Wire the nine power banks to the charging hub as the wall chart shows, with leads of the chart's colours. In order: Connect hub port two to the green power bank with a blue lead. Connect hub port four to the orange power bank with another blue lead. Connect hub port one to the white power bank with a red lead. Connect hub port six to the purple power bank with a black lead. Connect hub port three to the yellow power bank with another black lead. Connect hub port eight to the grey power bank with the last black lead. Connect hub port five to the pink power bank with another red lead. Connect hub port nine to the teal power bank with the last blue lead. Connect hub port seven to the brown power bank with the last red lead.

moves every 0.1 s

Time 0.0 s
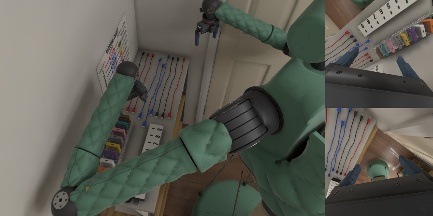C554 R561749547500600500585500553110e676743528 L469745433500600500415500447110e435709313

R502499500 L502498499
B498502505
B491506517
R500498498 B483512534
R500496495 B475517549
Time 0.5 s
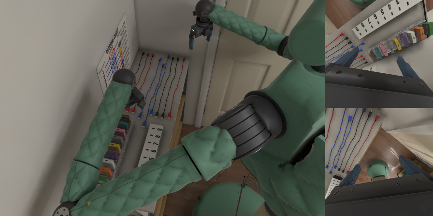C554 R550750539500600499581500559110e668743526 L466745418500600499419500442110e438708299

B469521560
L499499496 B463524569
B463525571
L501499502 B464524569
B468521562
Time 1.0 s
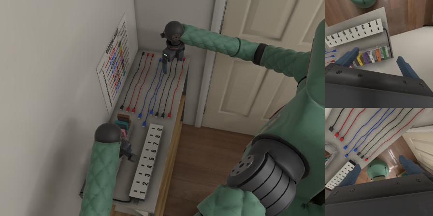C554 R516749498501600500567499575110e632742513 L459745363500600500433501426110e460708239

B474517551
B482513537
B491507518
hold
hold
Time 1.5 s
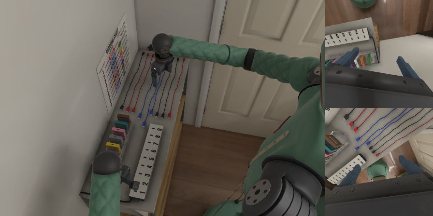C554 R502749478501600500558499581110e616742504 L461745337500600500442500419110e474710215

hold
hold
hold
R503496501501502501489e499495503 L505500499502501501489 B500500500
R504497507502504501460e504489509 L508504503504501502460
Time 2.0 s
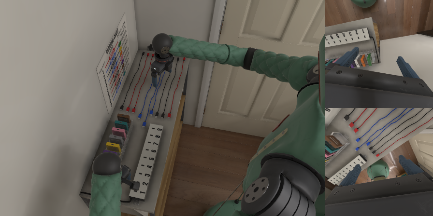C554 R502749478500600501559499581109e616742504 L461745337500600501441501419110e475708213

R507496516503507503460e510482515 L513509507507502504460
R509494521505509504460e514477518 L518513509509503506460
R510492523506511504467e516474519 L521514509511504507460
R510492521506511504476e514473518 L521513508511504506462
R508494516504509504500e511478514 L516510506508503504500
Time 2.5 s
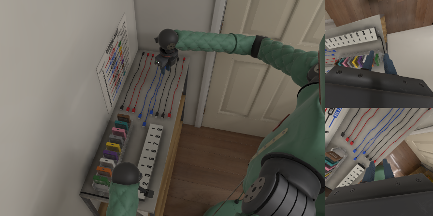C554 R506747489495599511572496569024e625730514 L470753341491598518436508423028e480706206

R505496510502505503500e507485509 L510506504505502503500
R502498505501502501500 L505502502503501502500
hold
hold
hold
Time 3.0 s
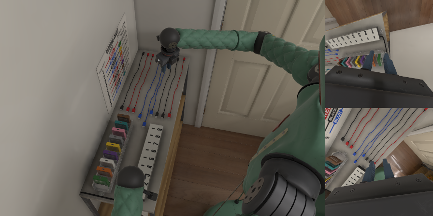C554 R507746491494599512575496567024e627726516 L471754342489597522435510425028e482705204

R502498500
hold
R502498500 L502498500
R503497500 L503498500
R503497500
hold
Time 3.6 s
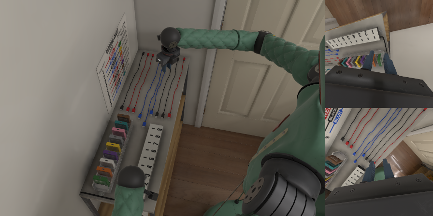C554 R507745491494599512575496567024e628726516 L472754342489597522435510425028e482705204

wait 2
L500498501501500500500
L498498505502500501500
L496497509503501502500
L494497514505501504500e496510509
L490495519507501505500e495510508
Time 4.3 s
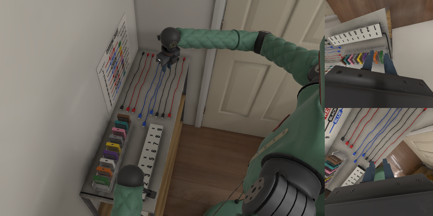C554 R507745491494599512575496567024e628726516 L470754346487596526434511426028e481707205

L488494525509502507500e494512511
L486492529511503508500e494514513
L484489533513503509500e493514514
L482487537514504510500e492516516
L482483541515505512500e491516519
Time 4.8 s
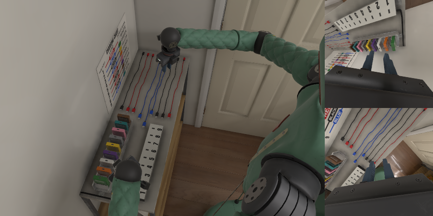C554 R507745491494599512575496567024e628726516 L461749363475584547428516433028e478711210

L482479545516506513500e489516522
L483475548518507515500e489516523
L484471551519509516500e488517525
L488466552519510518500e487515527
L492462552519511519500e485514529
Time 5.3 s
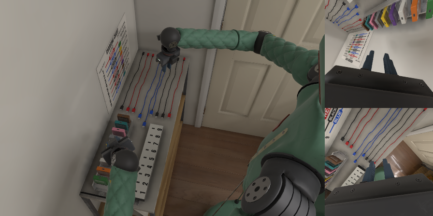C554 R507745491494599512575496567024e628726516 L453738385465561571417515447028e473718221

L497457555520513521500e484513532
L503454555520515522500e483512534
L509452553520516522500e483510536
L518451553520517524500e481508538
L525451550519519525500e480505540
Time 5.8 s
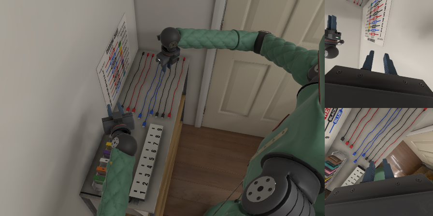C554 R507745491494599512575496567024e628726516 L456713416474515595404491475028e465722236

L535452547518521527500e480503542
L542456544517522528500e480500543
L550460540516523530500e479496544
L555468535514524530500e480494545
L560476529513525530500e480492545
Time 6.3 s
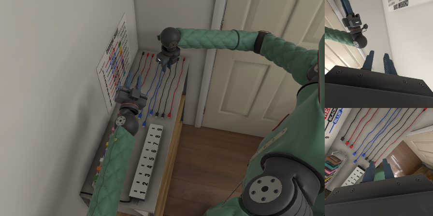C554 R507746491494599512575496567024e628726516 L476695435510486599413451502028e455721257

L563483525512526531500e480488545
L564494520509527532500e481485547
L563503515507527533500
L558513510505526533500e484481545
L553520506504526533500e486480545
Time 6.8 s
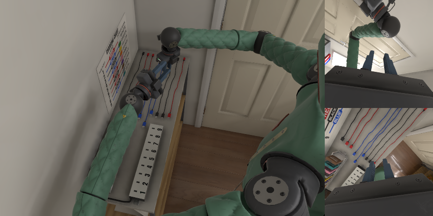C554 R507746491494599512575497567024e628726516 L509695445564494577464409522028e446713278

L546528502502526533500e487477544
L537533499500525532500e489476543
L528537496499524533500e491477542
L518539494497523532500e492475540
L509539493496522531500e493473539
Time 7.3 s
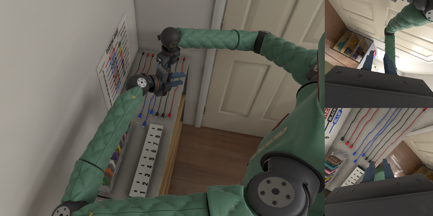C554 R507746491494599512575497567024e628726516 L524711445582532547523406525028e440700298

L500537493495520530500e495473537
L492535492494519530500e496473534
L486531492493517528500e498475533
L481527492493515526500e499476530
L477523492493513525500e500476528
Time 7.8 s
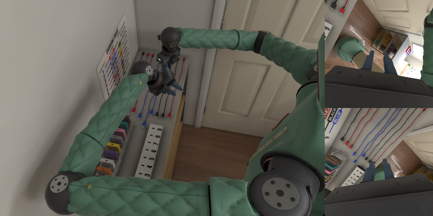C554 R507746491494599512575497567024e628726516 L518730441563576515574435517028e438686314

L474518493493511524500e500477524
L474513494494510522500e501480522
L475509495494508519500e502483521
L476506495494507517500e502485518
L478504496495506515500
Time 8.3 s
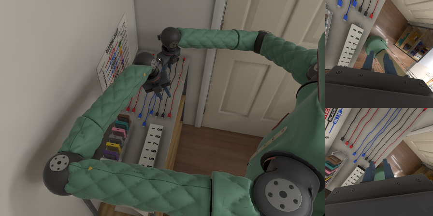C554 R507746491494599512575497567024e628725516 L506736439537593499593464510028e439675323

L482501496496505513500
L485500497496503510500
L489499497497502507500
L492499498498502505500
hold
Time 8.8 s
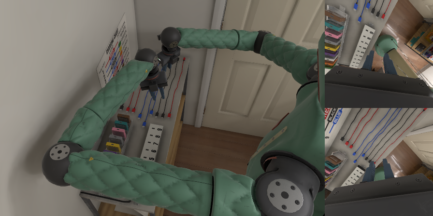C554 R507746491494599512575497567024e628725516 L498737439520598492598480505028e439668327

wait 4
L500499497
L499499497
hold
hold
hold
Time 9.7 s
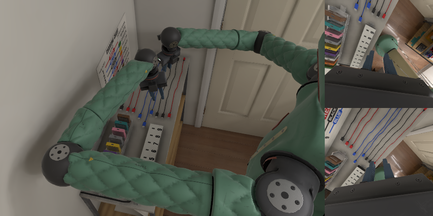C554 R507746491494599512575497567024e628725516 L498737438520598492598480505028e439668327

R500500498e495504499 L501500499e501509503
R500506498e495509499 L501505499e501514503
R500514498e495517499 L501514498e501521503
R500520499e496523499 L500521498e501525503
R501526499e497527498 L500527498e501530503
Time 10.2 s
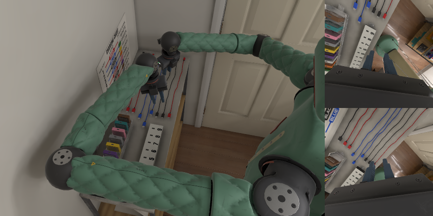C554 R507753491494599512575497567024e628731516 L498744438520598492598480505028e439674327

R501527499e497527498 L500527499e501529503
R501525498e496526498 L501525499e501528504
R500520498e495524499 L501521499e501526503
R500518498e495523499 L500519498e501525503
R500519499e495523499 L500519498e501525503
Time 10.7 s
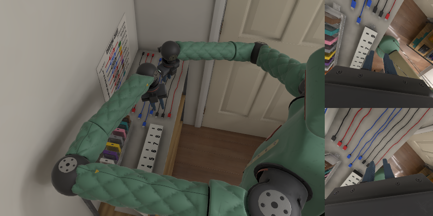C554 R507764491494599512575497567024e628743516 L498756438520598492598480505028e439687327

R500522498e496525498 L500521498e501527503
R500519499e495523499 L501519499e501525503
R500512499e494520500 L500513499e501520503
R501504499 Le501512504
hold
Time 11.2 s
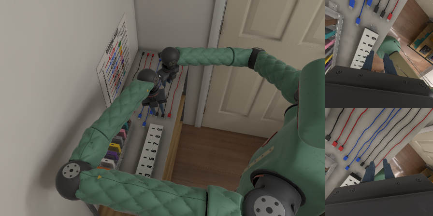C554 R507773491494599512574497567024e628753516 L498765438520598491598480505028e439696327

hold
hold
hold
R502500503500502501500e501497502 L498499498500500501500
R504501509501505502500e507491506 L496499498499501502500
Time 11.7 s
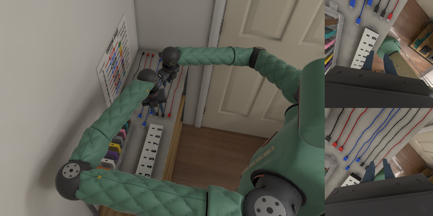C554 R508773492493599512576497565024e629752517 L497764438520598491598481505028e439696327

R507503521502509504500e516486508 L489500499498502504500
R508506531502512506500e520490506 L482501501496502506500
R507509541503515507500e521496503 L475504505495503507500
R505510545504516506500 L473508509494504507500
R503506547505517506500 L478511512495505506500
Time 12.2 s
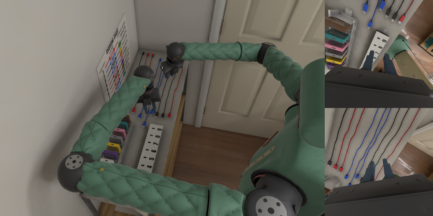C554 R511777511487597520589502545024e640747520 L487767441509598483600491501028e440692332

R501502546505518505500 L487513514495506506500
R498497542505518503500 L498513513495508505500
R496493542505519502500 L505512512495509505500
R494493542505519502500 L505510511495509505500
R493497542504518503500 L501509512495508505500
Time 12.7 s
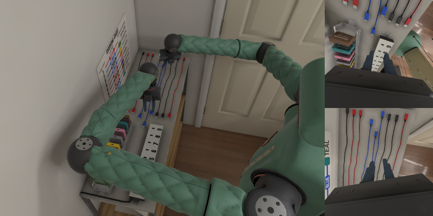C554 R509776534491595531599505514024e639747520 L486774448497596473599499487028e445692345

R492503544504518504500e483501499 L494507515494507506500
R492509545504517504500 L488506518494505507500
R491514544505516504500 L484504521494504507500
R489519541506515503500 L483505522494503507500
R488522537509514500500 L483509521492502506500
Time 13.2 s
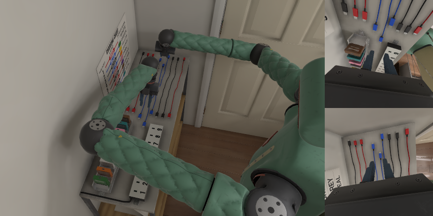C554 R505784557496591540598510486024e633748519 L479778459484591463597508479028e452691361

R489523530511512497500 L484515517490502504500
R490522525513509494500 L486525511487502502500e526514541
R492520522515505492500 L489533505485501500500e530514545
R494518518515503491500e469501494 L491535502484500499500e532520543
R495518515513502492500 L493533501486500498500
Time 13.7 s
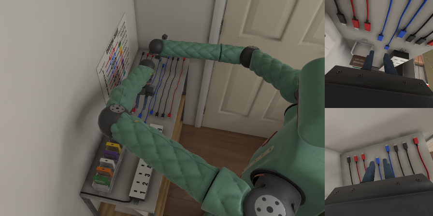C554 R501796570513579560597503475024e620750517 L473793464483579441597503476028e463696379

R496513511509501494500 L495526500490501498500
R499512505505500496500 L497519498494501499500
R499507501503500498500 L499511498
R501503500 L500504498
L500501499
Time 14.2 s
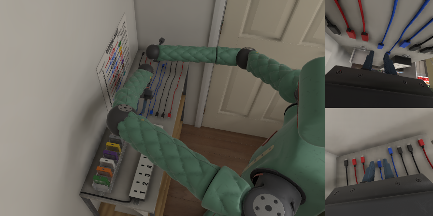C554 R500801573517574565597500475024e616751515 L471800464483574435597500475028e469704385

R501500499
R500499499
hold
hold
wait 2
R500498498
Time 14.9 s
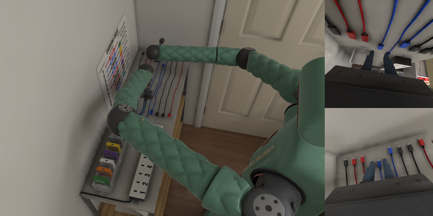C554 R500801573517574565597500475024e616751515 L471801465483575435597500475028e469704385

R499498497
hold
hold
hold
R500501499 L501503498
R499505499 L501507497
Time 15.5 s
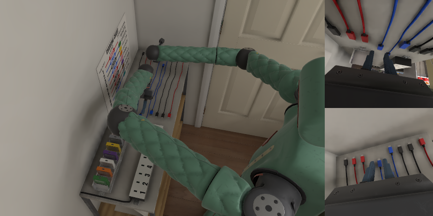C554 R499802572517574565597500475024e615752515 L471802464483575435597500475028e469704385

R498510499 L501512497
R499511499 L500513498
R500510499 L500511499
R500506499 L500506499
L501502498
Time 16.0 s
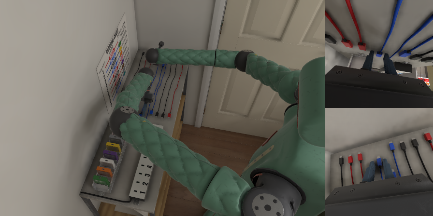C554 R499807573517574565597500475024e614754513 L471807464483574435597500475028e470708386

hold
R500499498500500500477 L501501498500499500472
hold
hold
L499501498
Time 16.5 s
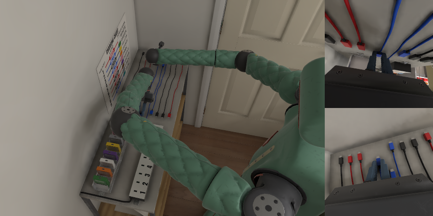C554 R499807572517574565597500475011e614754513 L472807464484574435597500476015e470708386

hold
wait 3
R500494498499500501500 L499496499502499500500
R499489497497501501500 L500490499504497500500
R498480491494502502500 L502480500507495499500
R497474483491503503500e491494500 L504472499510493497500
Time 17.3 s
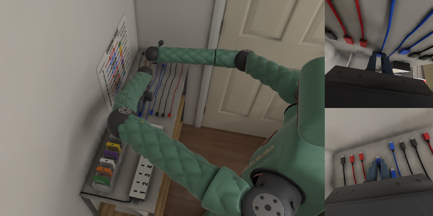C554 R498805572517576562597500474011e614753514 L472805465486576437598501479015e468706383

R495471474488504505500e490495500 L506467498513491496500
R492471466486505506500 L508466496515491495500
R490475460485506507500 L510468495517492495500
R489477458485506507500 L510468494517492495500
R489477457484505508500 L511469494517492494500
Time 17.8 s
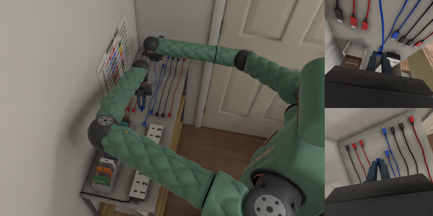C554 R494792557512590542594503466011e612753513 L475789464499590457600497492015e455696366

R489477456484505508500e487508492 L511470494518492494500
R489477456484505508500e486508492 L511469493518492494500
R488477456484505507500e484509490 L511470490517493495500
R486478455485503507500e486503494 L511474485517494495500
R483478452485501507500e487489502 L511477478517496496500
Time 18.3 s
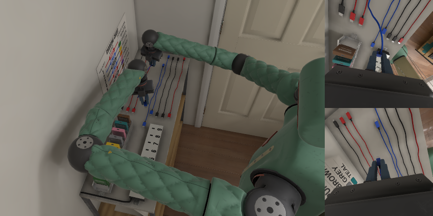C554 R487780533501599513590505456011e609757510 L481774459512599490599488503015e444692344

R480478451486499507500e488484505 L510482469516498496500
R478479451487497508500e482495497 L510485463515500497500
R475480450487496508500e477507489 L510487459515501498500
R475482449488495507500e473511485 L510488457514501498500
R475481450488495507500e472511484 L510488456514501498500
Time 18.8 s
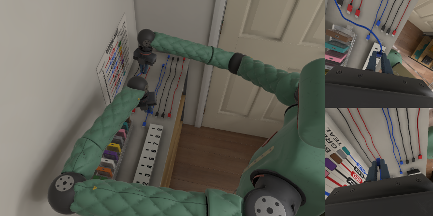C554 R475771508488599490591507459011e602756509 L486766441517597518599483500015e437694313

R475481450488496507500e473511482 L511488457514501498500
R475480450488496507500 L511488457515502498500
R475481449488495507500 L511488457515502498500
R476483448488496507500 L508490459514501499500e506509438
R478486448489496506500 L506492462512501499500
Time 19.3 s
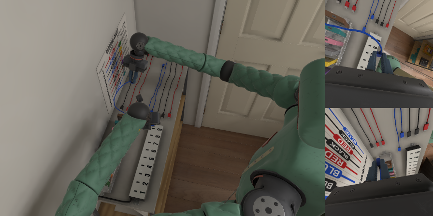C554 R464762485479593470593510465011e591762500 L491761422520590539598481494015e437697279

R481491447490497504500 L502497467510502500500
R483495446492497502500 L498501471508502501500
R486499445493497501500 L494505474506501502500
R487501445494498501500e478510477 L491506476505501502500
R488503444494498500500 L491507477505502502500
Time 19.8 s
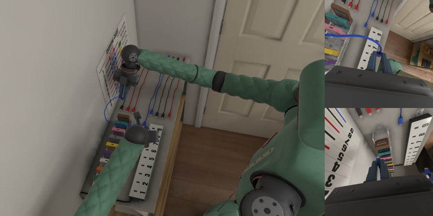C554 R453760454476586455594509468011e579768489 L488762404520582553598484488015e443701255

R488502445494498500500 L491506478505502502500
R488502442494498500500 L491507477505501502500
R487502443494498500500 L492507477505501502500e513501470
R487501443494498500500 L491507477505502503500
R488501445494498500500 L491506478505502503500
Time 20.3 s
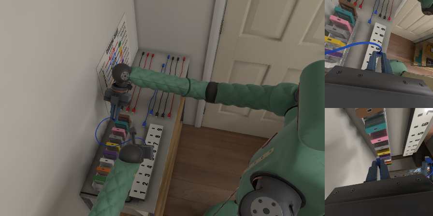C554 R446762425478581445595506471011e569774475 L483766392518578560598489484015e450702238

R488502444494498501500 L491507477505501502500
R488502444494498501500 L492507477505501502500
R487502443494498500500 L491507477505501502500
R487501444494498500500 L491506477505502503500
R487501444494498500500 L491506477505502503500
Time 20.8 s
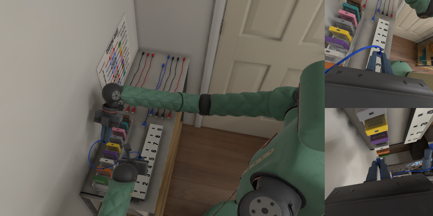C554 R438763396481575436596503474011e559779459 L478770381517573566598494481015e460703222

R488502443494498500500 L491507477505501502500
R488502446494498500500e481501466 L492508478505501502500
R489504450494498500500e483500469 L493510480504501502500
R491506460e487501473 L494516484503501502500
R495509472497499501500e492503478 L496523489502501501500
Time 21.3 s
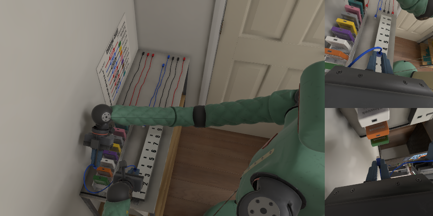C554 R432766369483569429597500477011e551781443 L473776370516568572598499479015e468702210

R498511486 L499528494
R501513494 L502529498501500501500
R503513500 L503524499
R504510501 L504517498
R504506501 L504510498
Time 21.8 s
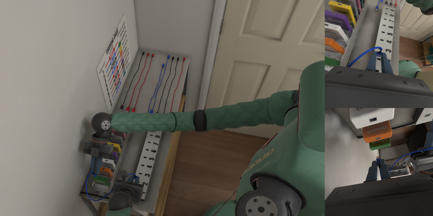C554 R431773366483567428597500478011e552784440 L472789367516567573598501478015e468705210

R504503500 L504505499
hold
hold
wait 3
R502499501 L503499502
R502499502 L503499503
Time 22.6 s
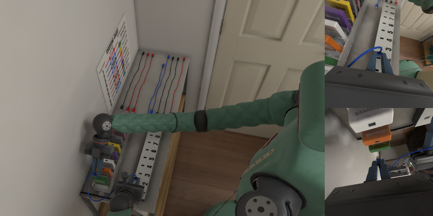C554 R432774366483567428597500478011e553784440 L473790367516567573598501478015e468706211

hold
hold
hold
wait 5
R504500501 L503501500
R506503501 L504504499
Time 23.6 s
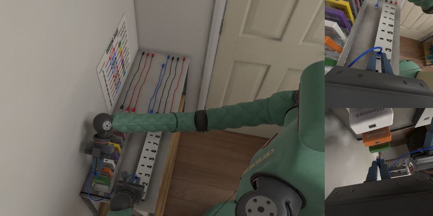C554 R432774366483567428597500478011e554785440 L473791368516567573598501478015e468706211

R508506501 L505506499
R507506500 L504507499
R505506501 L503507499e496501505
R503506501 L502506500
R502505501 L502505501
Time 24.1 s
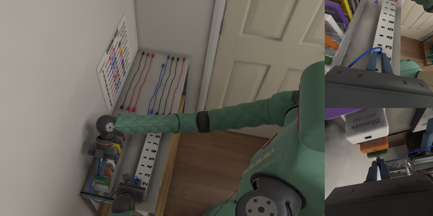C554 R434778366483567428597500478011e556787440 L474794367516567573598501478015e467707212

R501505500 L502505501
L502505501
L502504501
hold
hold
R501505500 L502506501
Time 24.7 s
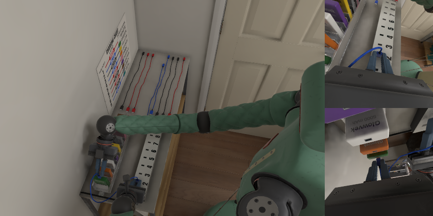C554 R435779366483567427598500478011e557788440 L474795367516566573598501478015e467707212

R501508500 L502508501
R501510500 L502511501
R501509501 L502512501
R501509500501500499500 L502510501
hold
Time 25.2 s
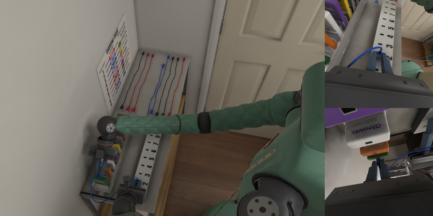C554 R435780366483566427597501478011e557788440 L474797367516565575598501478015e467708212

hold
R501506500 L502507501
R501504500 L502504501
R502501500 L502502501
R502499500502500499511 L503500501498500500513
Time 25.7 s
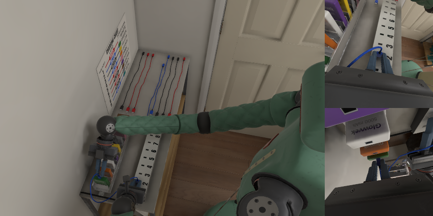C554 R434780366483566427598500478011e557788440 L474797367516565574598501478015e467708212

R502498500 L503499501498500500500
hold
hold
hold
hold
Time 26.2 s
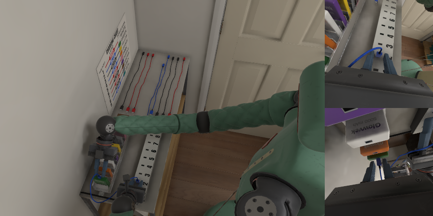C554 R434780366484567428598500478022e557788440 L474797367516567573598500478028e467708212

hold
hold
R501499500
hold
R502496503 L501497498
R503492508 L501493495
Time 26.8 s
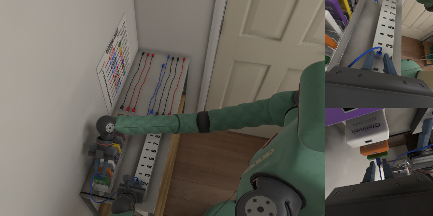C554 R435779367484567428598500478022e557788440 L474796366516567573598500478028e467707212

R505484516501500501500 L500486488
R508476526502500501500 L499478481499500501500
R509471535505500500500 L499469477497500501500
R510473540510500500500 L502462480494500502500
R511479543513500500500 L505457486490500503500
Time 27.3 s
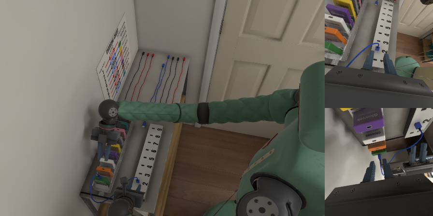C554 R438768382483574435597503478022e557782450 L473782357514571569598501478028e475701202

R512484547515500500500 L509453492487500505500
R512490552516501499500e501475536 L511451496485500505500
R512495554514501499500e505477536 L512452498484499505500
R513497558513501499500 L513451501484499505500
R515498558513501499500 L513455504484499506500e474490527
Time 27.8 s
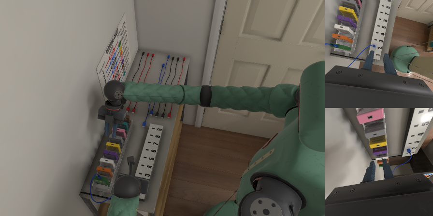C554 R444765410484588455597507478022e560772470 L478758355507588548598504479028e474696203

R514498556513501499500 L512464512485500505500
R514498558513501499500 L512473523486500505500
R514499557512501498500e514474535 L512485534487499505500
R514499557512501498500e516465541 L512493543487499506500
R513499556512501499500e515469535 L512498546488499506500
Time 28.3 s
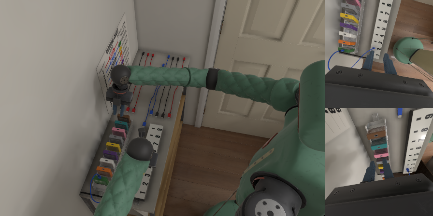C554 R451765439486596476597509478022e569760488 L483749370497597525597509478028e453691231

R514498557512501499500e516478527 L513499548489499505500
R515498557512501499500e515481523 L511500548489499505500
R515498556512501499500 L508503547489499505500
R516501555512501499500 L505508545489499504500
R519506554512501498500 L500513545490499503500
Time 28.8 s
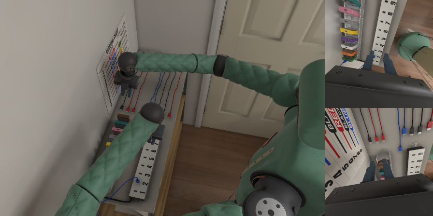C554 R457765465487599495597512478022e580750502 L487751392490599508597512478028e438688276

R521511552512501497500 L496516544490499502500e493501569
R524515551512501497500 L495519545490499502500
R526518548512501497500e524493515 L494519544490499502500
R528519549512501497500e526493515 L494521545490499502500
R527519549512501497500e524494513 L494521545490499501500
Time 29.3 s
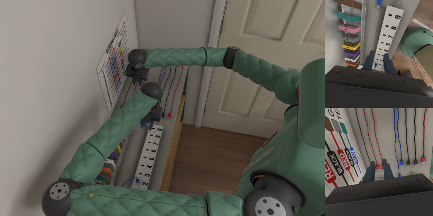C554 R469774492493598516597511479022e594746511 L484761415487598489597511478028e436689310

R526519548511502497500e522497510 L494520544490499501500
R526519548511502497500e521497509 L493520543490499502500
R526519548511501497500e521496509 L492520543491499502500
R527520548512501496500e520497508 L492521543491499502500
R526519547512501496500e518498506 L493521540490499502500
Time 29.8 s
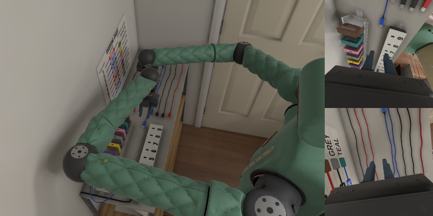C554 R484786520500593537597509478022e608743517 L480774441485594469597509478028e443693339

R526518547512501496500e517498505 L494522536489499502500
R525517547511501496500e515497505 L495525527488500501500e524508554
R525516548512501496500e512497504 L496529517486500500500e525504551
R524513549512501494500e508497503 L498532508485500500500e527501549
R523511550512502493500e504497502 L499533502485500500500e527506547
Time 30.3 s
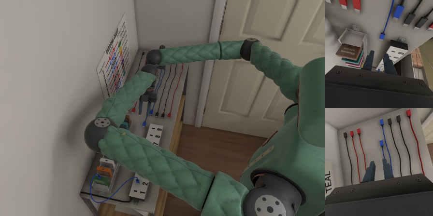C554 R497795545508583555597505478022e619741520 L478789452484583446597504477028e454695365

R521509545512501493500e500498501 L500531499487500500500e524516538
R517508537510501494500e498499500 L500526498489500500500
R512508526507501496500 L500520498493500500500
R506506513504500498500 L500512499497500500500
R503504504 L501506498
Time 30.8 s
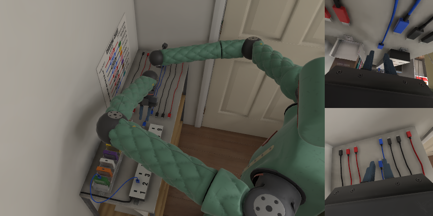C554 R504800560515575565597500477022e621739521 L478800452485574435597500477028e461701376

R501501500501500500500 L501502498
hold
R500499498
hold
L500499499
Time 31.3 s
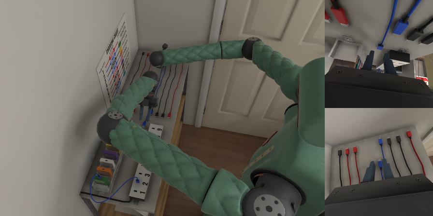C554 R504801560515574565597500477022e621740521 L478801452485575435597500477028e461702376

hold
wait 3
R499498498 L500498498
R499497497 L499498497
hold
hold
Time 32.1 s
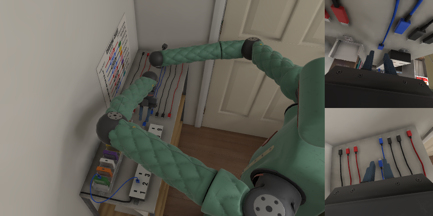C554 R503800560515574565597500477022e621740521 L477801451485575435597500477028e461702375

hold
R501505499 L501505498
R501511499 L501510498
R500513498 L501512498
R499509499 L500510499
R498505499 L500507498
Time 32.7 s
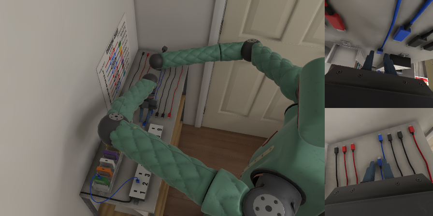C554 R503806560515574565597500477022e620742520 L478805451485575435597500477028e462705376

R497500500 L500503498
R495497500 L500501499
R495498500 L501501499
R497501499 L501501499
R499503499
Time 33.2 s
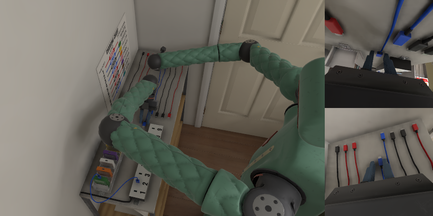C554 R501806560515574565597500477022e618743519 L478807451485575435597500477028e462706376

R500502499
hold
R500499499500500500478 L500501498500500500472
hold
hold
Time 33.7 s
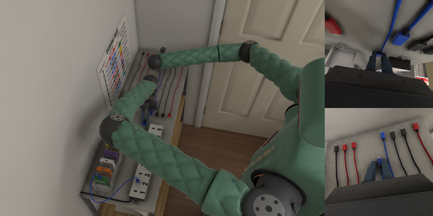C554 R501807560516574565597500477012e617743519 L478807451485574435597500477015e462706377

hold
hold
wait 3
R500494497499501501500e493498499 L499495499502499500500
R499488495496502501500 L500489500504497500500
R497478488493503502500 L501478501508495499500
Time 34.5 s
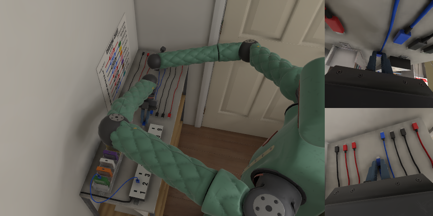C554 R501806560516576563597500476011e617742520 L477806451486576436598500479015e461705375

R496472480490504504500 L504471500511493497500
R494468471487506506500 L505465498515492496500
R492470464485506507500 L506466496516491495500
R489474458484506507500e489504496 L506466495517491494500
R488476457484505507500e489504496 L506469495517492494500
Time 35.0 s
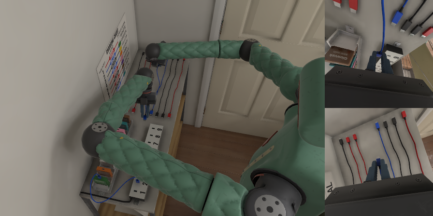C554 R498793547513588546595503468011e617741520 L480792451497588453600498491015e451696359

R488477456484505507500e489504496 L505469495518492495500
R489477456484505508500 L506469495518492495500
R488477455484505508500 L507469493518493494500
R487476456484504508500 L508471491518494494500
R482476455484502508500 L508474486518495495500
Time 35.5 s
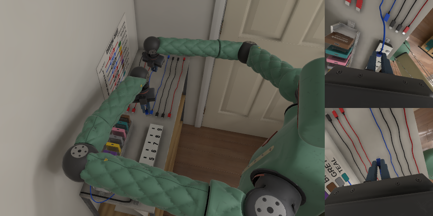C554 R491782525503598519591505458011e615744518 L483777449511598483599490502015e442693337

R478477455484500507500 L508478480518496496500
R473478453485498508500e475510489 L509481474518499497500
R471477453485496508500e473509488 L510484470517501497500
R469477453485495508500e471509487 L512485467517501497500
R469477454486495508500 L512486467517501498500e496510442
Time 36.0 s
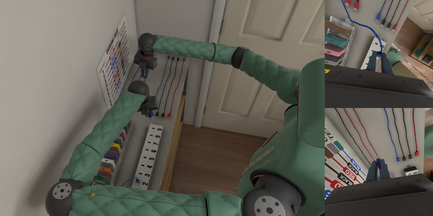C554 R476770500488599489591507460011e605749513 L488766436517597518598482500015e436694308

R469478454486495509500 L511486467517501498500e499510442
R470478453486495509500 L510487467517502498500e502510442
R472481453486495508500 L509489469516502498500
R473484451487495506500 L506492471514502499500
R477490448489496504500 L502496475512502500500
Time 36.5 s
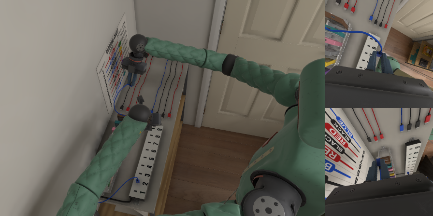C554 R461760476477590464593510466011e592755505 L492760419521587544598481492015e437698278

R481495447491497503500 L498501479510502501500
R484499444492497502500 L495505481508501502500
R486500443493497501500 L493507482506501503500
R488502444494498500500 L492507484505502503500
R488503443493498500500 L492508484505502502500
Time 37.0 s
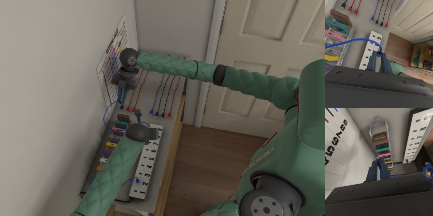C554 R452760448477584451595508469011e580762494 L489763410519581555598486487015e442703260

R488503442493498500500 L492508484506502502500
R488502443494498500500e475510474 L492507484506501503500e509504476
R488502443494498500500 L492507483506501503500e509501475
R487502443493497500500 L492507483505502503500e510504477
R488502443493497500500 L492508484505502502500e510504477
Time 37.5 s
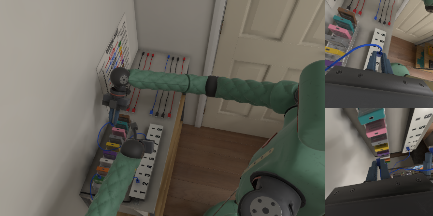C554 R444762418480578441596504473011e568768481 L483767401518576563598491483015e447705245

R488501444493498500500 L492508485506502502500
R488502444493498500500 L492508484506501503500
R487502444493498500500 L492507484506501503500
R488503446494498500500 L493508484505501503500
R489504450494498500500 L493511485505502502500
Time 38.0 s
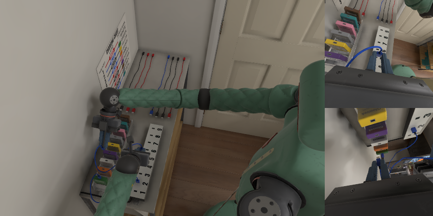C554 R437764389483571432597501476011e558773464 L478772392516570570598498480015e453706233

R492506459495498501500 L495518489504502502500
R495509471497499501500 L497523493503501501500
R498513484498500500500 L500529496
R501515495499500500500 L502529498
R503513500 L503524499500500501500e498509505
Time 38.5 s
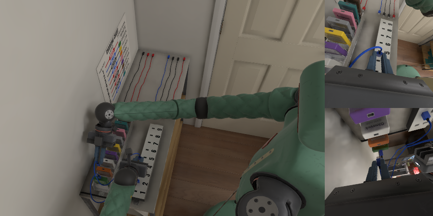C554 R434770376484567428598500478011e555778455 L476785389516567573598500478015e456711229

R504510501 L504518498e498506506
R504506500 L504510498e498502503
R503504500 L504505499
R502500500
hold
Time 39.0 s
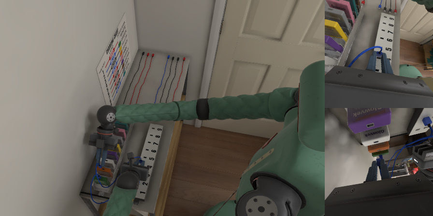C554 R435774376484567428598500478011e557779455 L477790388516567573598501478015e456712230

hold
hold
hold
R502498501 L502499501
R503499502 L503499502
R503499502 L504499502
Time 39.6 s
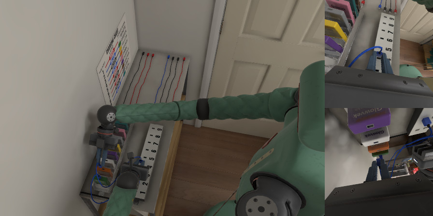C554 R435774376484567428598500478011e557780455 L477791388516567573598501478015e456713230

hold
hold
hold
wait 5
R503501500 L502501500
R504504500 L503504499
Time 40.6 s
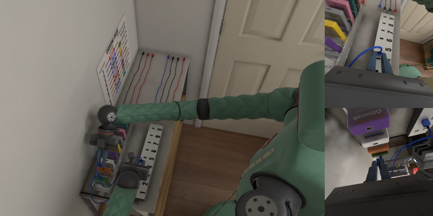C554 R436775376484567428598500478011e557780455 L478791388516567573598501478015e456713230

R505507500 L504507498
R505508500 L504507499
R504507500 L503507499
R502506501 L503507500
R501505501 L502506500
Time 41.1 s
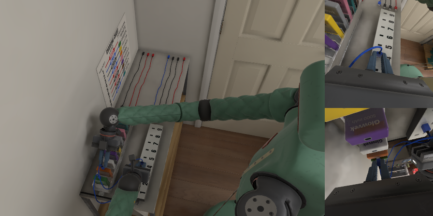C554 R437779376484567427598500478011e560782455 L478795387516567573598501478015e456715230

R501506500 L502506501
R501505500 L501505501
hold
hold
hold
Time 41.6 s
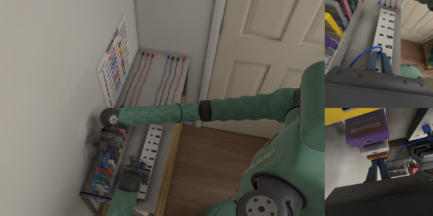C554 R437779376483566427598500478011e560783454 L479795387516566573597500478015e456715230

hold
hold
R501504500 L501506501
R501506500 L501509501
R501508500 L501512501
R501510500 L501513501
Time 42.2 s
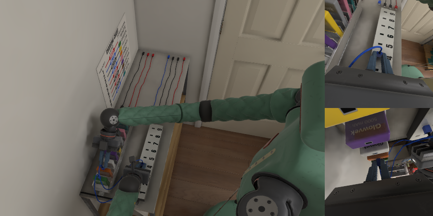C554 R437780376483566426598500478011e560783454 L478797387516566574598501478015e456716230

hold
hold
hold
hold
R502507500 L502508501
R502504500 L502505501
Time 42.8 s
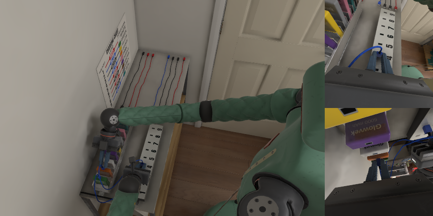C554 R437780377483565426598500478011e560783454 L478797387516565574598501478015e456716230

R502502500e496495502 L502502501
R502499500502500499511e495494502 L502500501497500500510
L502500501498500500509
hold
R502496499
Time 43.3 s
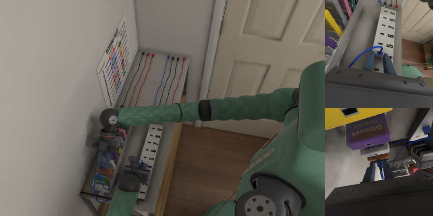C554 R437780377484567427598500478022e560782455 L478797388517566573598500478025e456716230

hold
hold
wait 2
L502499501
hold
hold
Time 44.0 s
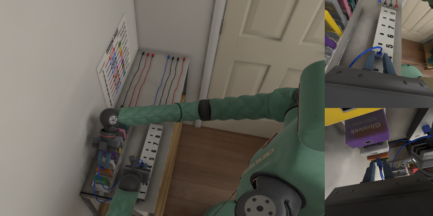C554 R437780376484567427598500478022e560782455 L479797388516567573598500478024e456716231

hold
R503494506 L501495496
R504488512 L500490491
R506479523502500501500 L499481484
R509473532504500501500 L499474479498500501500e508478480
R510472539508500500500 L501466478495500502500
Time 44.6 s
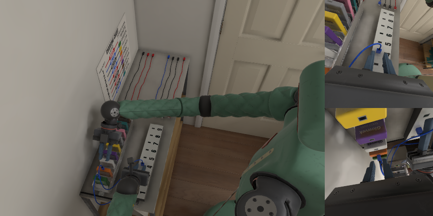C554 R438774383483568429598501478022e561779461 L478792383516567573598500478024e459711224

R511475543512500500500 L504459482492500503500
R511481546515501500500 L508454488488500504500
R512488550516501500500 L510451494485499505500
R513494553515501499500 L512451498484499505500e487482516
R513496557513501499500 L513451499484500505500e483478523
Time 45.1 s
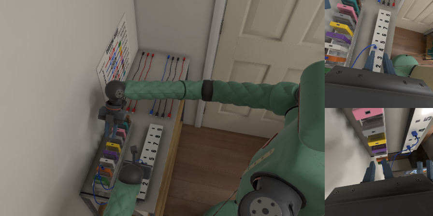C554 R444765408483584448597506478022e564767477 L480768376510582557598503479024e459701222

R514498560513501499500e513478531 L513453502484500505500e479479531
R515499559512501499500 L513459507484500506500e475481540
R514497560513501499500 L513468518485499506500
R515500557512500499500 L513480529487499505500
R514498558512501499500 L512490540488499505500
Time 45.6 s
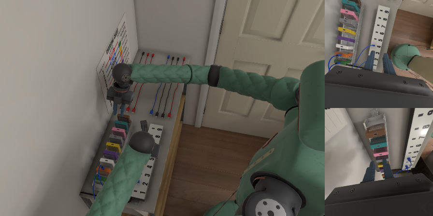C554 R451765439484593468597509478022e573757493 L486750382501594534597507478024e447690245

R514498558512501499500 L512495546488499505500e471487587
R514499558513501499500 L512498549489499505500e477488589
R514500559513501499500 L512499549489499506500e483488588
R514503558512501498500 L509503547489499505500e490492583
R513507557512501498500 L504507546489499504500e496494579
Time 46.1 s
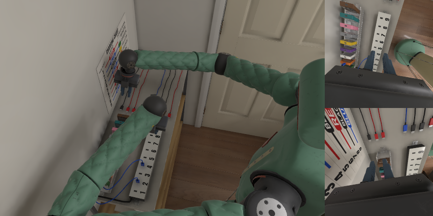C554 R458766469486598489597511478022e583748504 L491750406492599514597511478024e436684289

R512510556511501498500e512486514 L497511544489499503500
R511514555511501497500 L492517542489499503500
R511515558511502497500 L489520543489499502500
R511517555511501497500 L487522541490499502500
R511516556512501497500 L486522541490499502500
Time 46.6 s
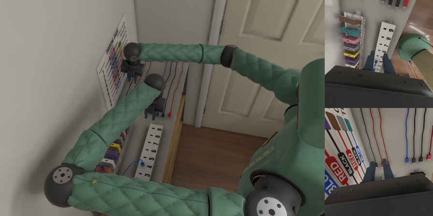C554 R463774498491599508597510478022e591742511 L487759429488599494597511478024e438684321

R511516555512501497500e506492506 L487522541489499502500
R511516555511501497500e506491506 L487522542489499502500
R511516556511502497500 L487522541489499502500
R510515555511501497500 L486521541490499502500
R510515555512501497500 L485522540490499502500
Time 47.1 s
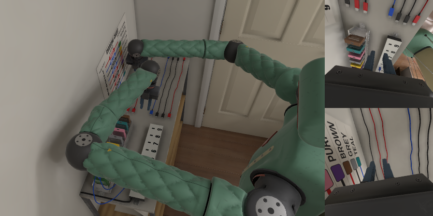C554 R469783528497596527597509478022e597739515 L480771451485595474597509478024e446688349

R511515556512501497500e498496501 L483523538489499502500
R511516556512501497500e496496500 L480524535488499502500
R510515556512501497500e493497498 L476526529487499501500
R510514554512501497500e489498497 L472527523487499500500
R510512555513501495500e485498495 L467530519486500500500
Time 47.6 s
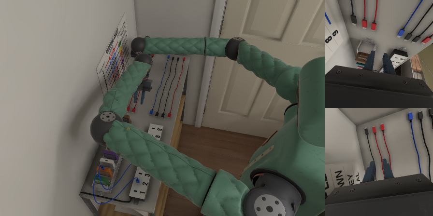C554 R473791554502590544597508478022e599736517 L471783467485588455597506478024e459697374

R510511555514501494500e481498493 L466530517486500500500e542523553
R509510552514501493500e477499491 L469528513488500500500e545523551
R509509547513501493500e476500489 L473523511490500501500
R507509533510500494500 L482519506493500501500
R504507520506500497500 L490513502
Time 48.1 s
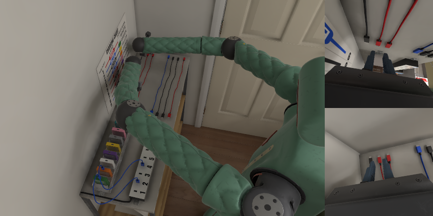C554 R479798583514576563598501478022e593734515 L456798476486575436598500479024e476707393

R502505508503500499500 L495507499499501500500
R501502501 L498503497
R500501497 L501501498
hold
hold
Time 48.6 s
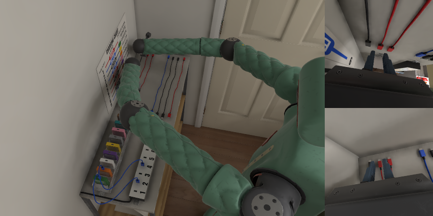C554 R479801585515574565598500478022e592735515 L454801476485574435598500478024e478710394

L500499498
hold
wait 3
R500497498
R499497497
hold
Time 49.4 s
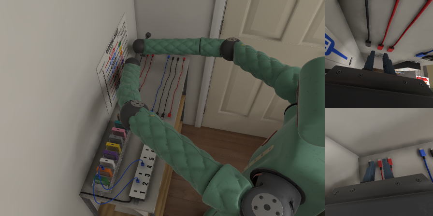C554 R479801585515575565598500478022e592735515 L454801476485574435598500478024e478710394

hold
hold
R500502498 L501502497
R500506498 L500507497
R500511498 L500512497
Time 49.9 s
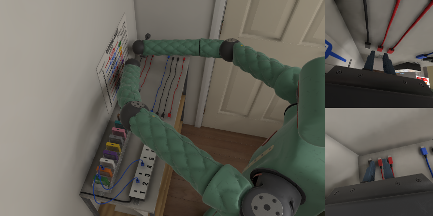C554 R479803584514575565598500478022e592736514 L454803476485574435598500478024e479711394

R501512499 L500513497
R501511498 L501511497
R501506498 L501506497
R500501498
L500500497
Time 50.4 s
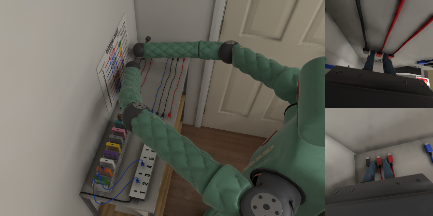C554 R479807584515574565598500478022e591738513 L454807476485574435598500478024e480714395

hold
R500499498500500500478 L500500498500500500476
hold
hold
hold
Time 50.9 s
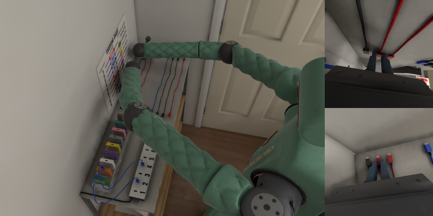C554 R479807584515574565598500478011e591738513 L454807476485574435598500478015e481714396

R500499499
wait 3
R500494498499501500500 L501495498502499500500
R499487495496502501500 L502489499504497500500
R498477488493504502500e490493497 L504478499508495498500
R498470480490505504500e492491500 L509469498511494497500
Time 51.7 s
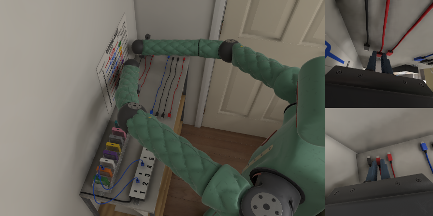C554 R478802582515579560597501474011e591737513 L455802476489579440598500482015e476711392

R498468469487506506500e494492501 L515465495515492496500
R497471462485506507500e496499499 L520465493517491495500
R495473457484506507500e496502497 L522466492518491494500
R495477455483506507500e496505496 L523469491518492494500
R495478454483505507500e497506496 L523469491518492494500
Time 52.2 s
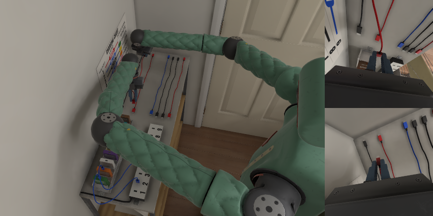C554 R476788562510593535593504464011e595734516 L465786473503594465600496495015e458698372

R496478454483505508500e498507497 L523469490518492494500
R495477453484505508500 L524469489518492494500
R494476452484505508500 L523470485518493494500
R493478449484502507500 L521474476517495494500
R491480447485500507500 L518479466516497495500
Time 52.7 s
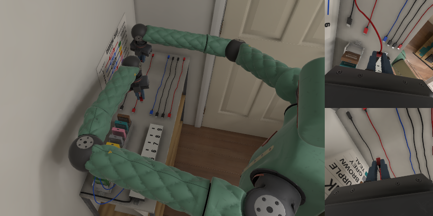C554 R473778538498600508590506457011e599738516 L476772465514599496599486504015e445693347

R489481445487498507500e492511492 L516484455515499497500
R489482443488497506500e490510492 L514486448514500498500
R489481444488496506500e489511491 L513488445514501498500
R489482443488496507500e488515489 L513489444514501498500
R489482444488496507500e487515488 L514489445514501498500
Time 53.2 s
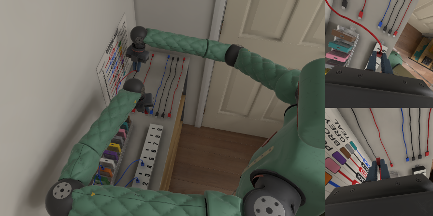C554 R467769510486598487592508460011e598744513 L483765439517596521598483500015e437694312

R488481443488496507500e485514487 L514489444514502498500
R488482443488495506500e484514486 L514489444514502498500
R488482443488495507500e483515485 L513490444513501498500
R488484442488496506500 L511491446513501499500
R489486444489497505500 L507493451512502499500
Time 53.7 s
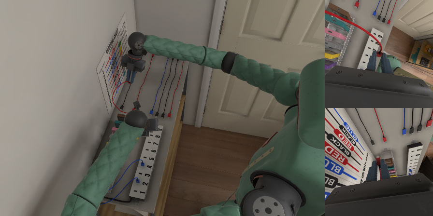C554 R460761481477591466593511465011e593751508 L489760411520588543598482493015e438698272

R488492442490496504500 L502498455511502500500
R487496443491496502500 L497503460509502501500e518506445
R487500442492497501500 L492506466507502502500
R487502443492498500500 L489508470506502502500
R487503442492497500500e475513476 L488509470506502503500
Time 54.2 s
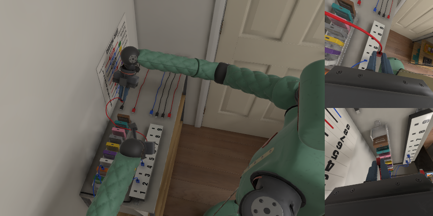C554 R454760454477585453595509469011e583760497 L486763394520582554598484487015e448701242

R487503442492497500500 L488509469506502503500
R488502443493497500500 L489508470507502503500
R488503442492498500500 L489508471507502503500
R487502443492498500500 L488509470506501503500
R487503442492497500500 L487509470506501503500
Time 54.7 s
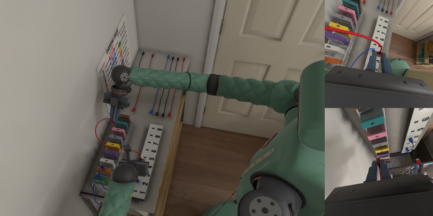C554 R445762421480577440596504473011e571767484 L478768377517575564598492483015e460702220

R487503442493497500500 L488509470506502503500
R487503442493497500500 L488509470507502503500
R487502446493498501500 L489509472506502503500
R489503448493498501500 L489511473506501503500
R491507456494498500500 L492517478505501502500
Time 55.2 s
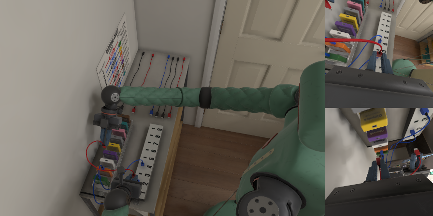C554 R438765393483569430597501477011e560773468 L471774362516568571598499479015e474700204

R494509468496499500500 L494523484503501501500
R497512484e495504487 L498528492502501501500
R501514494499500500500e499504494 L501531496
R503513500499500500500 L503526498e492505509
R504511500 L504518498
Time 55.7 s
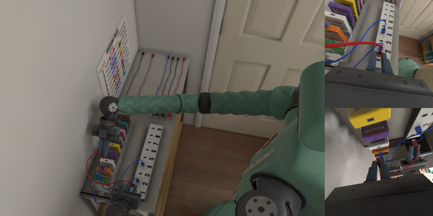C554 R437772386484567428598500478011e559777462 L470788358516566573598500478015e475702203

R504506500 L503509499
R504504500 L504506499
hold
hold
hold
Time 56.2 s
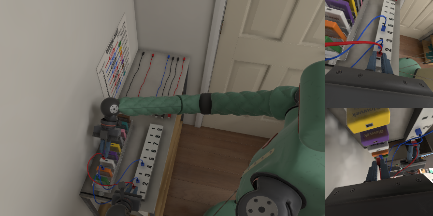C554 R438774386484567428598500478011e561778462 L471791358516566573598500478015e475702203

hold
hold
R502498502
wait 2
R502499500
hold
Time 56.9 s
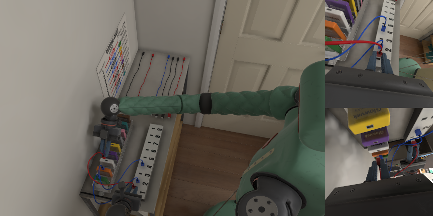C554 R438774387484567428598500478011e561778463 L471791358516566573598500478015e475702203

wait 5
L502499500
R503501500 L502501499
R504504500 L503504499
R505507500 L504506498
R505507501 L504507498
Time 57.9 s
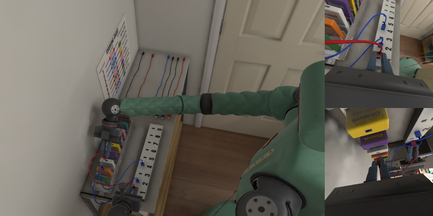C554 R439776387484567428598500478011e562779463 L471792357516566573598500478015e475703203

R504507501 L503507499
R502506500 L502506501
R501505500 L502505501
R501505500 L502505501
hold
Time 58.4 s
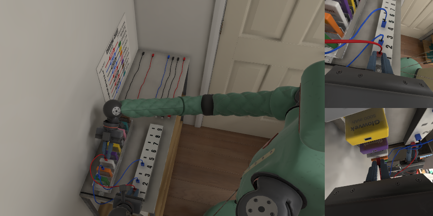C554 R439778387483567427598500478011e564780462 L471795356516566573598501478015e474703204

hold
hold
hold
R501505500 L502506501
R501507500 L502509501
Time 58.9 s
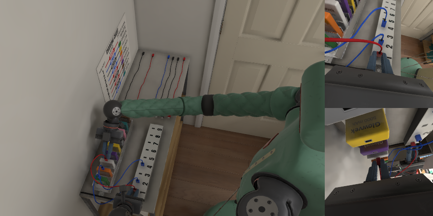C554 R439779387483566427598500478011e564781462 L471796356516566574598501478015e474704204

R501508500 L502511501
R501509499 L502510501
hold
hold
hold
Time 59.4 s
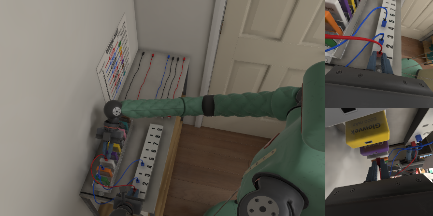C554 R439779387483565426597501478011e564781461 L472797357516564575598501478015e474704204

R501507500 L502507501
R501504500 L502505501
R501501500 L502502501
R502499500502500499511 L502500501497500500510
R502498500 L502499501498500500508
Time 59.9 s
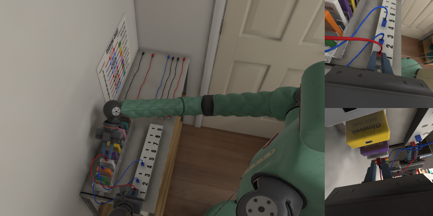C554 R439780387484567427598499478022e564781462 L471797357516566573598500478021e474704204

hold
hold
hold
hold
L502499500
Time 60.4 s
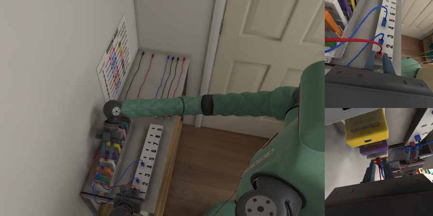C554 R439779387484567428598500478022e564781462 L472797357516566573598500478023e474704204

hold
hold
R501499500
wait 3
R503494505 L501494496
R504488512 L500489490
R506479523501500501500 L499479482499500501500
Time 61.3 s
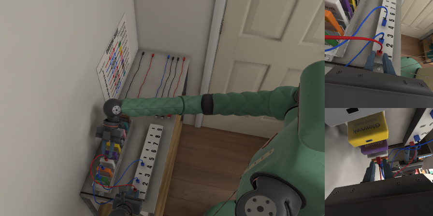C554 R440777389484567428598500478022e564780463 L471795355516566573598500478023e476703202

R508473531503500501500 L499471478497500501500
R510472539508500500500 L501461478494500502500
R511475543512500500500 L505454483490500503500
R511481546515500500500 L509450490487500505500
R512487550516501500500 L511448495484499506500
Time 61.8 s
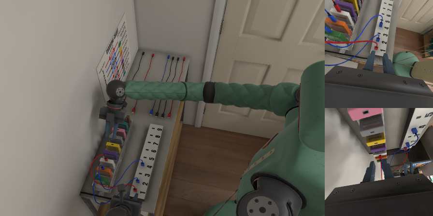C554 R444766408483577439597504478022e566770477 L472775345513576564598502478023e486695192

R513493553515501500500 L513448498483499506500
R513497555514501499500e511476529 L513449500483500505500
R514498557513501499500e512477528 L514455507484500505500
R514498558513501499500e514479526 L514464516485499505500
R514499559512501499500e515481524 L513477530486499505500e445500556
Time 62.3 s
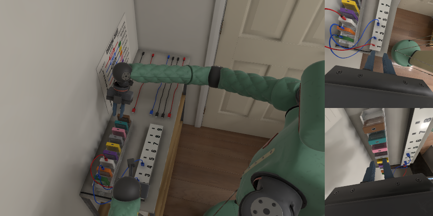C554 R451764437483590460597508478022e574758492 L478752347503592540598506479023e477694200

R514499559512501499500 L513487541487499504500
R514499558512501499500 L512495548488500504500
R515499556512501499500 L513498550489499504500
R517500553512501499500e506492509 L513498550490499504500e452498588
R521503550512501499500e519486518 L513498549490499504500e459495589
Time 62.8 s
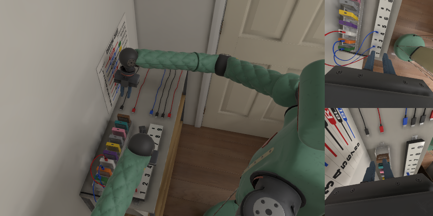C554 R456765464485596478597511478022e583751503 L483749368497598522597508479023e449694240

R526509548511501499500e525485521 L513498550490499504500e466495591
R531511551512501498500 L514498552489499504500e472496595
R533515548511501497500 L514498552489499504500e480496591
R532515547511501497500 L513499552489499504500e487495590
R532516546511501497500 L513502550489499504500e494495586
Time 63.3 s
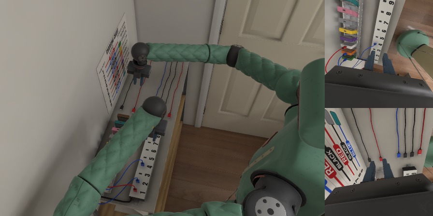C554 R471771489488599498597511479022e600744514 L489749394490599502597510479023e436690287

R532515546511501497500 L512504549490499504500e499495581
R533516546510501497500 L511510548490499503500
R532511546511501497500 L509515547490499502500
R533516545511502497500e526493507 L509524544490499501500
R532515545511502497500e525492507 L508526543491499501500
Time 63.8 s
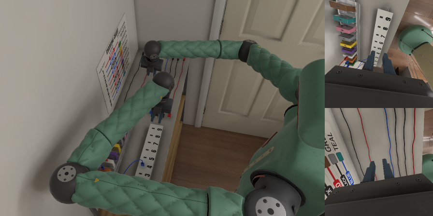C554 R489780516494598519597510479022e617742520 L495756422485597481597511478023e439690325

R532514546511501497500 L508526543491500502500e517508564
R532516546511501497500 L508527544491499502500e522498567
R532514546511501497500e509500502 L508526544491499501500e525498564
R532514545511501497500e520497503 L508526543491499501500e528501563
R532514545512501497500e519495503 L508528541490499501500e532500563
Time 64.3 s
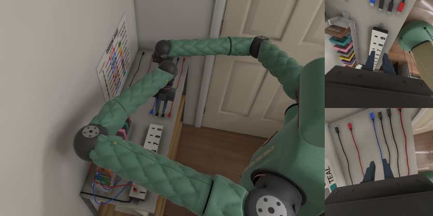C554 R505789540500593537597508478022e632738523 L499771446483592464597509478023e450689358

R532513546512501496500e517496503 L507529539490499501500e535506561
R531512546513501494500e512497502 L506534534488500500500e539508561
R531510546514501493500e509498501 L505538527487500499500e539517555
R529508544514501493500e506499500 L504539520486500499500e537528548
R527508541513501493500e504500500 L503540513487500499500
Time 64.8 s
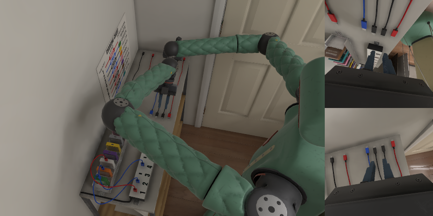C554 R521796565510582557598503478022e642735525 L502789463484581443597504478023e468694385

R520508530510500495500 L502533507490500499500
R513508519507500496500 L501524504494500499500
R507506508 L501513501497500500500
R503503502 L500506499
R501500499 L501501498
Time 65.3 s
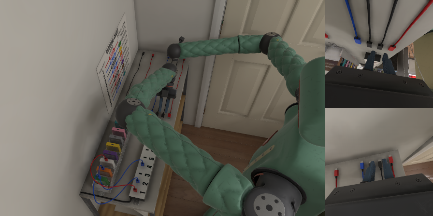C554 R528800574515575565598500478022e644735524 L503801465485574434598500478023e475704392

hold
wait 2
R500498499 L500499499
hold
R499498498 L499499498
R499498497 L498498497
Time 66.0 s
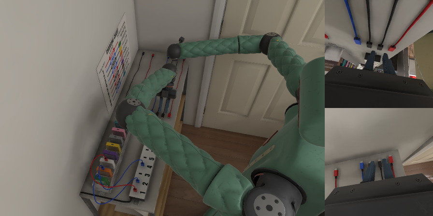C554 R528801574515575565598500478022e643735524 L503801465485574435597500478023e475704392

R499497497
hold
hold
hold
R501503499 L501503498
R501507499 L501507498
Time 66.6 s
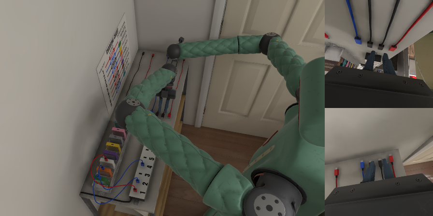C554 R527801574515575565598500478022e643736524 L502801465485574435598500478023e475704392

R500511498 L501511499
R500511498 L501512499
R500510498 L501511499
R500507499 L501507498
hold
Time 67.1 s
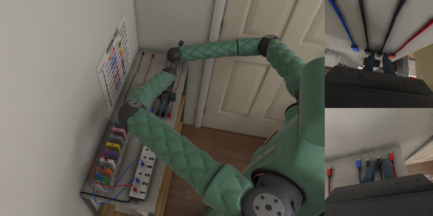C554 R527807574515575565598500478022e642738523 L503807465485574435598500478023e476708392

L500501498
R501499499500500500478 L500501498500500500478
hold
hold
hold
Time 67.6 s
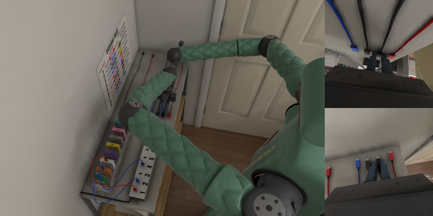C554 R528807574515575565598500478012e642738523 L503807465485574435597500478015e476708393

hold
hold
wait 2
R499494498499501501500 L499496499502499500500
R499488495497502501500e493497501 L499489500505497500500
R497478488493504502500 L499478500508495499500
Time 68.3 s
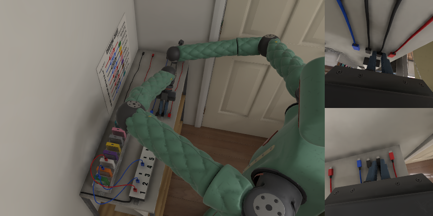C554 R527805573515577562597500476011e642738524 L502805466487577437598501480015e475707391

R495470480489506504500 L500469500511493497500
R492468470487506506500 L498465499514492496500
R489470463485506507500 L497465499517492495500
R487474458484506507500e490500500 L496467498518492494500
R486476457483506507500 L495468497518492494500
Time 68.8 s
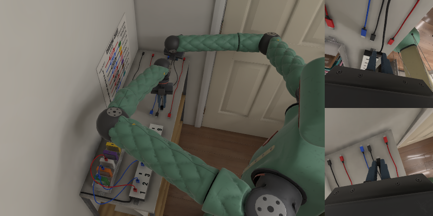C554 R522791556511591540594504465011e642735524 L501789466501591459600496493015e462697377

R485476456483505508500 L495469497518492494500
R486477457484505508500 L495469497517492494500
R485477456484505508500 L495470496517492495500
R483477456484504507500 L496471494517493495500
R478479456486502507500e481508496 L497476489516495496500
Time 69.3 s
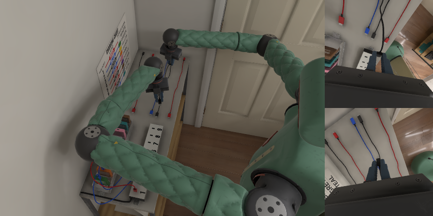C554 R513780535500599513590505457011e640737524 L499774464513599489599488504015e449692355

R472481457487500507500e475508496 L497480484515497496500
R466482456488499506500e468510494 L498484479514499497500e485502460
R463483456489497506500e463513492 L498488475513500498500
R461484456490496506500e461512491 L499489474512501499500
R461484457490496506500e460512490 L499490473512501499500
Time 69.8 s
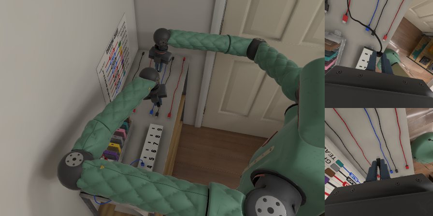C554 R495772513490599493591506459011e627741521 L497767453516598513599483501015e440691333

R460483457490497506500e459512488 L500489473512501498500
R461483457490497506500e459511487 L499489473512501498500
R461484457490496506500 L499490474512501499500
R460483457490496506500 L499490473512501499500
R460484456490496506500 L499490473512501499500
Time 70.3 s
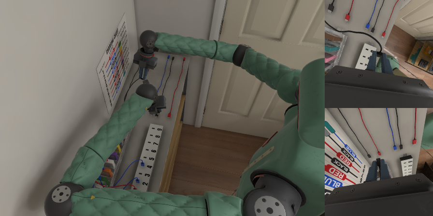C554 R476765493482595476593509463011e608746515 L497763441519593531598481496015e436694309

R462485456490497506500 L499490474512501499500
R464487454490497506500 L498492475512502499500
R467489452490497505500e463509480 L497495476511502499500
R473494448491496503500 L495500478510502501500
R479497446491497502500 L493504481509502502500e504510469
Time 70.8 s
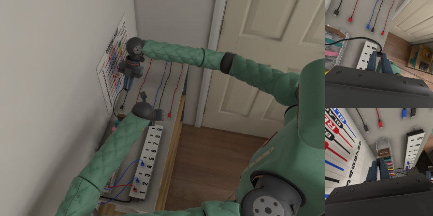C554 R457759467476587457594510468011e591751507 L494761428520584550598483489015e436699286

R484501443491497501500 L491509484508502503500e504511472
R486502443492497500500 L491509485507502503500e504510473
R486503442492497500500 L491510485507502503500e505512473
R487503443492497500500 L490510485507502503500e506512475
R488504443491497500500 L491511485507502503500e506511474
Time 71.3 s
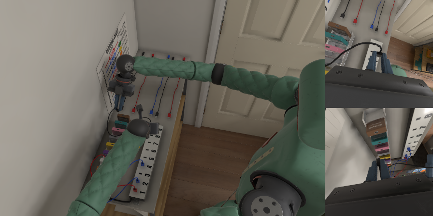C554 R449762437479580444596506472011e578759495 L488766420518578560598489484015e439704270

R487503442491497500500 L491510485508502503500
R487502443491497500500 L491509485508502503500
R487503442492497500500 L491510485507502504500
R488504443492497500500 L491511486507502504500
R488504448492498500500 L491513487507502503500
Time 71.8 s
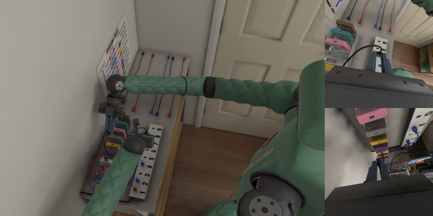C554 R442764408483571432597501476011e567767480 L483772412516570569598497479015e443708256

R491507457493498500500 L493518489505501502500
R494510469495498500500 L496524493504501502500e504510493
R498513483 L499529496
R500514494499500501500 L501530498
R503513499 L504526498500500500500
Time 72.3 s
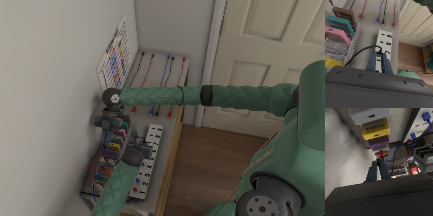C554 R439771397484567427598500478011e563772471 L481786409516567572598500478015e446715251

R504511500 L504519498
R504507500 L503511498
R503503501 L503505499
R503500501
R502499501
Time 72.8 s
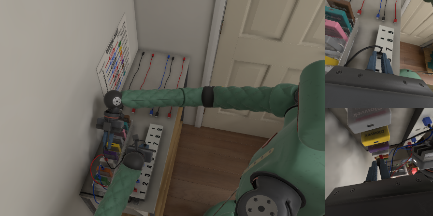C554 R440774396484567427598500478011e565775471 L481790408516567572598500478015e447718250

L502499500
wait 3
R502498500 L503498501
R503498501 L504498502
hold
hold
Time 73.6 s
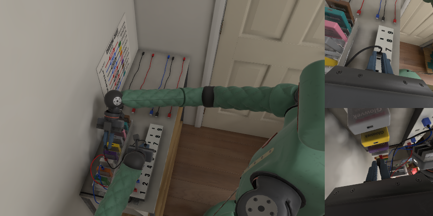C554 R440774397483567427598500478011e565775471 L482790409516567572598500478015e447719251

hold
hold
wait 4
R503502501 L503502500
R505505501 L504505499e498499504
R505507501 L505507498
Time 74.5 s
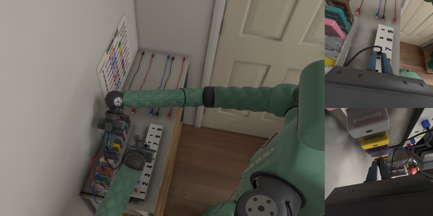C554 R441776397483567427598500478011e566775471 L482792408516567572598500478015e447719251

R505507500 L505507498
R504508500 L504507499
R502507500 L502506500
R501505500 L501505501
R501506500 L501506501
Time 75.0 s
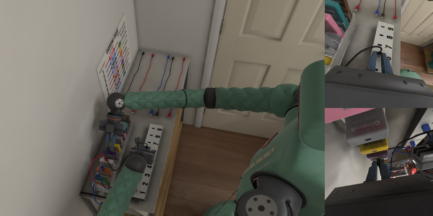C554 R442778397483566427598500478011e568777471 L483795408516567573598500478015e447721251

hold
hold
L501504501
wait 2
R501506500 L502507501
R501508500 L502509501
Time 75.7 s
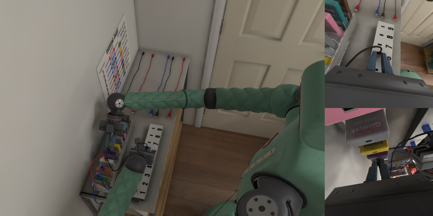C554 R442779397483566427598501478011e568778470 L483795408516566573598500478015e448721251

R501511500 L501512501
R501510500 L501511501
L501511501
hold
hold
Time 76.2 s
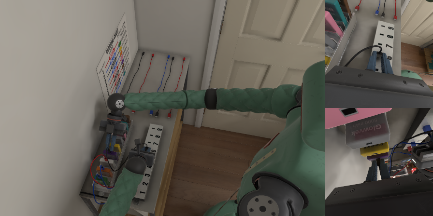C554 R442780397483565426598501478011e568778470 L483796408516565574598501478015e448722251

hold
hold
hold
R502507500 L502508501
R502505500 L502505501
R502502500 L502502501
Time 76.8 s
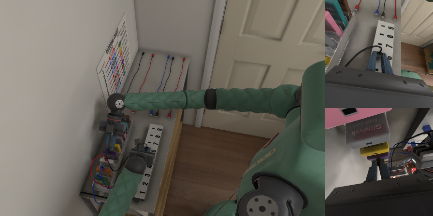C554 R442780397483565426598501478011e568778470 L483796408516566574598500478015e448722251

R502499500502500499510 L503500501498500501510
L503499501498500501509
hold
L503499501499500500500
L503499500
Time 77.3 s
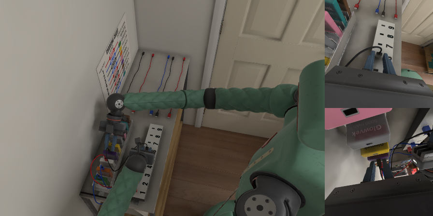C554 R441780397484566427598500478021e568778470 L483797408516567572598500478024e448722251

hold
hold
hold
hold
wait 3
R503494505e497495504 L501496497
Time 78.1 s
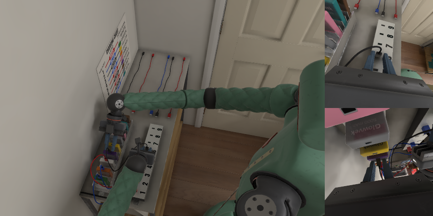C554 R442780397484567427598500478021e568778470 L483797408516567572598500478024e448722251

R504488512 L500492492
R506479523501500500500 L499485486e501484489
R509474532503500500500 L499478481499500501500e502478483
R510472539508500500500 L499469479497500501500e502473483
R511475541512500500500 L502464481494500502500e501474487
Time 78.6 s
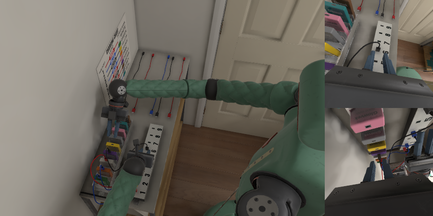C554 R445769412484572433598502478021e570771480 L482786399515569570598501478024e449714243

R511481544515501500500 L505460487491500503500e497474498
R512488548516501500500 L508458492488500504500e493475509
R513493553516501500500 L511455496486500505500e489473517
R513497556514501500500 L512455498485499505500e487472523
R514498559514501500500 L512455499485499505500e487471530
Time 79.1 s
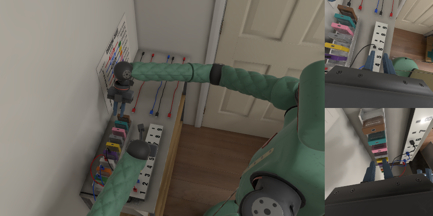C554 R451765438483587454597508477021e575758494 L486765396509584554598503479024e446700246

R514498559514501499500 L512456501485500505500e486469534
R514498557514501499500 L511462507485500505500
R515500556513501499500 L511471514485499505500
R517500558513501499500 L511479526485499505500
R519505556513501499500 L512488534486499505500
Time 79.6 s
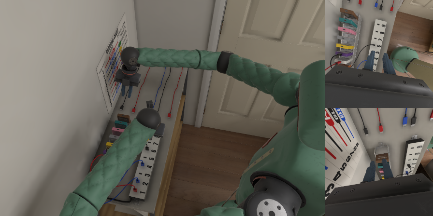C554 R458765467484596476597511478021e585748506 L491750403501595530597506478024e439686269

R522508553513501498500e520486516 L512495540487499506500
R526511550512501497500e522488515 L511497542487499506500
R529513549512501497500e524491514 L511499543487499506500
R530515549512501497500e525494513 L510500542487499506500
R530515548512501497500e524495511 L509505540487499505500
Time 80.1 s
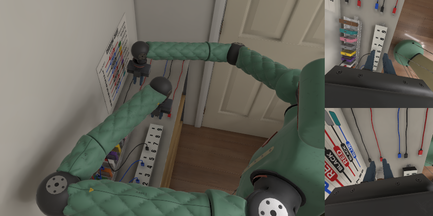C554 R472773493488599497597511479021e599742514 L496750425490599507597511478024e437677310

R530515549512502497500e524493511 L506510539487498504500
R529516547512502497500e523494509 L501517536487498503500
R529515547512501497500e521494508 L498523532487499503500
R529515547512501496500e521495507 L497528530487499502500
R529515548512501496500e520495507 L496530530487499502500
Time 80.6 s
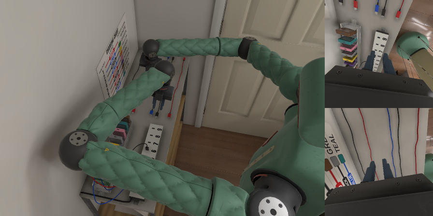C554 R487781519494598518597510479021e614738520 L496761443486598483597510478024e444677342

R529515548512501497500e519496506 L496532531487498502500
R529515549512501497500e519497505 L496531531487499502500
R529514548512502497500e517498503 L497530528487499502500
R529515548512502497500e516498503 L496531526487499502500
R528513547512501496500e514498502 L498532523487499501500
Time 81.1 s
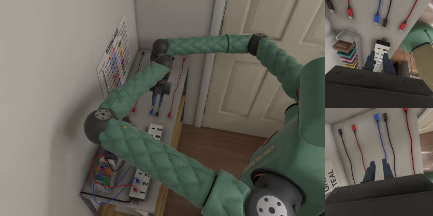C554 R500789542500593536597509478021e627735524 L494776457484591462597508478024e455686367

R528512547513501495500e511498502 L500534519486499500500
R528511548515501494500e508498501 L501535515485499500500e534528546
R528510547515501493500e505499501 L502534511486500500500e537519546
R527509546515501493500e501500500 L502531509488500500500e535519541
R524508542514501493500e499502499 L502526507490500500500e530525532
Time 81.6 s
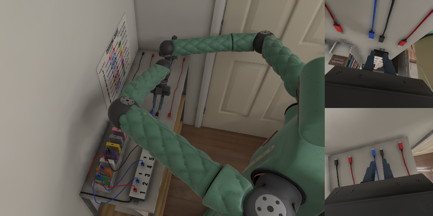C554 R516797569511580559597503478021e635733525 L495795466485577438598502478024e470696388

R517508528510500495500e495504498 L501519503494500500500e520524521
R510508517507500496500e493505498 L501513501497500500500
R505506507 L499507499
R501503501 L500503499
hold
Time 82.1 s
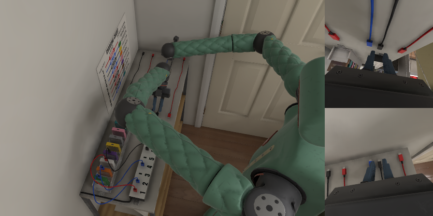C554 R520801576515574565598500478021e635733525 L495801467485574435598501478024e475702392

hold
hold
hold
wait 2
R499498498 L500499497
R499498497 L499498496
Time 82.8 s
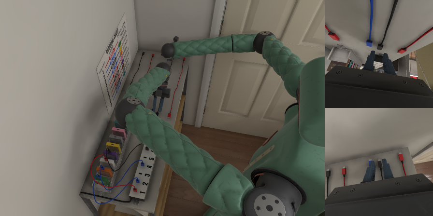C554 R519801576515574565598500478021e635733525 L495801467485574435598501478024e475702392

R499498497
hold
hold
L500499499
R500501499 L501503499
R500506499 L501507499
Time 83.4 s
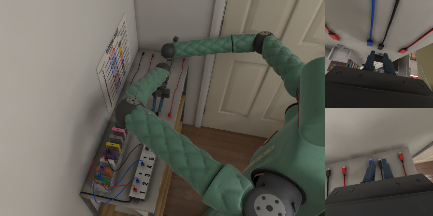C554 R519801576515574565598500478021e635734525 L494801467485574435598501478024e475702392

R500510498 L501511499
R501512499 L500513499
R501510499 L501511499
R501506499 L501507499
R500502498
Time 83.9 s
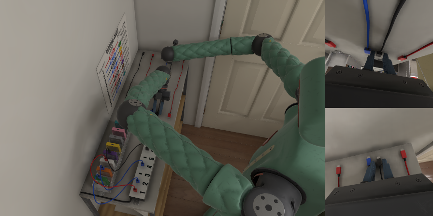C554 R519807576515574565598500478021e634736524 L495807467485574435598501478024e476706393

L500501498
hold
R500499499500500500479 L500501498500500500476
hold
hold
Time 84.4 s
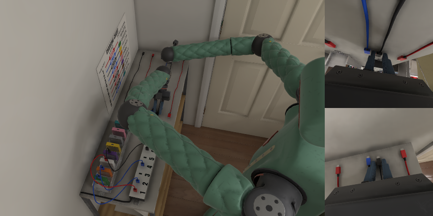C554 R519807576515574565598500478012e634737524 L495807467485574434598500478015e476707393

L499501498501500500500
hold
hold
L499501498
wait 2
R500493497499501501500 L499495499502499500500
R499487495496502501500 L499488500504497499500
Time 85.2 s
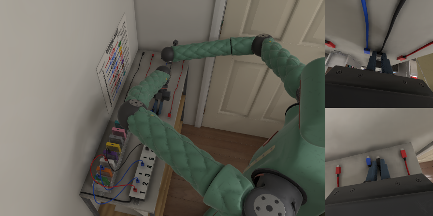C554 R519807576515574565597500478011e634737524 L495807467485574435598500478015e476706393

R497477488493504503500 L500477500508495498500
R496471480490506504500e493495501 L501469500512493497500
R493469470487506505500e492495501 L501465498515492496500
R490470463484506506500e491497500 L500465497517492495500
R487473458483506507500e491501499 L500466497518492495500
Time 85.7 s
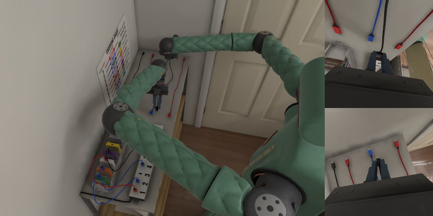C554 R516794564514587548595502469011e634733525 L495793467496587452599498489015e464696380

R487476457484506508500 L499469497517492495500
R487478457484505508500 L499470497517492494500
R487477456484505508500 L499469496518492494500
R486477456484505507500 L500470493518493495500
R484477456484504507500e487506497 L500471490517493495500
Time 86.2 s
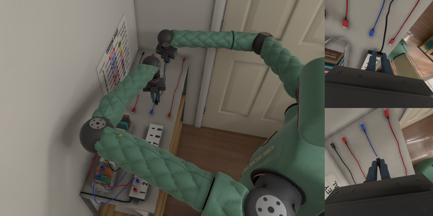C554 R510784545505597524591505460011e633735524 L494779466509597478600491500015e451690359

R480479456486502507500e483506496 L499476483516495495500
R475480455487500507500e478508495 L498480476515497496500
R469482453488498507500e472511493 L499484466514499497500
R466482453489497506500e469511492 L499488460513500498500
R465483454489497506500 L499489458512501498500
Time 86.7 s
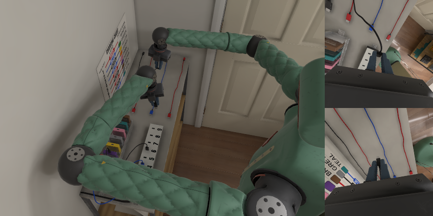C554 R495774520492600498590506458011e625738522 L493768453516598508599484503015e440689332

R465483454489496506500 L499489457512501498500
R465484454489496506500 L499490457512501499500e491505442
R464483453490496507500 L499490456513501499500e494507440
R464483454490496507500 L499489457513501499500e497509439
R465483454490496506500 L499490456512501498500e500511437
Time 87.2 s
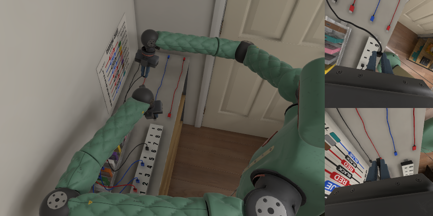C554 R477766497482596479592509463011e609743517 L493763431518594529598482497015e436690300

R464483453489496506500 L498490456512502498500e503511434
R465484453489497506500 L498490457512502499500e506511434
R469487451490497505500 L496493460512502500500
R473491449490496504500e466512479 L495498463511501500500
R478495446490496503500e469511478 L491503467510502501500
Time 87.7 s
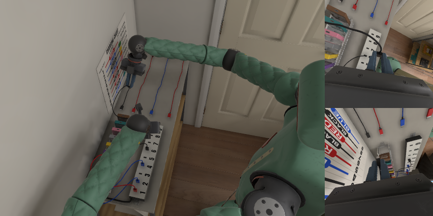C554 R461760475476590463594511466011e592749509 L491760412520586546598482491015e439695266

R482501445490497501500e472515477 L490508470509502503500
R485504444490497500500e472518476 L489512472509502503500
R486503444490496500500 L487511474508502504500
R487504443490496500500 L486511473508503504500
R487504444491497500500 L487511474508503504500
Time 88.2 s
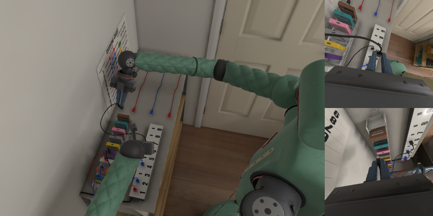C554 R451761444479581445596506471011e580757498 L483766396518578560598489484015e448699242

R487504443491497500500 L487512473509502503500
R487504443491497500500 L488512474508502503500
R488504446490497500500 L488512475508502504500e518501469
R488505449491497500500 L488514477507502504500
R491508459493497500500 L491519481506502503500
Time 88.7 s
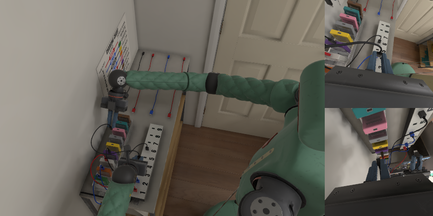C554 R444764418482572433597501476011e569765484 L477772384516570569598497480015e459701223

R494510468495498500500 L494526486504501502500
R498513484497499501500 L497529492503500501500
R501514494498500501500 L501530497
R503513500e501504497 L504525499
R504510500 L504518499
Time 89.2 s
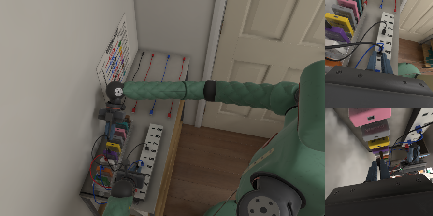C554 R441771407484567427598500478011e568771478 L474787378516567573598500478015e461706220

R504506501 L503510498
R503504500 L503505499
R502501500
hold
hold
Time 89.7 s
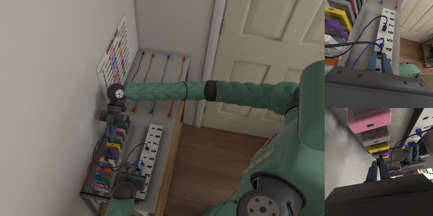C554 R442774407484567427598500478011e569771478 L475790377516567573598500479015e461707220

hold
hold
R502498501 L503498501
R503498502 L504498502
R503499502 L504499502
hold
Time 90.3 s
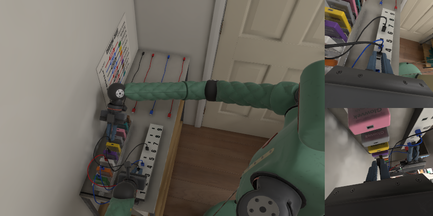C554 R442774407483567428598500478011e569771478 L475790378516567573598500479015e461707221

hold
R502498500
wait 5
R502501500 L503501500
R504504500 L504504499
R505507500 L505506498
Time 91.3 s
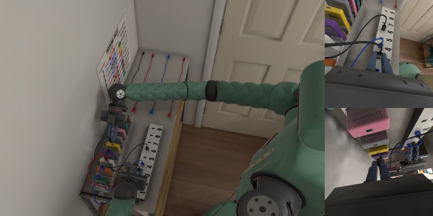C554 R443775407484567427598500478011e570772478 L476792378516567573598500479015e461708221

R505508500 L504507498
R503507500 L503507499
R502506500 L503507500
R501505500 L503506501
R501505500 L502506501e495502508
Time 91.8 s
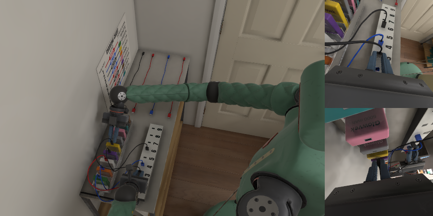C554 R444779407483566427598500478011e572774478 L476795377516566573598500478015e461709221

R501505500 L502505501e494499509
Le495500508
hold
hold
R501504500 L502506501
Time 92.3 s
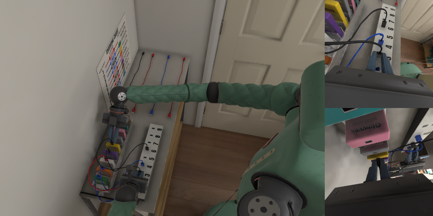C554 R444779407483566427598500478011e572774478 L476795377516566573598500478015e460708222

R501506500 L502508501
R501508500 L502511501
R501510500 L502511501
hold
hold
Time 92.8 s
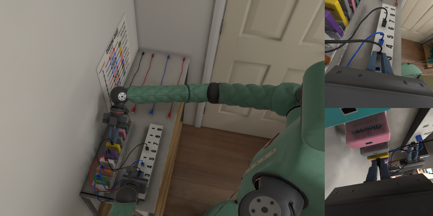C554 R444780407483565426598501478011e572775477 L476796377516565574598501479015e460709222

R501507500 L502508501
R501504500 L502505501
R501502500 L502502501
R501499500502500499510 L503500501498501501510
hold
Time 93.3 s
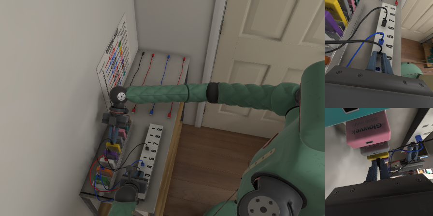C554 R444780407484566427598500478011e571774477 L476796377516566573598500478015e460709222

L503499501499500500500
hold
hold
hold
hold
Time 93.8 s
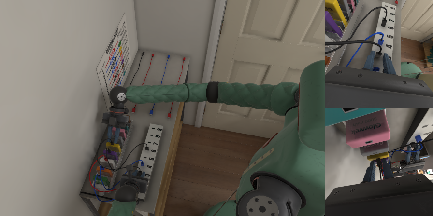C554 R444780407484567427598500478021e572774478 L476796377516566573598500478025e460709222

hold
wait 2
R503494504 L501495496
R504490509 L500489490
R506482518501500500500 L499478482499500501500
R507477525502500500500 L499469476497500501500
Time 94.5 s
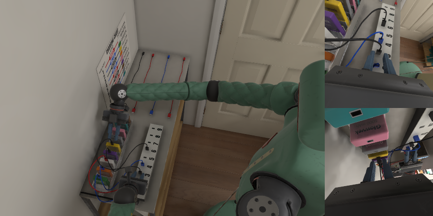C554 R445777411484567428598500478021e572773480 L476792373516567573598500478025e463706217

R508473533505500501500 L502459477493500502500
R509476537509500501500 L506452483489500504500
R510479540512500500500 L510448491485500505500
R510486541514501500506 L512448496483499505500e490484511
R510490545515501500500 L514445499482499506500e483483519
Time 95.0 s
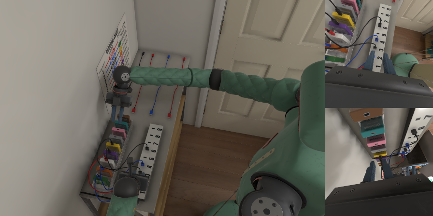C554 R449766429483578440597504478021e575761491 L478769365511581558598502479025e467697211

R512494547515501500512e501487511 L514448502482500506503e477481528
R513497549514501500500e510477522 L514457510483500506500
R513498550513501500506 L513466521485499506507
R512497553513501500500 L513480535487499505500
R512500549513501499504 L513491545488499504505
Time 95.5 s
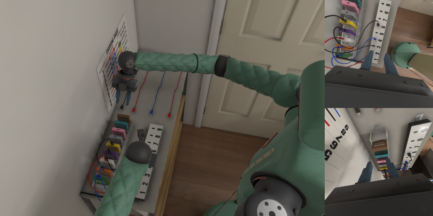C554 R454765454482590461597509478039e582750503 L484750372501594534598507479032e452688233

R512501551513501499500 L513496551489499504500e461486594
R511504550512501499500 L513498552489499504505e468485593
R511507551512501499500 L514498553489499504500e475486594
R511509550512501498500 L515498554490499504505e483487596
R510512550512501497500 L514499553490499504500e490490591
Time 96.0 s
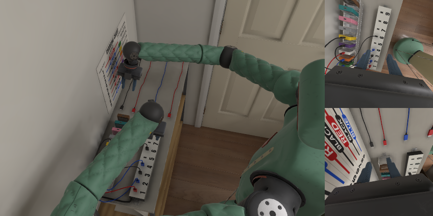C554 R459767478484596479597512479043e590743511 L490749397495599516597509479047e437680280

R509513549512501497500 L513498553490499504504e496491588
R508514549512502497500 L512499553490499504500e502490585
R508514549512502497500 L512500552490499504503
R508513551512501497500 L507504551489499504500
R509514549511501497500 L499510546489499503500
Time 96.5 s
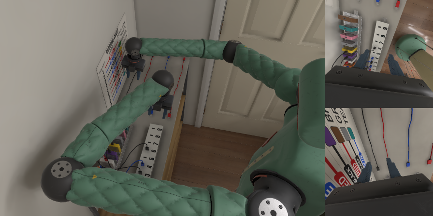C554 R463776507490599502597510479043e594738514 L496750427487599495597511479054e439674322

R508514549512501497500e498493502 L490518543489499503500
R507514548512501497500e498492502 L482525539489499502500
R507513548512501497500e497493501 L477530536489499502500
R508513548512502497500e495497499 L475531535489499502500
R508513549512501497500e494498498 L476531536488499502500
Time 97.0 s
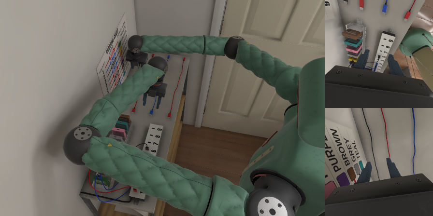C554 R467783530495598520597509479043e597734517 L488762446484596476597510478054e447680349

R508514549512501497500e492499497 L475532536488499502500
R508513550512501497500e490498497 L474532535488499501500
R507513549512501497500e488500495 L471531533489499501500
R507512549513501496500e484499494 L467531529489500501500
R506511549514501495500e479498492 L463531525489500501500
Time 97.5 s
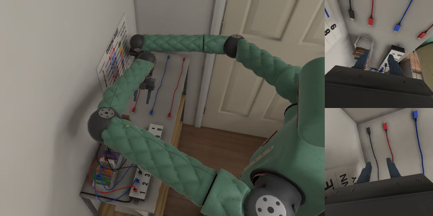C554 R471791556501592539597508478043e596732517 L475778465484588456597507479054e459691373

R505508548515501494500e474498490 L460530520489500500500
R505507549516502493500e470499487 L457530518489500499500
R504508545515501493500e467501485 L459529516490501499500
R503508538512501494500 L464527514491501500500
R503507525509501496500 L474521509494501500500
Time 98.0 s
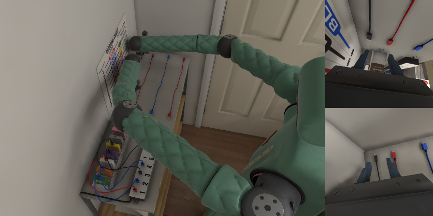C554 R474798583513578561597501477043e587730514 L454795477485577438597501478054e475706392

R502506513506500498500 L483516504496501500500
R501504504503500499500 L491509499
R500501500 L497505497
R500500498
hold
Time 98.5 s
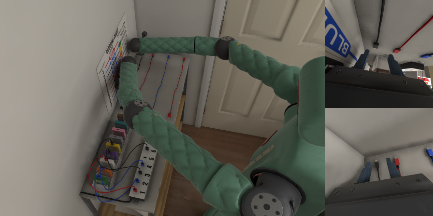C554 R474800587515574565597500477043e585731512 L449800479484575435597500477054e481712397

hold
hold
R500498498
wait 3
R500497498
R500497497
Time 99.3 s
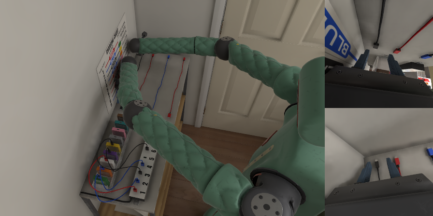C554 R474801587515574565597500477043e584731512 L449801479484575435597501477054e481712397

hold
R500497497
hold
hold
R501502499 L500503496
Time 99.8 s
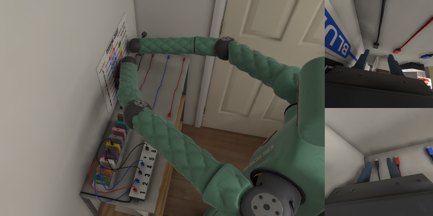C554 R474801587515574565597500477043e584731512 L449801479484575435597501477054e481712397

R501507499 L500508496499500499500
R500511498 L500513495
R500512498 L500514496
R500510498 L500511496
R501506499 L500508496
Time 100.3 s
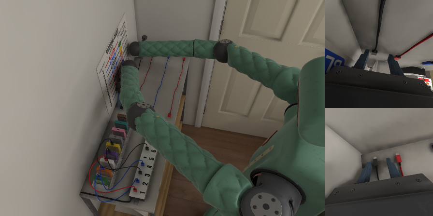C554 R474807587515574565597500477043e583734510 L449807478484574435597500477054e484716398

hold
R501499498
hold
R500499499500500500460 L500501497500499499460
R500499499500500500460 L500501497500499499460
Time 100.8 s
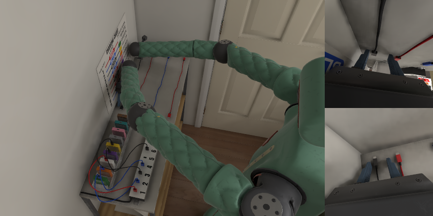C554 R474807587516574565597500477033e583735510 L449807478484574435597500477054e484717398

R501499499500500500460 L500501497500499499460
R500499498500500500478
hold
hold
L499501496500500500469
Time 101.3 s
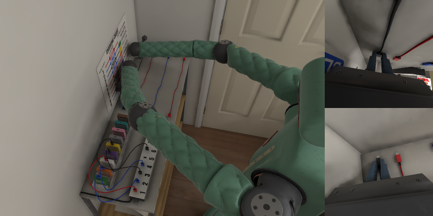C554 R474807586516574565597500477011e582735510 L449807478484574434597500477015e485718399

hold
hold
hold
R503494497498500501500 L503496497502499499500
R506488494497501501500 L508491497503497498500
R510479488494503502500e504495504 L515480497506495498500
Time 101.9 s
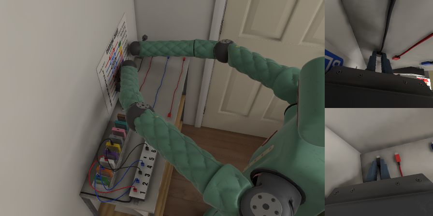C554 R474806586515575564597500477011e585734511 L449807478485575435598500478015e482716397

R510473480491505503500e506491505 L521472496509493498500
R508469471488506505500 L524465494513492497500
R503469463486506506500 L525466492516491495500
R499473458484506507500 L524466492517491494500
R496476455483505508500 L523468492518491494500
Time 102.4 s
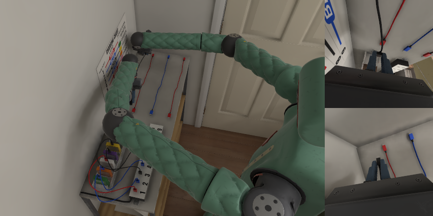C554 R477793571513588545594503467011e594731517 L461791475498588453600497491015e464703379

R495478455484505508500 L523469492518492494500
R495477454483505508500e498504498 L524469491518492494500
R494476453484505507500e497504497 L524468491517492494500
R494475453484505508500e497506497 L523469489518492494500
R493477450484503507500e496509495 L522472485517494495500
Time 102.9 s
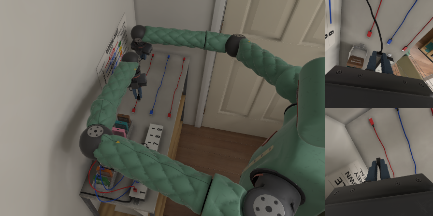C554 R474782548503598519591506458011e599732518 L473776471511598483599489503015e450697357

R492478449485501507500e495511494 L520476479516496496500
R490481447487499507500e493510494 L519482474515498496500
R490482445487498507500 L518486469515500497500
R489481444488496506500 L518488467514501498500
R488482442488496506500 L518488465514501498500
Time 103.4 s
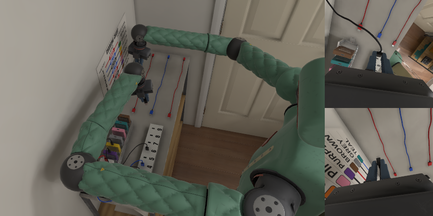C554 R470773524492600497590506458011e600737517 L481768460517598508599483502015e440697331

R488482443488496507500 L517488465514501498500
R489482443488496507500e487513490 L517488465514501498500e493508452
R489482443488495507500e486512490 L517488465513501498500
R488481443488495506500 L517488465513501498500
R488484443488496506500 L516490466513501499500
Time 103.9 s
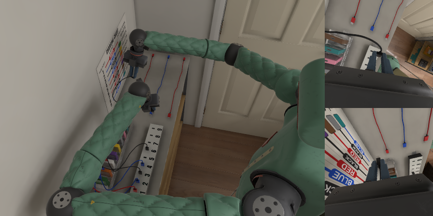C554 R464765496481595477593509464011e597743513 L490762443520593531598480496015e436700305

R488485442489496506500 L514492469514501499500
R488489444489496505500 L510496475513502500500
R487493443488496503500 L505501482512503501500
R486499444488496501500e475516479 L499507490510503503500
R486502444489496501500 L494511496510502503500
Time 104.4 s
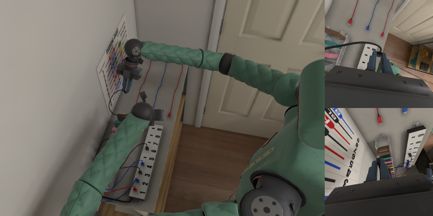C554 R457760467476587457594510468011e588752505 L494761430521584550598483489015e437706285

R487504444489496500500 L491513499510502504500
R487505443489496500500 L491514500510503504500
R487504444489496500500 L492513500509503504500e504514489
R487505443489496500500 L492514500509503504500e504514488
R487505446489497500500 L492514500510502505500e504513488
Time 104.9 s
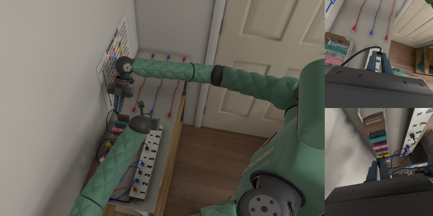C554 R448763435481576437597503474011e577761492 L489769429518575564598492481015e439713276

R488506451490497500500 L493517500509502504500e505517490
R491509460492497500500 L495522500507502503500e505519493
R494510472494498500500 L497527500505501502500e505520497
R498512486 L499529500e504518500
R502514495 L502529500501500501500e503516503
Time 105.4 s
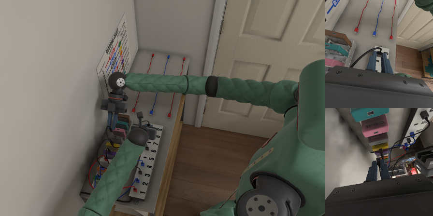C554 R443767418484568428598500478011e571769482 L486779429517568571598499478015e442722271

R504513500 L503525499
R504510501 L504518498
R504506500 L504510498
R503504500 L503505499
hold
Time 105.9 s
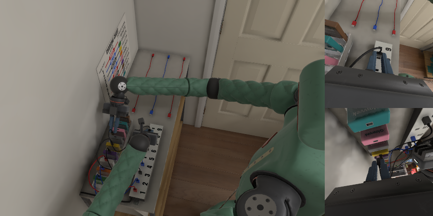C554 R444773417484567428597500478011e573771482 L486790429516568572598500478015e443727271

hold
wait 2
R502499501
R503499502
hold
hold
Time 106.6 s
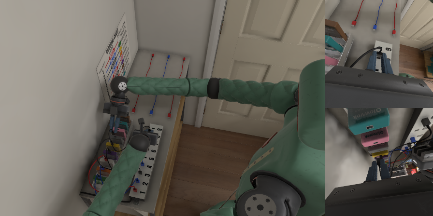C554 R445774418484567428597500478011e573771482 L486790429516568572598500478015e443727271

hold
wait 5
R503501500 L503502499
R504504500 L504505499
R505507500 L505508499
R504507500 L505508500
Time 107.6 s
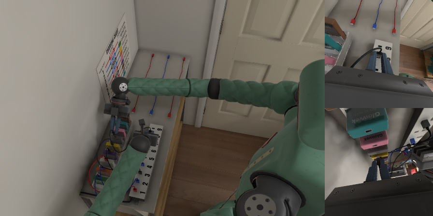C554 R446776418484567428597500478011e574772482 L487792428516568572598500478015e444728271

R503507500 L504508500
R502506500 L502507500
R502506500 L502506500
R502506500 L502506500
R501506500
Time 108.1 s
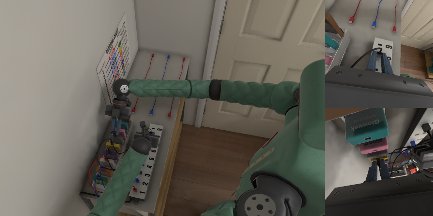C554 R446778418483567428597500478011e575774481 L488795428516567572598500479015e444731271

hold
hold
hold
R501507500 L502507500
R501509500 L502510500e498499506
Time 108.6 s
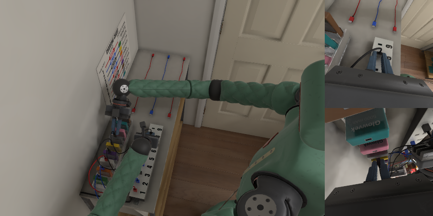C554 R446779418483566427598500478011e575774481 L488796428516567573598500478015e445731271

R501511500 L502511500e499501507
R501512500 L502511500e499502506
L502511500
R501511500
hold
hold
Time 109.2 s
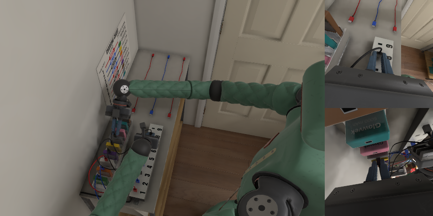C554 R446779418483566426598500478011e575774480 L488796428516566574598500478015e445732271

R501508500 L502508500
R501505500 L502505500
R502502500 L502502500
R502499500502500500513 L503500500497500500513
L503500500498500500500
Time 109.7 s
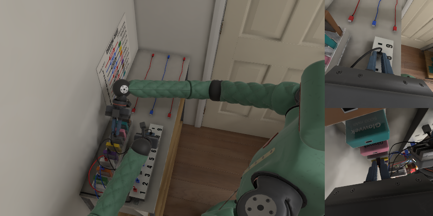C554 R446779418484566427598500478015e575774481 L488796428516567572598500478015e444731271

hold
hold
hold
hold
hold
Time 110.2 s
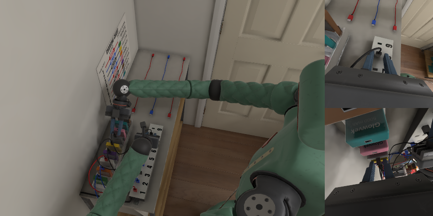C554 R446779418483567428598500478024e576774481 L488797428516568572598499478028e444731271

hold
hold
hold
L501499500
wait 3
R502494505 L501496496
R504488511 L500492492
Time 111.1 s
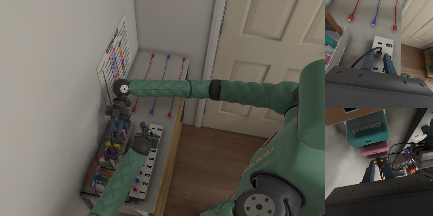C554 R446778419484567428598500478024e576774481 L488796427516568572598499478028e444731271

R506479522501500500500 L499485486
R508473531504500500500 L498478481499500501500
R510471539508500500500 L499470479497500501500e497474486
R511475542512500500500 L501464481494500502500e495470492
R511482545515501501500 L505460488491500503500e492468504
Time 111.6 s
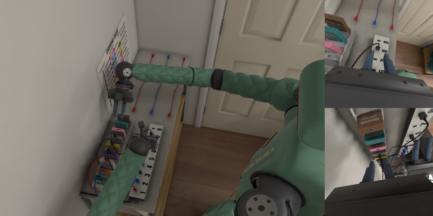C554 R450767436483576437597503478024e578764491 L487782418515572568598500478028e444721263

R511488547516501501500 L508458493488500504500e490468516
R513492553516501501500 L510455496486500505500e488465524
R514496556516501500500e512475523 L511454498485500505500e488464530
R516499557515501500500e515477522 L512453499485500505500e489463534
R518501555514501500500e517480520 L511456501485500505500e491464537
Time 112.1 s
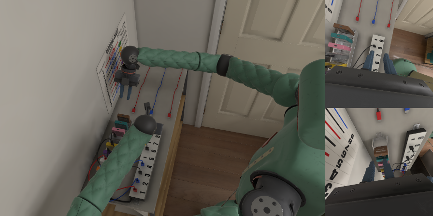C554 R457765463482590460597510478024e586752504 L491760416508587549598503478028e439703272

R524506554514501499500 L511461506485500505500e492466545
R528508550514501498500 L511469514485499505500e493470555
R532512547513501498500 L511480524485499505500
R535515546513501497500 L511489532485499506500
R536515546512502497500 L511494539485499506500
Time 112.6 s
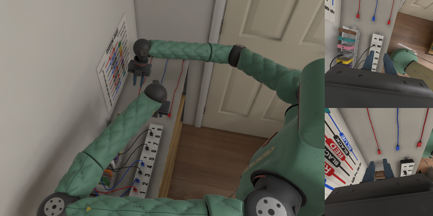C554 R472771489485597483597511479024e601745514 L496749427499597524597507478028e436687300

R536514545512502496500 L511497542485499506500e508481580
R536515544513501496500 L511499542485499506500
R535513544513501497500e527491511 L511501541485498506500
R536514545513501497500e528490510 L511506536485498505500
R535514544513501496500e526492508 L510513529486499505500
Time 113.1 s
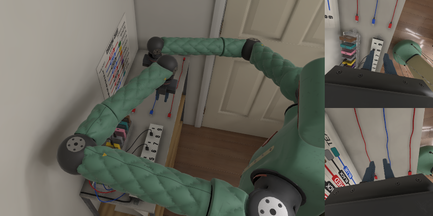C554 R491779512490599504597510479024e619741520 L502751448489599497597510479028e443678339

R534514542513501496500e524495506 L509522521486499504500
R533513542512502497500e524494505 L510529515485499503500
R535514545513502497500e526494505 L511536511484498502500
R535514544513501497500e524495504 L511537509485498502500
R535514544513501496500e523496503 L511539509485499502500
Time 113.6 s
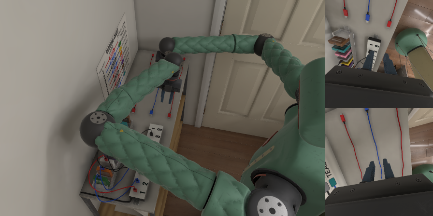C554 R508787535497596527597509479024e635737524 L507768456485594470597509478028e453684363

R534513543512502496500e521496502 L510538509485499502500
R535514544513502496500e519497501 L509539509484499501500e529525544
R535512544514501495500e517497501 L507538509485499500500e532515545
R535510545516501494500e514497501 L506538510485500500500e534517544
R533508544516501493500e509499500 L504535510486500500500e535519542
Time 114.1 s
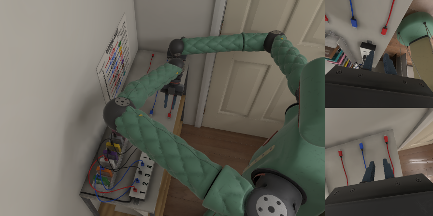C554 R526795559506587549597506478024e648733525 L511788462484582445597504478028e467693384

R531508541516501492500e506500500 L503532508488500499500e535518536
R528508537515501492500e502501499 L501527507491500499500e529518532
R521508527512501494500e499503499 L501520504494501499500
R513507516508501497500 L501514501497501500500
R505505506 L500506499
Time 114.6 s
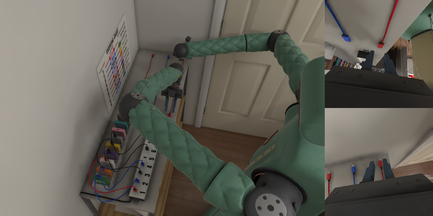C554 R537800574515575565597500477024e652732525 L511800465485574434597499477028e478699395

R502503501 L500503498
hold
R500500498
hold
hold
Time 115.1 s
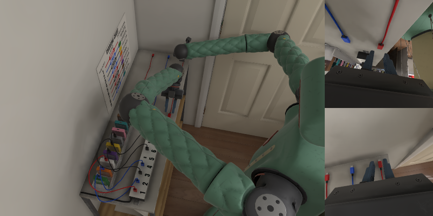C554 R537801574515574565597500477024e653733525 L511801465485574435597500477028e478700395

hold
hold
hold
R500497498 L500498498
R499497497 L499498497
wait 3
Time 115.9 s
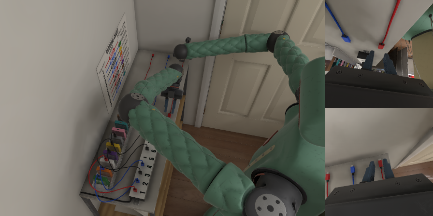C554 R537801574515574565597500477024e652733525 L511801464485574435597500477028e478700395

R500502499 L501502500
R500506499 L501507501
R500511498 L501512501
R500512498 L501513501
R500510498 L501510500
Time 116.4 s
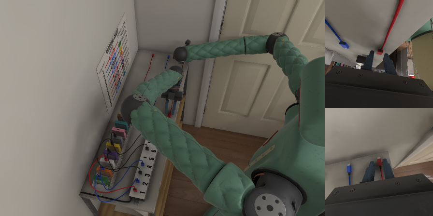C554 R537806574515574565597500477024e651735524 L511806465485574435597500477028e479703396

R500506499 L501507499
hold
hold
hold
R500499498500500500476 L500500498500500500472
hold
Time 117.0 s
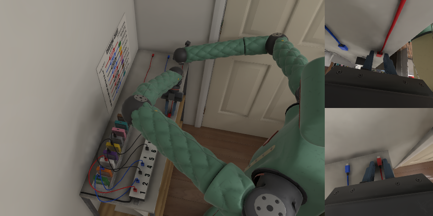C554 R537807574515574565597500477024e651736524 L511807465485574435597500477028e480704397

hold
R500499499
hold
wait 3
R500493498499501500500 L501495499502498499500
R499487495496502501500 L500488500504497499500
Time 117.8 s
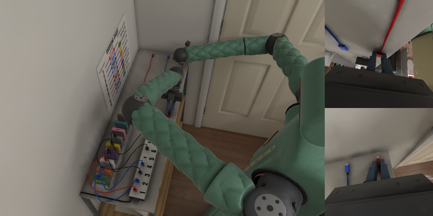C554 R537807573515574565597500477011e651736524 L511807465485574435597500477015e480704396

R497478489493504502500e494495502 L499477501507495498500
R495472481490505504500e494492503 L498470501510493497500
R491469471487505506500 L495466501514491496500
R489471464485506507500 L493466499517491495500
R486473459484506507500 L491466498518491495500
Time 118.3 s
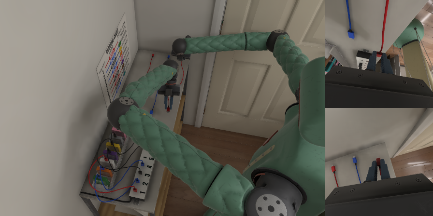C554 R533795563513586548595503469011e651732525 L509793466497587450599497489015e468695385

R485475457483505507500 L491467498518492495500
R485477457484505508500 L491469498517492494500
R485477457484505508500e490504499 L491469499518492494500
R484478456484505507500e488504499 L491470497517492495500
R481478456484504507500e485506499 L491472493517493495500
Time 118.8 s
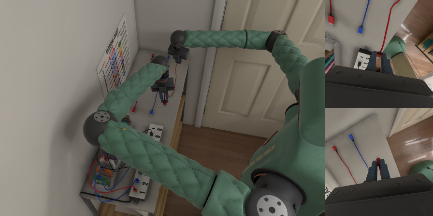C554 R525783541504598521591505459011e650732525 L505778466511597480599490502015e453687364

R476479456485503507500 L492475487516495496500
R470481458487501507500 L492480481515497497500
R464483459489499506500 L493484475513499497500e483499458
R460484459490497506500 L493489469512500498500
R458484460491496505500 L494490466511501499500
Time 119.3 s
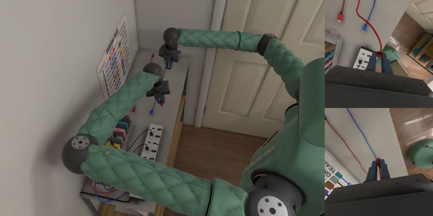C554 R509774520493600499590506457011e638737524 L500768456517598506599483503015e443684339

R458485460491497505500e458511493 L495491466511501499500
R457485459491497506500 L495490466511501498500
R458484460491497506500 L495490467511501498500
R458485460490496506500 L494490466511501499500
R457485459490496506500 L494490465511501499500
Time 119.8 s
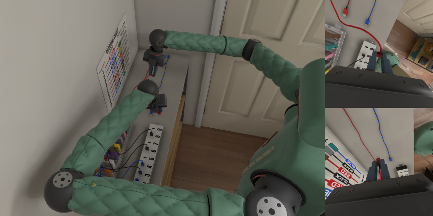C554 R487767500484597482592508462011e618742520 L497764439519595525598481498015e437686312

R457485459491496506500 L494490465511501499500e497508448
R457484459491497506500 L494490466511501499500e499509447
R459485459491497505500e456508482 L494491467511501499500e501510447
R462487458490497505500e458507481 L494494468511501499500e504512447
R465490455489496504500 L492497469512501500500e505512446
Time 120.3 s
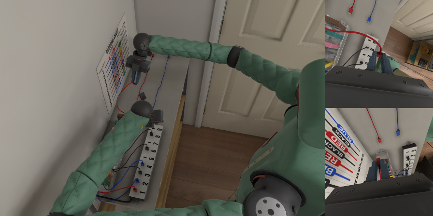C554 R467761482478592467593510466011e598746512 L494760424521589541598480493015e437689284

R470495451489496503500 L490504470512502502500
R477500447488496502500 L487509473512503503500
R482503445487496501500 L485513476512503504500
R486506444486495500500 L485516477511503505500
R486507443486495500500 L484518477512503505500
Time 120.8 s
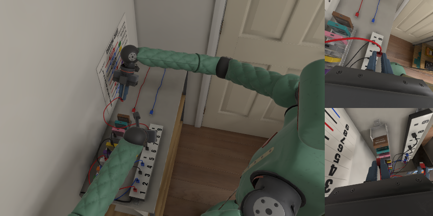C554 R453761456478582447595507470011e584756501 L487764410519579558598487485015e442698257

R486507445487495500500 L485518478512503505500e514512464
R487507448488496500500 L486519479511503505500e514512468
R490509459490497500500 L490523484508502504500e510513478
R494511469492497500500 L493529488506502503500e507515487
R498514482495498500500 L497532493504501502500e503515497
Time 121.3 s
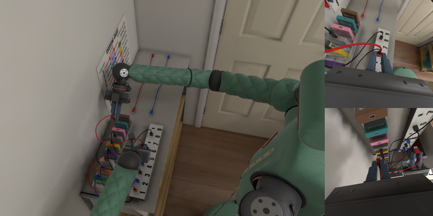C554 R446766429483568429597500478011e575765488 L479777399517568571598498479015e449704241

R500514493 L500531497
R503514499 L503526499
R504511500 L504519498
R504506501 L504511498
R503503500 L503505499
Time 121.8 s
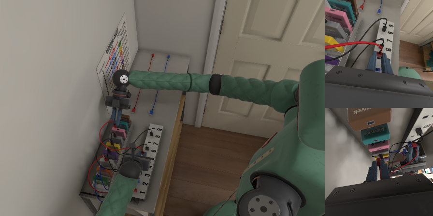C554 R446773427484567428598500478011e576769486 L479789398516567572598499479015e450711241

hold
hold
hold
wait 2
R502498501 L503499501
R503499502 L504499502
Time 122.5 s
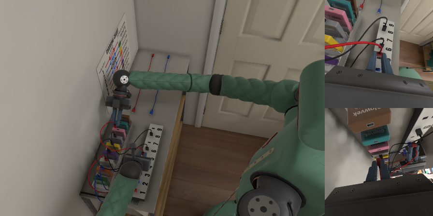C554 R447774427484567428598500478011e576769486 L479790398516567572598499479015e450711241

R503499502
hold
hold
hold
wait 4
R503501501 L503502500
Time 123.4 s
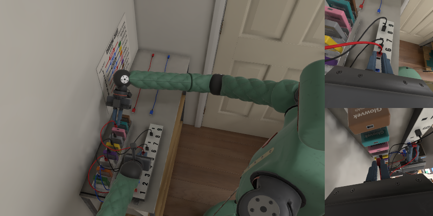C554 R447774428484567428598500478011e577769486 L480790398516567572598499479015e449711242

R505504501 L504505499
R505507500 L505507499
R505508500 L505507499
R504508500 L504508499
R503507501 L503508500
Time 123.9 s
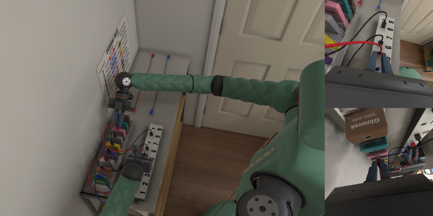C554 R449778428484567428598500478011e579771486 L481794398516567572598499479015e450714242

R501505501 L502506500
R501505501 L502506500
R501505500
hold
hold
R501506500 L502507501
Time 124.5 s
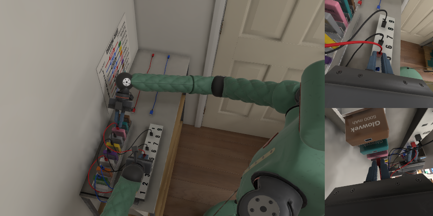C554 R449779428483566427598500478011e579772486 L481795398516567573598500478015e450715242

R501508500 L502510501499500500500e496501509
R501510500 L502512501
R501510500 L502512501
L502511500
hold
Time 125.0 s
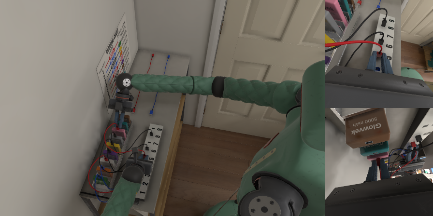C554 R448780428483566426598501478011e579772485 L481796398516566574598500478015e450715242

hold
hold
R502507500 L502508501
R502504500e497496502 L502505501
R502501500 L503502501
R502499500502500499513 L503500501498500500513
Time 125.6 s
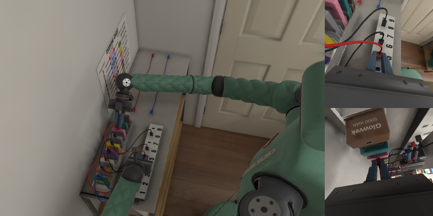C554 R448780428484566427598500478011e579772486 L481796398517566573598500478015e450715242

L503499500
R502499499
hold
hold
hold
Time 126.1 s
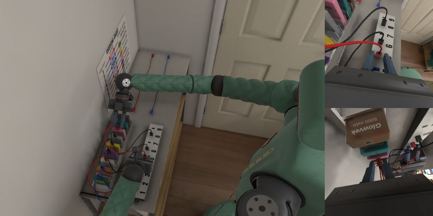C554 R448780428484567427598500478024e579771486 L481796398517567572598499478028e450715242

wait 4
L502499501
R501499500
hold
hold
hold
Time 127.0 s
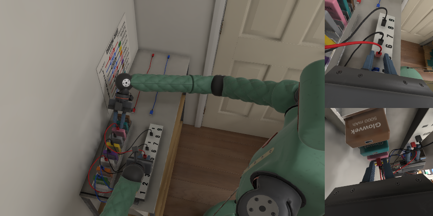C554 R448780428484567428598500478024e579771486 L481796398517567572598499478028e450715242

R503494505 L501495495
R504489512 L499488489
R506480522501500501500 L498477480498500501500
R508474530503500501500 L499467476496500501500
R510472536507500500500 L502458479493500503500e504471485
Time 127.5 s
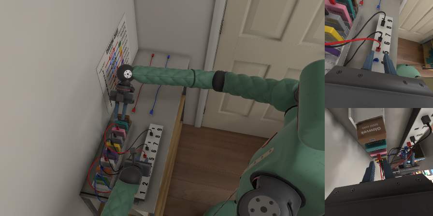C554 R451772437483569430598501478024e581767491 L480786389516570570598500478028e453708234

R511475541511501500500 L507451485489500504500e499470495
R511481544515501501500 L511446492485500505500e493471510
R511487548517501501500 L512444496483500505500e488469519
R512493551518501501500e509473521 L513444500482500506500
R514499552517501501500e513477519 L514448503481500506500e481467540
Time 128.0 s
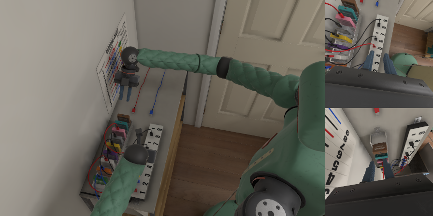C554 R456765461482585451597508478024e586755503 L484759386508587549598503478028e450692237

R517501554516501501500e517478518 L514455513482499506500e477469555
R521509552515501499500 L515470524483499506500e474476568
R523511552515501498500 L513482539484499505500e473489584
R525513552515501497500 L513491549485499505500e477495597
R526516550514502496500 L514498554486499505500e483493598
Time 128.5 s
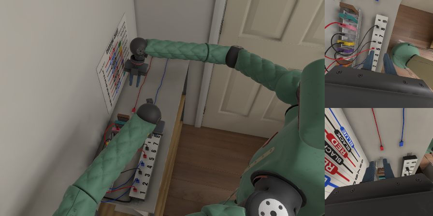C554 R467771488484596475597511479024e598745512 L490749403499597523598506479028e438681273

R526515549514502496500 L514499555487499505500e492487599
R527514550514502497500 L515498555487499505500e499485598
R527514549514501497500 L514498553487499505500e506489593
R527514549514501496500 L513498553487499505500e512489590
R525514549514501496500 L512499553487499505500
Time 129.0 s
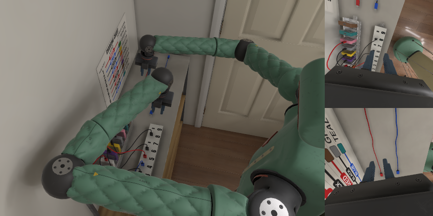C554 R480779514490599500597510479024e610740519 L497749431490600498597509479028e439673320

R525515548514502496500 L511501552487499505500e522492583
R524514548514502496500 L508504549487499504500e526489576
R525514549515502496500 L500513543487499504500
R525515548515501497500 L492524535487499503500
R525514547514501497500e511497503 L483535524486499502500
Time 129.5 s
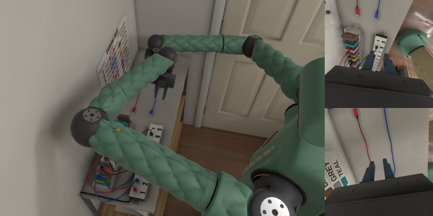C554 R492787537496597522597509478024e621737522 L499754453484596476597510478028e451670356

R524514547514501496500e509495503 L477542519486498502500
R524513549515502495500e506496502 L475546517486498502500
R524513547516502494500e503499501 L477548518486499501500
R524510545516501494500e500498501 L482548517486500500500
R523507544517501493500 L489549516485500500500
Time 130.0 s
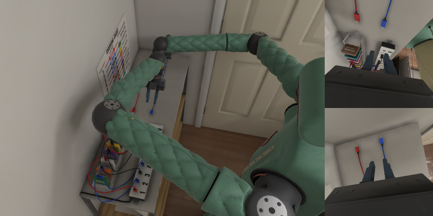C554 R505795565506587549597505478024e627734524 L487780464484585450597505478028e461685376

R521506542517501492500 L496549514485500499500
R518507536515501493500 L501545512487500499500
R513508525511501495500 L501536508491500499500
R508507515507500497500 L502526504494501499500
R503505505504500498500 L501514500497501500500
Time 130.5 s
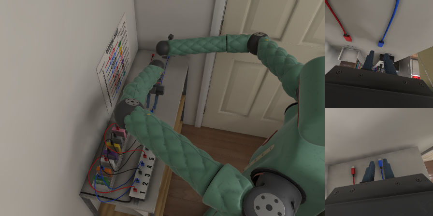C554 R512800579515575565597500478024e628734524 L487799470486574434597499478028e474703391

R502502501 L500506498
L500502499
R500499498
L501499499
hold
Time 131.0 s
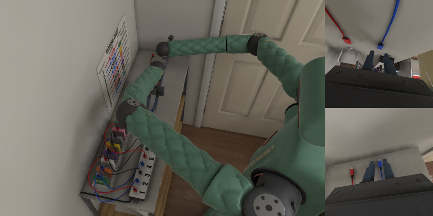C554 R513801579515574565597500477024e628735524 L487801470485574434597500477028e475705392

R500498499
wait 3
R500497498 L500498498
R500497497 L499498497
R499497497 L499498496
L499499497
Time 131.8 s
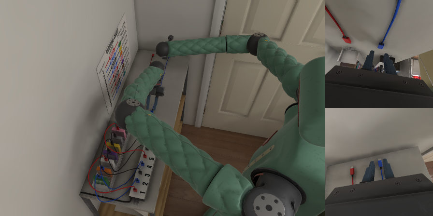C554 R512801579515574565597500477024e627735524 L487801469485574434597500477028e475704391

hold
hold
R501502499 L501502500
R501506499e492504497 L502506501
R501510498e490505497 L502511502
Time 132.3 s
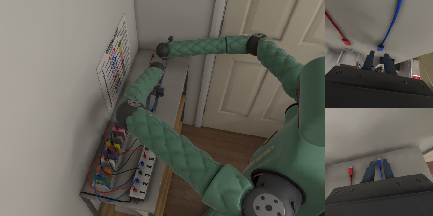C554 R512802579515574565597500477024e627735524 L487802470485574434597500477028e475706392

R500511499 L501512501
R500510498 L500511499
R500507499 L500507498
L501503498
L501500499
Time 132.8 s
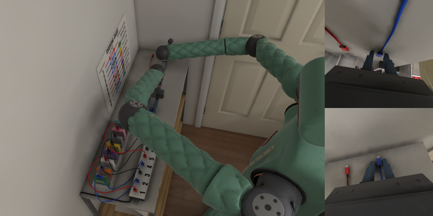C554 R512807579515574565597500477024e626737523 L487807470485574434597500477028e477709393

hold
R500499499500500500476 L501500499501500500472
hold
hold
hold
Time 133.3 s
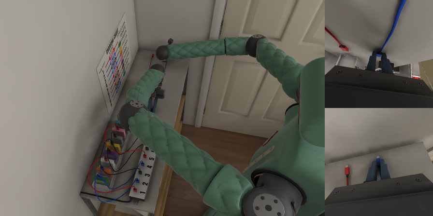C554 R512807579515574565597500477011e626737523 L487807470485574434597500477015e477709393

hold
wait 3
R500494497498501501500 L500495500502499499500
R500488495497502501500 L500489501504497499500
R498478490494503502500 L500478501507495498500
R496472482491505504500 L502471499510493497500
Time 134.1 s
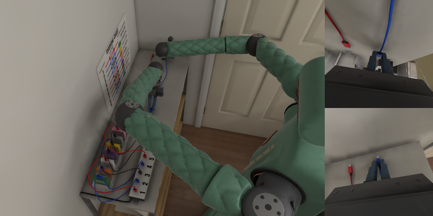C554 R511802577516578560597500474011e627736523 L487802471489578439598499482015e474706391

R494470472488506505500 L503467498513492496500
R491471464485506506500e491496500 L503466497515492496500
R489474460484505507500 L504467496517492495500
R488476459484505508500 L504468496517492495500
R487477457484505508500 L503469495518491494500
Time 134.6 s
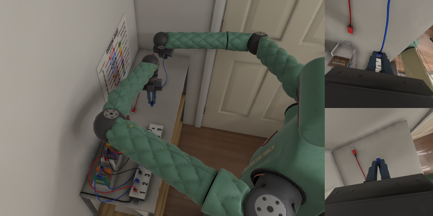C554 R506789558510593536593504464011e627734524 L489786470503593463600495495015e460696374

R487477457484505507500 L504470496517492494500
R487478457484505507500e490505497 L503471495517492494500
R487477456484505507500e491502498 L504471493517493495500e482496466
R484478456486503507500e487506496 L503475488516495496500e482497464
R481479455487501507500 L504477485515496496500
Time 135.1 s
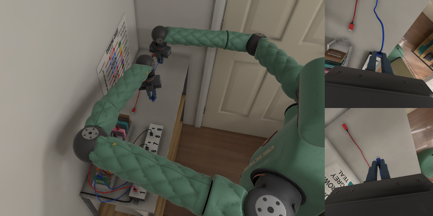C554 R500780539500599513590505457011e626735523 L490773467513599490599487504015e448691354

R476482454488499507500 L504483479514498497500
R472482454489498506500 L505486474513500498500
R470484451489497506500 L505489471513501498500
R470484452489496506500 L505489470513501498500
R470484452489496506500e470510489 L505489470512501498500
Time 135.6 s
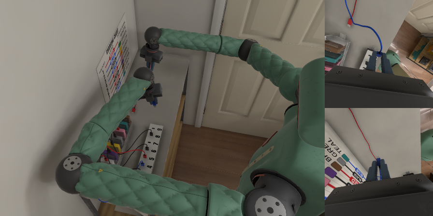C554 R485771515489599492591507459011e616741520 L492767455517598514598482501015e440692330

R471483453490496506500e469508489 L505489471512501499500
R470482452490496506500e469508488 L505490471512501499500
R470484452490496506500 L505490470512501499500
R470483452490496506500 L505489470512501498500
R471485452490497506500 L505490471512501498500
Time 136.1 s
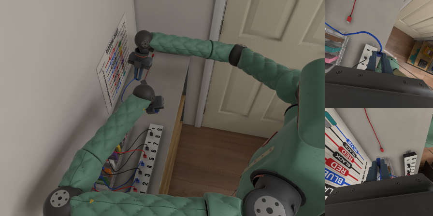C554 R468763489480594472593510465011e603745514 L495761439520591536598480495015e436694306

R471486450489496506500 L503493475513501499500
R474490451488496505500 L501497481513502501500e501513464
R477495449486495503500 L498504490514503502500e502515471
R480499448485495502500 L495510500514503503500
R483504445484494501500 L491517508514503505500
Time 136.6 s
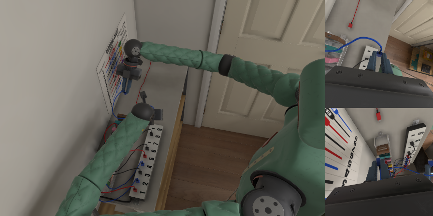C554 R456760463477584450595508470011e589753505 L493763433520581555598485487015e436701288

R485508445484494500500 L490520512515504506500
R486509447484495499500e475521472 L490523513514504506500
R488509453486495499500 L491524511513503506500
R491510463489496500500 L494527509510502505500
R494512475492497501500 L497529506507502503500e504524501
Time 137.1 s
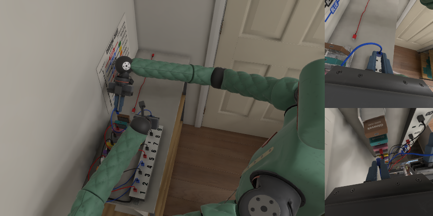C554 R448766440483569430597500477011e579763492 L488776439517569570598498479015e438714283

R498513487 L499531503504501502500e504522503
R502514496498500500500 L501530501e503518504
R504513499 L504525499
R504510500 L504517498
R503505501 L503509498
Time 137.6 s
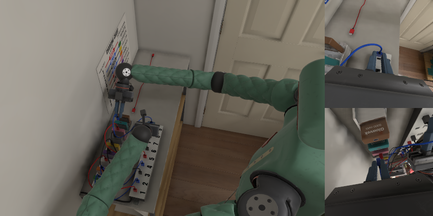C554 R449772437484567428598500478011e579768489 L488789439516568572598500478015e440723283

R503503501 L502504498
R502501500 L502501499
hold
hold
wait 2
R502498501 L502499501
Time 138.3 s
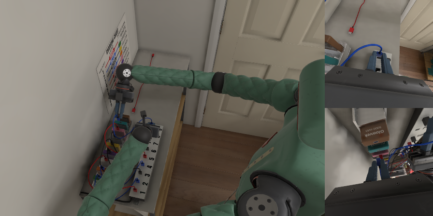C554 R449774437484567428598500478011e580769489 L488790439516568572598500478015e441724283

R503499502 L503499502
hold
L503499501
hold
hold
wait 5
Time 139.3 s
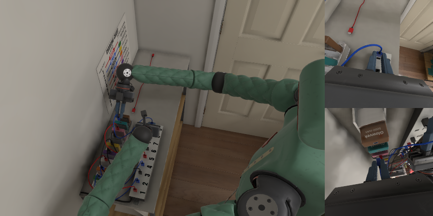C554 R449774438484567428598500478011e580769489 L489790439516568572598500478015e441725283

R503501500 L503502500
R504504500 L504505499
R505507500 L505508498
R505507501 L504508499
R503507501 L503508499
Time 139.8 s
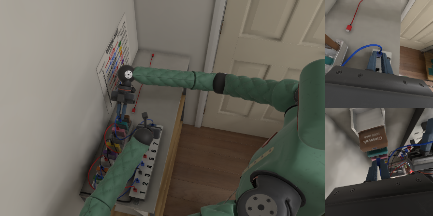C554 R451777438484567428598500478011e582770489 L490794439516568572598500478015e441727283

R502506501 L502507500
R501505500 L502506500
R502506500 L502505500e499499506
L502505500
hold
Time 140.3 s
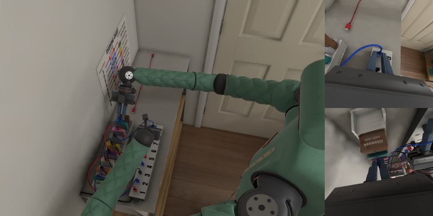C554 R451779438483566427598501478011e583771489 L490795438516567573598500479015e442729283

hold
hold
hold
R501506500 L501506501
R501509500 L501508501
R501511500 L501510501
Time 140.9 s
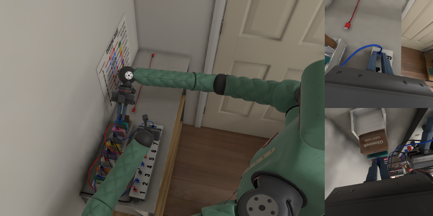C554 R451779438483566427598500478011e583771488 L490797438516567573598500478015e442729283

R501513500 L501510501
hold
L501510500498500500500
hold
hold
hold
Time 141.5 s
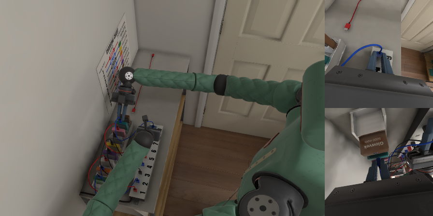C554 R451780438483565426598500478011e583772488 L490797438517565574598500478015e442730283

R502507499 L502508500
R502504500 L502505500
R502502500 L502502500
R502499500502500499513 L502500500497500500513
hold
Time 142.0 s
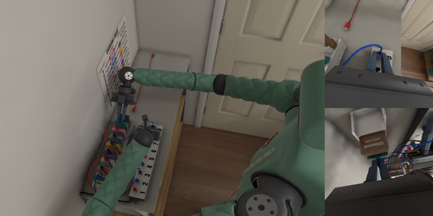C554 R451780438484566427598500478011e583772488 L490797439517567573598499478018e442730283

L502499500
hold
R502497499
hold
L502499500
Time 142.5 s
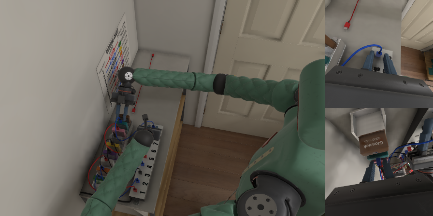C554 R451780438484567428598500478024e583771489 L490796438517567572598499478028e442729283

hold
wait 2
R503494505 L501495496
R504488512 L500489490
R506480522501500501500 L498479482499500501500e497482487
R508474530503500501500 L498471477498500501500e496474483
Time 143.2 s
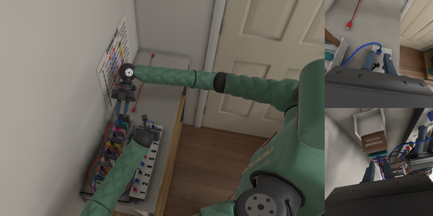C554 R452776442484567428598500478024e583769491 L490793435516568572598499478028e441726279

R510472537508500501500 L501461478494500502500e494466491
R511475539512500500500 L505455483490500503500e492461502
R511482542515501501500 L509450491487500505500e490455518
R511489545517501502500 L511447496484500505500e489451527
R512497548518501502500 L513446498483500506500e491449536
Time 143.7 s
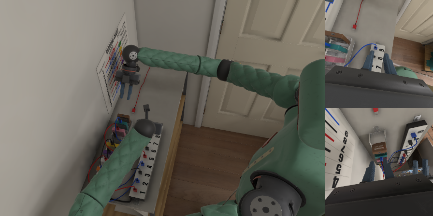C554 R457766463482581444597506478024e588757502 L491770427512580559598502479028e438706280

R513502552518501502500 L513446500482500506500e493450540
R514510552516501500500e507489509 L513453506482500506500e496454549
R514513554516501498500e510482514 L513461515482499506500e498458560
R515517553516502496500 L513477529483499506500e503466572
R515515556516502496500 L513486541484499506500
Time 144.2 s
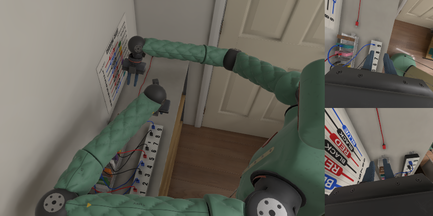C554 R463771490483594470597511479024e596747511 L497750433502595532598506479028e436682305

R515516552515502496500 L513494547485499506500
R515516553516502496500 L512497548485499507500
R514516552516502496500 L508502546485499507500
R514515553516501496500e503486506 L503506541485499506500
R514515551516501496500 L491515529485498505500
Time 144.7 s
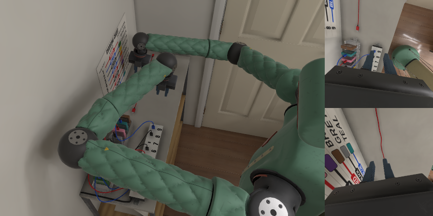C554 R470780518489599496597510479024e602741516 L501750457491599505597510478028e446674345

R514514552517502496500 L480524518484498504500
R513516552517502496500 L469533509483498503500
R512515552516502496500 L463536505483499503500
R514516552516502496500 L461539502483499503500
R515515552516502496500e496495501 L462539502483498503500
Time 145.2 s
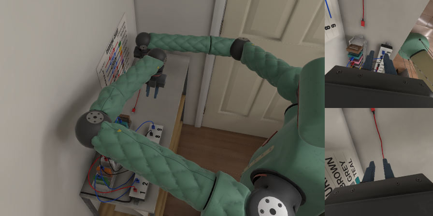C554 R476788542496598521597509478024e606738518 L488764463486597478597509478028e452680361

R515514551517501495500e493494500 L464539504483498502500
R513511550518501494500e488495498 L465539507483499501500
R512509546518501493500 L468539511483500501500
R511507544518501492500 L471540514483500500500
R510507540517501492500 L475538515484500500500
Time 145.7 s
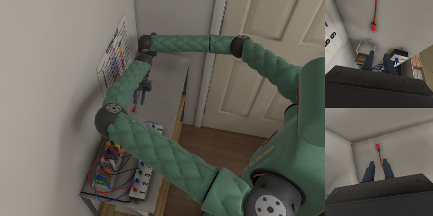C554 R484795569507587549597505478024e605735519 L471785467485585450597504478028e463694379

R509507535515500493500 L478534514487500500500
R507507525511500495500 L485527509491500501500
R505506515507500497500 L492519505494500501500
R502504505504500499500e485503494 L497510501
R501502500 L499505499
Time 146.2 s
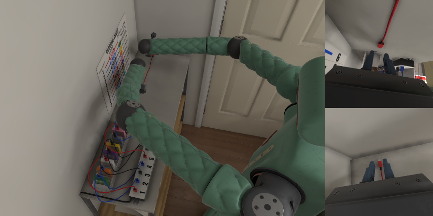C554 R487800583515575565598500478024e602735518 L462800473486574434598499479028e475707392

R500500498
hold
hold
hold
hold
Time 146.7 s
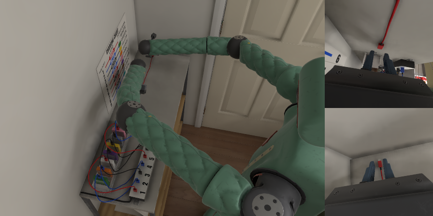C554 R487801583515574565598500478024e601735518 L462801473486574434598500478028e476708392

R500498498 L500499498
hold
hold
R500497498
R499497497 L499498496
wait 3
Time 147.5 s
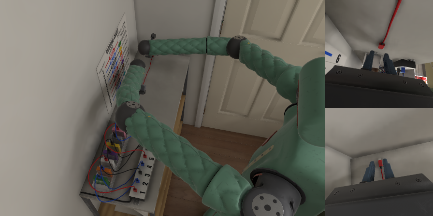C554 R487801583515574565598500478024e601735518 L462801473485574434598500478028e475707391

R500502498 L501503500
R500507498 L502507501
R500511498 L502511502
R501511499 L501512501
R501509499 L501511499
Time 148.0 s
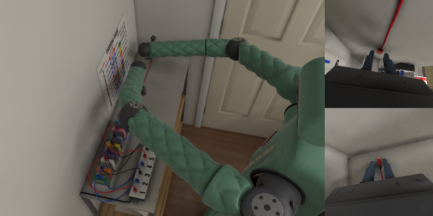C554 R487804583515574565598500478024e600737517 L462805474486574434598500478028e478711393

R501506499 L501507498
R500502498
hold
hold
R501499499500500500476 L501501498501501500472
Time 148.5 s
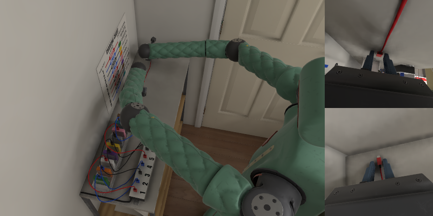C554 R487807582515574565598500478024e600738516 L462807474485574434598500478028e478712394

hold
hold
R500499499
L499501498500500500500
hold
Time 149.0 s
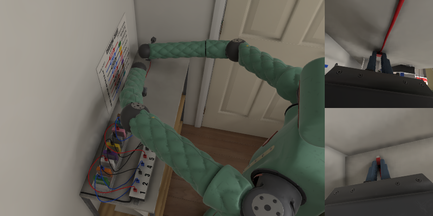C554 R487807582515574565598500478011e600738516 L462807474485574434597500478015e478712394

hold
hold
R500494498498501501500 L500495499502499499500
R499488495496503501500 L501489500504497499500
R498478489493504502500 L503478500507495498500
R497471480491505504500e492494499 L507471498511493498500
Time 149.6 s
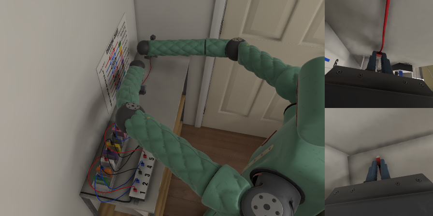C554 R486802580515579559597500474011e600737517 L463802475490579439598499482015e475709391

R496468471488506506500e492493500 L510466496514492496500
R493470464486506506500e491496498 L513466494516492495500
R491474459484506507500e491502496 L515467494517492494500
R490477457484505507500e491503496 L516469493517492494500
R490478457484505507500 L516469493517492494500
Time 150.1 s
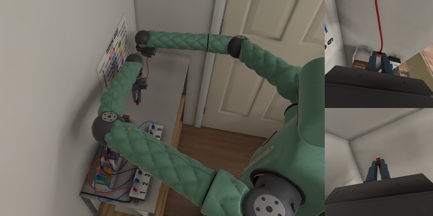C554 R482789561510593536593504464011e602734518 L470786472503593463600494495015e459698373

R490477457484505507500 L516469492517492494500e479492467
R491478456484505508500 L516470492517492495500
R490478455484504508500 L516470490517493495500
R490478452485503507500 L517474485517494495500
R488479450486501507500e489508493 L516478480516496495500
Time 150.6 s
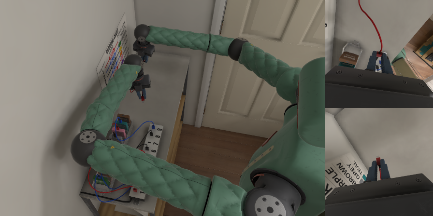C554 R476778539499600510590506457011e603738518 L478772467514599493599486504015e447692351

R487480448487499507500e489509493 L516482473515498496500
R486482448488497506500e488509492 L515486468514500498500
R486482445488496506500 L515488465514501498500
R486481445488496507500 L515488465514501498500
R486482446489496507500 L516489465513501498500
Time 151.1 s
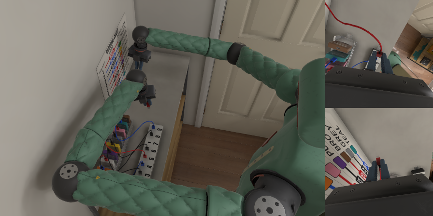C554 R469770512487598489591507460011e601742515 L485766451518597518598482500015e439692324

R486483445489496507500 L516489465513501498500
R486482444488496506500 L515488464514501498500
R486483446488496506500e482512487 L514489465514501499500
R485483445488495506500 L514490465514501499500
R486485447488495506500 L512493467513502499500e501510453
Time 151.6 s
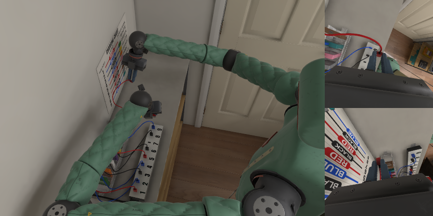C554 R461761484478592468593510465011e595749510 L493761433520589540598481493015e436696297

R486491448487495505500 L505499471514503501500
R487496451485495503500 L498506477515503503500
R487502452483494501500 L491514482515503504500
R487506454482494500500 L486520485516504505500
R488509458483494500500 L484524488515504506500
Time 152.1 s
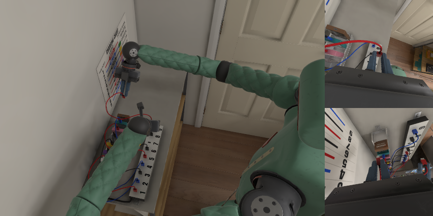C554 R454762460479579442596505472011e586759499 L489767423519577561598490483015e439705274

R489510461484494500500 L484526489515504506500
R492511469487495500500 L488529492512503505500e508520479
R495513479491497500500 L493531494508502504500
R499515489495499500500 L498533497504501503500
R501515496 L501531498
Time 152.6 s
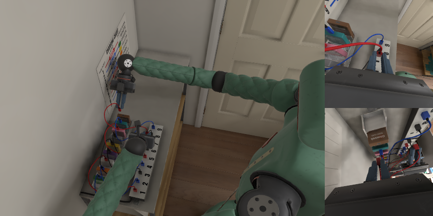C554 R450769448484567428597500478011e581768490 L484783420516567572598500478015e443716262

R503512500499500500500 L503524499
R504510500 L503517498500500500500
R504506500 L503510498
R503503500 L503504499
L503501500
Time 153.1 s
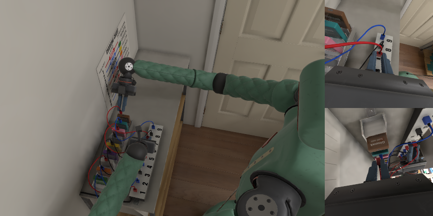C554 R451773447484567428598500478011e582770489 L484790419516567572598500478015e444721261

hold
hold
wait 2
R502498501
R503498502 L503498501
R503499502 L503498502
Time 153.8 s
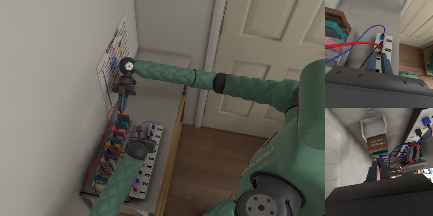C554 R452774448484567428598500478011e583770489 L485790419517567572598500478015e444722262

L503499502
hold
hold
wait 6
R503501501 L502501499
R504504501 L503504497e499500503
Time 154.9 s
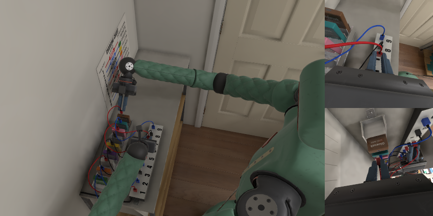C554 R452774448484567428598500478011e583771489 L485790419517567572598500478015e444722262

R505506501 L504507496e499500502
R505507500 L504508497
R504507500 L503508498
R502507500 L502508499
R501505500 L501506500
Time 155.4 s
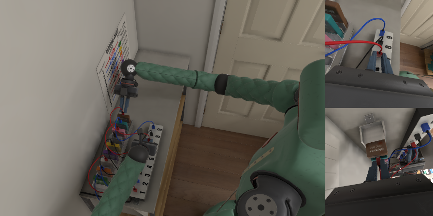C554 R453778448484567428598500478011e585772489 L486794418517567572598500478015e445724261

R501506500 L502506501
hold
hold
hold
hold
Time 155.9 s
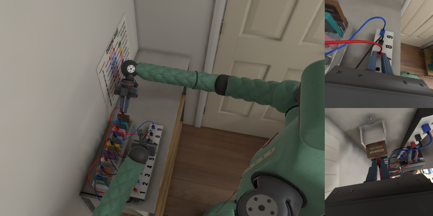C554 R453779448483566427598500478011e585773489 L486795418516567573598500478015e445724261

R501506500 L502506501
R501508500 L502509501
R501509500 L502512501
R501510500 L502514501
hold
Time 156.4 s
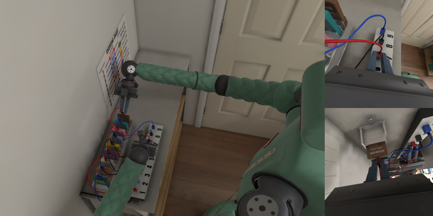C554 R453779448483566426598500478011e585773488 L486797418517566573597500478015e445725261

hold
hold
hold
R501507500 L502507501
R501504500 L502505501
R502501500 L502502500
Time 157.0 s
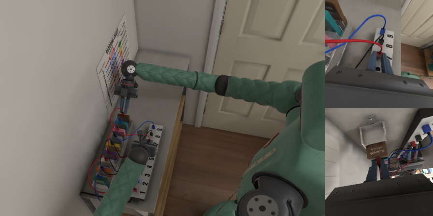C554 R453779448484566426598500478011e585773488 L486797418517566573597500478015e445726261

R502499500502500500511e497495503 L502500500498500500511
hold
hold
L503499501
R502496499 L503497500
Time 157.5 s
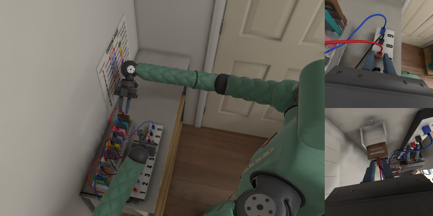C554 R453780449484567427598500478022e585773489 L486797418517567572597499478026e445725261

hold
hold
hold
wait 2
R502496504 L501495496
R503492508 L500489490
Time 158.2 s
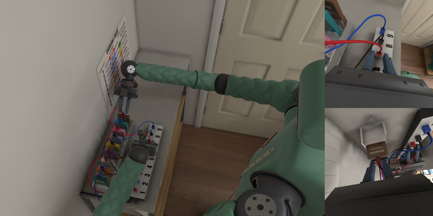C554 R453779448484567428598500478022e585772490 L486796418517567572597499478026e445725261

R505485514 L498479481e500479485
R506480518501500500500 L498469476498500501500
R505474522503500500500 L500459478494500503500
R504470522506500499500 L506453483489500504500
R502467519510501499500 L510448491486500505500e489462513
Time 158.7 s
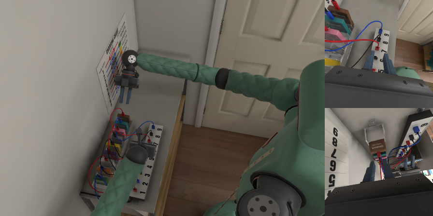C554 R455770457484569429598501478022e585766495 L485782408515571569598501478026e445712252

R500468514512501499500 L513447496483500505500e486459528
R498468509514500499500 L514446498482500506500e486458537
R497468508515500498500e488480503 L515448499482499506507e487460539
R497466507516500498500e480467508 L518455501483499508500e487462547
R499469508515500498510 L522468504484498509521e489467557
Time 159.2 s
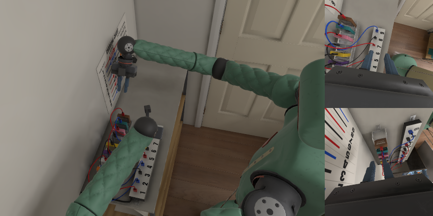C554 R454755463485584447597503478022e579752500 L490757406506589546598504479033e439691268

R504470514515501499500 L528482509485497512500
R511478518512501500528 L533495513487496514515
R519482524510501501500 L536504516488496515500
R524487527508500501520 L535507516488495515516
R529491532507500502500 L536508515488495515500e509484592
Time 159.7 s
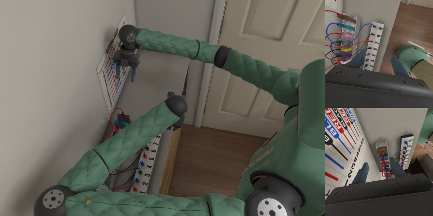C554 R458743472485593467597507478060e583740508 L505752411483596523596521482072e437680307

R531492533506500502521 L536507515488496516515
R532493533505501502500 L536507515489496515500
R531492532505501502514 L536507515489496515513
R528494529505500502500 L533507513489496514500e533487581
R523494523504500501505 L529506511490496513504e537473572
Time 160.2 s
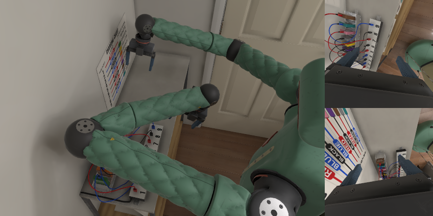C554 R475739490481596477597514478105e599738516 L524757420455589500588545482106e450672353

R516496515503500501500 L521504507493497509500e533470552
R509496507 L513502504496498506500e523478532
R503498501501500500500 Le511491513
R500498499 L501499499
L500499499500500500500
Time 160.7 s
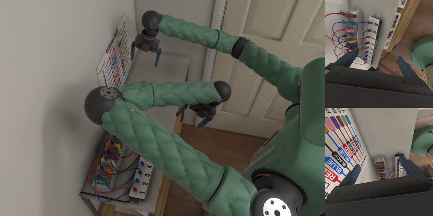C554 R479739495481596480596515479110e604736518 L530758423446584492583552481110e461661370

hold
hold
hold
hold
hold
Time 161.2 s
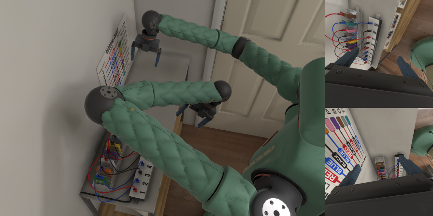C554 R480739496481596480596515478110e605737518 L531759423446584492583552481110e461662370

R499498497 L499499497
R499498496 L498499496
R499498496
hold
hold
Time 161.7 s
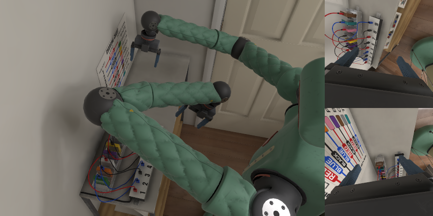C554 R479739495481596480596515478110e604737518 L530759422446584492583552481110e461662370

hold
hold
hold
hold
hold
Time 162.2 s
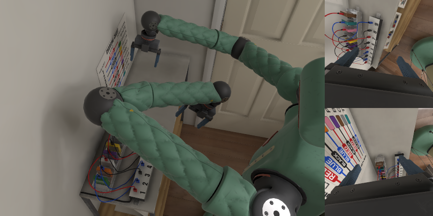C554 R479739495481596480596515478110e604737518 L530759422446584492583552481110e461662369

hold
hold
hold
hold
hold
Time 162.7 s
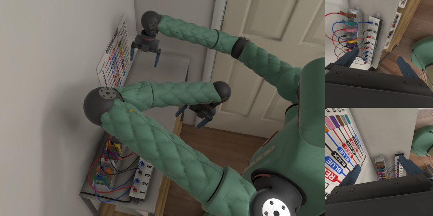C554 R479739495481596480596515478110e604737518 L530759422446584492583552481110e461662369

done
